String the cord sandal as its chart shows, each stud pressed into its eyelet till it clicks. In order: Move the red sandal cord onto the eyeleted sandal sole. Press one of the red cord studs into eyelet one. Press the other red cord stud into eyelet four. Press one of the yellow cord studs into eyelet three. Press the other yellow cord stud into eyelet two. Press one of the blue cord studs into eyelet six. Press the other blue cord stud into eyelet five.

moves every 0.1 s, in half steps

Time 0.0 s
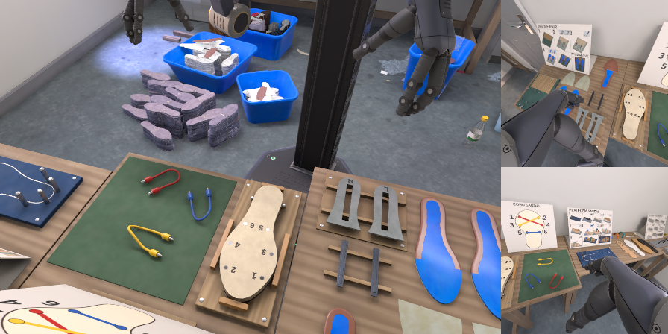C546 R457582428521590463417497445096t515488623i521606624m504606625r487607622l472604602e489602498 L552570364460591510455471585096t515512623i521394624m504394625r487393622l472396602e636535391

R500500502 L500498502
B504499503
B513497510
B524495519
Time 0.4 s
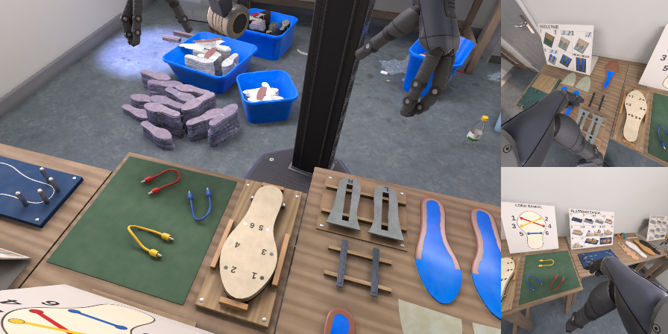C546 R457582424522590463418497443096t515488623i521606624m504606625r487607622l472604602e488602495 L553570362459591509454471584096t515512623i521394624m504394625r487393622l472396602e636535390

R496502496 B535493527
B543492533
B547491536
B548491536
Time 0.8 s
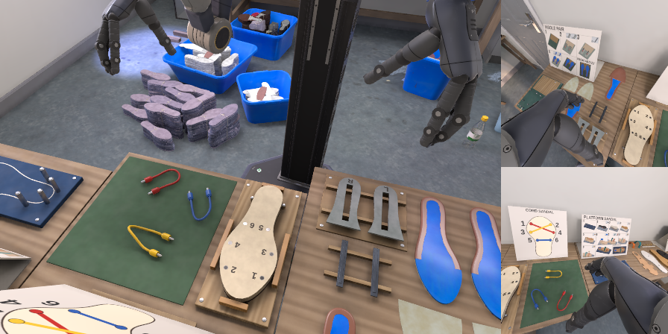C546 R452582397526590466424497435096t515488623i521606624m504606625r487607622l472604602e477602474 L554571345459591505445471578096t515512623i521394624m504394625r487393622l472396602e634535383

L504498506 B545491534
B538493530
B528495523
B517497513
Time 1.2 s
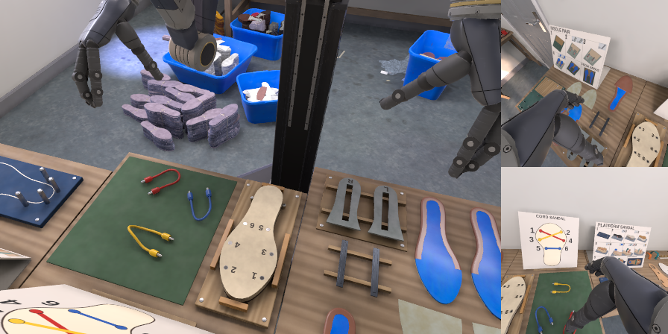C546 R451582375529590468430498429096t515488623i521606624m504606625r487607622l472604602e469602452 L557571333459591502439471573096t515512623i521394624m504394625r487393622l472396602e634535377

hold
hold
hold
hold
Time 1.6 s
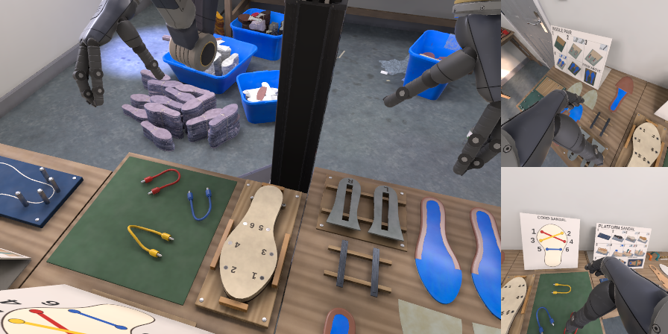C546 R452582376529590468430497429096t515488623i521606624m504606625r487607622l472604602e468602451 L558570334459591501439471574096t515512623i521394624m504394625r487393622l472396602e634535377

hold
hold
hold
hold
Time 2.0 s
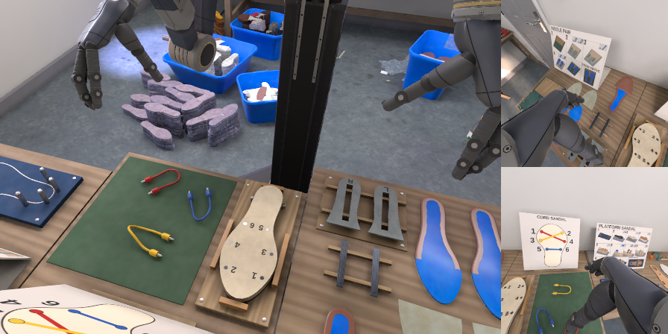C546 R451582375529590468430497429096t515488623i521606624m504606625r487607622l472604602e468602451 L557571332459591502439471573096t515512623i521394624m504394625r487393622l472396602e634535376

hold
hold
R500502502 L500502502
R500512500e498512498 L500512500e498512498
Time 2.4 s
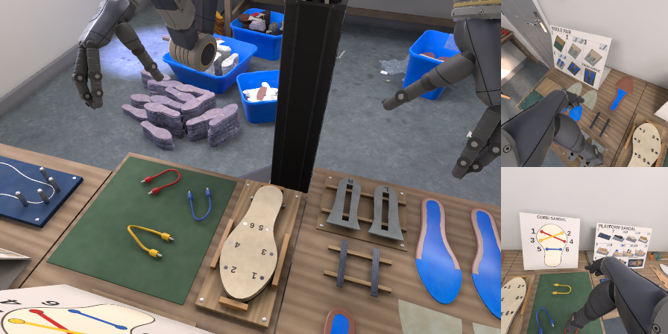C546 R451582375529590468430497429096t515488623i521606624m504606625r487607622l472604602e468602451 L557571333459591502439471573096t515512623i521394624m504394625r487393622l472396602e634535376

R500526502e498528498 L500526502e498528498
R500540502e500538500 L500538504e498540498
R500550502e508544506 L500548502e498546500
R500550502e508544506 L500550502e500548500
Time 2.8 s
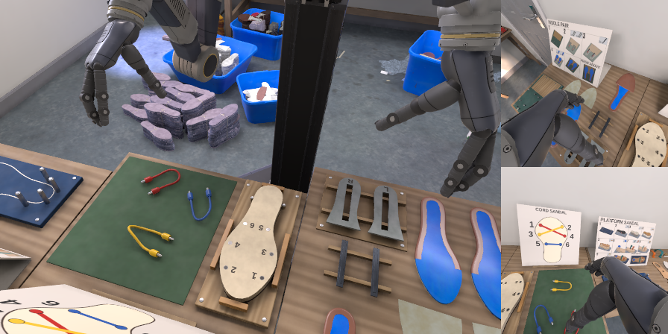C546 R451593375529590468430497429096t515488623i521606624m504606625r487607622l472604602e469610452 L557581333459591502439471573096t515512623i521394624m504394625r487393622l472396602e634543376

R500542502e502542502 L500544502e498544500
R500536502e498540498 L500538502e498540498
R500538502e498538498 L500536502e498540498
R500534502e496538496 L500534502e498538498
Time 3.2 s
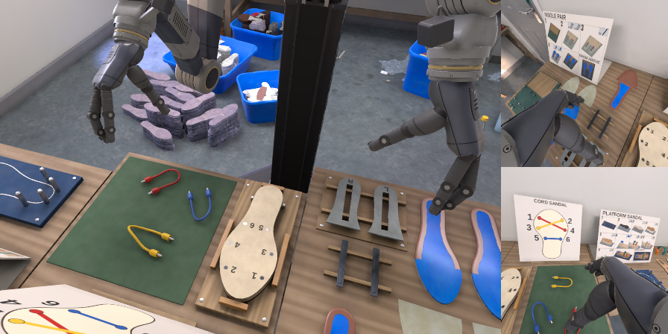C546 R451602375529590468430497429096t515488623i521606624m504606625r487607622l472604602e470620452 L558590333459591502439471573096t515512623i521394624m504394625r487393622l472396602e634553376

R500524504e487534487 L500524502e498530498
hold
R500500502
hold
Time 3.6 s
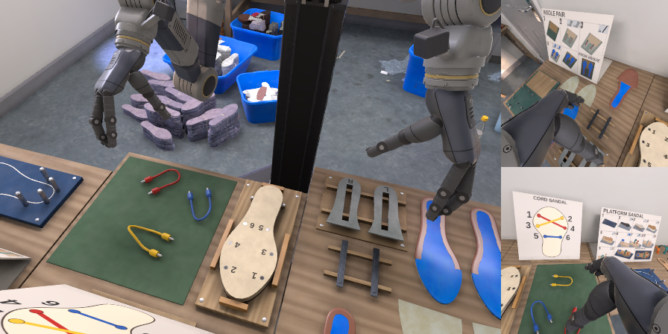C546 R451603375529590468430497429096t515488623i521606624m504606625r487607622l472604602e468624450 L557592333459591502439471573096t515512623i521394624m504394625r487393622l472396602e634556376

hold
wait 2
Li499500500m500508500r500502501
Li497500500m500530494r500525500l501510505
Li495500500m501553474r501555484l504540505
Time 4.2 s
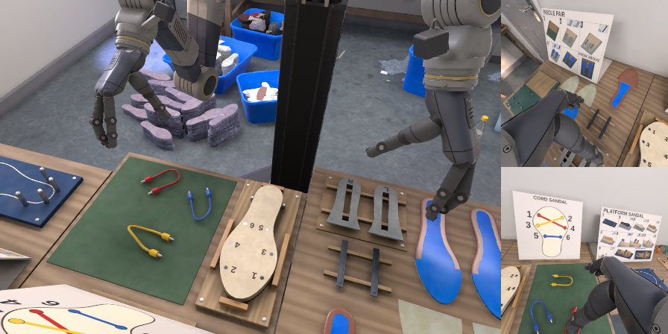C546 R451604375529590468430497429096t515488623i521606624m504606625r487607622l472604602e468624451 L557592333459591502439471573096t515512623i520394624m504406625r487400623l472398603e634556376

Li495500500m502551453r502559458l507562483
Lm502529458r502537446l506551456
Lr501512463l503523457
Lm500501492r501501485l500502474
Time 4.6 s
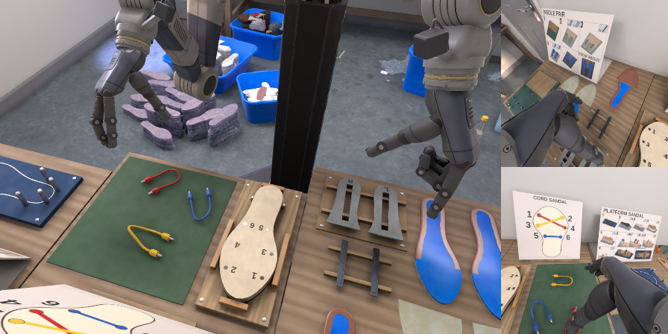C546 R451604375529590468430497429096t515488623i521606624m504606625r487607622l472604602e468624451 L558592333459591502439471573072t515512623i515395624m506456577r490460570l479462569e634556376

Lr501500496l500500494
Lm500500499l501500498
Lr500500499l501500498
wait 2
Ri499500500m500493500r500499500
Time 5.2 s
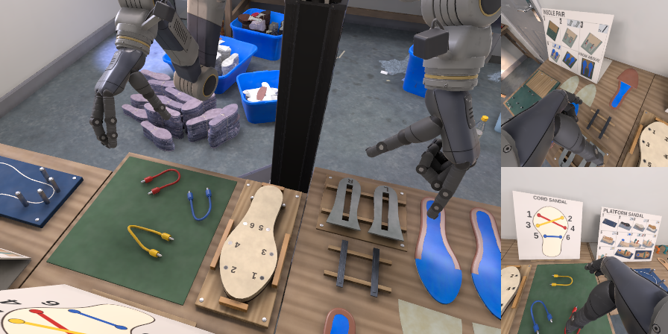C546 R451604375529590468430497429096t515488623i521606624m504606625r487607622l472604602e468624451 L558592333459591502439471573072t515512623i515395624m506456574r490460566l479461560e634556376

Ri497500500m500467494r500480501l501492504
Ri495500500m501445473r501448487l503463506
Ri495500500m502450457r502438457l507439486
Rm502473461r502459447l506447460
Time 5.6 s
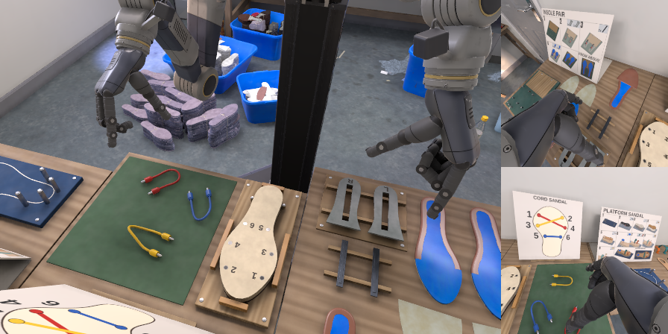C546 R451604375529590468430497429075t515488623i516605624m505552599r488553606l475564607e468624451 L558592333459591502439471573072t515512623i515395624m506456574r490460566l479461560e634556376

Rr502487461l504474456
Rm500498493r501499488l500497474
Rm500499495r500500498l500500492
Rr500500498l501500498
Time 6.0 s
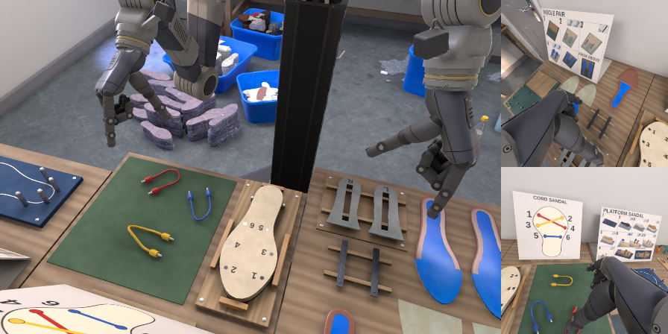C546 R451604375529590468430497429072t515488623i515605624m506544577r490540570l478539564e468624451 L558592333459591502439471573072t515512623i515395624m506456574r490460566l479461560e634556376

Rr500500497l501500496
Rl501500498
Rl500500498
Rr500500499l500500499
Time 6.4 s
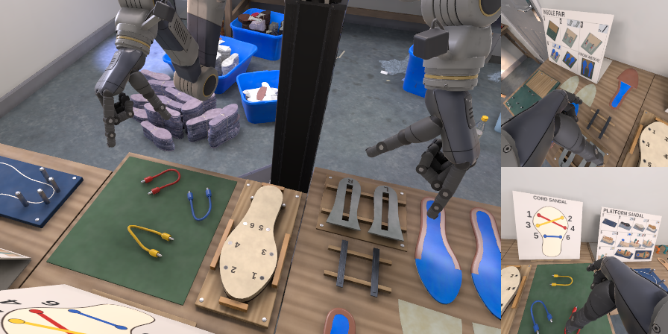C546 R451604375529590468430497429072t515488623i515605624m506543575r490540567l479539561e468624451 L558592333459591502439471573072t515512623i515395624m506456574r490460566l479461560e634556376

R498508502500494506500t500508502i500486502 Lt500492502i500514502
R496520504501486518500t500512501i500483498 Lt500488501i500517498
R496528506503480526500t500512501i500485496 Lt500488501i500515496
R498530506503478530500t500510498i500488485 Lt500490498i500512485
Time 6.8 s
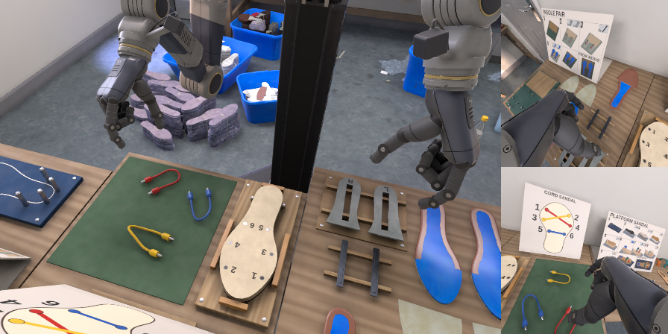C546 R450609376519594472440489421050t515500625i515587621m506543575r490540566l479539560e471625454 L558592333459591502439471573050t515500625i515413621m506456574r490460566l479461560e634556376

R498530506503478530500t500509493i501489485 Lt500491493i501512485
R498528506503478528500t500512486i501490489 Lt500488486i501510489
R496528508503478528500t500511484i501490496 Lt501489484i502510496
R498528508503478528500t501511488i501490499 Lt501489488i502511499
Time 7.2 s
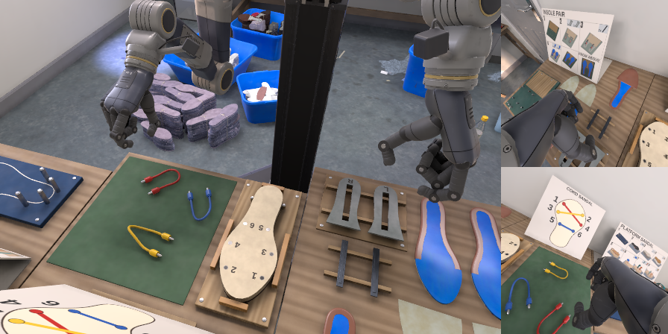C546 R449615377501597477458479412028t516515609i517572608m506543575r490540566l479539560e478627461 L558592333459591502439471573028t516485609i517428608m506456574r490460566l479461560e634556376

R498526508503478530500t501511495i501495500 Lt501489495i501505500
R498526508503478530500t501510499i500495500 Lt500490499i500505500
R500526508501478528500t500505500i500498499m500500499 Lt500495500i500502499
R500526508503478528500t500505498i501491496m500500497r500501498l500501498 Lt500496498i501509496m500500498r500500498l500499498
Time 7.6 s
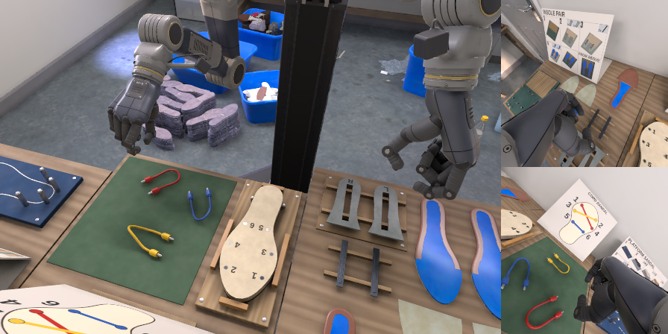C546 R448621379483596477479474406015t517525607i517566607m506543574r490540566l479539560e486627468 L558592333459591502439471573014t517475607i518434607m506456574r490460566l479461560e634556376

R500524510503478528500t500501500i500498500m500501500r500501500l500500499 Lt500499499i500502500m500501500r499500500l500499500
R500524510503478528500t501502500i500499501r500500501 Lt501498500m500500501r500500501
R500524510503478528500t501502501m500500502l500500501 Lt501497501m500500501r500500501l500500501
R500522508503476530500t501506498i501494498m500500499r500500499l500500499 Lt501494498i501506498m500500499r500500499l500500499
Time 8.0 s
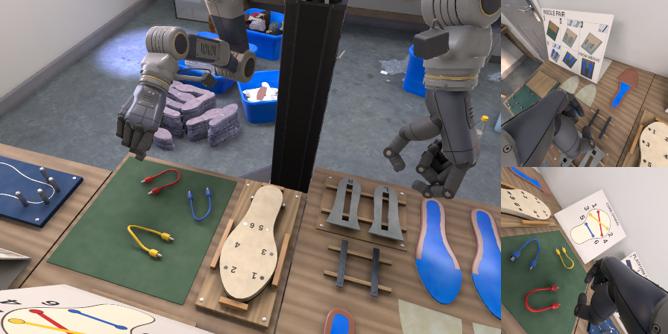C546 R447626380467591475502474403010t517529607i518564607m506543574r490540566l479539559e494626474 L558592333459591502439471573010t517471606i518436607m506457574r490460566l479460560e634556376

R500522508503476530500t500502500i500500501m500500501r499500500l500500501 Lt500498500i500499500m499500500r500500499l500501500
R500524510503478528500i500501501m500500501 Lm500500501r500500501
R502524510503478528500m500500501r500500501 Lm500500501r500500501
R502522510503478528500t500499500
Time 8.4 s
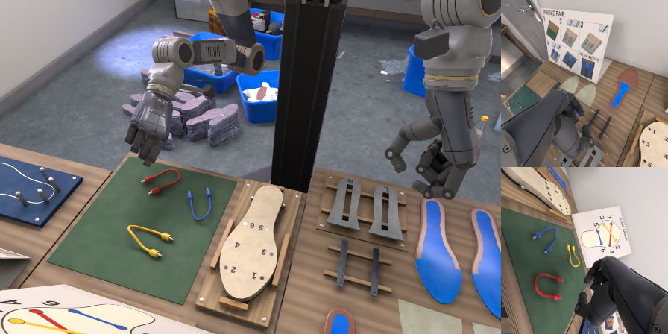C546 R447631382452582470524480405009t517530606i518564608m506543575r490540566l478539560e500624480 L558592333459591502439471573009t517470606i518435607m506457575r490460566l479461560e634556376

R500522510503478528500
R500522508503478528500
R500522508503478530500
R502520510501476530500
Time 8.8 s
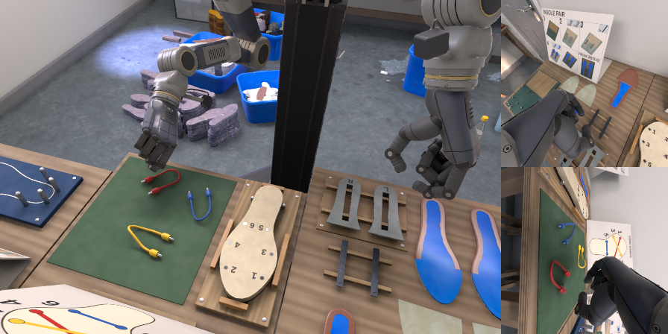C546 R447636383440571462544489411009t517530606i518564608m506543575r490540566l478539560e504621485 L558592333459591502439471573009t517470606i518435607m506457574r490460566l479461560e634556376

R502522510503476528500
R500522508503478528500
R500516506501484522500
R500508506502492510500
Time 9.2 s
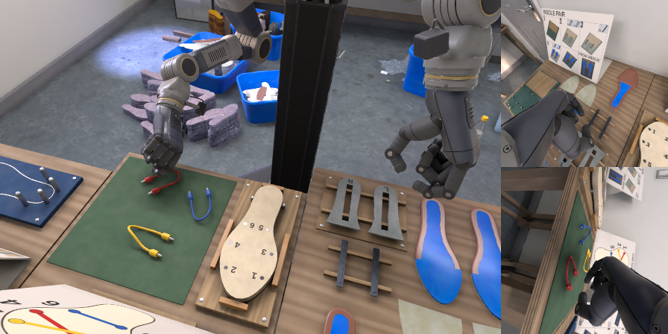C546 R447640384434560454557500418009t517530606i518564608m506543575r490540566l478539560e505619490 L558592333459591502439471573009t517470606i518435607m506457574r490460566l479461560e634556376

hold
hold
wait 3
R500498502 L498498506
hold
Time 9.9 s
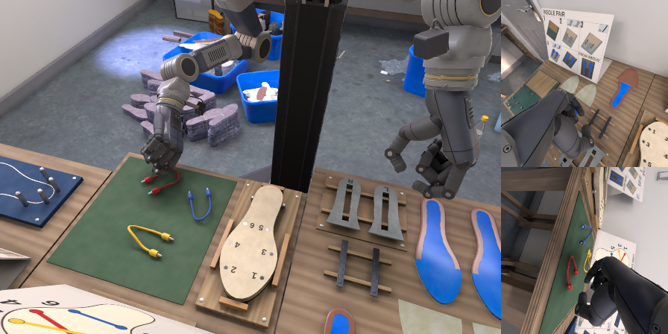C546 R447640384434560454557500418009t517530606i518564608m506543575r490540566l478539560e505619490 L557592333459591502439471573009t517470606i518435607m506457574r490460566l479461560e634556376

hold
L500498502
hold
R500502502
R500520500500502500500
R500536498500504500500
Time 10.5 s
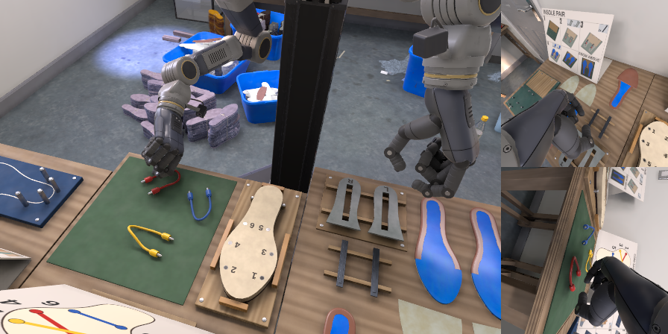C546 R447643384434560455556500417009t517530606i518564608m506543575r490540566l478539560e505619490 L557592333459591502439471573009t517470606i518435607m506457574r490460566l479461560e634556376

R500536500e508498500
R500528502
R500518502
R500512502
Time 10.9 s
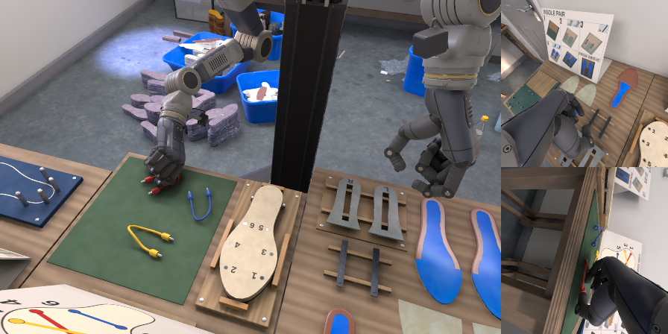C546 R447648383434560456556500417009t517530606i518564608m506543575r490540566l478539560e506619491 L557592333459591502439471573009t517470606i518435607m506457574r490460566l479461560e634556376

hold
R500502502
hold
hold
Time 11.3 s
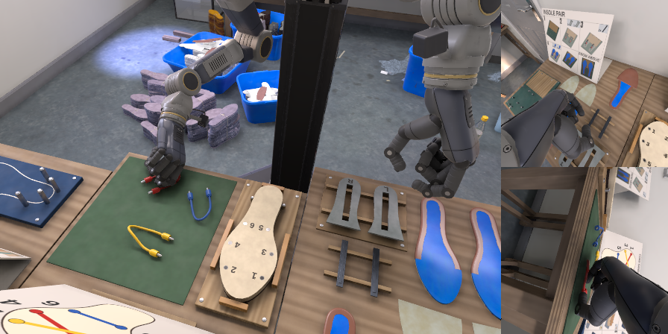C546 R447649383434560456556500417009t517530606i518564608m506543575r490540566l478539560e506619491 L557592333459591502439471573009t517470606i518435607m506457574r490460566l479461560e634556376

hold
Ri499500499
Rt500504500i500496499 L500502502498502500500
R498502502t500505500i501495500 L498518504494512500500
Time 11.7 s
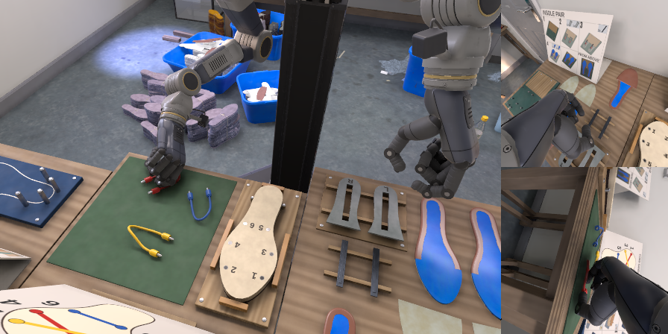C546 R447649383434560456556500417007t517532606i518563607m506543574r490540566l478539560e506619491 L557593333459591501440472575009t517470606i518435607m506457574r490460566l479461560e634556376

L496536506490524502500
Ri500495500 L494546506486530501500
Ri500495500 L494548506484530501500
R498502502t500501500i501495500 L494548508484532501500e522536535
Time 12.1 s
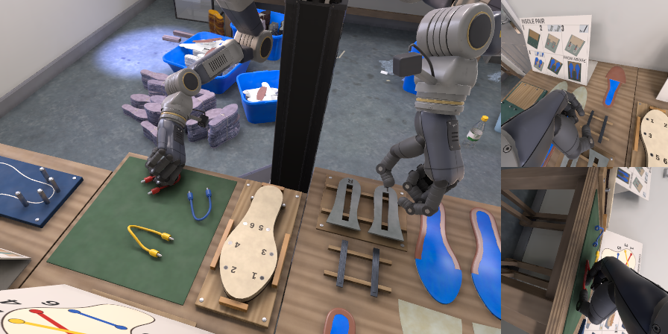C546 R447649383434560455556500417001t517535606i518558608m506543574r490540566l478539560e506619491 L556603334458591501459480589009t517470606i518435607m506457574r490460566l479461560e639565382

R498502502t500502500i501495500 L494548508486532501500e524530537
Rt500503500i501494499 L494548508486532501500e522532539
Rt500503500 L494548508484532501500e520534541
Rt500503500i500494499 L494548506484530501500e518532539
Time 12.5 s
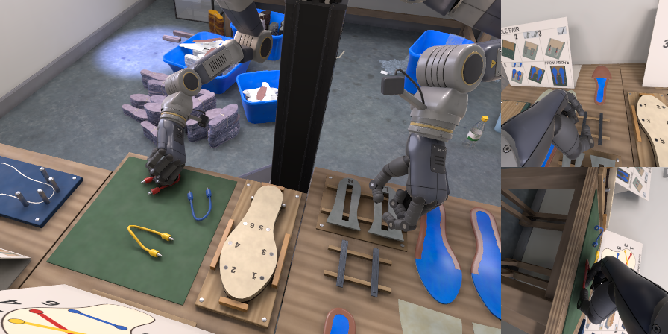C546 R447648383434560455556500417000t517537606i519555608m506543574r490540566l478539560e506619491 L555615335458591502483490598009t517470606i518435607m506457574r490460566l479461560e644572391

R498500504t500498500 L494546506484530501500e514526537
R498486502502500496500i501494499 L494544506486528501500
R498470498504500492500i501494498 L494538506488524501500
R504458490509500482500t500503499i500498498 L498522506492514500500
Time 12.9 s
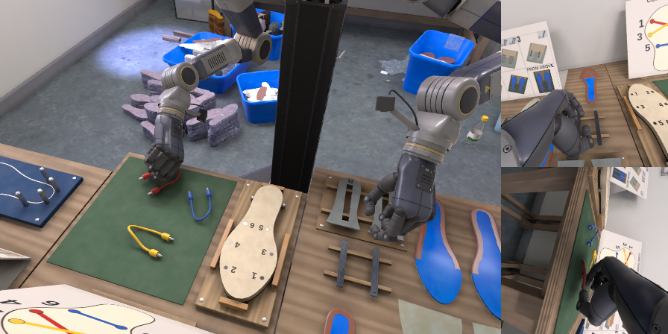C546 R447644383437564457556500417000t518535607i519551609m506543574r490540566l478539560e505620489 L554624336458591501503500600009t517470606i518435607m506457574r490460566l479461560e646577398

R511456485517502473500t500507498i501496497m500500498r500500498l501500498 L500506504498504500500
R515458479519502471500t500507497i501495496m500500497r500500497
R519462473520502469500m500500497l501500497
R524468467520502469500i501495497m500500497r500500497l501500497
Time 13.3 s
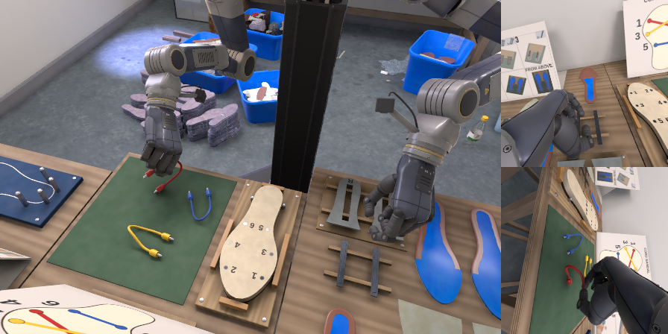C546 R452636377453583469555499416000t518536606i519552608m506543571r490540564l479539557e494625476 L554624336458591501504500600009t517470606i518435607m506457574r490460566l479461560e647577399

R528472465522500469500t500505498m500500497r500500497
R532474463522500467500m500500497r500500497l500500498
R534476462520502469500m500500497r500500497l500500498 L500498502
R538480458520502469500t500506497m500500497l500500498
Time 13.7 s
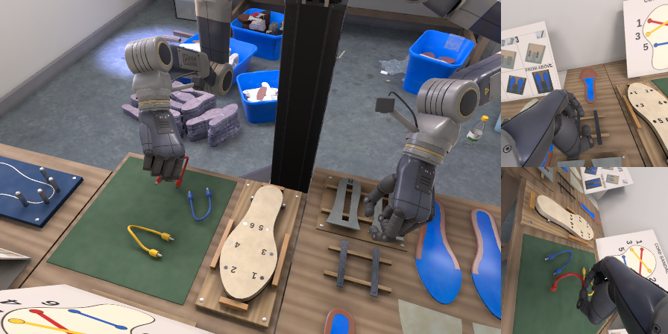C546 R460632369474595483554500416000t518536607i519552609m506544568r490540560l479539554e478626458 L554624336458591501503500600009t517470606i518435607m506457574r490460566l479461560e647577399

R540482458520500469500i501494496m500500497r500501497l500501498
R540484458520500469500m500500497l500501498
R540486456520502467500t500507497
R542490454518502467500m500501498r500501498l500501499
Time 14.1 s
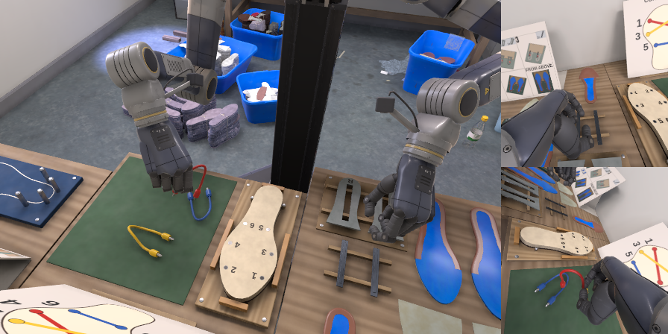C546 R470629359498600499553500415000t518537607i519552608m506544564r490541558l479540552e469622443 L554624336458591501503500600009t517470606i518435607m506457574r490460566l479461560e647577399

R544492456518502469500l500501499
R546494456520502469500i502493495r499501499
R546496456518500469500t501508496i502492495m500501499r499501499l500501499
R546498456518500469500t500509495i501491494r499502499
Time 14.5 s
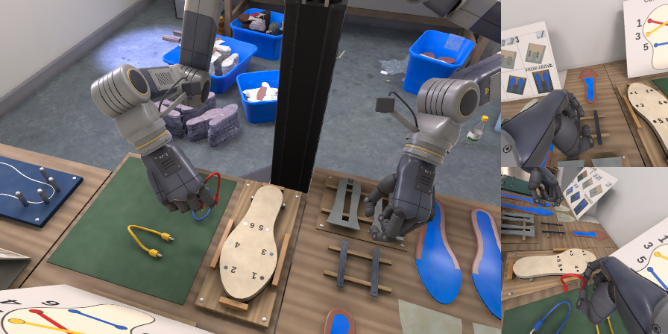C546 R481628349522596514553500415000t519537607i524552609m506545563r490542556l478542551e466616430 L554624336458591501503500600009t517470606i518435607m506457574r490460566l479461560e647577399

R546502458520502469500t500510495
R544506460518502469500
R542510464518502469500i498491494
R535516472517502471500
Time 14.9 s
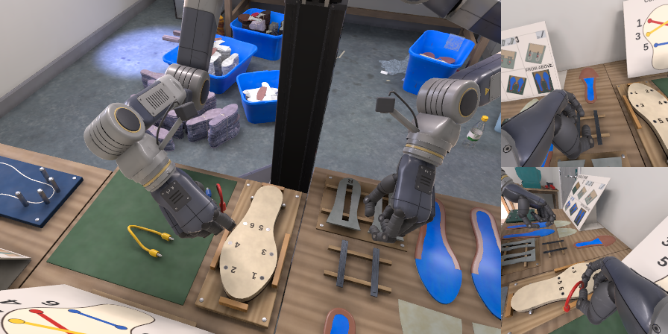C546 R492629341545585528552501414000t518537607i521552609m506545563r489543556l478542551e467610420 L554624336458591501503500600009t517470606i518435607m506457574r490460566l479461560e647577399

R525522477515502473500i499490493
R513526489509502482500
R504522500
R500514504
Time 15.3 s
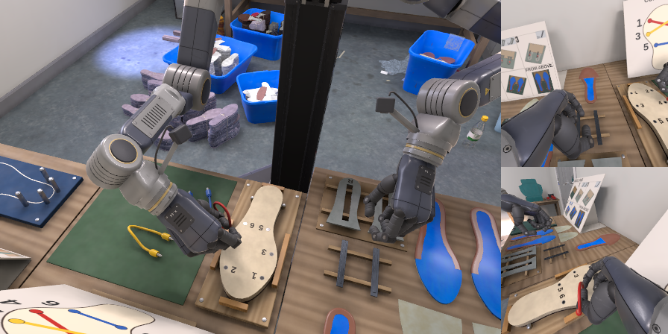C546 R495634338554578532551500414000t518537607i520552608m506545563r489543556l478542551e468608417 L554624336458591501503500600009t517470606i518435607m506457574r490460566l479461560e647577399

hold
hold
R498498502
hold
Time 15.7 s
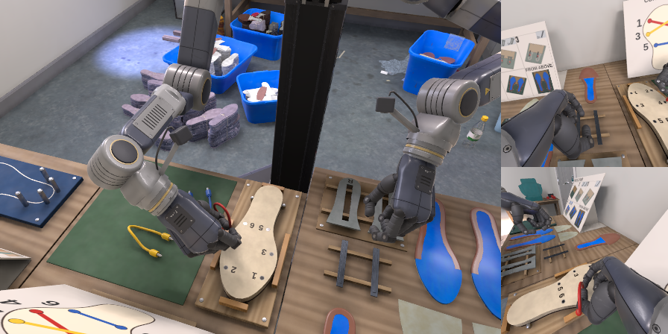C546 R495635339553578532551500414000t518537607i520552608m506545563r489543556l478542551e468609418 L554624336458591501503500600009t517470606i518435607m506457574r490460566l479461560e647577399

hold
hold
hold
R498498504
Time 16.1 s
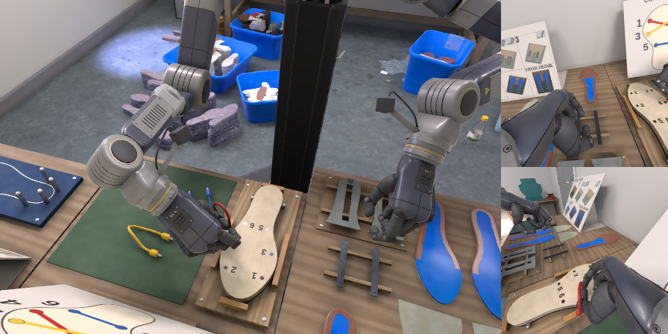C546 R495635339553578532551500414000t518537607i520552608m506545563r489543556l478542551e468608418 L554624336458591501503500600009t517470606i518435607m506457574r490460566l479461560e647577399

hold
hold
R500498502
R500498500500502504500
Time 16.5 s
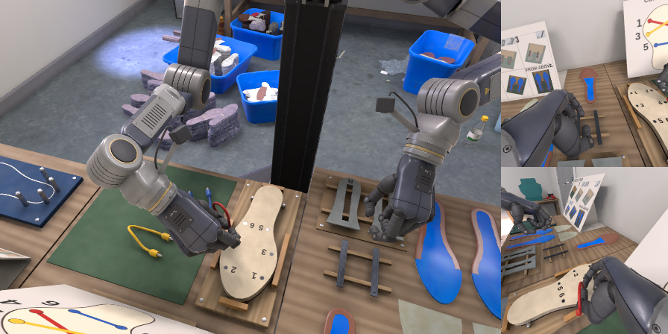C546 R495634339553579532551501414000t518537607i520552608m506545563r489543556l478542551e468609418 L554624336458591501503500600009t517470606i518435607m506457574r490460566l479461560e647577399

R498496498499508512500
R498494498499512518500
R498494498499512520500
R498494500499514516500
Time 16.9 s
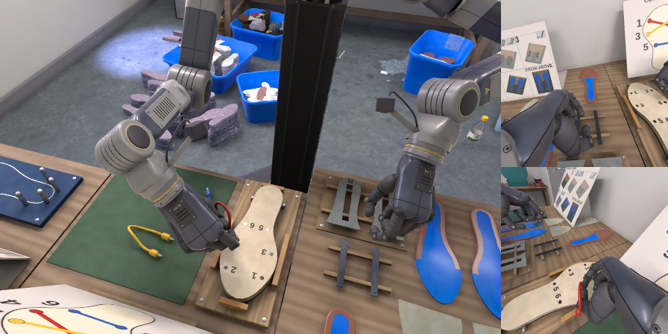C546 R494634337545585527543506410000t518537607i520552608m506545563r489543556l478542551e469610419 L554624336458591501503500600009t517470606i518435607m506457574r490460566l479461560e647577399

R498494502500522506500
R498496504498528500500
R498496506500530500500
R498496504500530500500
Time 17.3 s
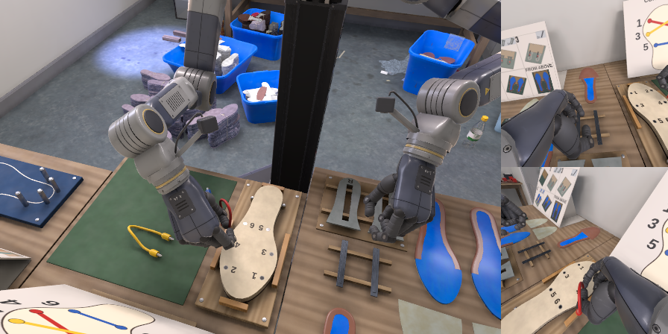C546 R494633337548586517522507403000t518537607i520552608m506545562r489543556l478542551e471614425 L554624336458591501503500600009t517470606i518435607m506457574r490460566l479461560e647577399

R498496504500532500500
R498498506500534500500
R500498506500534500500
R500498504500534500500
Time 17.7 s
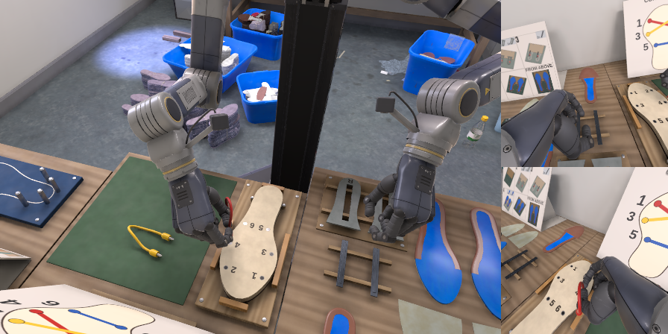C546 R494633338551586504496507400000t518537607i520552608m506545563r489543556l478542551e474619432 L554624336458591501503500600009t517470606i518435607m506457574r490460566l479461560e647577399

R500498504500534500500
R500500504500534500500
R500500504500534500500
R498500506500534500500
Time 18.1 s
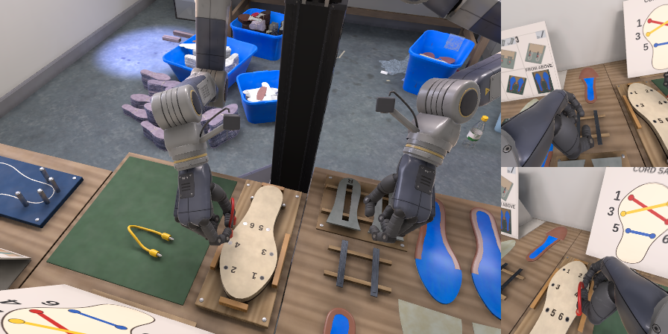C546 R494633337551586490470507405000t518537607i520552608m506545563r489543556l478542551e478622437 L554624336458591501503500600009t517470606i518435607m506457574r490460566l479461560e647577399

R500500506498532502500
R500500504498532502500
R500502504500532500500
R500502504500530500500
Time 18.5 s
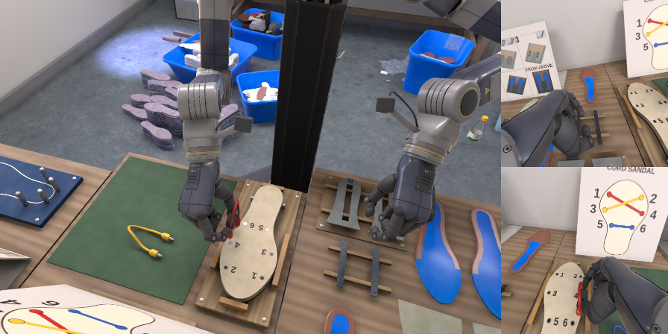C546 R494633338546586478447506415000t518537606i520552608m506545563r489543556l478542551e480623442 L554624336458591501503500600009t517470606i518435607m506457574r490460566l479461560e647577399

R500502504500528500500
R500504504500526500500
R500504504500526500500
R500504504500520500500
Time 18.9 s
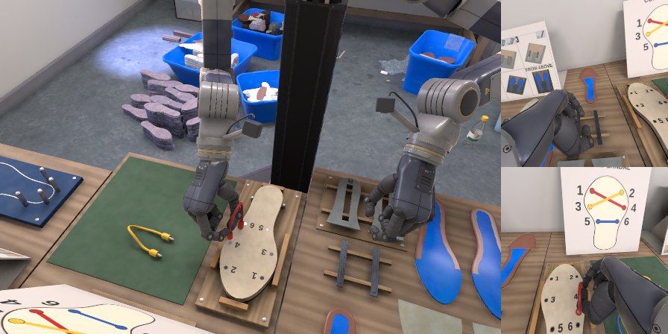C546 R494634338541586469432506427000t518537606i520552608m506545563r489543556l478542551e482624443 L554624336458591501503500600009t517470606i518435607m506457574r490460566l479461560e647577399

hold
hold
hold
hold
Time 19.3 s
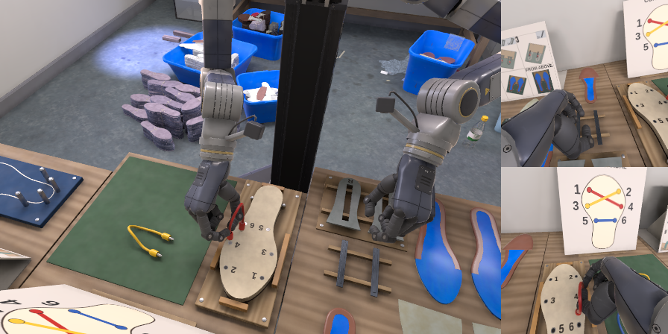C546 R494635338540586469430506429000t518537606i520552608m506545563r489543556l478542551e483624444 L554624336458591501503500600009t517470606i518435607m506457574r490460566l479461560e647577399

R500500504496500490500
R502502504493500482500
R500504504495500488500
R498506504498500496500
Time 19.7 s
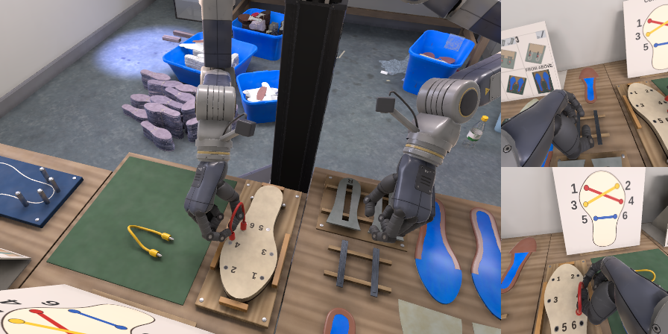C546 R494635338547581466431510428000t518537606i520552608m506545562r489543556l478542551e483625446 L554624336458591501503500600009t517470606i518435607m506457574r490460566l479461560e647577399

R498510502
R500510502
hold
R500500502
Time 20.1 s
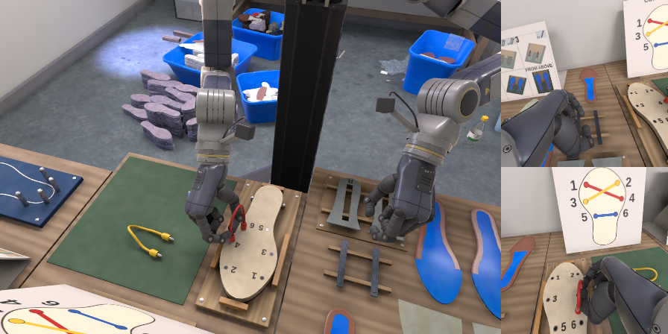C546 R494637338547581466431510428000t518537606i520552608m506545563r489543556l478542551e483625447 L554624336458591501503500600009t517470606i518435607m506457574r490460566l479461560e647577399

Rt501510495
hold
hold
hold
R498508502t501513493i501488492
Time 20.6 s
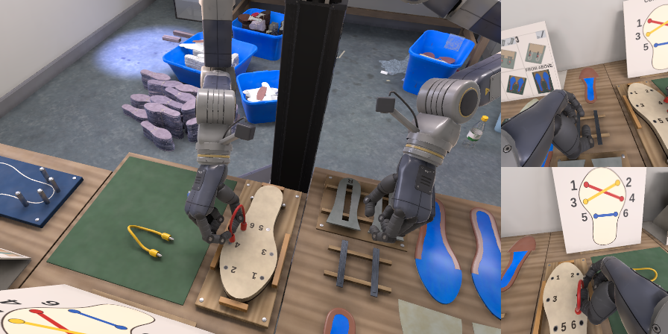C546 R494637338547581466431510428000t518537606i520552608m506545563r489543556l478542551e483625447 L554624336458591501503500600009t517470606i518435607m506457574r490460566l479461560e647577399

R498516502
R498524504i502487492
R500532506
R502538506
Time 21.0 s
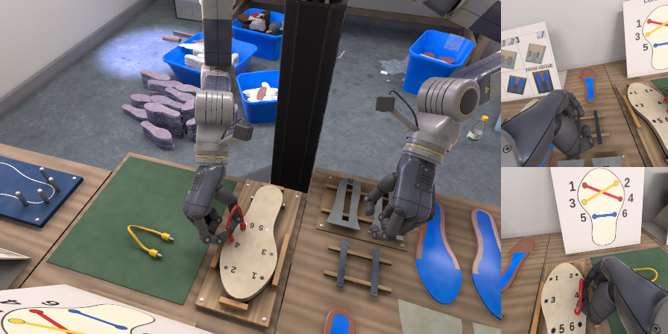C546 R493638338547580464431509428000t518537605i519552607m506545562r489543556l478542551e483625448 L554624336458591501503500600009t517470606i518435607m506457574r490460566l479461560e647577399

R506540504
R512540505
R514538505i502487494
hold
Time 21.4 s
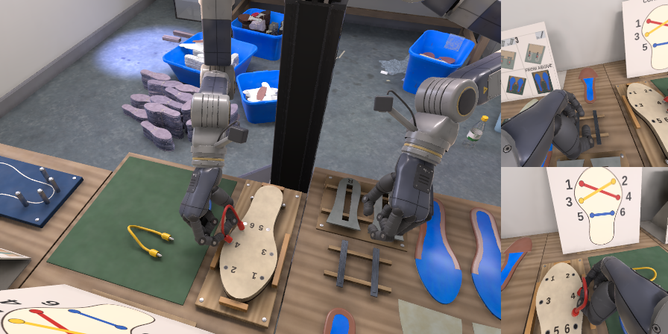C546 R492640338547580464431509429000t518538604i519552607m506545562r489543556l478542551e482625449 L553624336458591501504500600009t517470606i518435607m506457574r490460566l479461560e646577398

R516528503
Rt501510496i502489495
Rt500507498i501492497m500499501r500499501l501500501
Rt500504500i501495499m500499503r500499503l501499502
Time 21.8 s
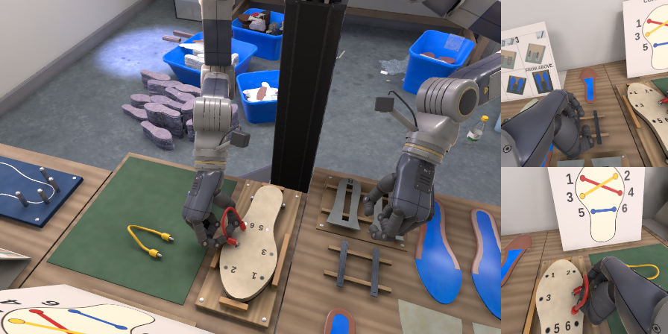C546 R492642338548581464431509429000t518537605i520553607m506545563r490543556l478542551e483626450 L554624336458591501503500600009t517470606i518435607m506457574r490460566l479461560e647577399

Rm500499504r500498504l501499503
Ri499495498m500499504r500499504l501499503
Rt499505498i500494497
Rt499506497m500500501r500500501
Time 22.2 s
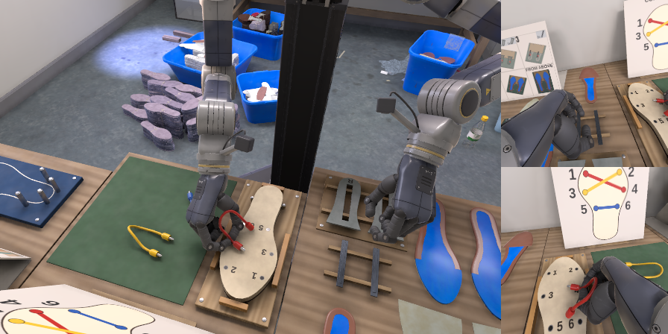C546 R494643338547581466431510428000t519537606i520552608m506544567r490541560l479541554e483626450 L554624336458591501503500600009t517470606i518435607m506457574r490460566l479461560e647577399

Ri501493496r500500499
Rt500507497
Rt500508496i501492495m500500499l500500499
hold
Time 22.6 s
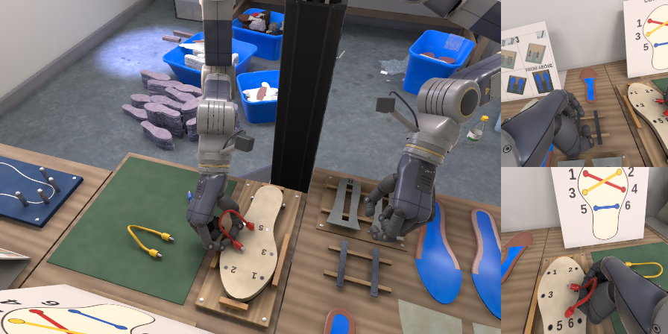C546 R494643338547581466431510428000t519537606i520552608m506544567r490541560l479541554e483626450 L554624336458591501503500600009t517470606i518435607m506457574r490460566l479461560e647577399

R500500502t499505497i500496496m500500501r500500501l500500501
R500498502t499499499i499503499m500500505r500499504l500500503
Rt499495500i499509500m500500506r500499505l500500503
R500500500t498494501i498510501m500500502r500499505l500500503
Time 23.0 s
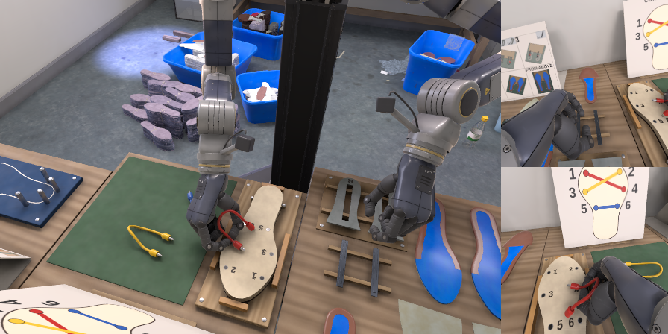C546 R494643338547581466431510428000t518536605i519555607m507544571r490540563l478540556e483626450 L554624336458591501503500600009t517470606i518435607m506457574r490460566l479461560e647577399

R500502498t499495501i498509501m500500502r500500502
R502504498i498507501m500500502r500500502
R500504498i498507502r500500501l500499501
hold
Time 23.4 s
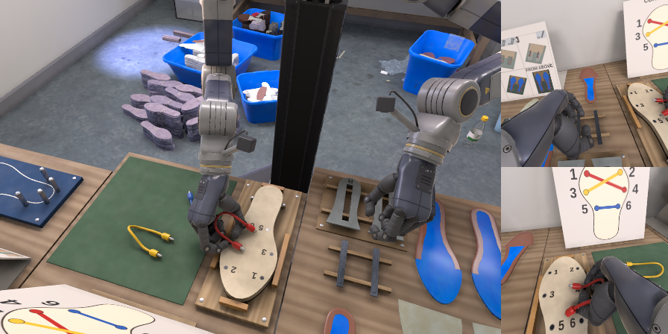C546 R495643338547581466431510428006t517531606i518561606m507544574r490540566l478540558e483625449 L554624336458591501503500600009t517470606i518435607m506457574r490460566l479461560e647577399

Rt500501500i498506503
Ri498506503l501500501
Ri498506504
Ri498507504
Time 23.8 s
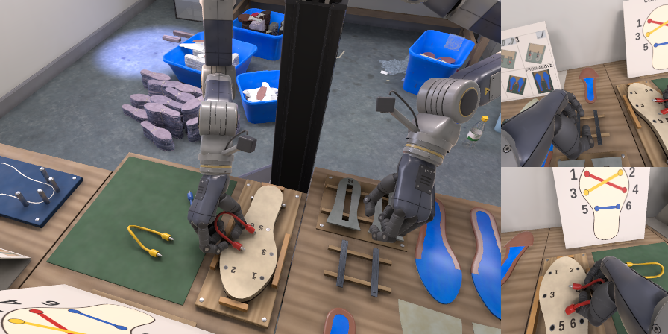C546 R495643338547581466431510428006t517532606i518561606m507544574r490540566l479539560e483625449 L554624336458591501503500600009t517470606i518435607m506457574r490460566l479461560e647577399

R496502502 L496500502500500498500
R490498510i498507504 L476502503498504490500
R479494517i498506504 L452504506497508482500
R471488523500492500500 L435506509497512476500e444490419
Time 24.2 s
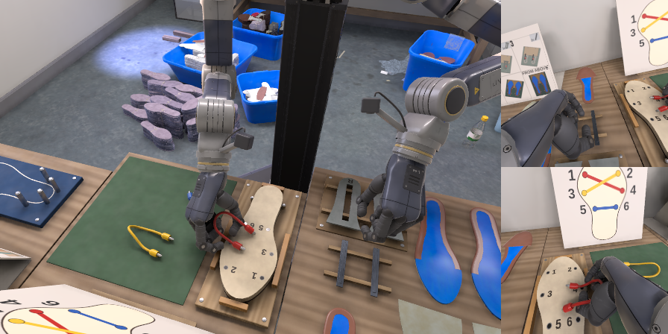C546 R493643339547581466431510428009t517532606i517568610m507544574r490540566l479540560e483626451 L549625336464593502507501600009t517470606i518435607m506457574r490460566l479461560e642577392

R465478524498484504500i500496499 L427508511497514472500e428482408
R455472524500476508500i501494497 L425508512495514470500e414482410
R449470524500470510500 L425508512495512470500e404482417
R443468521500468510500 L425508510497512470500e395482427
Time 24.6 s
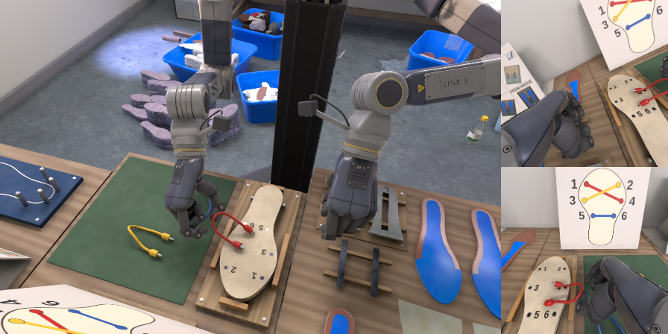C546 R484638345548584474444506417006t517532606i518563608m507544574r490540566l479540560e481626452 L534627338486599502517500599009t517470606i518435607m506457574r490460566l479461560e624573373

R441468517500468510500 L425510510497514470500e391482439
R441470515500466510500 L425510512497514470500e386484450
R441470515500466510500 L425508512495512472500e384484462
R441468517500468510500 L427508513495512472500e387480473
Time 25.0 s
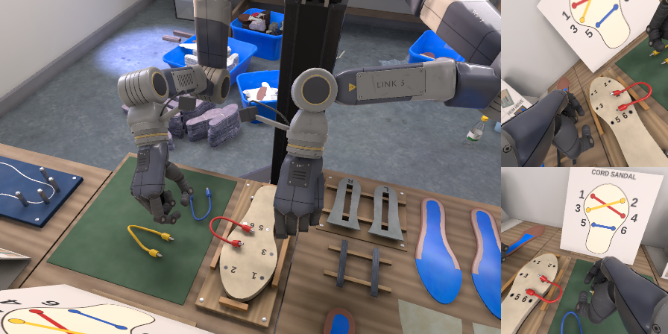C546 R470631348547587485466502406006t517532606i518563608m507544574r490540566l479540560e477624445 L518630340509600500526497596009t517470606i518435607m506457574r490460566l479461560e599569361

R443468517500470510500 L429508511497514472500
R453472514500472510500 L441506509497512476500
R465480510500478508500 L458504508497508484500
R482488507 L478502507498504492500
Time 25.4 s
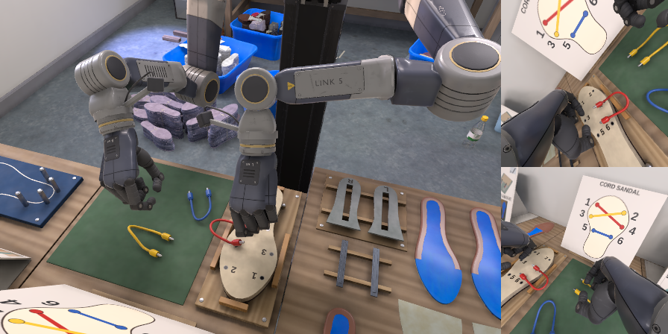C546 R459626352543590494486500401006t517532606i518563608m507544574r490540566l479540560e470621438 L505631342527596497534494594009t517470606i518435607m506457574r490460566l479461560e578567360

R496494504500498500500
hold
hold
L502500500
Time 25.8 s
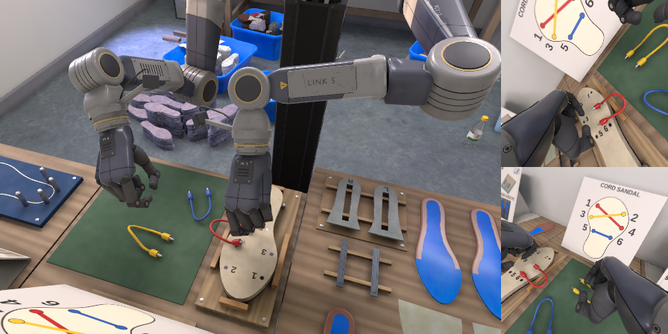C546 R459625352543590495487500401006t517532606i518563608m507544574r490540566l479540560e469621438 L505631342528596496534494594009t517470606i518435607m506457574r490460566l479461560e577567360

hold
R504500500 L502500500
L504500498
R504500500
hold
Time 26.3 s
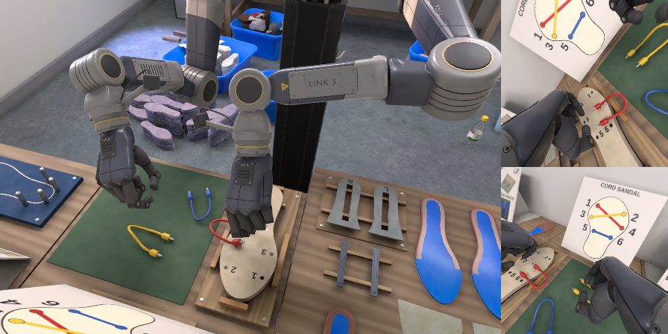C546 R459625352543590495487500401006t517532606i518563608m507544574r490540566l479540560e469621438 L505632342528596496534494594009t517470606i518435607m506457574r490460566l479461560e577567360

R502500502
hold
R490498506 L498502504496502494500
R471496511 L494504510491504482500
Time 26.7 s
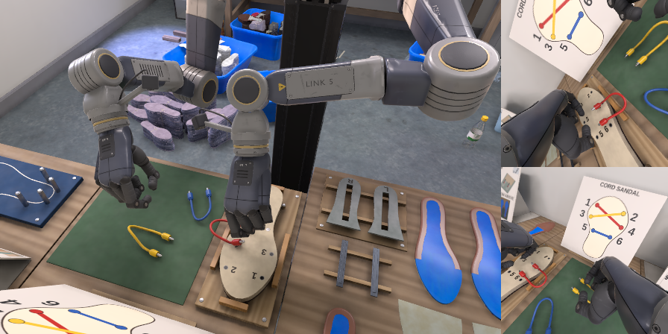C546 R457625352543590495487500401006t517532606i518563608m507544574r490540566l479540560e469621438 L505632342532595494535494594009t517470606i518435607m506457574r490460566l479461560e576567360

R453496518500498502500 L489504512485506473500
R439496521 L487504511483506471500e431488513
R443496521 L489504514483504469500e431490517
R455496518 L491504514483506469500e435498521
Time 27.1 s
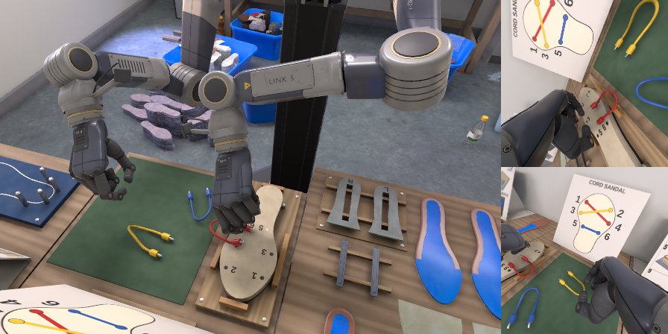C546 R445625357542591495488500401006t517532606i518563608m507544574r490540566l479540560e465619437 L503633344552583481538497593009t517470606i518435607m506457574r490460566l479461560e562565363

R473496511 L491504512483506471500e441502523
R492496504 L489506512483506471500e443504527
L489506512485506471500e440508531
R502498502 L491504512485506471500
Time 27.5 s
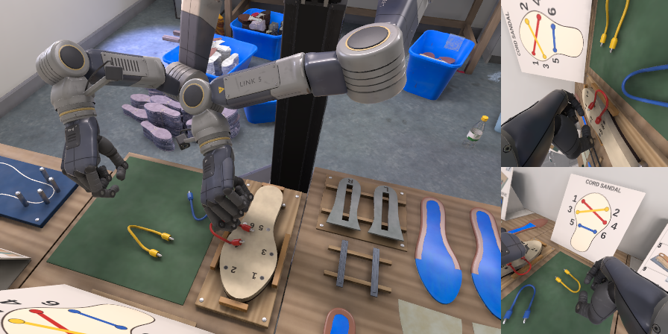C546 R442624357542591495488500401006t517532606i518563608m507544574r490540566l479540560e464619436 L501634346568567470542499591009t517470606i518435607m506457574r490460566l479461560e549566369

L494504510487504477500
L498502506
hold
R504498500
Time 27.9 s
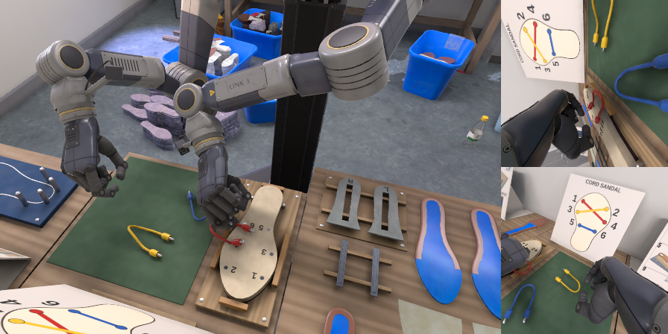C546 R442624357542591495488500401006t517532606i518563608m507544574r490540566l479540560e464619437 L500634347572560466543500590009t517470606i518435607m506457574r490460566l479461560e543568372

hold
hold
L502498502
L502496502
hold
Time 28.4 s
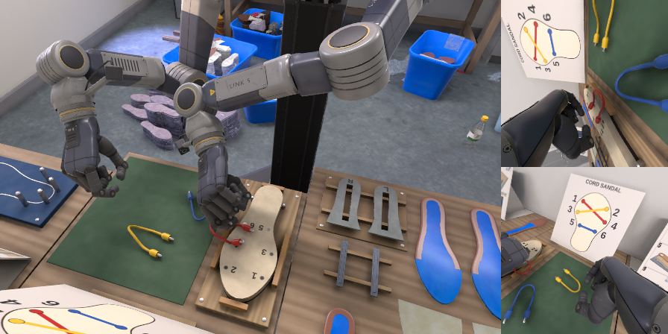C546 R442624357542591495488500401006t517532606i518563608m507544574r490540566l479540560e464619436 L500634347572560466543500590009t517470606i518435607m506457574r490460566l479461560e543567372

hold
hold
L504518498502504502500
L504534494502506504500
L504534496
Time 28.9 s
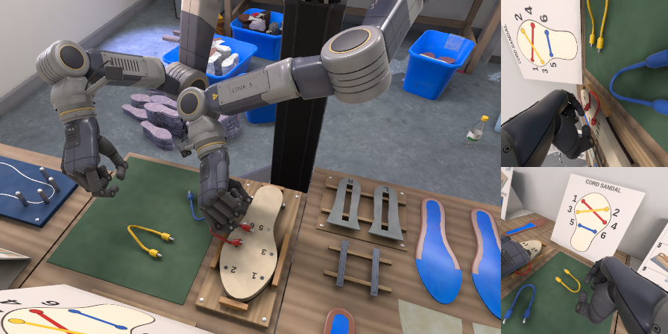C546 R442624357542591495488500401006t517532606i518563608m507544574r490540566l479540560e464619436 L500637346570562465545500589009t517470606i518435607m506457574r490460566l479461560e544569372

L504526500
L502518502
L502512502
hold
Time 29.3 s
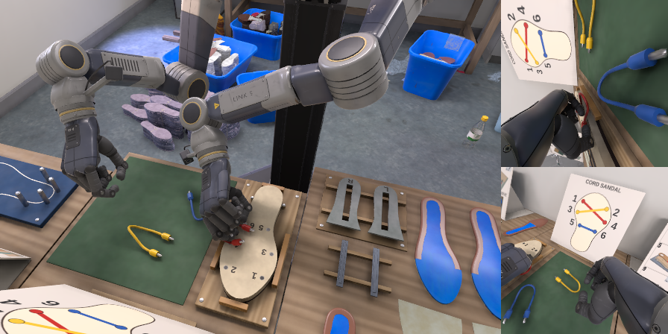C546 R442624357542591495488500401006t517532606i518563608m507544574r490540566l479540560e464619436 L500642346570562465545500589009t517470606i518435607m506457574r490460566l479461560e544572373

L502502500
Lt501501500
Li500500501
Lt501496501i500504501
L502502502i500504501
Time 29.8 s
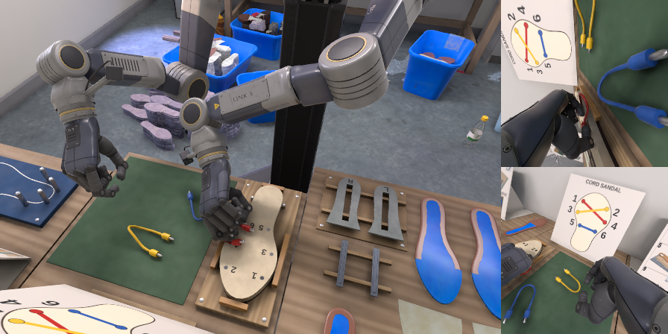C546 R442624357542591495488500401006t517532606i518563608m507544574r490540566l479540560e464619436 L500642345570562464545500589009t517470606i518436608m506457574r490460566l479461560e544572373

L502504502t501496500i501505500
Lt501497500i501506500
hold
L504506504502500500500t501498500i501506500
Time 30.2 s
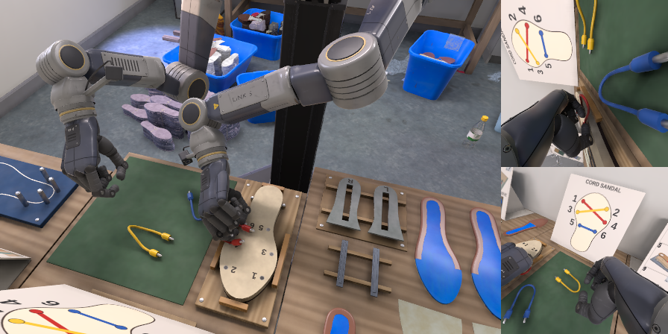C546 R442624357542591495488500401006t517532606i518563608m507544574r490540566l479540560e464619436 L500642345570562464545501589003t517466607i518439609m506457574r490460566l479461560e544572373

Lt501498499i501506499
Lt501497499i501506499
Li501507499
Lt500498500
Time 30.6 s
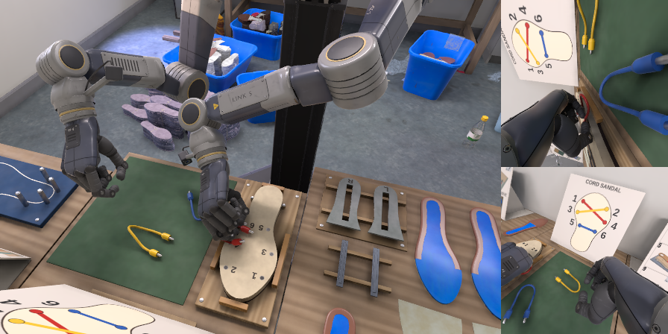C546 R442624357542591495488500401006t517532606i518563608m507544574r490540566l479540560e464619436 L500642345570562464545501589000t518464606i518441609m506457574r490460566l479461560e544572373

L506504508t500498500
L506494508504500502500t500498500i501507498e504488494
L506482506506502504500t500498500i501507498
L504476500511504515500t500498500i500501499
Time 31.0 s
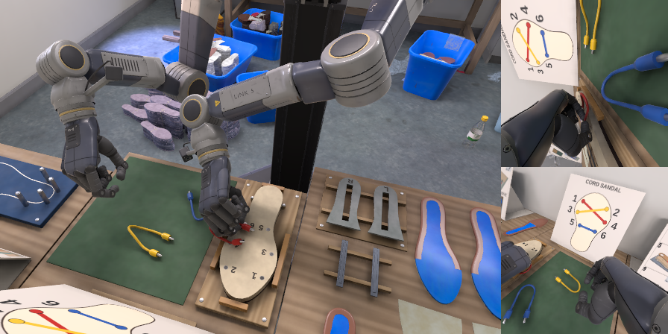C546 R442624357542591495488500401006t517532606i518563608m507544574r490540566l479540560e464619436 L500640346568564465546500589000t518462606i519446609m506457574r490460566l479461560e545570372

L502480498519506525500t500496500
L502482498523508529500
L504482498523508529500t500496500
L504482496523506529500t500495500
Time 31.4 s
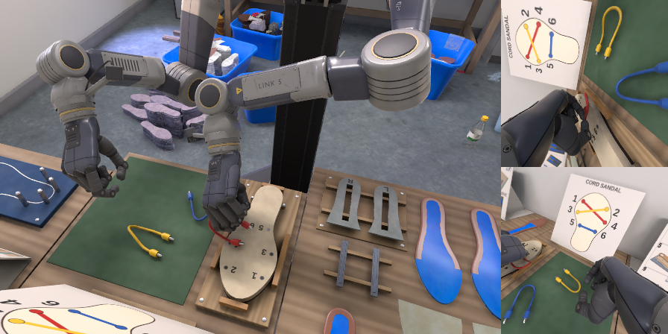C546 R442624357542591495488500401006t517532606i518563608m507544574r490540566l479540560e464619436 L499637345552581473551496586000t518460607i518444609m506457574r490460566l479461560e559566364

L502484496523506529500e567488477
L502486494523508529500t500499498i501504498
L502486492523508529500t501496496i502507496m500500498r500499498l500499498
L504486490523506529500i502508496m500500497r500500497l501500497
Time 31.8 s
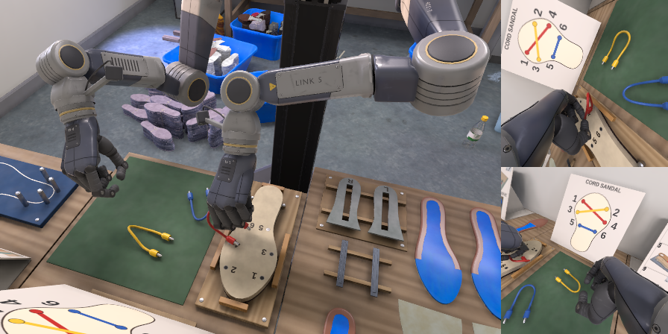C546 R442624357542591495488500401006t517532606i518563608m507544574r490540566l479540560e464619437 L499634344531594487557493582000t518459607i519444609m506457574r490460566l478461559e574565360

L507486488523506529500m500500497r500500497l501499497
L507486484523508529500i500506497m500500497r500500497l501499497
L507488482523508529500m500500497r500500497e566516505
L509488478523506529500t500494497i500507496m500500497r500500497l500500498e562512507
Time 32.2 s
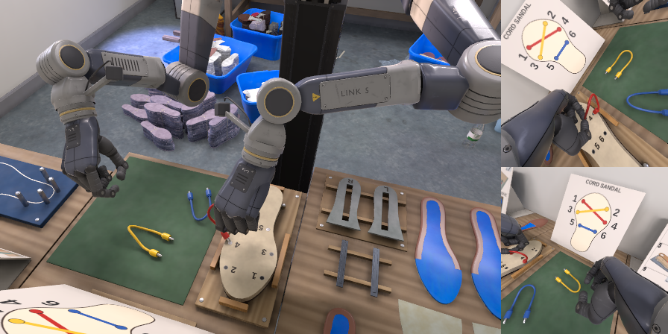C546 R442624357542591495488500401006t517532606i518563608m507544574r490540566l479540560e464619437 L499632342509600503563492577000t518460606i519445609m506457570r490460562l479460556e590569360

L511490475523506529500t501493497i502507496m500500497r500500497l500500498e559522513
L513490471523508529500t500494497m500500497l500500498e553528517
L516492469521508529500t500495497i501506497m500500497r500499497l500499498
L520494463521506529500t500495497m500500497l500499498
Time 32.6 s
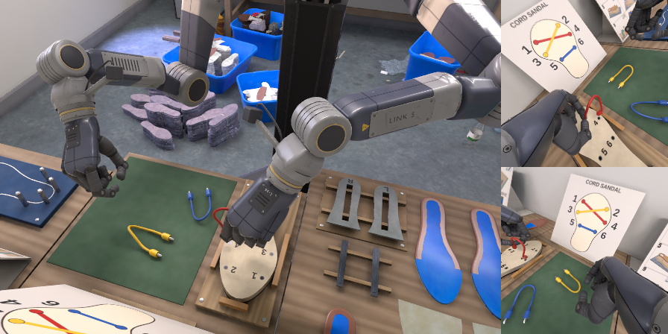C546 R442624357542591495488500401006t517532606i518563608m507544574r490540566l479540560e464619437 L500630335488597520569494572000t518460607i520445609m506457566r490460559l479460553e602574363

L522498457523506529500m500499498
L524502451523506529500r500499499l500499499
L526506451523508529500m500499499
L526514457521508529500r499498499
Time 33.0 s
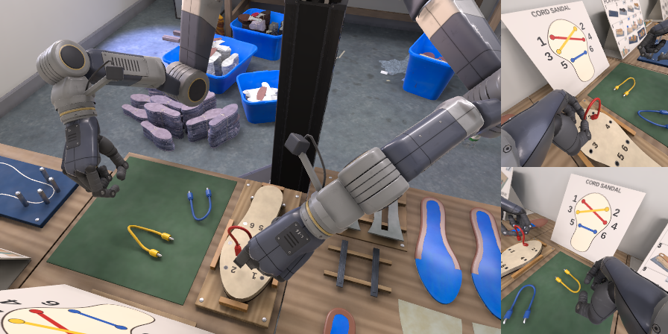C546 R442624357542591495488500401006t517532606i518563608m507544574r490540566l479540560e464619437 L505630325469587538573497568000t517460607i519445609m506456564r490458557l478458551e605584368

L522520467519506527500
L513524483511504517500t501493496i502507496
L504522498t501492496
L500514504t501493496i501507496m500500499
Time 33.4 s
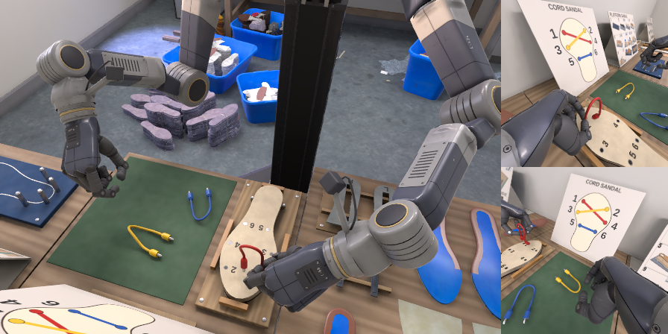C546 R443624357542591495488500401006t517532606i518563608m507544574r490540566l479540560e464619437 L508634321459578547576500565000t518459607i520445609m506455563r490457556l478458551e601590370

Lt500495498i500505497
Lt500495497
Lm500500501
hold
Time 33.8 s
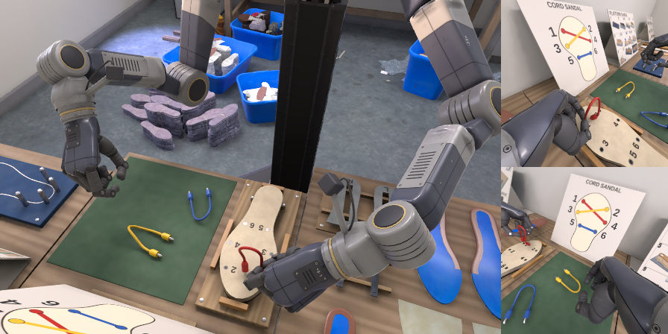C546 R443624357542591495488500401006t517532606i518563608m507544574r490540566l479540560e464619437 L507635321459579547576500565000t518459607i519445609m506455563r490457556l478458551e601590371

hold
L504498502492500500500
L506500502486500499500
L504504504490500500500
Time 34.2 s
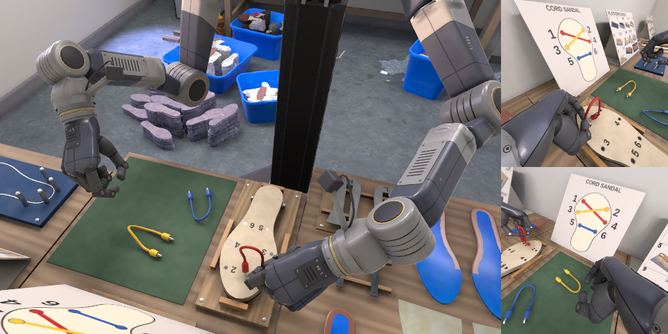C546 R442624357542591495488500401006t517532606i518563608m507544574r490540566l479540560e464619437 L508635321460581542576504565000t518459607i519445609m506455564r490457556l478458551e603591371

L502506502e500496498
L500508502
L502508500
L500506502
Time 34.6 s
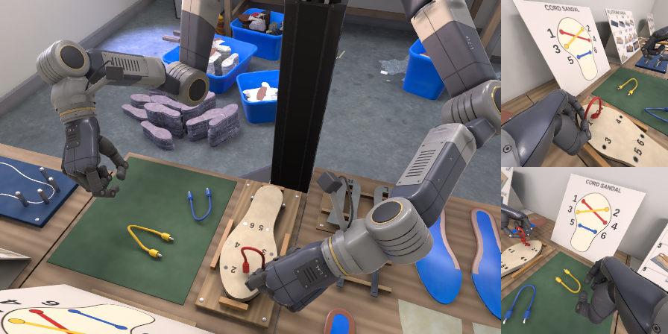C546 R442624357542591495488500401006t517532606i518563608m507544574r490540566l479540560e464618437 L508637320460582541576505565000t518459606i519445609m506455564r490457556l478458551e603591372

Lt500494497i501506496
L500502504i501507496
Lt500492496m500500499
Lt501492496i502509495
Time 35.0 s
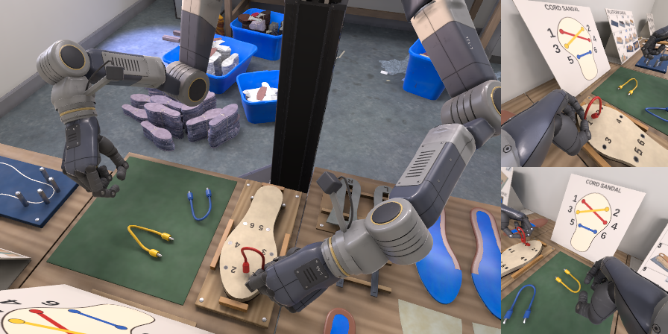C546 R443624357542591495488500401006t517532606i518563608m507544574r490540566l479540560e464618437 L508637320460582541576505565000t518459606i519445608m506455563r490457556l478458551e603591372

Lt501489494i502511493
L500508504t501487493i502513492
L500516504
L502524506t500487492
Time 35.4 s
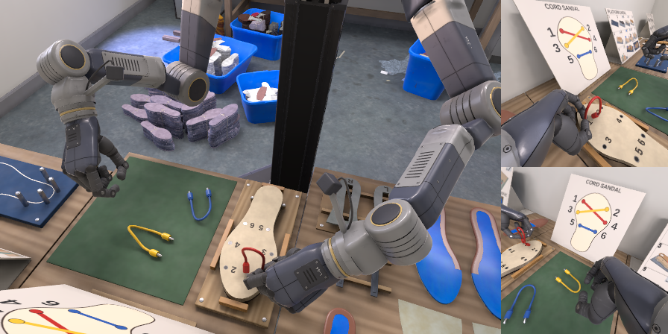C546 R443624357542591495488500401006t517532606i518563608m507544574r490540566l479540560e464618437 L508638320459582541575505565000t519459606i520445609m506455563r490457556l478458551e602592372

L502530506
L502534506
L502532506t501487493
L502534506
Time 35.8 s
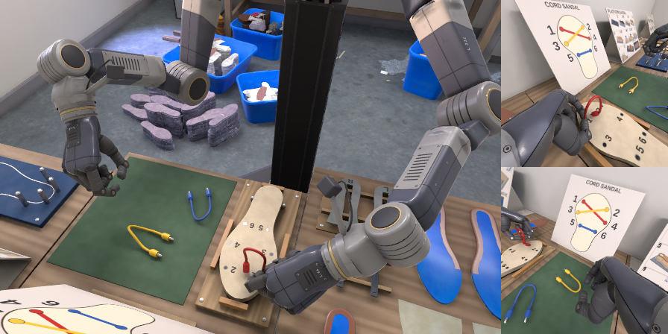C546 R443624358542591495488500401006t517532606i518563608m507544574r490540566l479540560e464618437 L508640321458581540575506566000t519459605i520445607m506455563r490457556l478458551e602593373

L502534506
hold
hold
R523504487492508498500t500497500i500502500 L502514504t501489496i501511495m500500501
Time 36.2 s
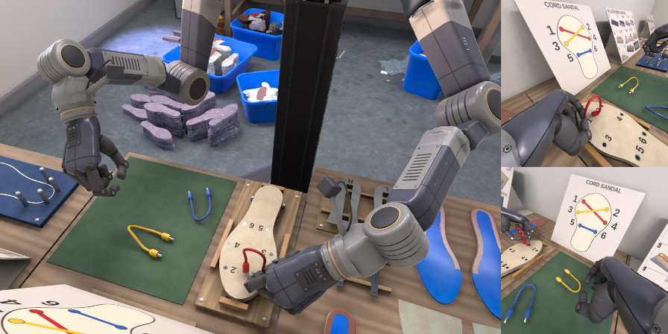C546 R443624357542591494487499401006t517532606i518563608m507544574r490540566l479540560e464618436 L508640321459582540575506566000t519459604i520445607m506455563r490457556l478458551e601593372

R545510476484518497500 L502498502t500498499i500504498m500501505r500501504l501502502
R563516473482522495500 L502494500t500507501i499494500m500502508r501504505l501503504
R571514471478526495500 L504494500t500511502i499490500m500501506r500502505l500502504
R573514472476528495500 L510488492t499512503i498489500m500500506l500501503
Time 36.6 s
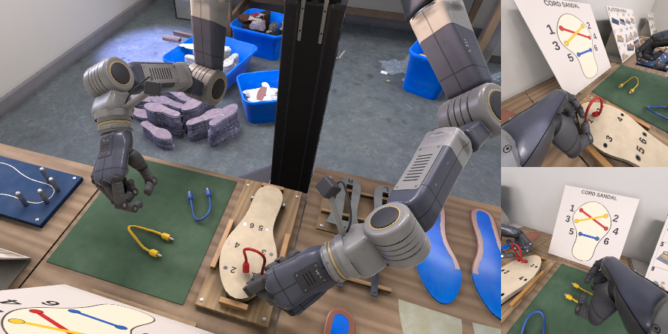C546 R457628349542587473469486406010t517529606i518565608m507544574r490540566l479540560e474624446 L508639320460582541576504565005t518467606i518438607m506457570r490460561l478461555e602592372

R573514472476526495500 L521484485t499506501i499495501m500499505r500500502
R574514470478526493500 L535482486498502496500r500500502l501500502e514482493
R574516470478528493500 L553482491494502492500t500499499i500501500r500500502e530480495
R574516470476528495500 L574480498494504492500r500500502l500500502e548486508
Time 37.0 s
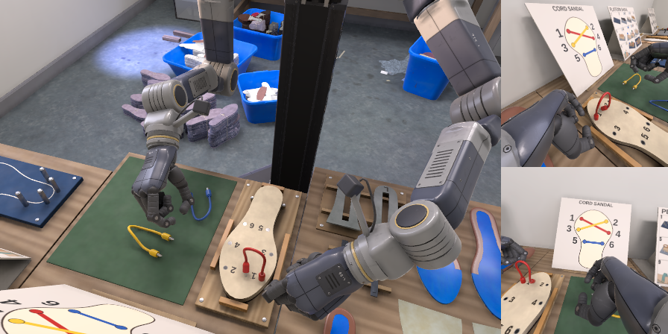C546 R473631341538578451450473418010t517529606i518565608m507544574r490540566l479540560e483627458 L518635317463584539577503564010t517471607i518435608m506456575r490460564l479461558e606589371

R571514471476528495500 L592476504494504492500r500500502l500500502e559490519
R563512473478524495500 L590478508494502494500r500500502e559490523
R557512475480522495500 L580480508496502494500
R551514474482520495500 L574482506498502494500
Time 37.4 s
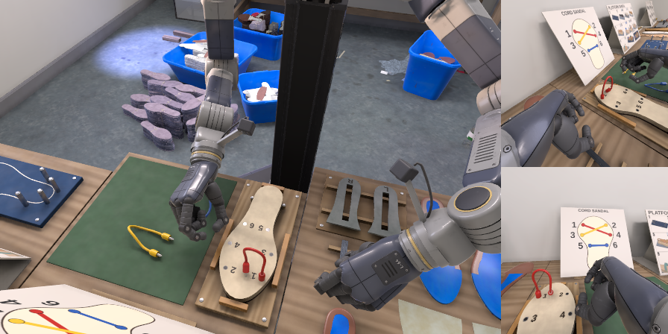C546 R487634334530568433435463433010t517529606i518565608m507544574r490540566l479540560e484627463 L538631318468588537578502563010t517470606i518435608m506456575r490460566l478461559e619587376

R547512472482520495500 L574482504498502496500
R547512472482522495500 L574482504496502496500
R543512474484520495500 L578480504496502494500e537486520
R537510474484518495500 L586478506496504494500e539480520
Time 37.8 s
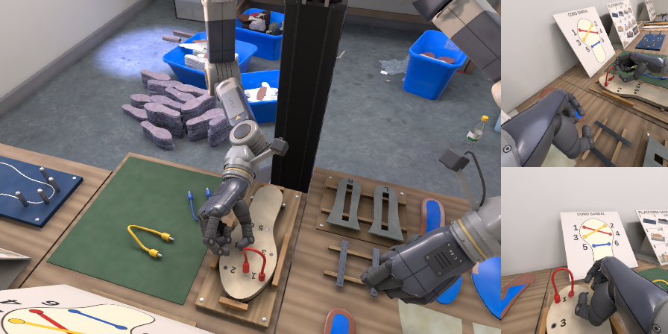C546 R497637327521559422425458448010t517529606i518565608m507544574r490540566l479540560e485627457 L555627318472590534578501562010t517470606i518435608m506456575r490460566l478461559e628586381

R531508475488512495500 L578480506e531484518
R521506481 L558484503498502498500
R510504490498502500500 L534490502
L512494503500500498500
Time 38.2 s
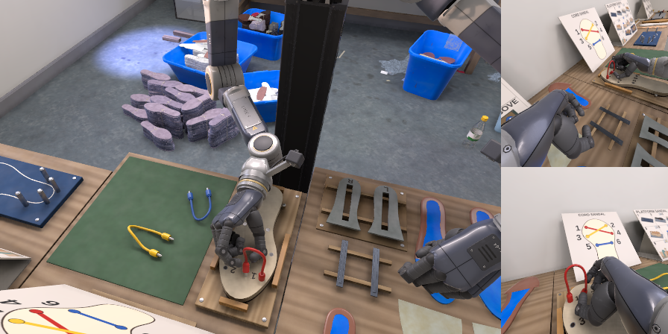C546 R502638323519555419423457453010t517529606i518565608m507544574r490540566l479540560e486626452 L567624318474590533579501561010t517470606i518435608m506456575r490460566l478461559e634583385

hold
hold
hold
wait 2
R496498502 L496498504
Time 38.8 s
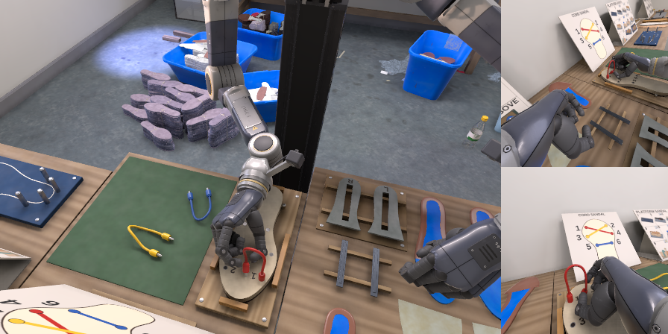C546 R501638323519555419423457453010t517529606i518565608m507544574r490540566l479540560e487626451 L567624318474590534579500561010t517470606i518435608m506456575r490460566l478461559e634583385

hold
hold
R500500504t500501500i500499500
R500500506t500505500i500495500
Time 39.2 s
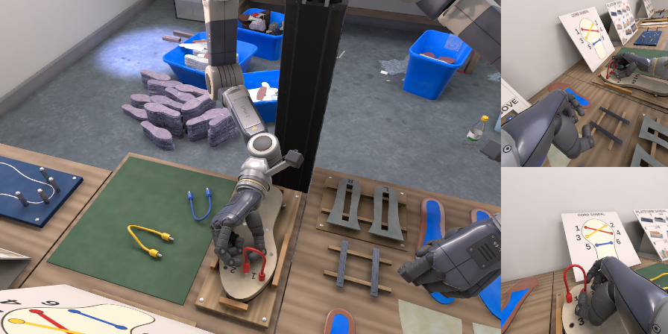C546 R501638324519555419423457453009t517530606i518564608m507544574r490540566l479540560e486626452 L567624318474590534579500561010t517470606i518435608m506456575r490460566l478461559e634583385

R502500508
Ri500495500
Ri501495500
Rt501501500i501495500
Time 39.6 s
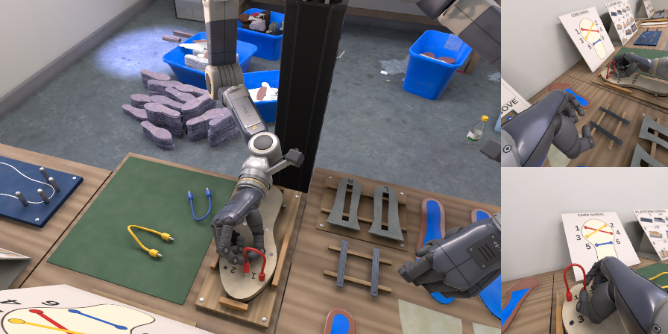C546 R501638324519555419423457453001t517534607i518557608m507544574r490540566l479540560e486626452 L567624318474590534579500561010t517470606i518435608m506456575r490460566l478461559e634583385

Rt501502500i501495500
R498498504t500503500i500495500
Rt500503500i501495499
Rt500504499i500499499
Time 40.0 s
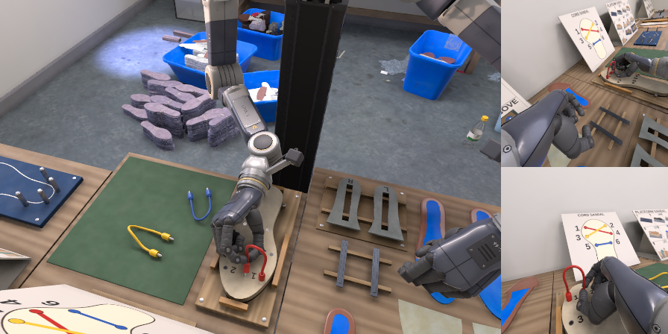C546 R501638324519555419423457453000t518535608i519553609m507544574r490540566l479540560e486626452 L567624318474590534579500561010t517470606i518435608m506456575r490460566l478461559e634583385

R498498502502500498500t500502498i500497498
R494486506508498492500t501505497i501494497m500500499r500500498l500500498
R489474514517494487500m500500497r500500497
R481474527523490483500r500500497l500500497
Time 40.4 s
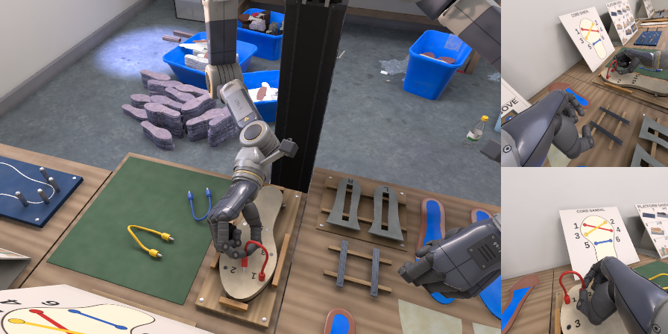C546 R500635326525561425422467447000t518536607i520552608m507544572r490540564l479540558e486626453 L567624318474590534579500561010t517470606i518435608m506456575r490460566l478461559e634583385

R474480537525490479500t500506497i500495497m500500497r500500497
R472484539527490477500t500505498i500496498m500500497r500500497l501501498
R474490535527488477500m500500497r500500497l501501498
R483502525523490481500m500500497r500500497l500501498
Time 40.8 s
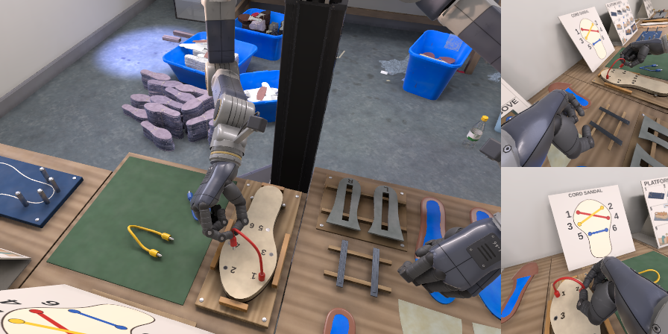C546 R495633335541569440423492437000t517536607i519552608m507544568r490540561l479541555e485626456 L567624318474590534579500561010t517470606i518435608m506456575r490460566l478461559e634583385

R491512516517492487500t501505497i501495497m500500497r500501498l500500498
R496508508508496492500m500500497r500501498l500500498
Rr500501498l500501498
Rm500501499r500501498
R498498502500500500500r500501499
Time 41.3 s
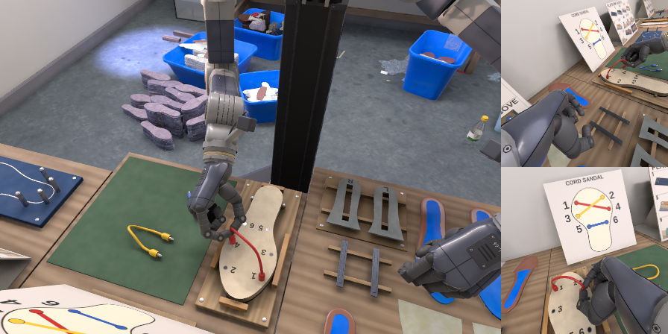C546 R495635336546570445424499435000t518536607i519551608m507544565r490541558l478542552e485626456 L567624318474590534579500561010t517470606i518435608m506456575r490460566l478461559e634583385

hold
R498500502502500500500
R498498502516500505500
R498498504530500509500
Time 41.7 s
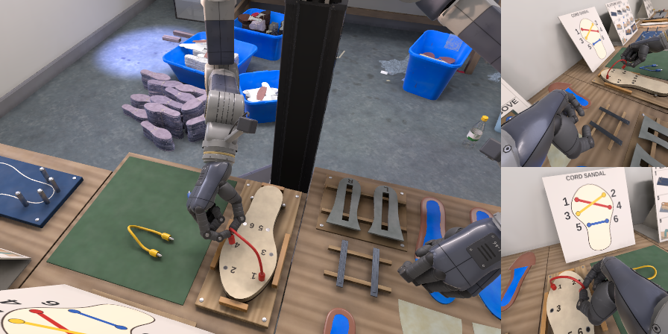C546 R494635336544575452424503435000t518536607i519551608m507545565r490542558l478542552e485626453 L566624318474591534579500561010t517470606i518435608m506456575r490460566l478461559e634583385

R500496502533500512500l501499500
R500498502535500514500
R500498502535500514500l500499501
R500498502535498514500m500499501r500500501l500500501
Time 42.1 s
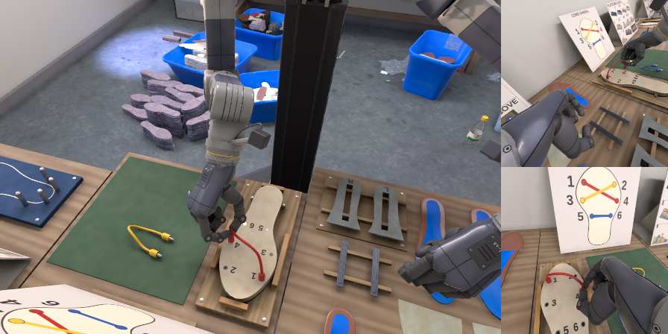C546 R494635337536590474423513437000t518536607i519551608m507545565r490542558l478541553e486623439 L567624318474590534579500561010t517470606i518435608m506456575r490460566l478461559e634583385

R500498502535500512500e499470430
R498498502533500512500
R496498502522500507500m500500501
R500498502r500500501l500500501
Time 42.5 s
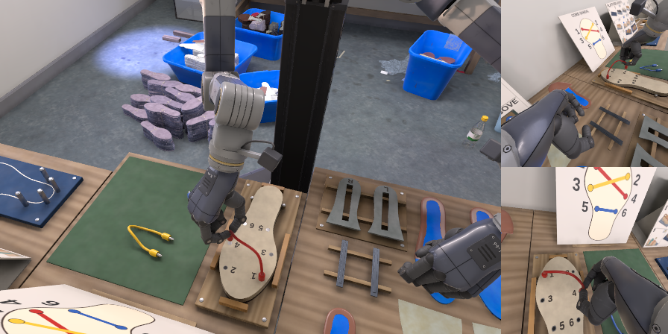C546 R494635338530595493422520440000t518536607i519551608m507544566r490542559l478541553e486617427 L567624318474590534579500561010t517470606i518435608m506456575r490460566l478461559e634583385

hold
hold
R500500500502500508500m500500501
R500504500503500514500
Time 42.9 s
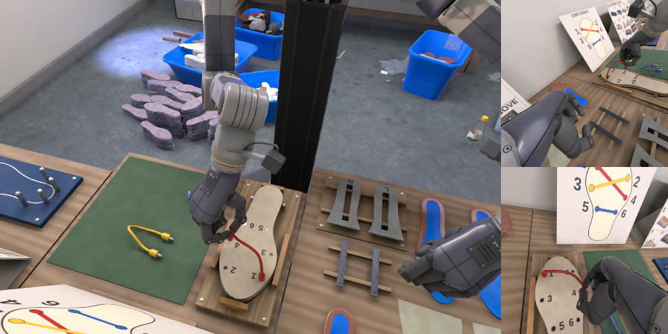C546 R494635337526596494422517440000t518536607i519551608m507544567r490542560l478541554e486617426 L566624318474591534579500561010t517470606i518435608m506456575r490460566l478461559e634583385

R500506502l501499500
R498508502502500502500
R498510502
R498508502
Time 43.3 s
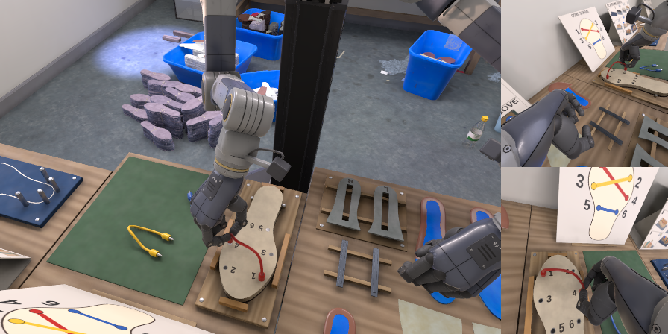C546 R494638337524597495421516441000t518536607i519551608m507544567r490542560l479540554e486616426 L567624318474590534579500561010t517470606i518435608m506456575r490460566l478461559e634583385

R498506504m500500501r500500501l500500501
Rt500506497
Rt500507497i501495497m499500500r499500500l500501500
Ri501494497
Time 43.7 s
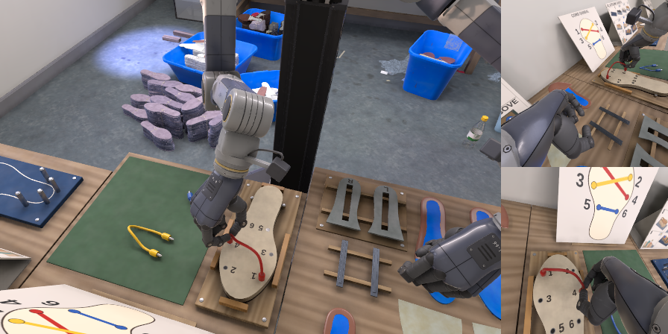C546 R494638338524597495421516441000t518536607i519551607m506544567r490542560l478541555e486617426 L567624318474590534579500561010t517470606i518435608m506456575r490460566l478461559e634583385

Rt500508497m500500499r500500499l500500499
R498508502t501509496i502493496r500500499
R498516504i502492496
R498522504500500500500t500510495
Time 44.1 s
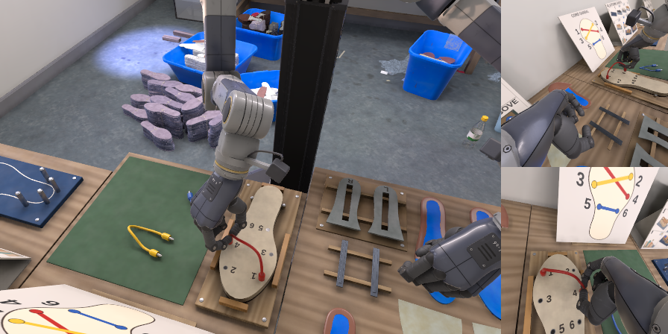C546 R494639337524597494421516440000t518536606i520551607m507544567r490541559l478540554e486617427 L567624318474591534579500561010t517470606i518435608m506456575r490460566l478461559e634583385

R498526506t501510495i499492496m500501499r500501499l501500499
R498530506t501511495 L498500500
R498530506t501509496i501494497
R500526506i501494497
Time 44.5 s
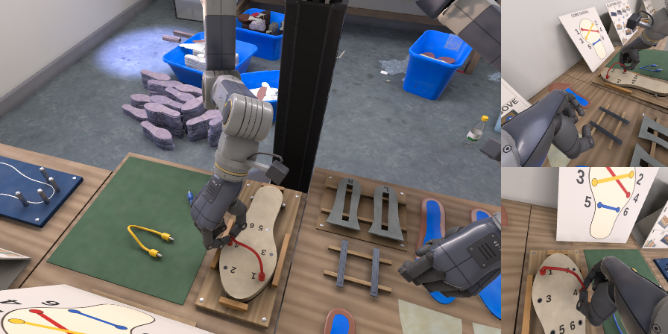C546 R493640338524597493421515440000t518535605i520550606m507545566r490542558l479540553e486617428 L567624318474591534579500561010t517470606i518435608m506456575r490460566l478461559e633583385

R500528506
Rt501511496i501492497
hold
Rt501512496i501491497m500500499r500500499l500501499
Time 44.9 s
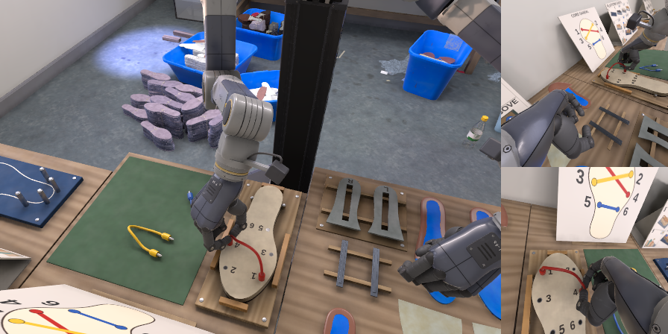C546 R493640338524597493421515440000t518535605i521550605m507545566r490542558l479540553e486618428 L567624318474591534579500561010t517470606i518435608m506456575r490460566l478461559e633583385

hold
R498524504t501513495i500491496m500500499
R498512504t501509497i500496498m500499501r500500501l501500501
R498498502t500501500i499506501m500499505r500500502l501499504
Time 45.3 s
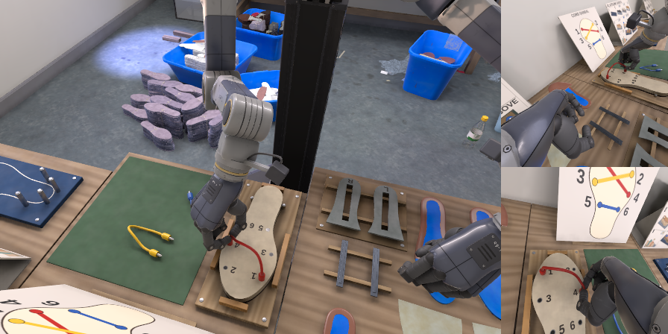C546 R493640338524597494421516440000t518535606i520550606m507544566r490542558l479541553e486617428 L567624318474590534579500561010t517470606i518435608m506456575r490460566l478461559e633583385

R498494502t500495502i498514502m500498508r500498506l501498506
Rt500494501i498514502m500500506r500499504
R493490512t500493501i498510501m499500505l500499504
R485488521t500497500i499503500r500500502
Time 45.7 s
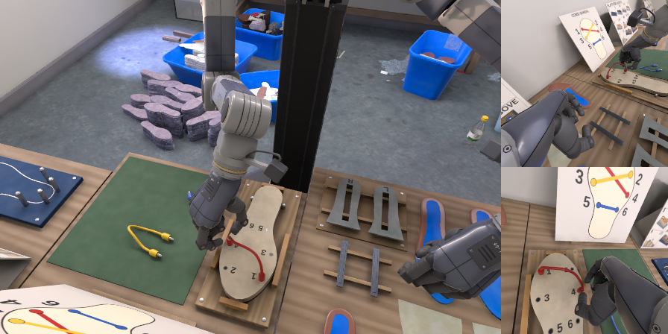C546 R492639339524597495421516440011t517529607i517565608m506543574r490541563l479539559e486617428 L567624318474591534579500561010t517470606i518435608m506456575r490460566l478461559e634583385

R471488523496492500500t500500499
R457494516492484500500r500500502
R440502507488478497500t500501500r500500502
R424508498484472497500
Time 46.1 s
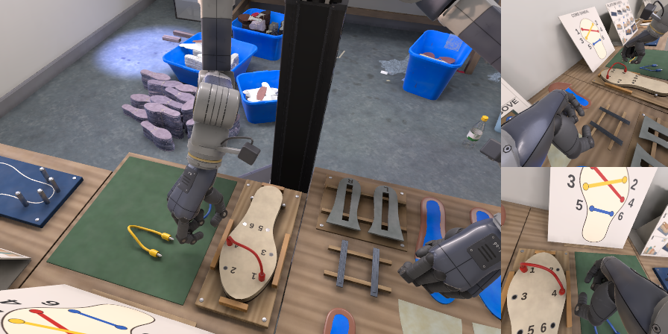C546 R482638341526596491430512429010t517529606i517565608m506543574r490541566l479539560e483621434 L567624318474590534579500561010t517470606i518435608m506456575r490460566l478461559e634583385

R414510492482470497500
R412510490484472497500
R416510492484472497500
R422510494484474499500
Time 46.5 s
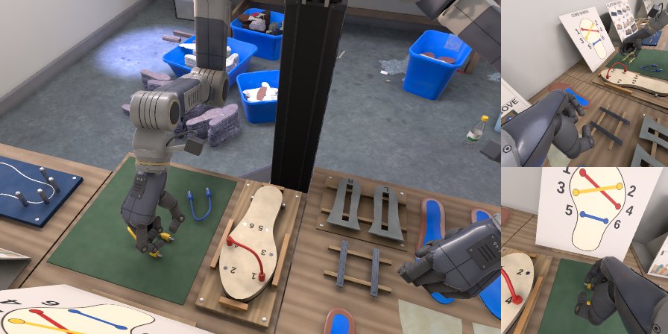C546 R463641338530594486448504415010t517529607i517565608m506543574r490541566l479539560e477622439 L566624318474590534579500561010t517470606i518435608m506456575r490460566l478461559e634583385

R436508495488480499500
R454504496490484500500
R476502501
R492500504
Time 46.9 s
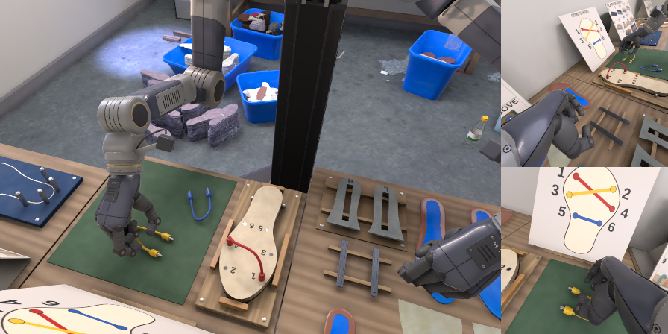C546 R455642337532593484456499410010t517529607i517565608m506543574r490541566l479539560e474622439 L566624318474590534579500561010t517470606i518435608m506456575r490460566l478461559e634583385

hold
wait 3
R502500502
hold
hold
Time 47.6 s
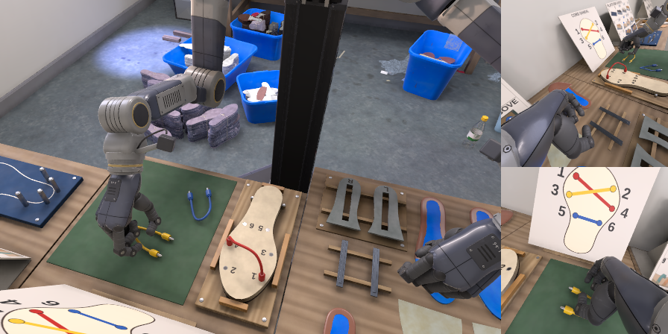C546 R455642338532593484456499410010t517529607i517565608m506543574r490541566l479539560e474622439 L566624318474590534579500561010t517470606i518435608m506456575r490460566l478461559e634583385

R500500502
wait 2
R498518500
R496534498500498498500
R496534498
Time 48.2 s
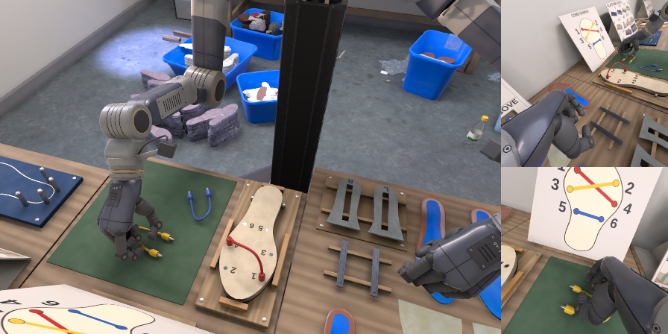C546 R455646337532593484457500410010t517529607i517565608m506543574r490541566l479539560e474622439 L567624318474590534579500561010t517470606i518435608m506456575r490460566l478461559e634583385

R498524500500500500500
R500518502
R500510502
R500506502
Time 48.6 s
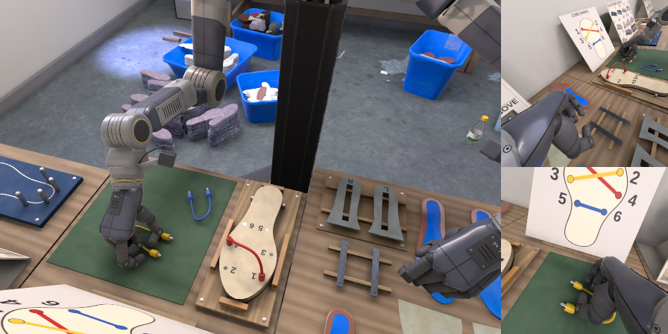C546 R455650337532593484457500410010t517529607i517565608m506543574r490541566l479539560e475622440 L566624318474591534579500561010t517470606i518435608m506456575r490460566l478461559e634583385

hold
hold
hold
Rt500500499
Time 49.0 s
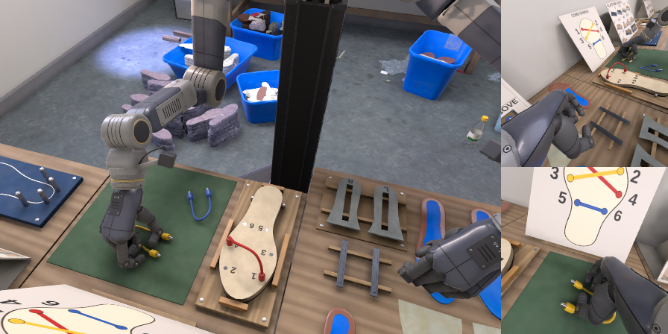C546 R454650337532593484457500410010t518529607i517565608m506543574r490541566l479539560e475622440 L566624318474590534579500561010t517470606i518435608m506456575r490460566l478461559e634583385

Rt500504499i501496500
R500502502i501495500
R502504502t500504500i501495500
Rt500504500i500495500
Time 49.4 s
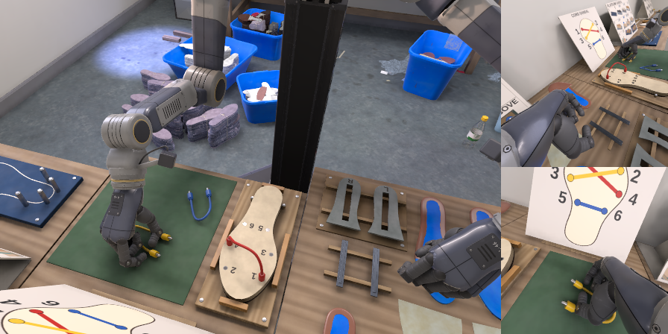C546 R455650337532593484457500410006t518531606i518561608m506543574r490541566l479539560e475622440 L567624318474591534579500561010t517470606i518435608m506456575r490460566l478461559e634583385

Ri500495500
Rt500499500i500495500
Ri501495500
Ri501495500
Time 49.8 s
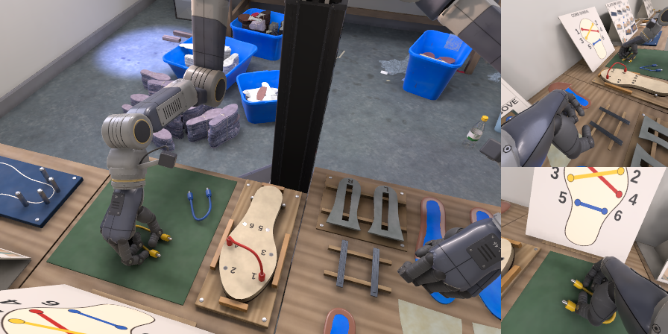C546 R455650337532593484457500410004t518531606i519555608m506543574r490541566l479539560e475622440 L566624318474590534579500561010t517470606i518435608m506456575r490460566l478461559e633583385

Ri501495499
Ri500495499
R500500502i500495498
R502488502500500502500t500503499i500498499m500501499
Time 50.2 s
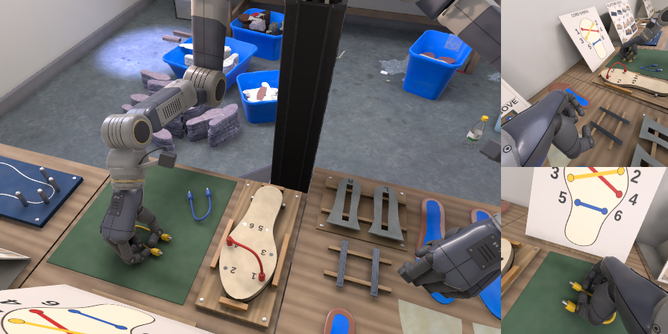C546 R455650337532593485457500410001t518530606i519550607m506543574r490541566l479539560e475622440 L566624318474591534579500561010t517470606i518435608m506456575r490460566l478461559e634583385

R504472502500498506500t501507498i501496497m500500498r500500497l500500498
R510456504503496518500t501511496i502493495m500500497
R520450505507494530500t501510496i502493495m500500497r500500497l501500497 L500498504
R532452504506492534500t501508497i502493496m500500497r500500497l501501497
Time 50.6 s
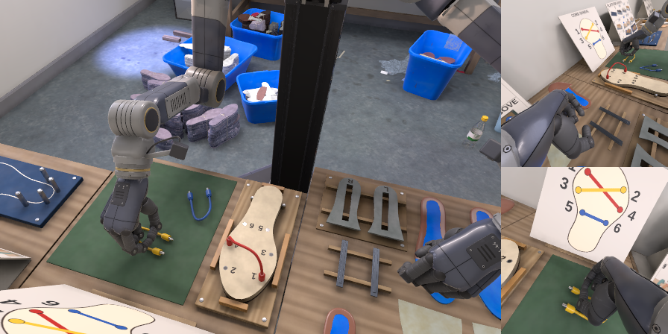C546 R457642337520597488460497409000t518536605i520547606m506543571r490541563l479539558e475622438 L566624318474591534579500561010t517470606i518435608m506456575r490460566l478461559e634583385

R540456504506490534500t500508497i501495497m500500497r500500497
R546460504508490534500m500500497r500500497l500500498
R550462504508492534500t501507497i501497497m500500497r500500497l500500498
R556466503508492534500t500501500i500501500m500500497l500500498
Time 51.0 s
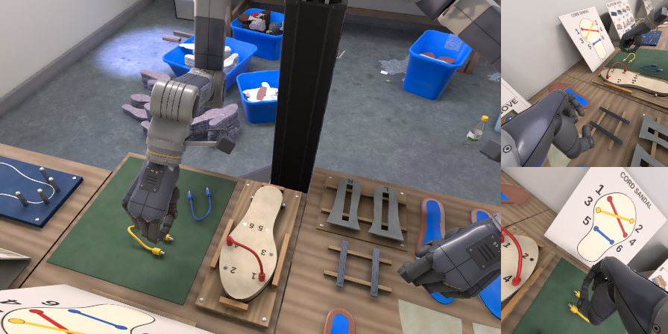C546 R466634338494600494468492406000t518537605i520548606m506543567r490541560l479540554e477621435 L567624318474590534579500561010t517470606i518435608m506456575r490460566l478461559e634583385

R558470503506492534500t499500500i500502500m500500497r500501498l500501498
R558472501506492534500t500499500m500501499l500501499
R560474499508490534500m500501501r499501501l500501500
R562478499508490534500t501502499i500498499m500500502l500500502
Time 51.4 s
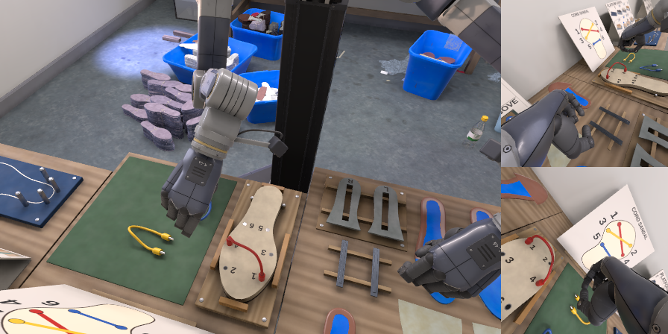C546 R478627338468595498476490403000t517537605i520550606m506544566r490541558l479541553e480618430 L567624318474590534579500561010t517470606i518435608m506456575r490460566l478461559e634583385

R560482497508492534500t501507497i501494497l500500501
R560484495508492532500t501509496i501492496m500500499r500501499l500500499
R560486495506492532500t501506498i501495498m500500497r500501497l500501498
R558492495506492534500t500499500i499500500l500501498
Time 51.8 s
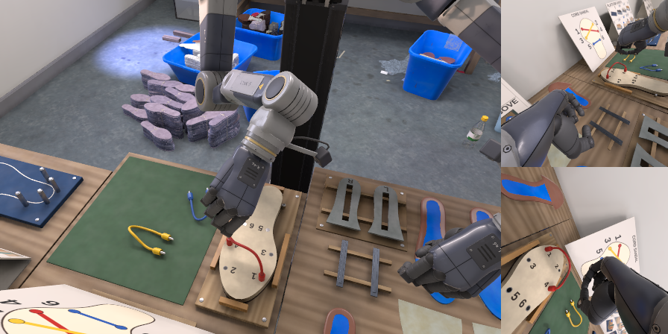C546 R491623336444583501485491402000t518538605i521548606m506544565r490542558l478541553e485614422 L567624318474590534579500561010t517470606i518435608m506456575r490460566l478461559e634583385

R554496493508490534500i499501500m500501499r500500499
R551500490508490534500i498502500m500501501r500499501l501499501
R549506490506492534500i499500500m500500503r500499502l501499502
R543516490506492532500t500504498i500497498r500499502l501499502
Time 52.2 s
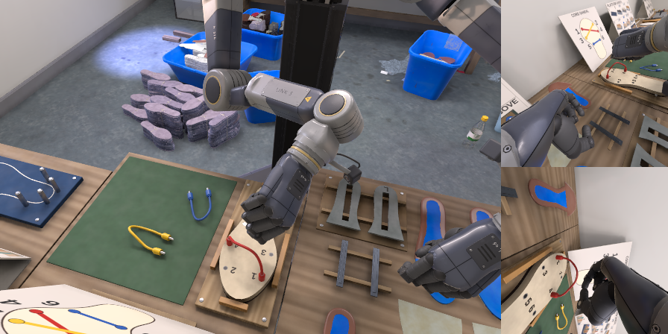C546 R502623334424565501494494400000t517537605i520550607m506544565r490542558l479541553e492609416 L567624318474590534579500561010t517470606i518435608m506456575r490460566l478461559e634583385

R536522492506490532500t501508496i501493496m500500501r500500501
R526530493506490532500m500501498r500501499l500501499
R516538495507492528500t501502499i501498499m500500497r500501497l500501498
R506534498503496516500t500499501i499501501m500500497
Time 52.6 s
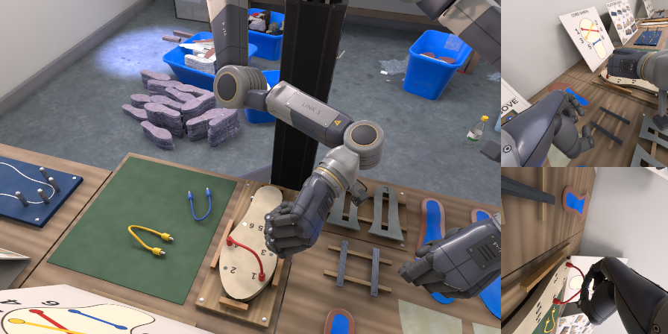C546 R508629332410544499501500400000t518538605i520549606m506545565r490542558l478541553e498606413 L567624318474590534579500561010t517470606i518435608m506456575r490460566l478461559e634583385

R500526502i499501501m501500500r500500499
R498514504m500500502r500500502l501499501
Rt500502499i500498499m500500504r500499503l501499503
Rt501506497i501495497m500500502l500499502
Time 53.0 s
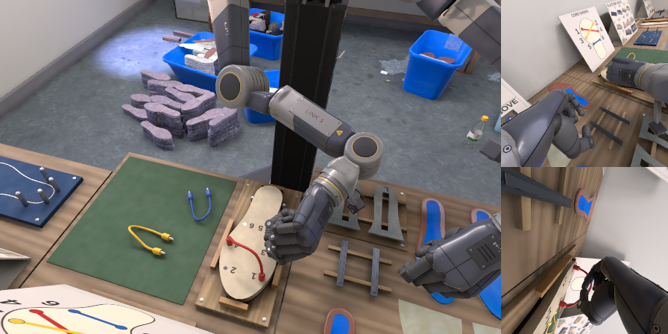C546 R508632332409542498502500400000t517537606i519550607m506544566r490542559l479540553e499606414 L566624318474591534579500561010t517470606i518435608m506456575r490460566l478461559e634583385

Rt501508495i501493495m500500499r500500499l500501500
Rt501505497i501496497m500500497r500501497l500501498
Rt500499500i499501500
R498498502
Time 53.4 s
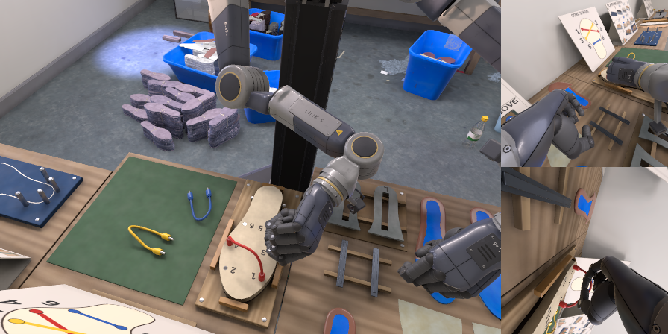C546 R508633332409542498502500400000t517538605i520549606m507544564r490542557l478541552e499606414 L567624318474590534579500561010t517470606i518435608m506456575r490460566l478461559e634583385

Rm500500502r500500501l500500501
R498496502m500500503r500499502l500499502
Rt501504498i501497498m500500503r500499503
Rt501507496i501494496m500500501r500500501l501500500
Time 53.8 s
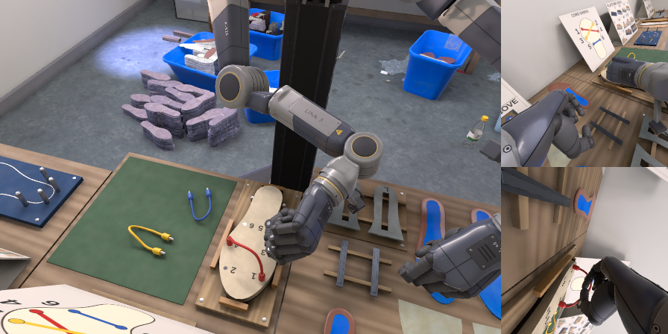C546 R508632332409542498502500400000t517537605i520550606m507544566r490541559l478540554e499606414 L567624318474590534579500561010t517470606i518435608m506456575r490460566l478461559e634583385

Rt501508496i501493496m500501498r500501498l501501499
R498490502500500498500t501505498i501496498m500500499r500501499
R498476504500500496500t500499500i499504500m500499503r500500502l500500502
R496468506497502488500t500492501i497514502m500499507r500499504l500499504
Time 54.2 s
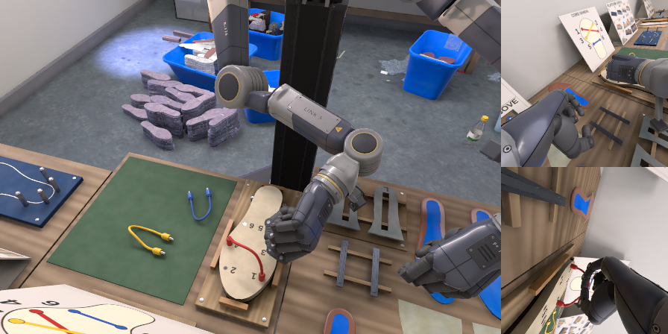C546 R508630332410544499502500400000t518539605i522549606m507544566r490542559l479541553e498606414 L567624318474590534579500561010t517470606i518435608m506456575r490460566l478461559e634583385

R490466508495506474500t500490502i497517502m500499508l500499503
R481470511496508468500i498512502m500500505l501498503
R473478513494508466500i499505501r500500502l500498503
R467486512494508466500t500499500
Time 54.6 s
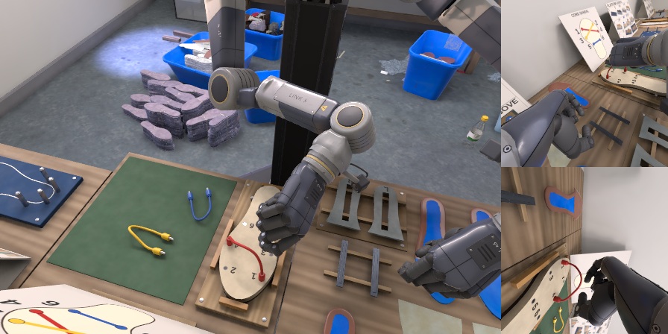C546 R505625333422563500496496400010t518529606i518566608m507543574r490541563l479539558e494608415 L567624318474590534579500561010t517470606i518435608m506456575r490460566l478461559e634583385

R463492512494508466500i499500500r500500502l500500502
R459498512494506466500r500500502
R453502512494506466500t500501500i500499499
R449506512494508466500i500499500r500499501
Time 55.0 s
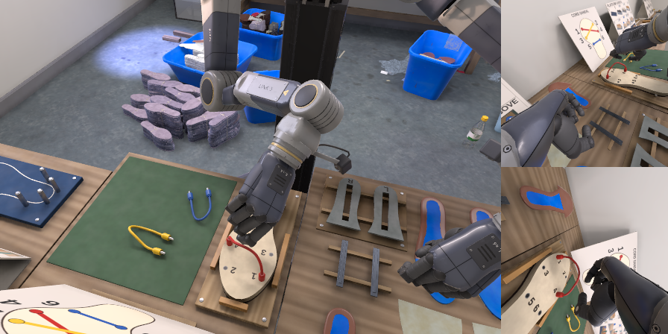C546 R497625336442581500489493401010t518529606i517565608m507543574r490541565l479539560e487613421 L567624318474590534579500561010t517470606i518435608m506456575r490460566l478461559e634583385

R449510512494508466500i500499500
R447514511494508466500r500499501
R445516509494508466500
R444518507494506466500
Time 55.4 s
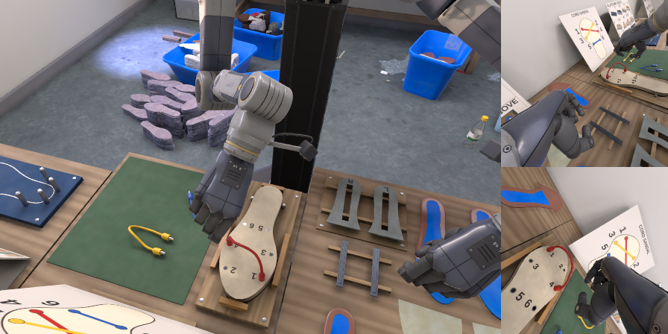C546 R486628337466594499481492402009t518530606i517565608m507543574r490540566l479539560e482618428 L567624318474590534579500561010t517470606i518435608m506456575r490460566l478461559e634583385

R442518507496506466500
R442520507494508466500
R444522505494508466500
R444524505494508464500
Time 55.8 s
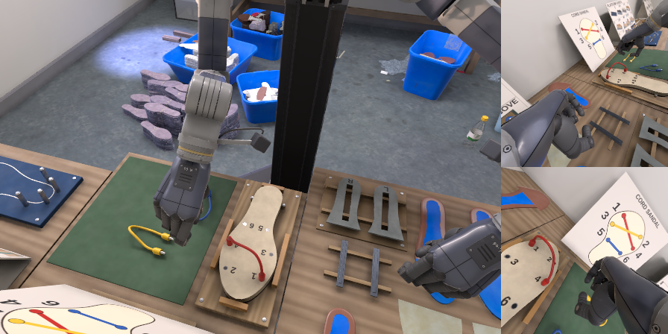C546 R475633338492600496474494404009t518530606i517565608m507543574r490540566l479539560e479621435 L567624318474590534579500561010t517470606i518435608m506456575r490460566l478461559e634583385

R442524505494508464500
R442524505494506466500
R442524503494506466500
R446524503494508468500
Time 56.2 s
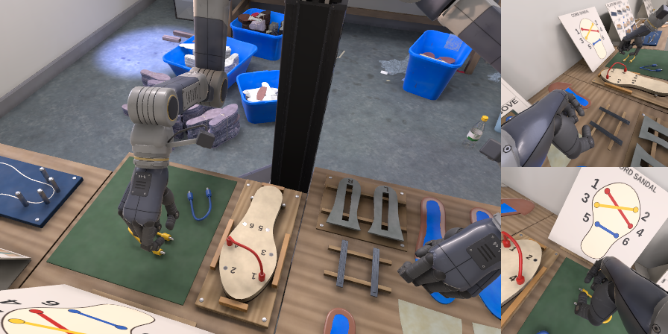C546 R463639339519598491468497405009t518530606i517565608m507543574r490540566l479539560e476622438 L567624318474590534579500561010t517470606i518435608m506456575r490460566l478461559e634583385

R452522504495508470500
R464516502497504478500
hold
hold
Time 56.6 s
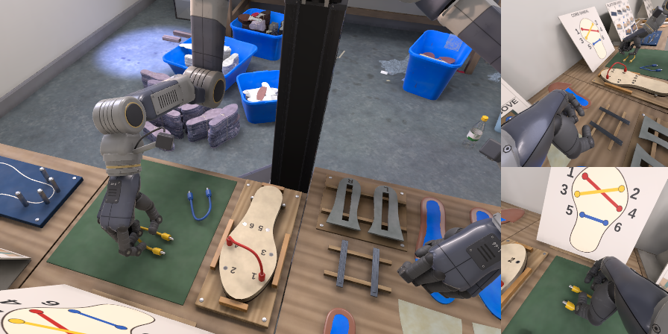C546 R456642339534593488464501407009t518530606i517565608m507543574r490540566l479539560e474621438 L566624318474591534579500561010t517470606i518435608m506456575r490460566l478461559e634583385

R500498504
hold
R498508500498502500500
R496524496
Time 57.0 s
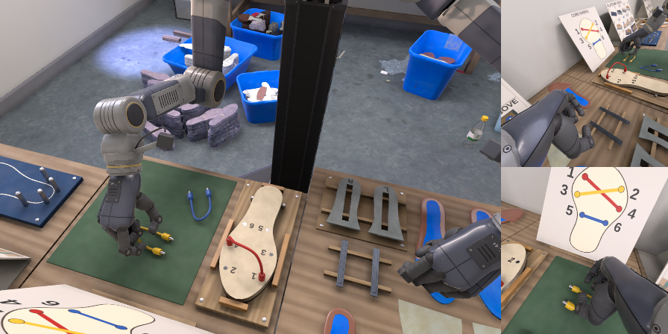C546 R456643338534593487464500407009t518530606i517565608m507543574r490540566l479539560e474621438 L567624318474590534579500561010t517470606i518435608m506456575r490460566l478461559e634583385

R498532498
R500528500
R500520502
R500514502
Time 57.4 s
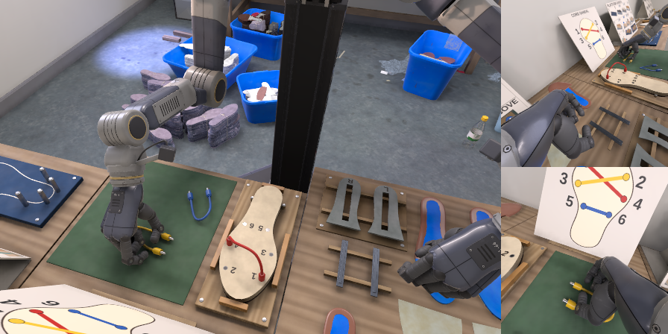C546 R456649338534593487463500407009t518530606i517565608m507543574r490540566l479539560e475622439 L566624318474590534579500561010t517470606i518435608m506456575r490460566l478461559e634583385

R500508502
R500504502
Rt500499500
hold
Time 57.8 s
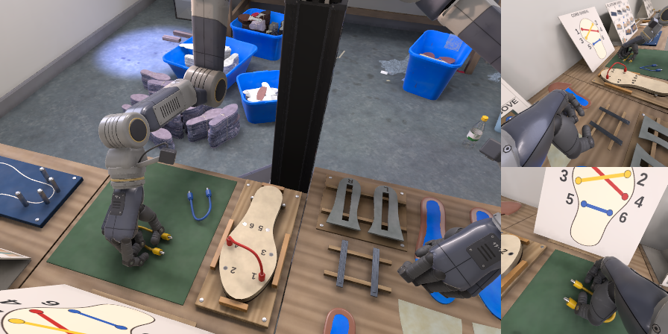C546 R456650338534593487463500407009t518530606i517565608m507543574r490540566l479539560e475622439 L566624318474591534579500561010t517470606i518435608m506456575r490460566l478461559e634583385

Rr499500500
hold
hold
Rr500501500
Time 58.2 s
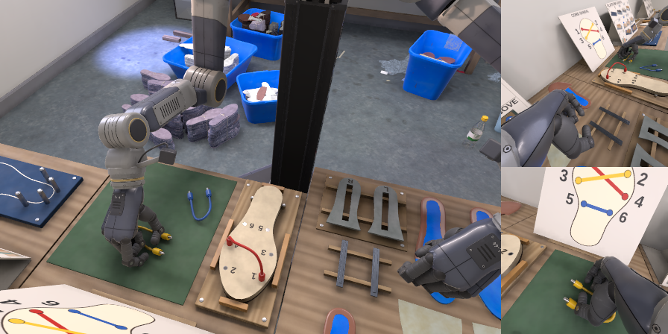C546 R456650338534593487463500407009t518530606i517565608m507543574r490540566l479539560e475622439 L566624318474590534579500561010t517470606i518435608m506456575r490460566l478461559e634583385

Rt499499501
hold
R502502500t500504500i501495500
R506504500t500505500
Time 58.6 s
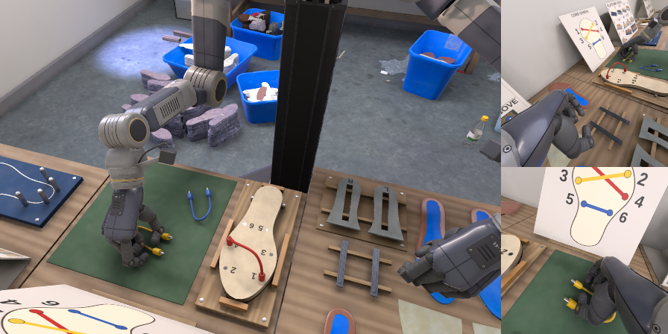C546 R456650338534593487463500407009t517530607i518564608m507543574r490541566l479539560e475622439 L567624318474590534579500561010t517470606i518435608m506456575r490460566l478461559e634583385

R508506500i500495500
R506506498t501500500i500495500
R504506498t501499500i501495500
Ri501495500
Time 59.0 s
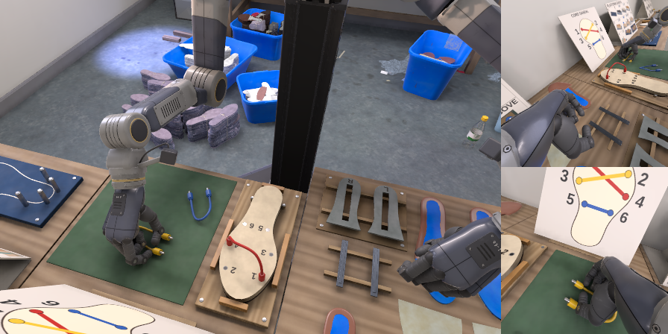C546 R456650338534593487463500407005t516530606i518557608m507543574r490541566l479539560e475622439 L566624318474591534579500561010t517470606i518435608m506456575r490460566l478461559e633583385

Ri501495500
Ri500495499
Ri500495499
Ri501495499
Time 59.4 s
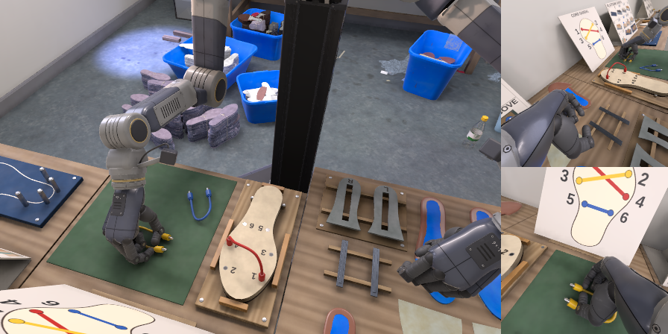C546 R456650337534593487463500407002t516530606i519551608m507543574r490541566l479539560e475622439 L566624318474591534579500561010t517470606i518435608m506456575r490460566l478461559e634583385

R504502500t501502499i500499499
R504494500t502506498i501497497m500500498r500500498l500501498
R504484500t502510497i501494496m500500497r500500497l501500497
R502476502m500500497l501500497
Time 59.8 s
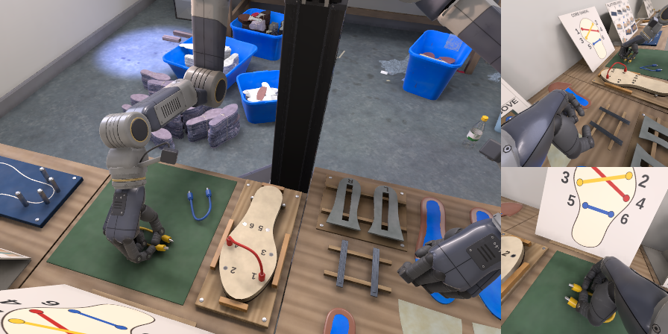C546 R457649337534593487464500407000t518534606i520549606m507543572r490541564l479539558e475622439 L566624318474590534579500561010t517470606i518435608m506456575r490460566l478461559e634583385

R500478502t500505498i500496498m500500497r500500497l501501497
Rm500500497r500500497l501500497
Rt501505498i501495497m500500497l500500498
Rm500500497r500500497l500500498
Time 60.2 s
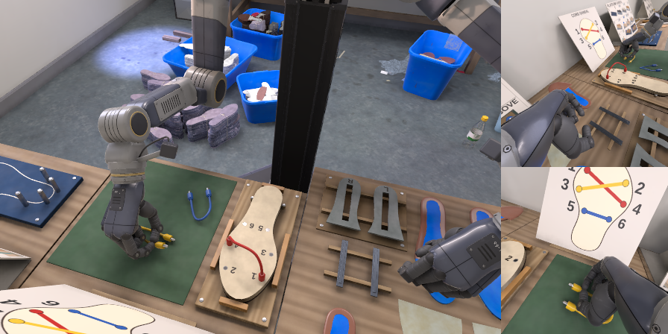C546 R457646337534593487463500407000t517535606i520549607m507543568r490540561l479539555e475622438 L567624318474591534579500561010t517470606i518435608m506456575r490460566l478461559e634583385

Rm500500497l500501498
Rm500500497r500501497
R500498504l500501498
Rt501506497m500501498r500501498
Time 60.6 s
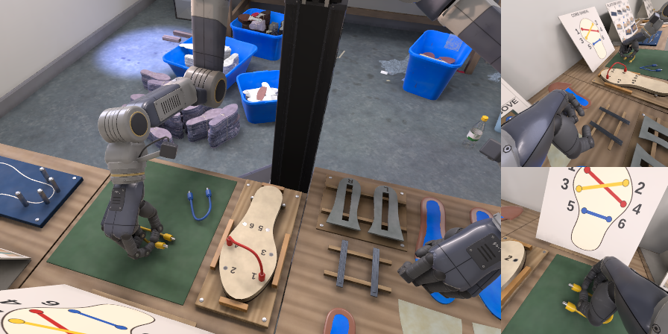C546 R457646337534593487463500407000t517535607i520549607m507543565r490541558l479541552e475622438 L566624318474590534579500561010t517470606i518435608m506456575r490460566l478461559e634583385

Ri501494496l500501499
Rm500501498r500501499l500501499
hold
Rt500505498i500495497r499501499
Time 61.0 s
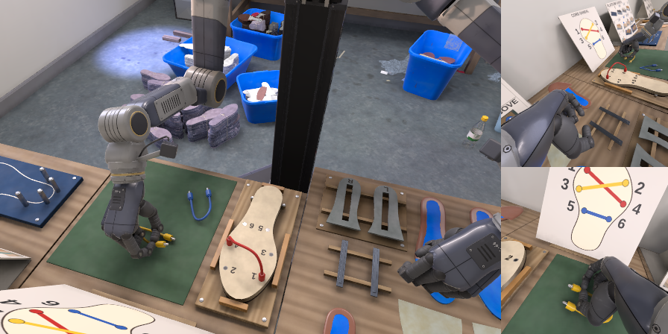C546 R457646337534593487463500407000t518535607i521548607m507545563r490542556l478542551e475622439 L566624318474590534579500561010t517470606i518435608m506456575r490460566l478461559e634583385

hold
Rm500500501r500501500
Rt500506497l500500501
R500498502500500502500
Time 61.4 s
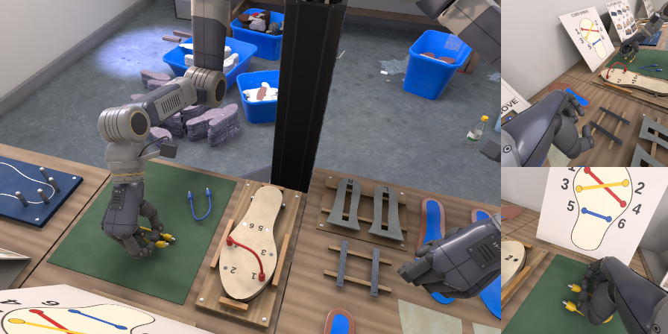C546 R457646337534593487463500407000t518535607i521548608m507545563r490543556l478542551e475622439 L566624318474590534579500561010t517470606i518435608m506456575r490460566l478461559e634583385

R500484502500500506500
R504468502500500510500
R514460503501498520500
R526460507502496532500
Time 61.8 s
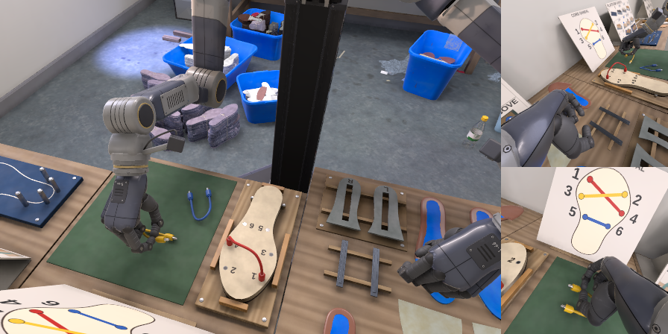C546 R458641337525596487464497407000t518535607i521548608m507545563r490543556l478542552e475622438 L566624318474590534579500561010t517470606i518435608m506456575r490460566l478461559e634583385

R538460508504494536500
R548464508504494536500
R552468507502496536500t501507497i500494496
R556472505502496536500t501508496i500493495l501500499
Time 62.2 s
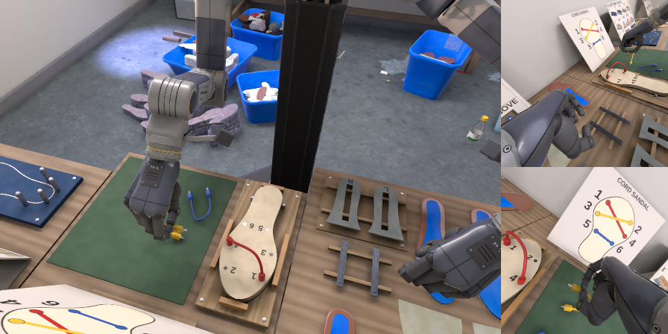C546 R467633339497599490470490405000t518535607i521548608m507545563r490543556l478542552e478622438 L567624318474590534579500561010t517470606i518435608m506456575r490460566l478461559e634583385

R558474503504496536500t501509495i501492494m500500499
R560476503504496536500t501510495i502491494e507494478
R562478501502494536500t501511494i502490493
R562482497502494536500
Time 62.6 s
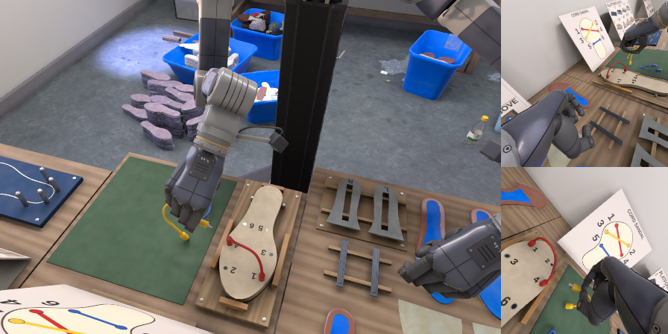C546 R480628339470595492477484404000t517535607i520548608m507545563r490543556l478542551e480621434 L567624318474590534579500561010t517470606i518435608m506456575r490460566l478461559e634583385

R560486495504496536500
R560486493504496536500t501510495i502492494
R561490491502496536500t501509496r500500499
R557494491502494536500t501508496i501493495
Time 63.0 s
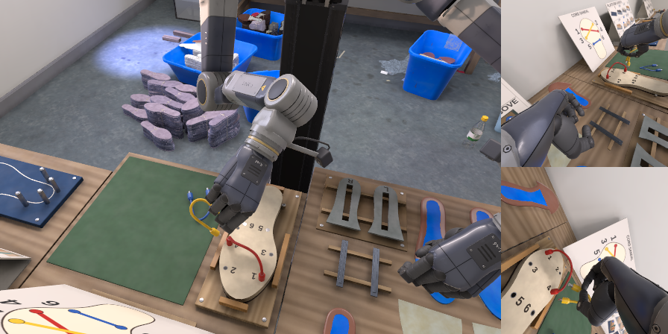C546 R492625337444583493485481403000t517535607i520548608m507545563r490543556l478542551e485617427 L567624318474590534579500561010t517470606i518435608m506456575r490460566l478461559e634583385

R555498489504494536500t501507497i501495496
R553504485504496534500
R547510484502496534500t500506497
R541516484502494536500r499500500
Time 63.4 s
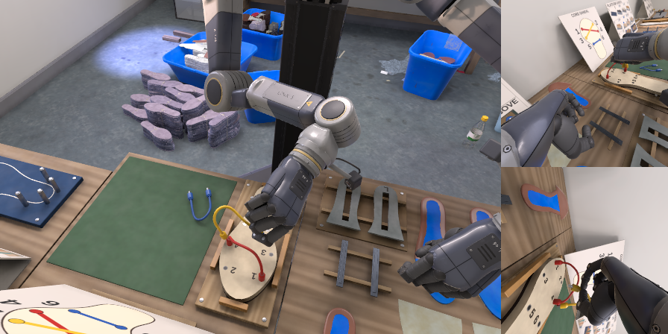C546 R503625333424564493494481402000t518535607i522548608m507545563r490543556l478542551e492612419 L567624318474590534579500561010t517470606i518435608m506456575r490460566l478461559e634583385

R531524485502494534500m500500501l500500501
R521532489503496530500r500500501
R510532494501498520500
R502526500
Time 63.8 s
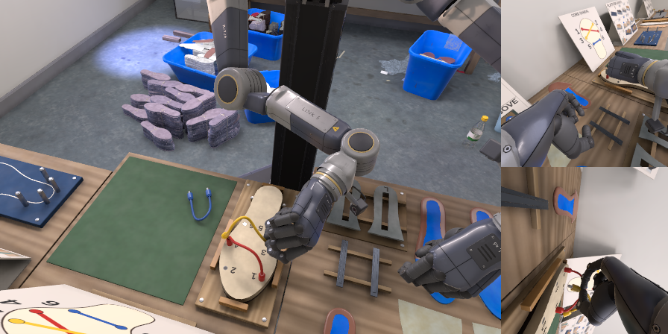C546 R508631330411546492500483402000t518535607i522548608m507545563r490543557l478542551e498608416 L567624318474590534579500561010t517470606i518435608m506456575r490460566l478461559e634583385

R498516504
R498504504500498498500
R498498502
hold
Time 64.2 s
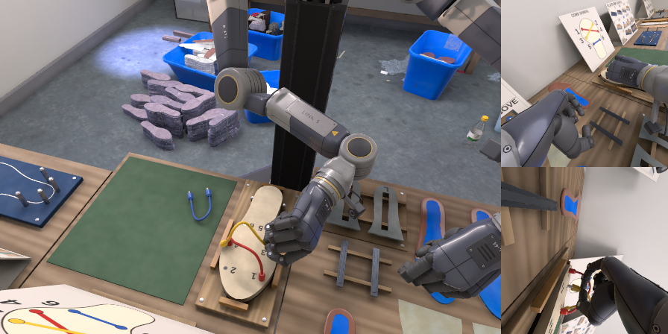C546 R508633330412546491501483402000t518535607i522548608m507545563r490543557l478542551e498609416 L566624318474591534579500561010t517470606i518435608m506456575r490460566l478461559e634583385

hold
R498502504496500500500
R496508506492500498500
R496510504
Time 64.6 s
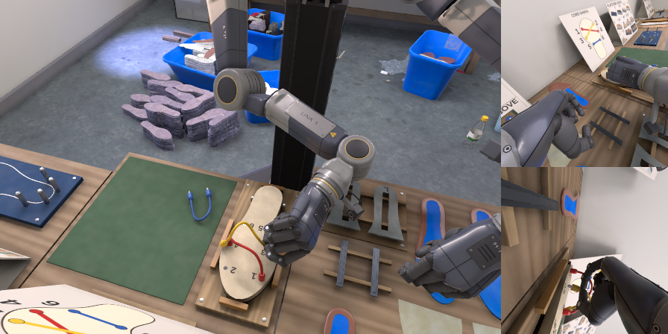C546 R508634330412546489501480402000t518535607i522548608m507545563r490543557l478542551e497609417 L567624318474590534579500561010t517470606i518435608m506456575r490460566l478461559e634583385

R496508504498500500500
R498506502
R500506502
R508504502
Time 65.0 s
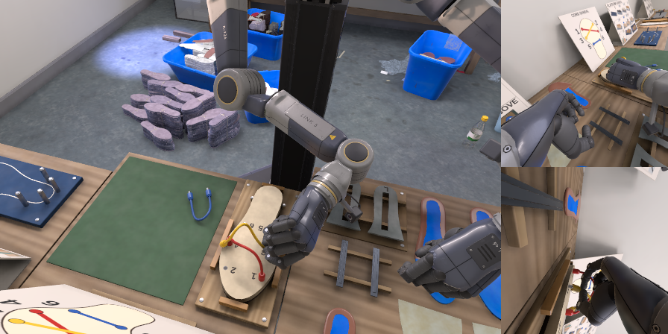C546 R508635330412546489501479402000t518535607i522548608m507545563r490543557l478542551e497610417 L567624318474590534579500561010t517470606i518435608m506456575r490460566l478461559e634583385

R516504505
R514506505t500507497i499494496
R506506504t500507496
Rt501508496i500493495
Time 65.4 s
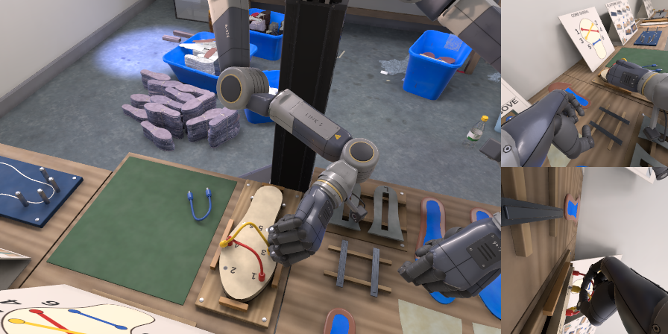C546 R510635331412546489501479402000t517535607i520549608m507545563r490543557l478542551e499609417 L567624318474591534579500561010t517470606i518435608m506456575r490460566l478461559e634583385

Rt501509496
Rt501509495i501492494
Rt502510495i502491494
Ri502490493
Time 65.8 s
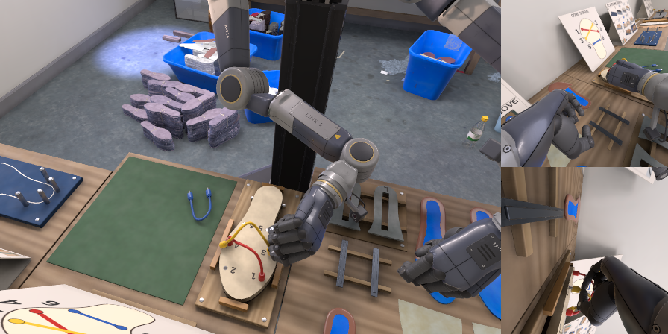C546 R510635331412546489501479402000t517535607i520549608m507545563r490543557l478542551e499609417 L567624318474590534579500561010t517470606i518435608m506456575r490460566l478461559e634583385

Rt502511494
R502504502i502489492
R506504502t502512493
R506508502t502513493
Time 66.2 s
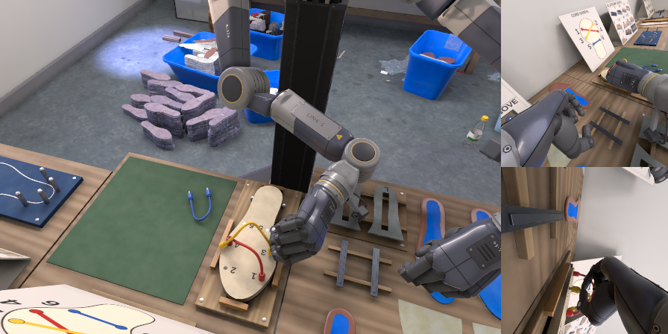C546 R511635331412546489501479402000t517535607i520549608m507545563r490543557l478542551e500608417 L567624318474591534579500561010t517470606i518435608m506456575r490460566l478461559e634583385

R502514502t502514492i503488491
R498522504
R496528504r500500499
R494532504m500500499
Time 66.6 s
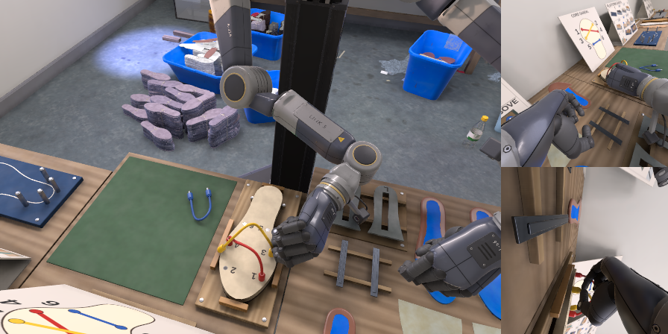C546 R512637331412546489501478402000t516535607i519549608m507545563r490543556l478542551e501608417 L567624319474591533579500561010t517470606i518435608m506456575r490460566l478461559e634583385

R494530504l500500499
R494534506
R494534506t503511494i502489492
Rt505507497i502492495m500500501r500500501l501500501
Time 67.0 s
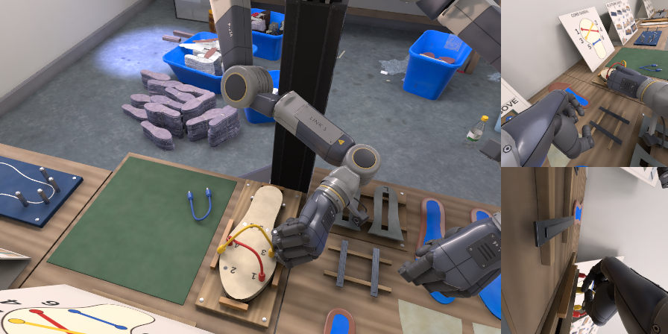C546 R512640331412546489501479402000t509540603i521541602m507545562r490543556l478542551e501608417 L567624318474590534579500561010t517470606i518435608m506456575r490460566l478461559e633583385

R492520504i500499500m499500503r500499502l501499502
Rl501499502
Rt509504500i500500501
Ri500499500
R494512502t509503500i500501501m500499501r500500501l500500501
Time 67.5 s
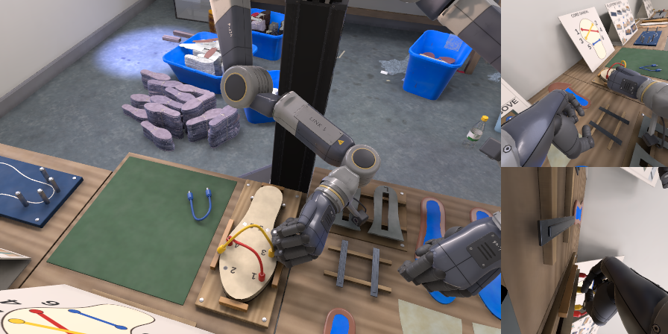C546 R512640331412546488502478402000t509540603i521541602m506545565r490542558l479541553e501608417 L567624318474591534579500561010t517470606i518435608m506456575r490460566l478461559e633583385

R496502502t508498502i498510503m500500502r500500503l500500503
R498496502t506492505i497519505m500499506r500499504l500499503
R498498502t505490503i497521505m500500505l501497504
R506496504t506490503i498515503m500500503r500498504l501498503
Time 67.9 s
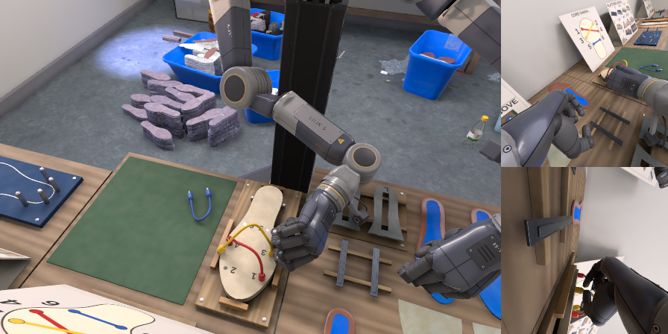C546 R512638331412546489501479402000t511536605i519558607m506544570r490541562l479539556e501608417 L566624318474590534579500561010t517470606i518435608m506456575r490460566l478461559e634583385

R518494507t507491503m500500502
R522488503502500496500t505496501m500500502r500500502l500500501
R518482499509496486500t502500499m500500502r500500502l500500501
R510476496515494477500t500502499m500500502
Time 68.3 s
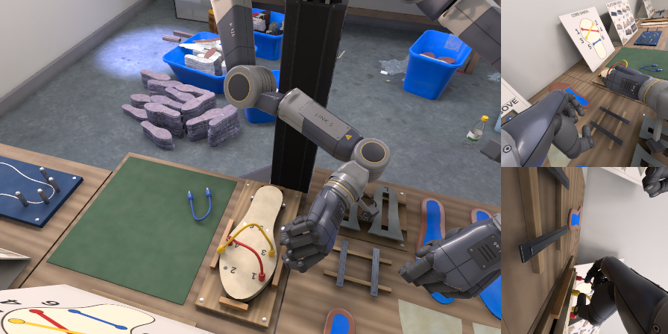C546 R516637331414551490502482402011t518528607i518565608m506544573r490540565l479538558e503607416 L567624318474590534579500561010t517470606i518435608m506456575r490460566l478461559e634583385

R498474492517492473500l500501501
R488470489519492471500
R483470489519492471500
R477470487519490471500
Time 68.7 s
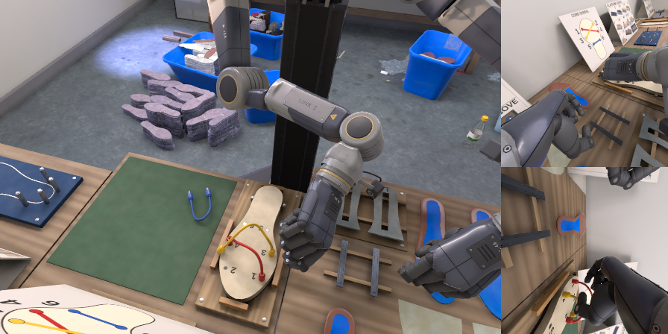C546 R515631328428569494505496400010t518530607i518565608m506544574r490540566l479539559e498607415 L566624318474590534579500561010t517470606i518435608m506456575r490460566l478461559e634583385

R469472488519490471500
R460474490519492471500
R456478492519492471500
R452484494520492469500
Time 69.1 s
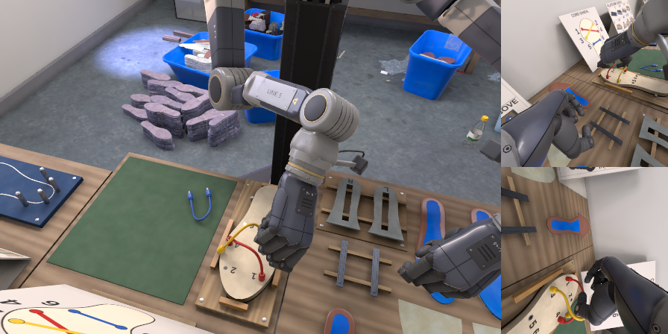C546 R508626326446584501513509401010t518530607i518565608m506544574r490540566l479539559e493606413 L567624318474590534579500561010t517470606i518435608m506456575r490460566l478461559e634583385

R450490498519492471500
R450496502519492471500
R450502506519492471500
R449512510519492471500
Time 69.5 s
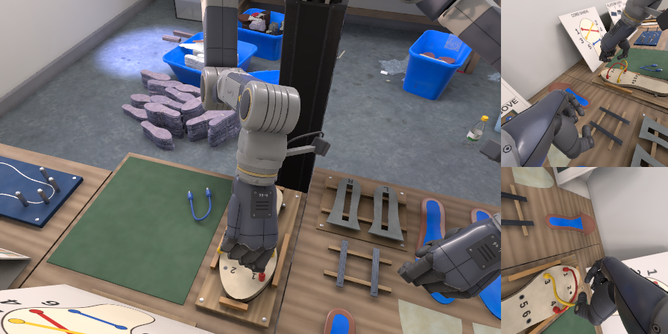C546 R498626326466593511523520405010t518530607i518565608m506544574r490540566l479539559e487605411 L567624318474590534579500561010t517470606i518435608m506456575r490460566l478461559e634583385

R451520514519492471500
R459524516519492471500
R467530518519492471500
R481536521519492473500
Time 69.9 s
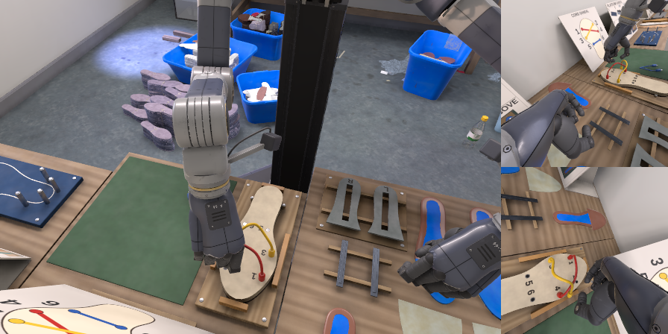C546 R490632329486596524534528410010t518530607i518565608m506544574r490540566l479539559e482604410 L566624318474590534579500561010t517470606i518435608m506456575r490460566l478461559e634583385

R495536520517492475500
R505532518511496483500
R509524514504498492500
R510516510
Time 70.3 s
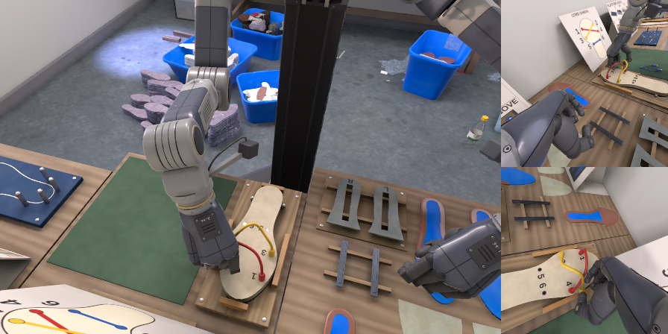C546 R491639333498594533542531415010t518530607i518565608m506544574r490540566l479539559e481605411 L567624318474590534579500561010t517470606i518435608m506456575r490460566l478461559e634583385

hold
hold
hold
R498496502t499504500i500495500
R500494502
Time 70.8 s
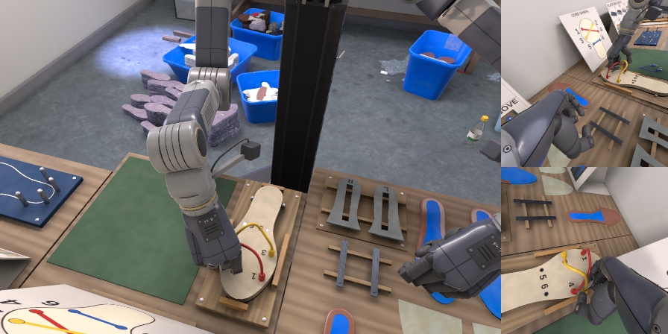C546 R492640334498594533542531415008t518530607i518564608m506544574r490540566l479539559e481606412 L567624318474590534579500561010t517470606i518435608m506456575r490460566l478461559e634583385

Rt500504500i501495500
R500498502i500495500
Rt500502500i500495500
Ri501495500
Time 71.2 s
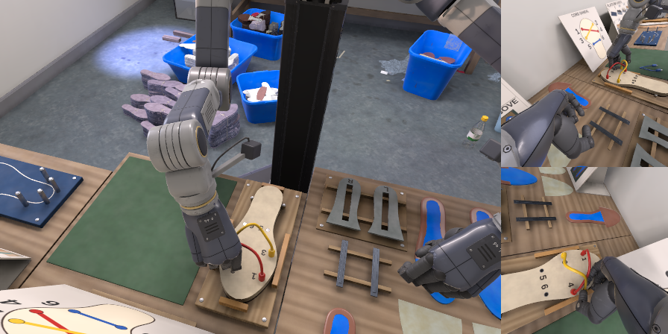C546 R492639333498594533542531415001t518535607i518557608m506544574r490540566l479539559e481605411 L567624318474590534579500561010t517470606i518435608m506456575r490460566l478461559e634583385

Rt500502500i501495500
Rt500503500i501495500
Rt500503500i500495499
R498498502500500498500t500499499i501495498
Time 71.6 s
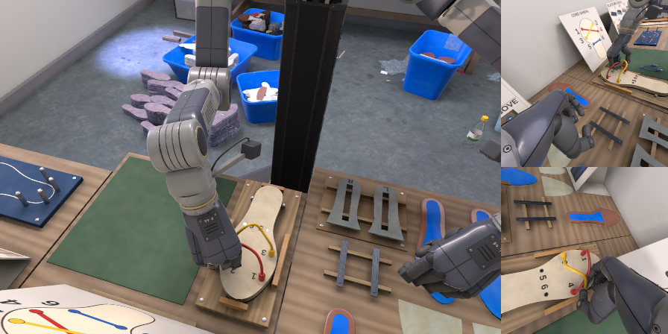C546 R492639333498594533542531415000t518536607i519553609m506544574r490540566l479539559e482605411 L567624318474590534579500561010t517470606i518435608m506456575r490460566l478461559e634583385

R496488500500502490500t500501499i500498499
R496476496501506482500t500505497i501495497m500500499r500501499l500500499
R496476492501508476500t500510496i501492495m500500497r500500497l500500497
R496482490499508470500t501511494i502490493l501500497
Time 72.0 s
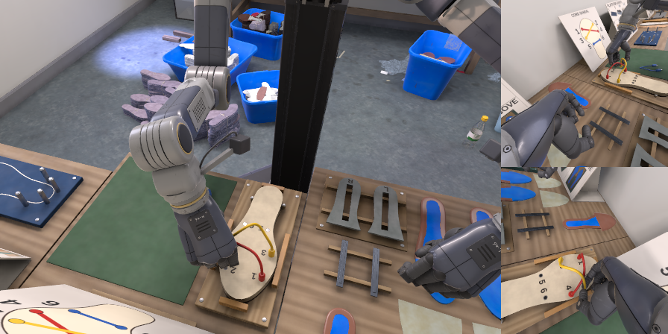C546 R492636332510594533542526413000t518536607i519552608m506544573r490540565l478539558e480604410 L567624318474590534579500561010t517470606i518435608m506456575r490460566l478461559e634583385

R499486488500508468500t500508496i501493496m500500497r500500497
R499490488500508468500t500505497i501495497m500500497r500500497l501501498
R500494490500508468500t500505498m500500497l500500498
R502496490500508468500m500500497r500500497l500500498
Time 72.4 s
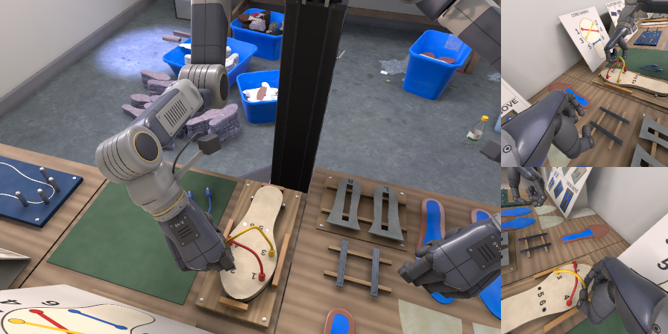C546 R493633329535588532542515411000t518536607i519552608m506544569r491540561l479540555e479602408 L567624318474590534579500561010t517470606i518435608m506456575r490460566l478461559e634583385

R502498492500510468500m500500497l500500498
R500500494500510468500m500500497r499501497l500501498
R500502496500508468500m500500497
R500504496500508468500m500501498l500501499
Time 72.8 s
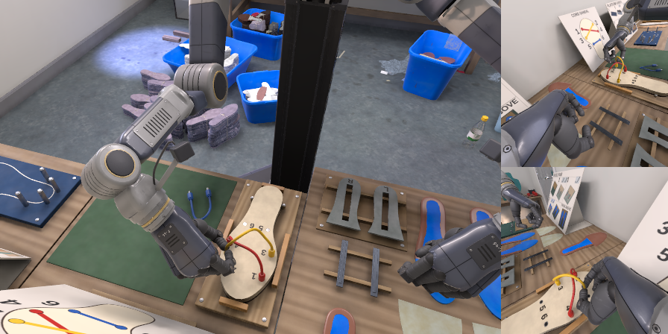C546 R494633327558577529539505408000t518536607i519552608m506544565r490540558l479540553e477601408 L567624318474590534579500561010t517470606i518435608m506456575r490460566l478461559e634583385

R500508498501508474500r500501499l500501499
R500512500501506482500
R500508502498502490500r500502499
hold
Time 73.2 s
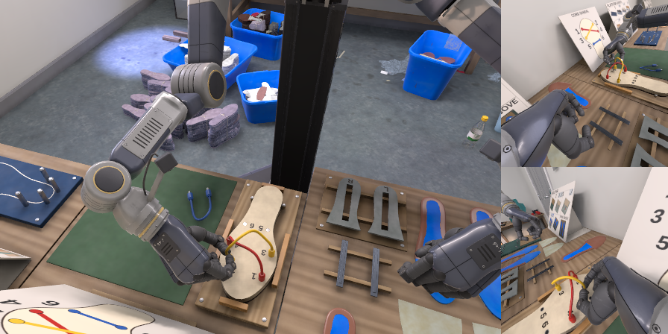C546 R495635326569567526535500406000t518536607i519552608m506545564r490542557l478541552e476601408 L567624318474590534579500561010t517470606i518435608m506456575r490460566l478461559e634583385

hold
R496496502493500514500
R494494500485500527500
R494494500482500533500
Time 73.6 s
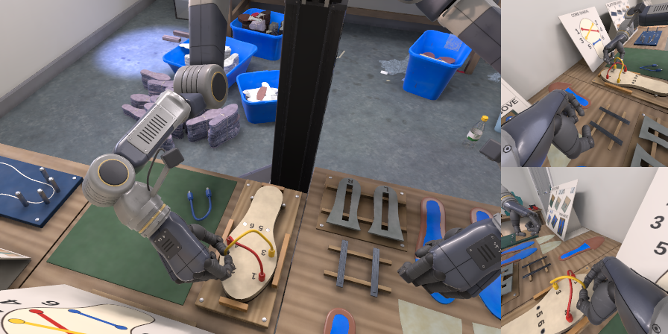C546 R494635325562575522535498406000t518536607i519552608m506545564r490543557l478541552e478603410 L566624318474590534579500561010t517470606i518435608m506456575r490460566l478461559e634583385

R496494500482500531500
R498496500489500517500
hold
hold
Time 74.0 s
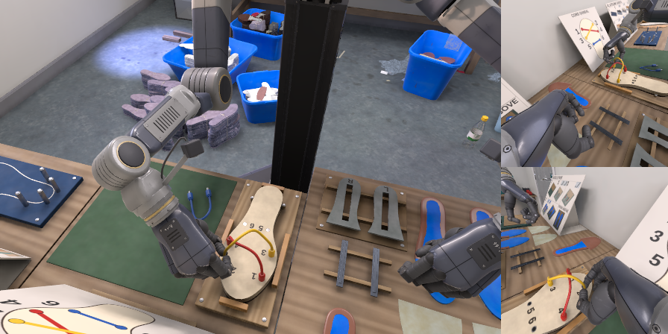C546 R493635325550585515536496407000t518536607i519552608m506545564r490543557l478541552e480606412 L567624318474590534579500561010t517470606i518435608m506456575r490460566l478461559e634583385

R500502502498500510500
R502504502497500520500
R502506504497500516500
R500508504
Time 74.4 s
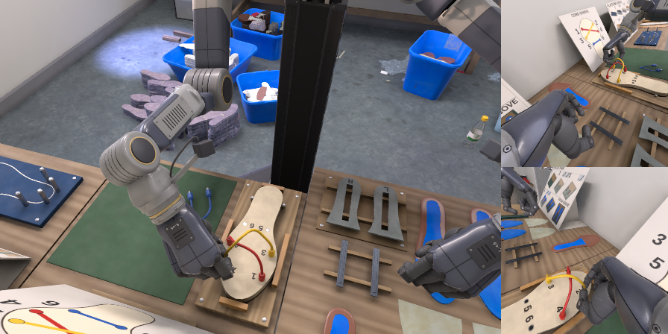C546 R493636325542590514536498407000t518536607i519552608m506545564r490543557l478541552e481607413 L567624318474590534579500561010t517470606i518435608m506456575r490460566l478461559e634583385

R498510502
R498508502
R498506502
Rt500507497i501494496m500500499
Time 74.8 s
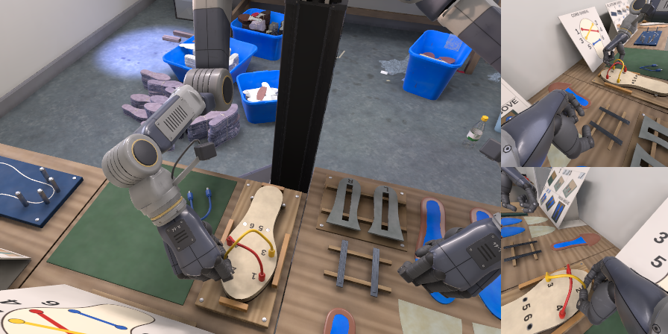C546 R493637324542590514536498407000t518536606i519552608m506545564r490543557l478541552e481607413 L567624318474591534579500561010t517470606i518435608m506456575r490460566l478461559e634583385

Ri501493496r500501499l500500499
Rt501509496i502492495
Rt501511495i502490494
R498510504t501513493i503488492
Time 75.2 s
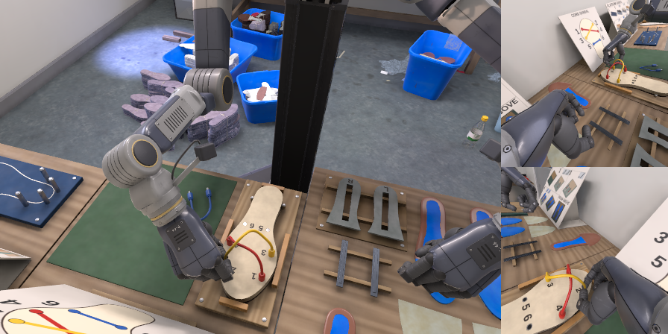C546 R493638324541590514536498407000t518537606i519552608m507545563r490543556l478541551e481607413 L567624318474590534579500561010t517470606i518435608m506456575r490460566l478461559e634583385

R498516504
R500524506
R500528506
R500532506
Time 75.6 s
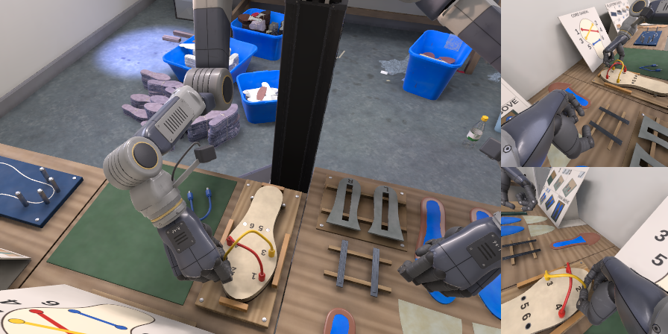C546 R493639325542590513536497407000t518537605i519551607m507545563r490543556l478541551e480608414 L567624318474591534579500561010t517470606i518435608m506456575r490460566l478461559e634583385

R500530506
R500530506
R500530506
hold
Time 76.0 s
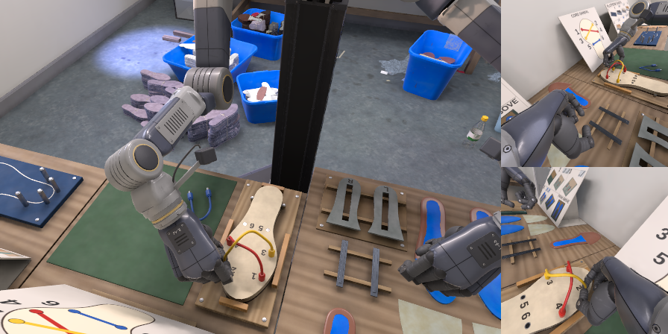C546 R493640324542590513536496407000t519536604i519551606m507545563r490543556l478541551e480608414 L567624319474591534579500561010t517470606i518435608m506456575r490460566l478461559e633583385

hold
R498514504t500511497i502491496r500499501l500500501
R498500502t499504500i500500499m500498503r500500503l501499503
R498496502t499496503i499510501m500500506r500496506l501498507
R496496502t499493502i498513501m500499507r500498505l500499505
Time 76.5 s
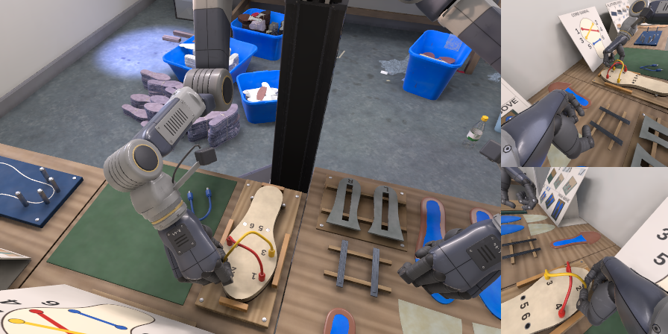C546 R493640324541590514536498407000t519536605i519554606m507543566r490542559l479540554e480608414 L566625318474590534579500561010t517470606i518435608m506456575r490460566l478461559e634583385

R486492499t498492502i498512501r500499503l500499503
R476490497500498500500t498493501i499506501m500500502r500500502l500500502
R476488499498488500500t500498500i500501500m500500504r500500502
R476490503498478500500r500500502l501500502
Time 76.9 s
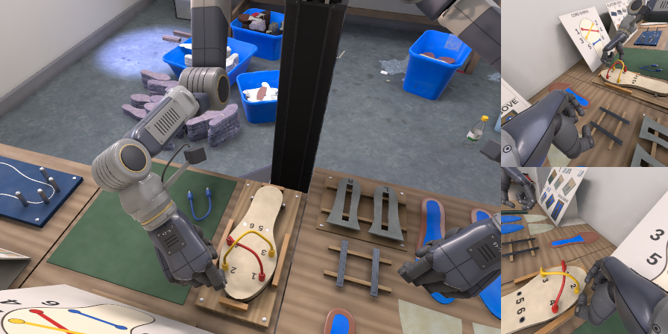C546 R489638323541590515540498408011t517528607i517565608m507543571r490540563l478539558e478605411 L567624318474591534579500561010t517470606i518435608m506456575r490460566l478461559e634583385

R477494513498470502500t500502500r500500502
R477498523498466502500r500500502
R477500529496466502500t500501500
R476502533496466502500
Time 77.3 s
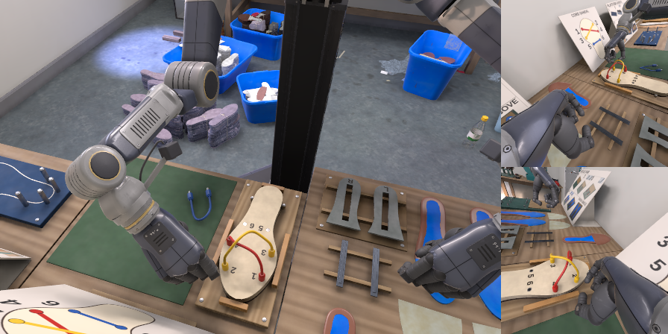C546 R484638328535591523561496421009t517530607i518565608m507543574r490540566l479539559e472599407 L567624318474590534579500561010t517470606i518435608m506456575r490460566l478461559e634583385

R480504537498466502500
R482502539498464502500
R482502541498464502500
R482502541498466502500
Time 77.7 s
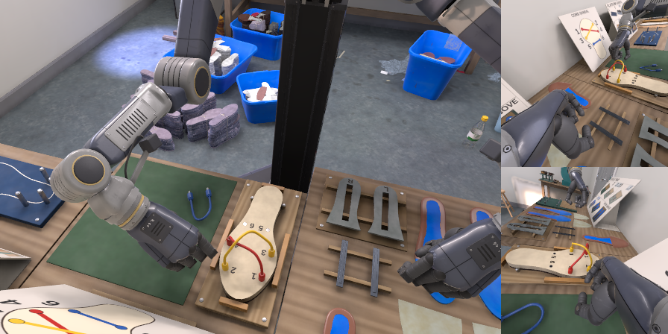C546 R479639336526592529580496440009t517530607i518565608m507543574r490540566l479539559e468597406 L567624318474590534579500561010t517470606i518435608m506456575r490460566l478461559e634583385

R484504543498466502500
R486504545498466502500
R488504543498466502500
R488504543498464502500
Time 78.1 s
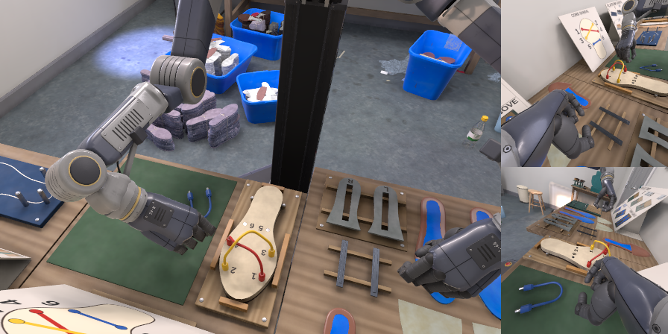C546 R476640345516593533593497463009t517530607i518565608m507543574r490540566l479539559e467597406 L566624318474590534579500561010t517470606i518435608m506456575r490460566l478461559e634583385

R490504546498464502500
R490504546498466502500
R490504546498466502500
R490502544498466502500e475508517
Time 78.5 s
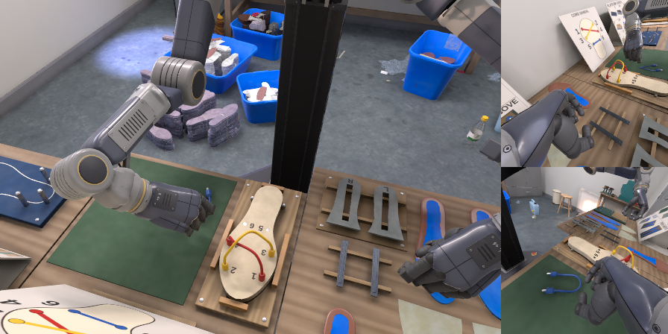C546 R473641355506594534599498490009t517530607i518565608m507543574r490540566l479539559e466599408 L567624318474590534579500561010t517470606i518435608m506456575r490460566l478461559e634583385

R492502540498468502500e447502523
R492502540498470502500e439496525
R494504540498472502500e445492523
R494504540498472500500e451488520
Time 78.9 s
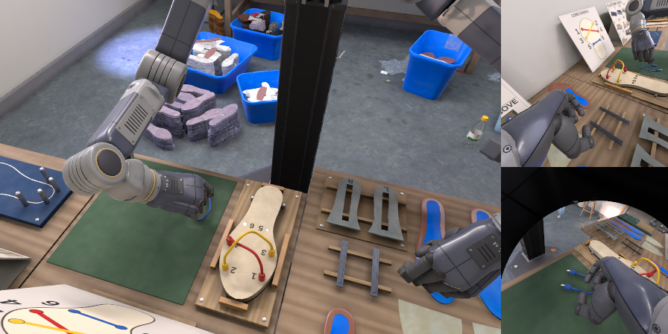C546 R471642363495595532599500514009t517530607i518565608m507543574r490540566l479539559e454600414 L566624318474590534579500561010t517470606i518435608m506456575r490460566l478461559e634583385

R497502530500478500500e467490510
R497500514e486494501
Re498496498
hold
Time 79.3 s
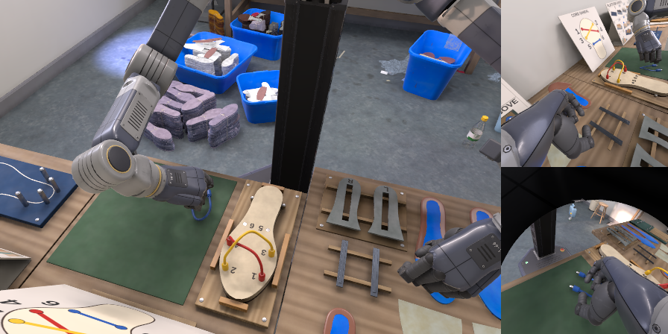C546 R471642367492595531597500524009t517530607i518565608m507543574r490540566l479539559e450599416 L566624318474590534579500561010t517470606i518435608m506456575r490460566l478461559e634583385

hold
R504510502
R510526502500502500500
R510532502502502500500
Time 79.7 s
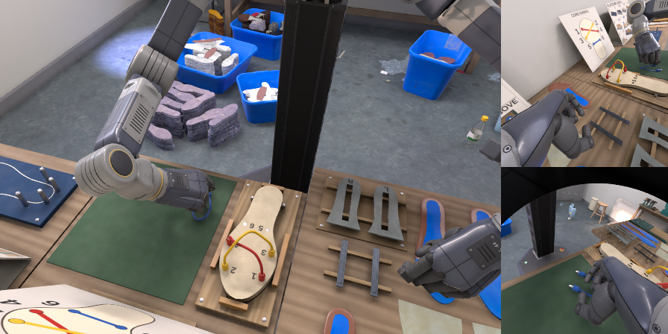C546 R472645367492595531597500523009t517530607i518565608m507543574r490540566l479539559e451599416 L566624318474591534579500561010t517470606i518435608m506456575r490460566l478461559e634583385

R504528502
R500520502
R500514504
R500508502
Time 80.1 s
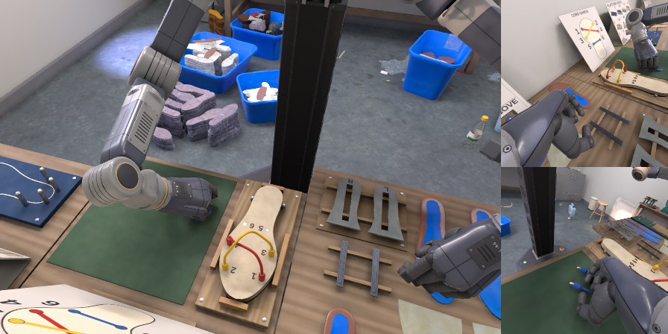C546 R472650367493594532597500523009t517530607i518565608m507543574r490540566l479539559e452600416 L566624318474590534579500561010t517470606i518435608m506456575r490460566l478461559e634583385

R498502502
hold
hold
hold
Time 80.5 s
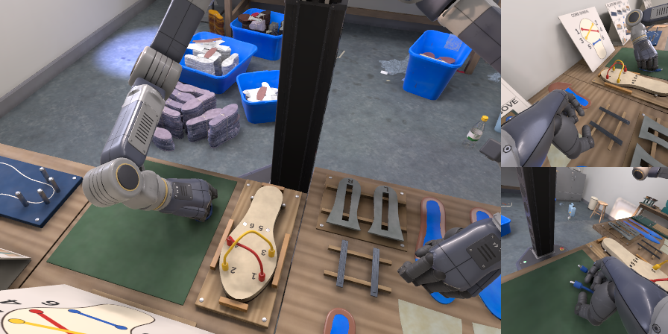C546 R472650367492594532597500523009t518530607i518565608m507543574r490540566l479539559e452600416 L567624318474590534579500561010t517470606i518435608m506456575r490460566l478461559e634583385

Rt500499500
hold
Ri500499500
Rt500504500i500495500 L488492505500492500500
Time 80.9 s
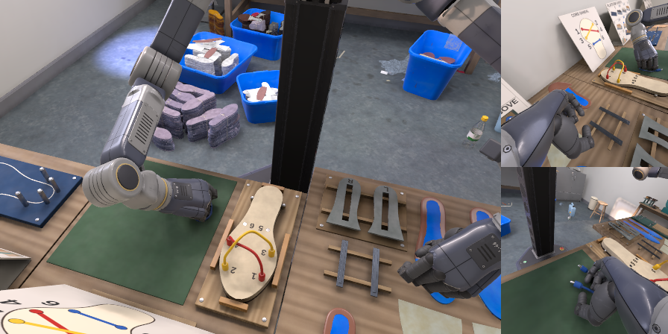C546 R472650367492594532597500523009t518530606i518564608m507543574r490540566l479539559e452600416 L566624318474590533579500562010t517470606i518435608m506456575r490460566l478461559e634583385

R500500504t500505500 L471480513500480500500
Ri501495500 L459472518500472500500
R500502504i501495500 L453468520500468500500e517490513
Ri501495500 L453468520500466500500
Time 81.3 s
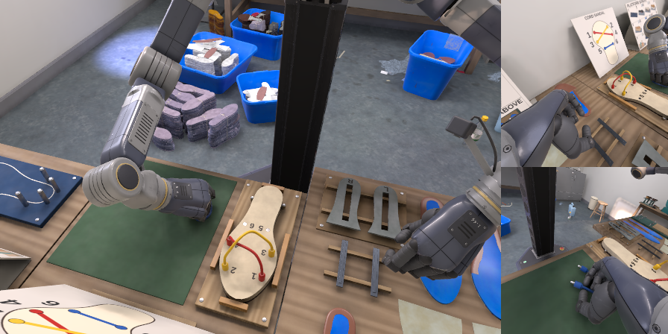C546 R472650367492594532597500523001t518534606i519557608m507543574r490540566l479539559e452600416 L557618321467591527563500577010t517470606i518435608m506456575r490460566l478461559e637583389

Rt500502500i501495500 L453468520500466500500
Rt500503500i500495500 L451468520500466500500
Rt500504500i500495500 L451468518500464500500
Ri500495499 L449468518500464500500
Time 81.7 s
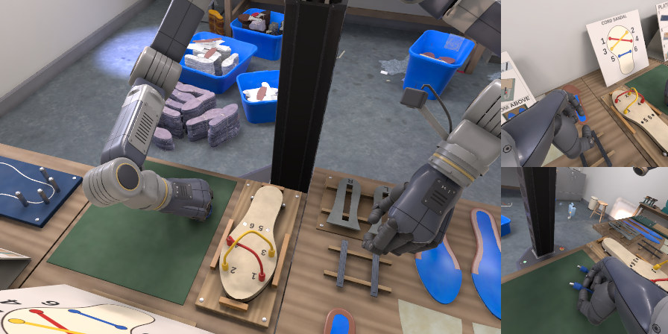C546 R472650367492594532597500523000t518536607i519553608m507543574r490540566l479539559e452600416 L546611325461591517540500592010t517470606i518435608m506456575r490460566l478461559e639579388

Rt500504500i501495499 L449470520500466500500
R500492504498500498500i501495498 L451470522500466500500
R500478504494498496500t500503498i501496498 L451468520500466500500e470482460
R502468502484496493500t500507496i501493495m500500497r500500497l500500498 L455470518500468500500e464482458
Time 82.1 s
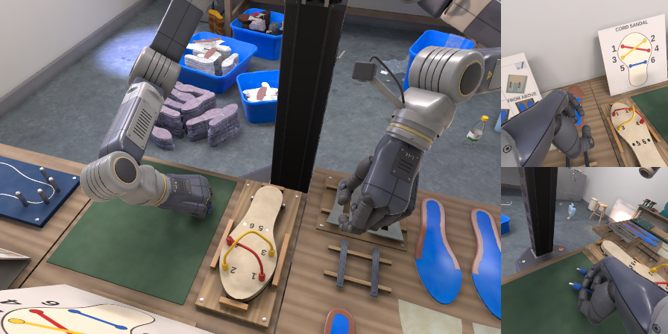C546 R472647367494596528597499524000t518536607i519552609m507543574r490540566l479539559e451600417 L535605328459591507516500599010t517470606i518435608m506456575r490460566l478461559e634575381

R506464498475494487500t500506496 L461474516500472500500e462490462
R508464496469492482500t500505497i501494496m500500497r500500497l501500497e475506529 L473482511500480500500e469492472
R512466495467492482500m500500497r500500497e465498528 L490492506
R518468493469492484500t500506497m500500497l501500498e475502525
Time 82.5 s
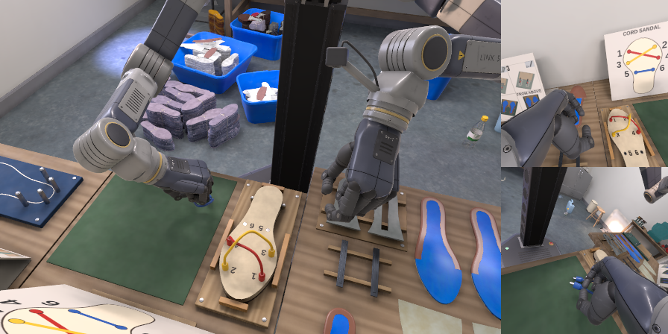C546 R475640364505600505595494531000t518536607i519551608m507543570r490540562l479539556e446602424 L531602330458591502504500600010t517470606i518435608m506456575r490460566l478461559e628573375

R522468491469492482500t500507497i501493496m500500497r500500497l500500498e491510520
R523470489469492482500t500506497i501494496m500500497l500500498
R525470487469492482500t500505498i501495497m500500497r500500497l500500498 L500498502
R527474487467490482500m500500497r500501498l500501498
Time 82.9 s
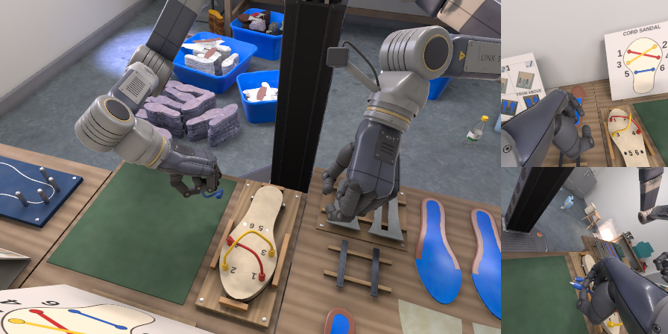C546 R481633360518596481592490539000t518536607i519551608m507543566r491540559l479540554e445605428 L531602330458591502504500600010t517470606i518435608m506456575r490460566l478461559e628573375

R527476485467490484500m500501498
R531478483469492484500t500506497i501494496m500501498r499501499l500501499
R533478484469492482500t500505498i501494497r499501499l500501499
R533482484467492482500
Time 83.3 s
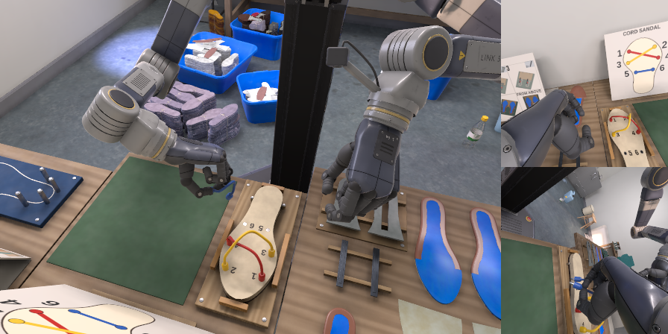C546 R488628356532586460587490547000t518536607i519551608m507544563r490541557l478541552e448609431 L531602330458591502504500600010t517470606i518435608m506456575r490460566l478461559e628573375

R533486484467492482500r500502499
R533490484467490482500t500505497
R531492483467490484500
R531496483469492482500
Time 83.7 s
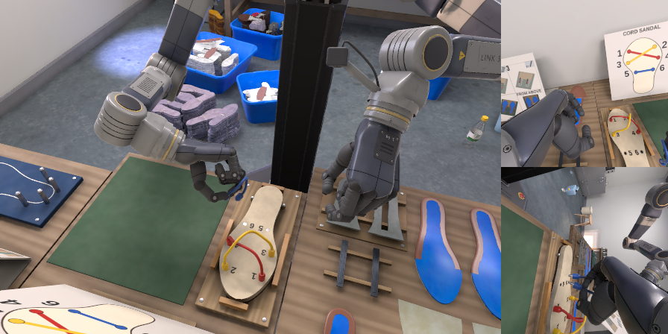C546 R496625350545568442583492556000t518536607i519551609m507544563r490543556l478541552e452612434 L531602330458591502504500600010t517470606i518435608m506456575r490460566l478461559e628573375

R531500485469492482500
R527506487467492482500
R523510489467492484500
R518516493467492484500
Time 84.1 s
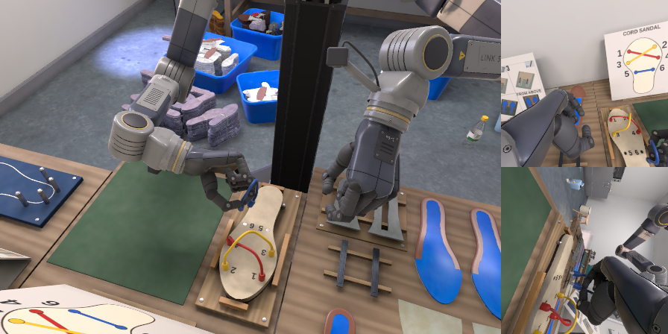C546 R502626347557546431578497562000t518536607i519551608m507544563r490543556l478541552e456616437 L531602330458591502504500600010t517470606i518435608m506456575r490460566l478461559e628573375

R514520495469492482500
R508524498477494487500
R504526502
R500518502
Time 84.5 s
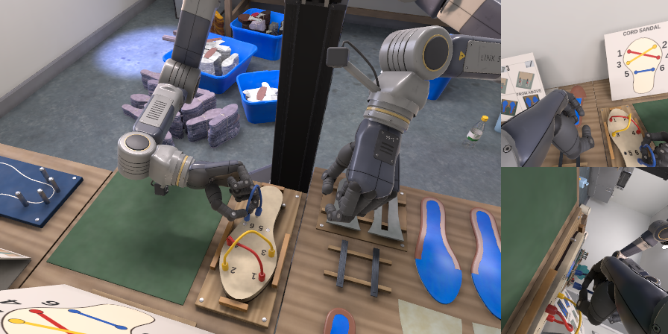C546 R504631346562532428576500565000t518536607i519551608m507544563r490543556l478541552e460618439 L531602330458591502504500600010t517470606i518435608m506456575r490460566l478461559e628573375

hold
R500500502
hold
hold
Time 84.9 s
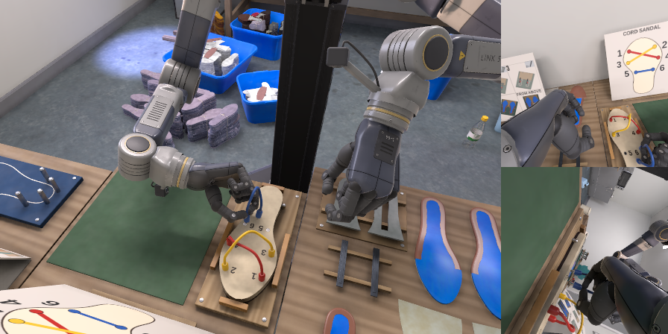C546 R504632346562532428576500565000t518536607i519551608m507544563r490543556l478541552e460618439 L531602330458591502504500600010t517470606i518435608m506456575r490460566l478461559e628573375

hold
R498502504
R496506508498500502500
R496508510
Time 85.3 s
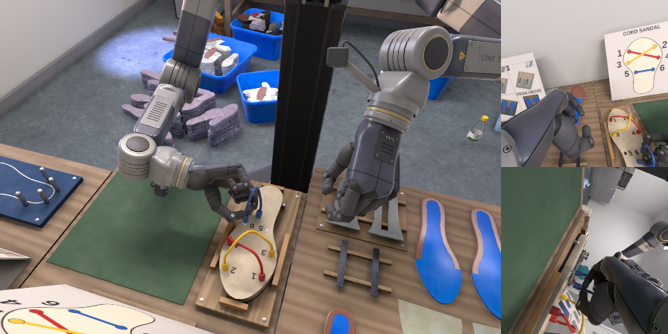C546 R503633347561532428576501565000t518536607i519551608m507544563r490543556l478541552e460618439 L531602330458591502504500600010t517470606i518435608m506456575r490460566l478461559e628573375

R496506508
R498506506
R500508504
R500510502
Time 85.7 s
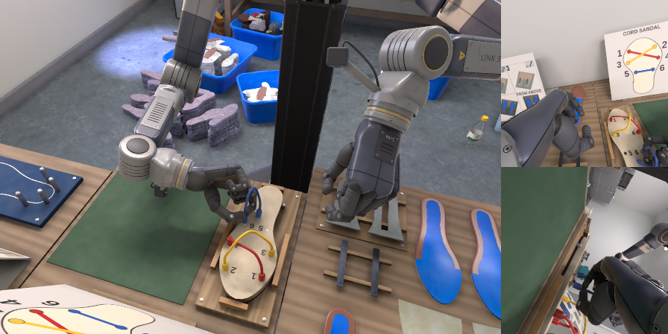C546 R503635347561532428576501565000t518536607i519551608m507544563r490543556l478541552e460619440 L531602330458591502504500600010t517470606i518435608m506456575r490460566l478461559e628573375

R500508500
R500506502
Rt500507497i501494496
Ri501493495l500500499
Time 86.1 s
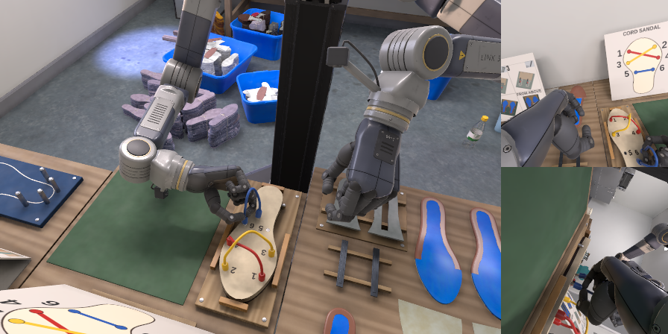C546 R503635347561532428576501565000t518536607i519551608m507544563r490543556l478541552e460619440 L531602330458591502504500600010t517470606i518435608m506456575r490460566l478461559e628573375

Rt501509496i502492495
Rt501511494i502490493
R500510502504498504500t501513492i503488491
R500516502510500508500t501514492
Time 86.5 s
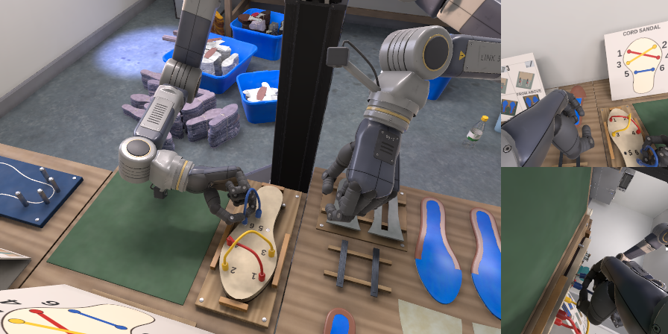C546 R503636347561534429576501565000t518537606i519551608m507544563r490543556l478541551e460619440 L531602330458591502504500600010t517470606i518435608m506456575r490460566l478461559e628573375

R500524504508500506500m500501499r500500499
R500530506
R500532506
R498532508504500502500
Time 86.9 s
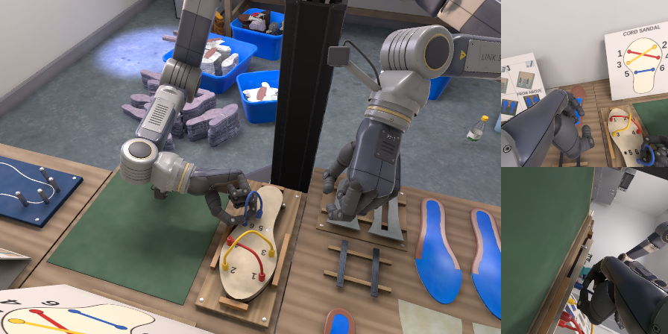C546 R503638347561536429576502565000t517537606i519551608m507545562r490543556l478541551e460618439 L531602330458591502504500600010t517470606i518435608m506456575r490460566l478461559e628573375

R498534508
R498536508
hold
hold
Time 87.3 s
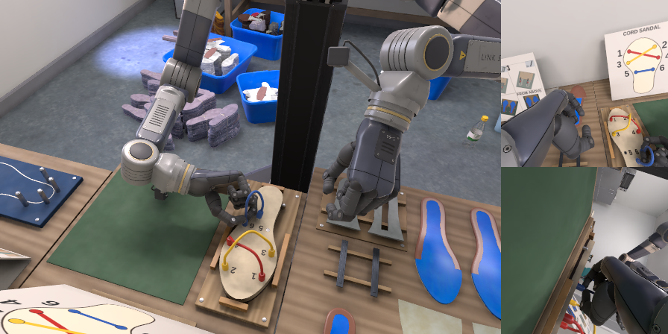C546 R503639347560536429576502565000t513537606i519553609m507545562r490543556l478541551e460618439 L531602330458591502504500600010t517470606i518435608m506456575r490460566l478461559e628573375

hold
hold
R498510504t506512493 L487520515498492506500
R498498502t506508496i502492494m500499503r500499502l500499501 L474542531497486512500
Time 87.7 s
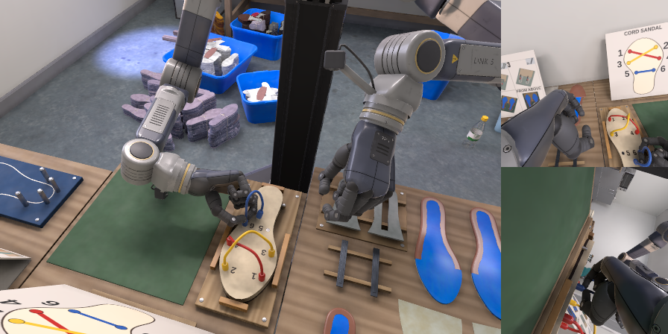C546 R503639347560538430576501565000t513537606i519552608m507545563r490543556l478541551e460618439 L529605332455589499500501600010t517470606i518435608m506456575r490460566l478461559e628575376

R498496502t505499500i500503498m499498507r500498506l501499503 L464560544495482514500
R496496504t504493501i498511499m499498508l501498507 L459570554493478518500e471580527
R489494514t503491502i498512500m500500506r500499508l501499505 L457572560493476520500e466586536
R483488523t502492502m500500503r500499505 L457572562493476520500e460588544
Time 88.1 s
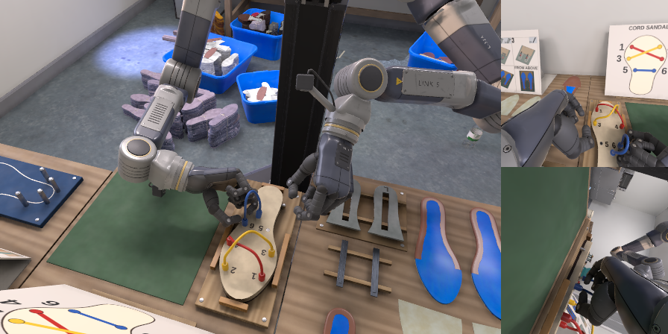C546 R501637349560538430576501565008t517530607i518563608m506544571r490541564l479539557e460619440 L520620343444582488483504599010t517470606i518435608m506456575r490460566l478461559e622593382

R469478525t501497500m500500502l500500502 L457572558493476520500e456584550
R457468524t500500499i499500500m500500503r500500501 L460568548495476518500e454574550
R439454523i500499500l500500502 L460554534495480516500e456556540
R423444520 L465540516495486512500
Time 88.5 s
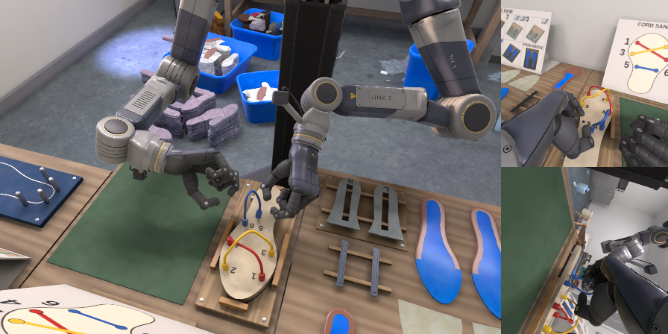C546 R490629354560538429576501565010t518529606i518565608m506543574r490540566l479539559e458619443 L510634352437574475467504594010t517470606i518435608m506456575r490460566l478461559e612609392

R421444520 L474526505498492506500
R427448520 L480516497
R443456517
R459468512
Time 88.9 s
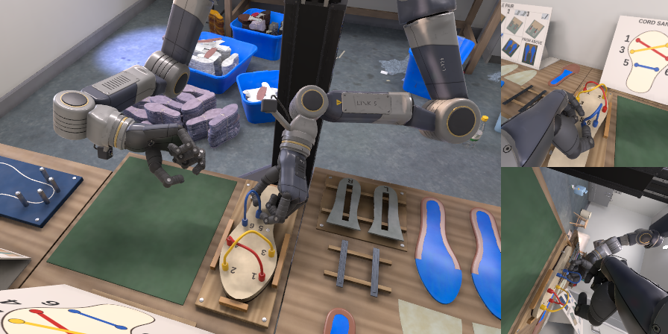C546 R475619358560537430576501565010t518529606i518564608m506544574r490540566l478539559e451616442 L507637351437573473465504593010t517470606i518435608m506456575r490460566l478461559e607612394

R480484507 L502498502
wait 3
R502498502
L502498500
hold
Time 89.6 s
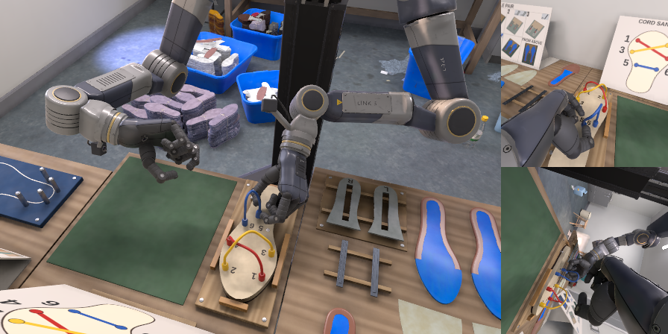C546 R473617358560538430576501565010t518529606i518564608m506544574r490540566l478539559e450615442 L507637351437573473465504594010t517470606i518435608m506456575r490460566l478461559e607612394

L502500500
L502500500
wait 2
L500500502t500495500i501505500
L500502502
Li500505500
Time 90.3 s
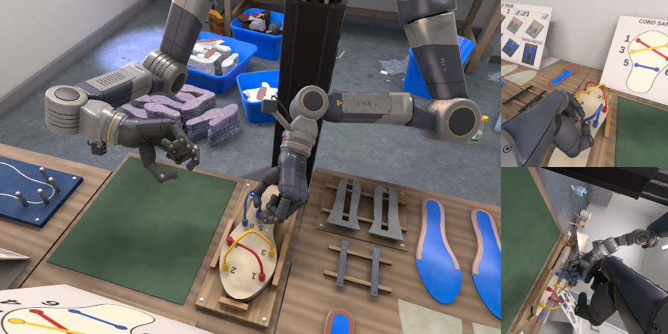C546 R473617358560538430576501565010t518529606i518564608m506544574r490540566l478539559e450615442 L507637351437573473465504594005t517467607i518439608m506456575r490460566l478461559e607612394

L500500502i500505500
Lt500499500i500505500
Lt500499500i501505500
Lt500498500i501505500
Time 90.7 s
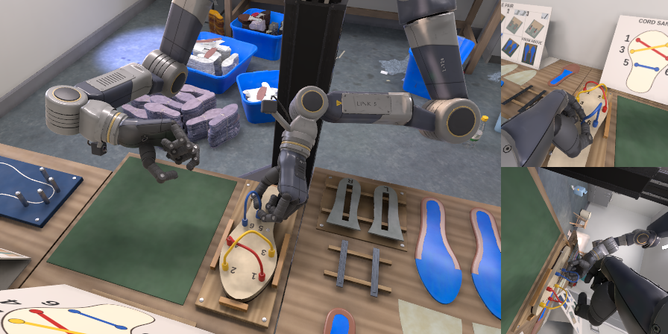C546 R473617358560538430576501565010t518529606i518564608m506544574r490540566l478539559e450615442 L507637351437573473465504594000t517465607i519444608m506456575r490460566l478461559e607612394

Lt500497500i501505500
Lt500500499i500501499
L502498500t500496498i500504498m500500498r500500498l500500499
L504488496502500498500t501495497i501505497m500500497r500500497l501500497
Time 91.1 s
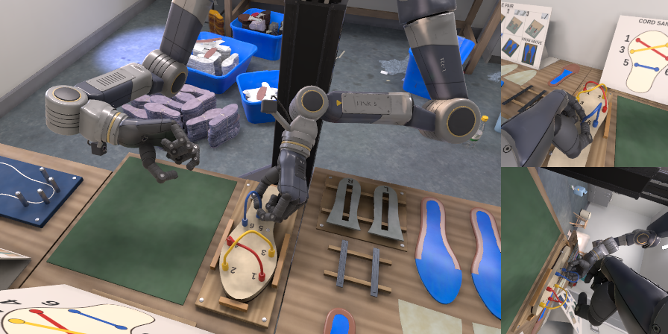C546 R473617358560538430576501565010t518529606i518564608m506544574r490540566l478539559e450615442 L507637351437573473465504594000t517464606i519447608m506456574r490460566l478461559e607612394

L509478488504500496500m500500497
L515478477506500494500m500500497r500500497l501499497
L520484467508498492500m500500497r500500497
L517496473508498492500m500500497l500500498
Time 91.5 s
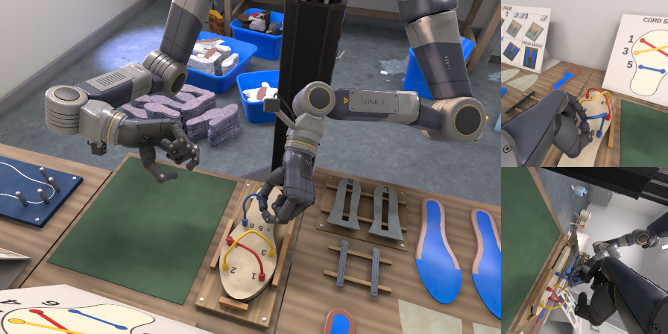C546 R473617358560538430576501565010t518529606i518564608m506544574r490540566l478539559e450615442 L510633346440576476464501593000t518463606i520448608m506456570r490460562l479460555e607610391

L511508486506500494500m500500497r500500497l500500498e501490486
L504508496m500500497l500499498
Lm500500497r500499497l500499498
Lm500500497
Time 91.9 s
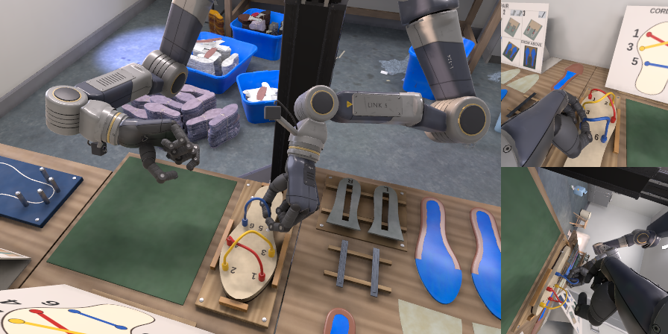C546 R473617358560538430576501565010t518529606i518564608m506544574r490540566l478539559e450615442 L511635344442579479464499593000t518463606i520448608m507456566r490460559l479460553e607609389

Lm500499498l500499499
Lr500499499
L500504502494500508500
L500510504489500514500r500498499
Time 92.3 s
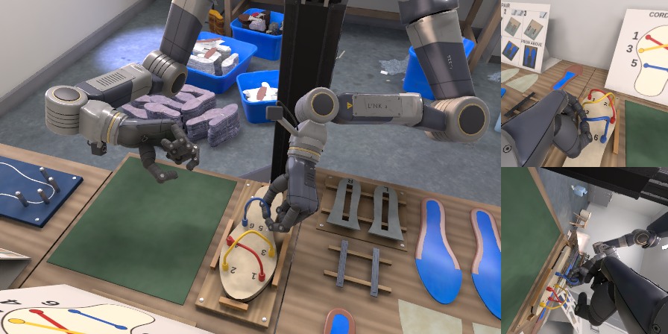C546 R473617358560538430576501565010t518529606i518564608m506544574r490540566l478539559e450615442 L510635344439576476464501593000t518463606i520448608m506455564r490458557l478459552e608609391

L500512504492500510500
L500510502
L500510502
L502508502
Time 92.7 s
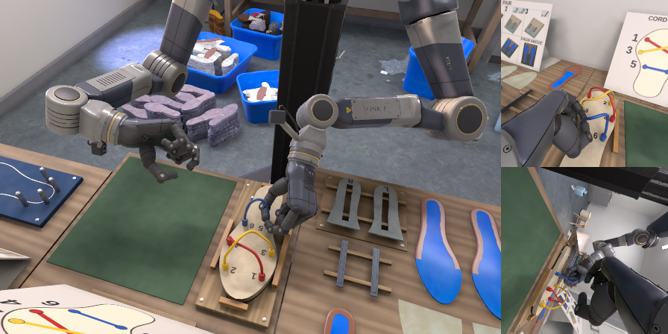C546 R473617358560538430576501565010t518529606i518564608m506544574r490540566l478539559e450615442 L510638344437573474464502593000t518463606i520448607m506455564r490457557l478459552e609611394

L502506502
Lt500495498i500504498m500500499
Lt500494498i500505498l500500499
Lt500493497i500506497
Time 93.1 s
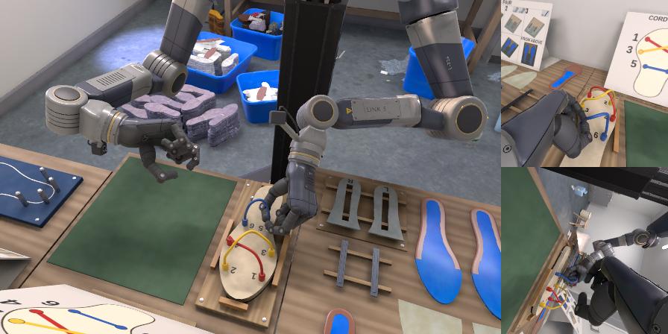C546 R473617358560538430576501565010t518529606i518564608m506544574r490540566l478539559e450615442 L510638344437573474464502593000t518463606i519448607m507455563r490457557l478459551e610611394

Lt501491496i502508496
L500508502t501488494i502510494
L502514502i502511493
L502520502t501488494r499500499e500500500
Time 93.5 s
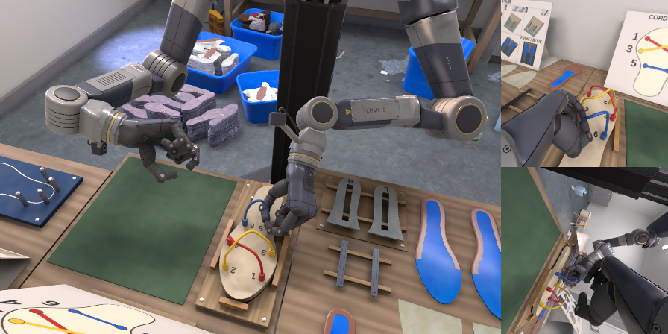C546 R473617359560538430576501565010t518529606i518564608m506544574r490540566l478539559e450615442 L510639344437573474464502593000t518463605i520448606m507455563r490457556l478459551e610611395

L502524502
L502526504t501489495i502510495
L504528504
L504524502
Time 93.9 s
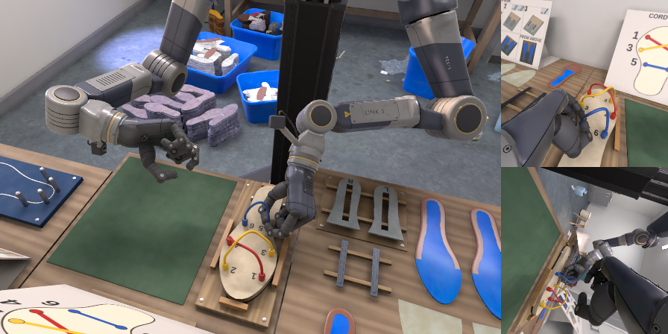C546 R473617359560537430576501565010t518529606i518564608m506544574r490540566l478539559e450615442 L510640344436573474465503594000t519462604i520449605m507455563r489457556l478459551e610612395

L504524504
L504524504
hold
hold
L504510502t500491497i501507497r500500501l500500501
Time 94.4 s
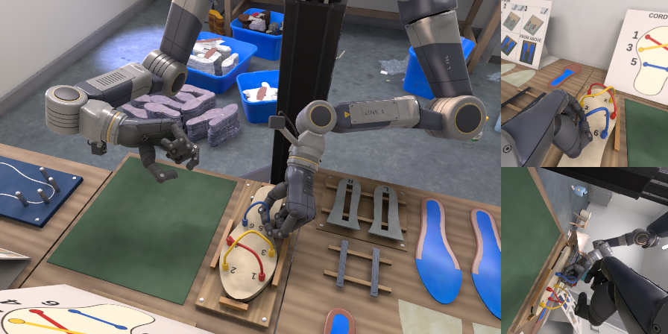C546 R473617359560537430576501565010t518529606i518564608m506544574r490540566l478539559e450615442 L510640344437573474465503594000t519462604i520449605m507455563r489457556l478459551e610612395

L502498502t499501501i499495501m500501504r501502503l501501503
L500494502t498512503i497482503m500499507r500501505l501502507
L502494502t498518503i496478502m500501510r500501505l501501505
L514492507t498517502i497482501r500501504e512494501
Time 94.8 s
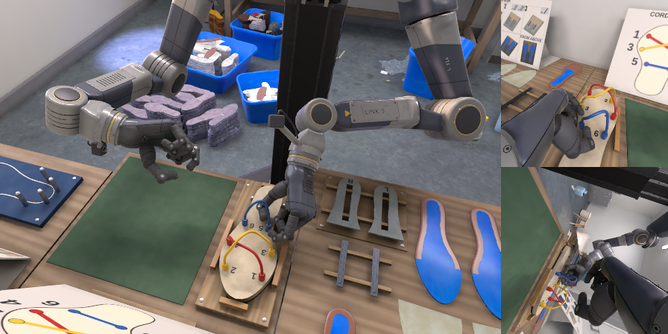C546 R473617358560538430576501566010t518529606i518564608m506544574r490540566l478539559e450615442 L510640344437574474464502593018t517476607i517430608m507456572r490459562l478460557e609612395

L526486509i499492500r500500502l500500502e524490503
L534474504t500503500i500498500r500500502e530486503
L540464496r500500502e534482500
L547450482r500500502l501500501e540474494
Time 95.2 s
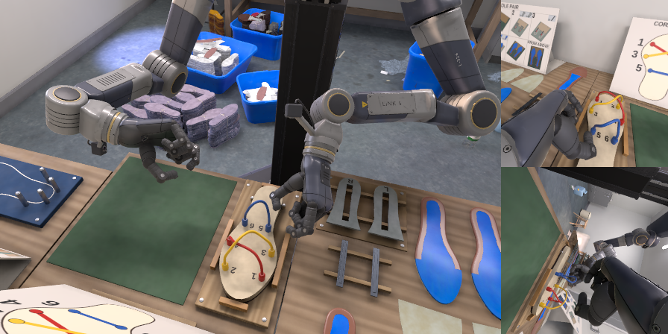C546 R473617358560538430576501565010t518529606i518564608m506544574r490540566l478539559e450615442 L518633344437573474464502593025t517481607i516425608m507457574r490459564l478460558e616609395

L549438474e541466490
L541444476r500501501e535470490
L531462483r500501501e524478493
L516480493l500501501
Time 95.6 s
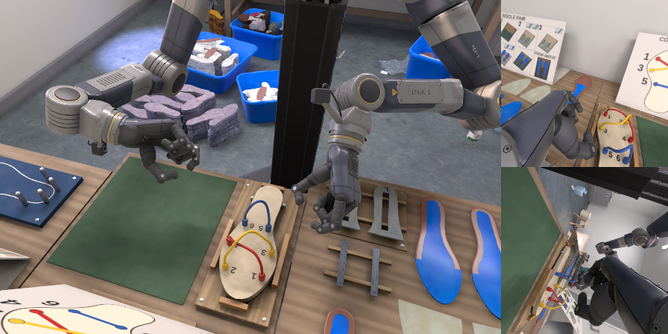C546 R474617358560538430576501565010t518529606i518564608m506544574r490540566l478539559e450615442 L527623339437573474464502593025t517481607i517425608m507456574r490460566l479460559e624603393

hold
hold
hold
hold
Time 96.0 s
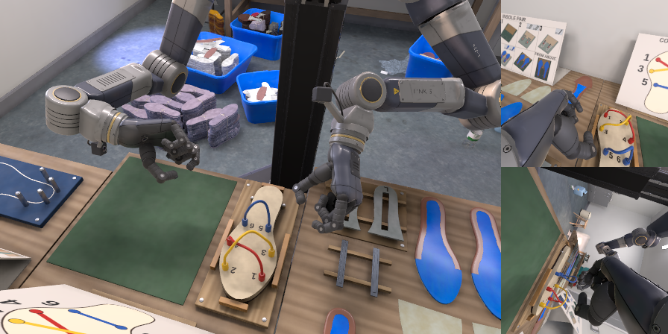C546 R473617358560538430576501565010t518529606i518564608m506544574r490540566l478539559e450615442 L526623339437573474464502593025t517481607i517425608m507456574r490460566l479461560e624602393

hold
hold
L502498502
hold
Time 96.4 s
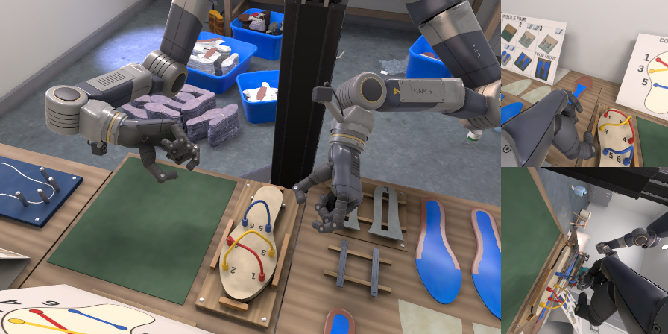C546 R473617358560538430576501565010t518529606i518564608m506544574r490540566l478539559e450615442 L527622339437573474464502593025t517481607i517425608m507456574r490460566l479461560e624602393

done
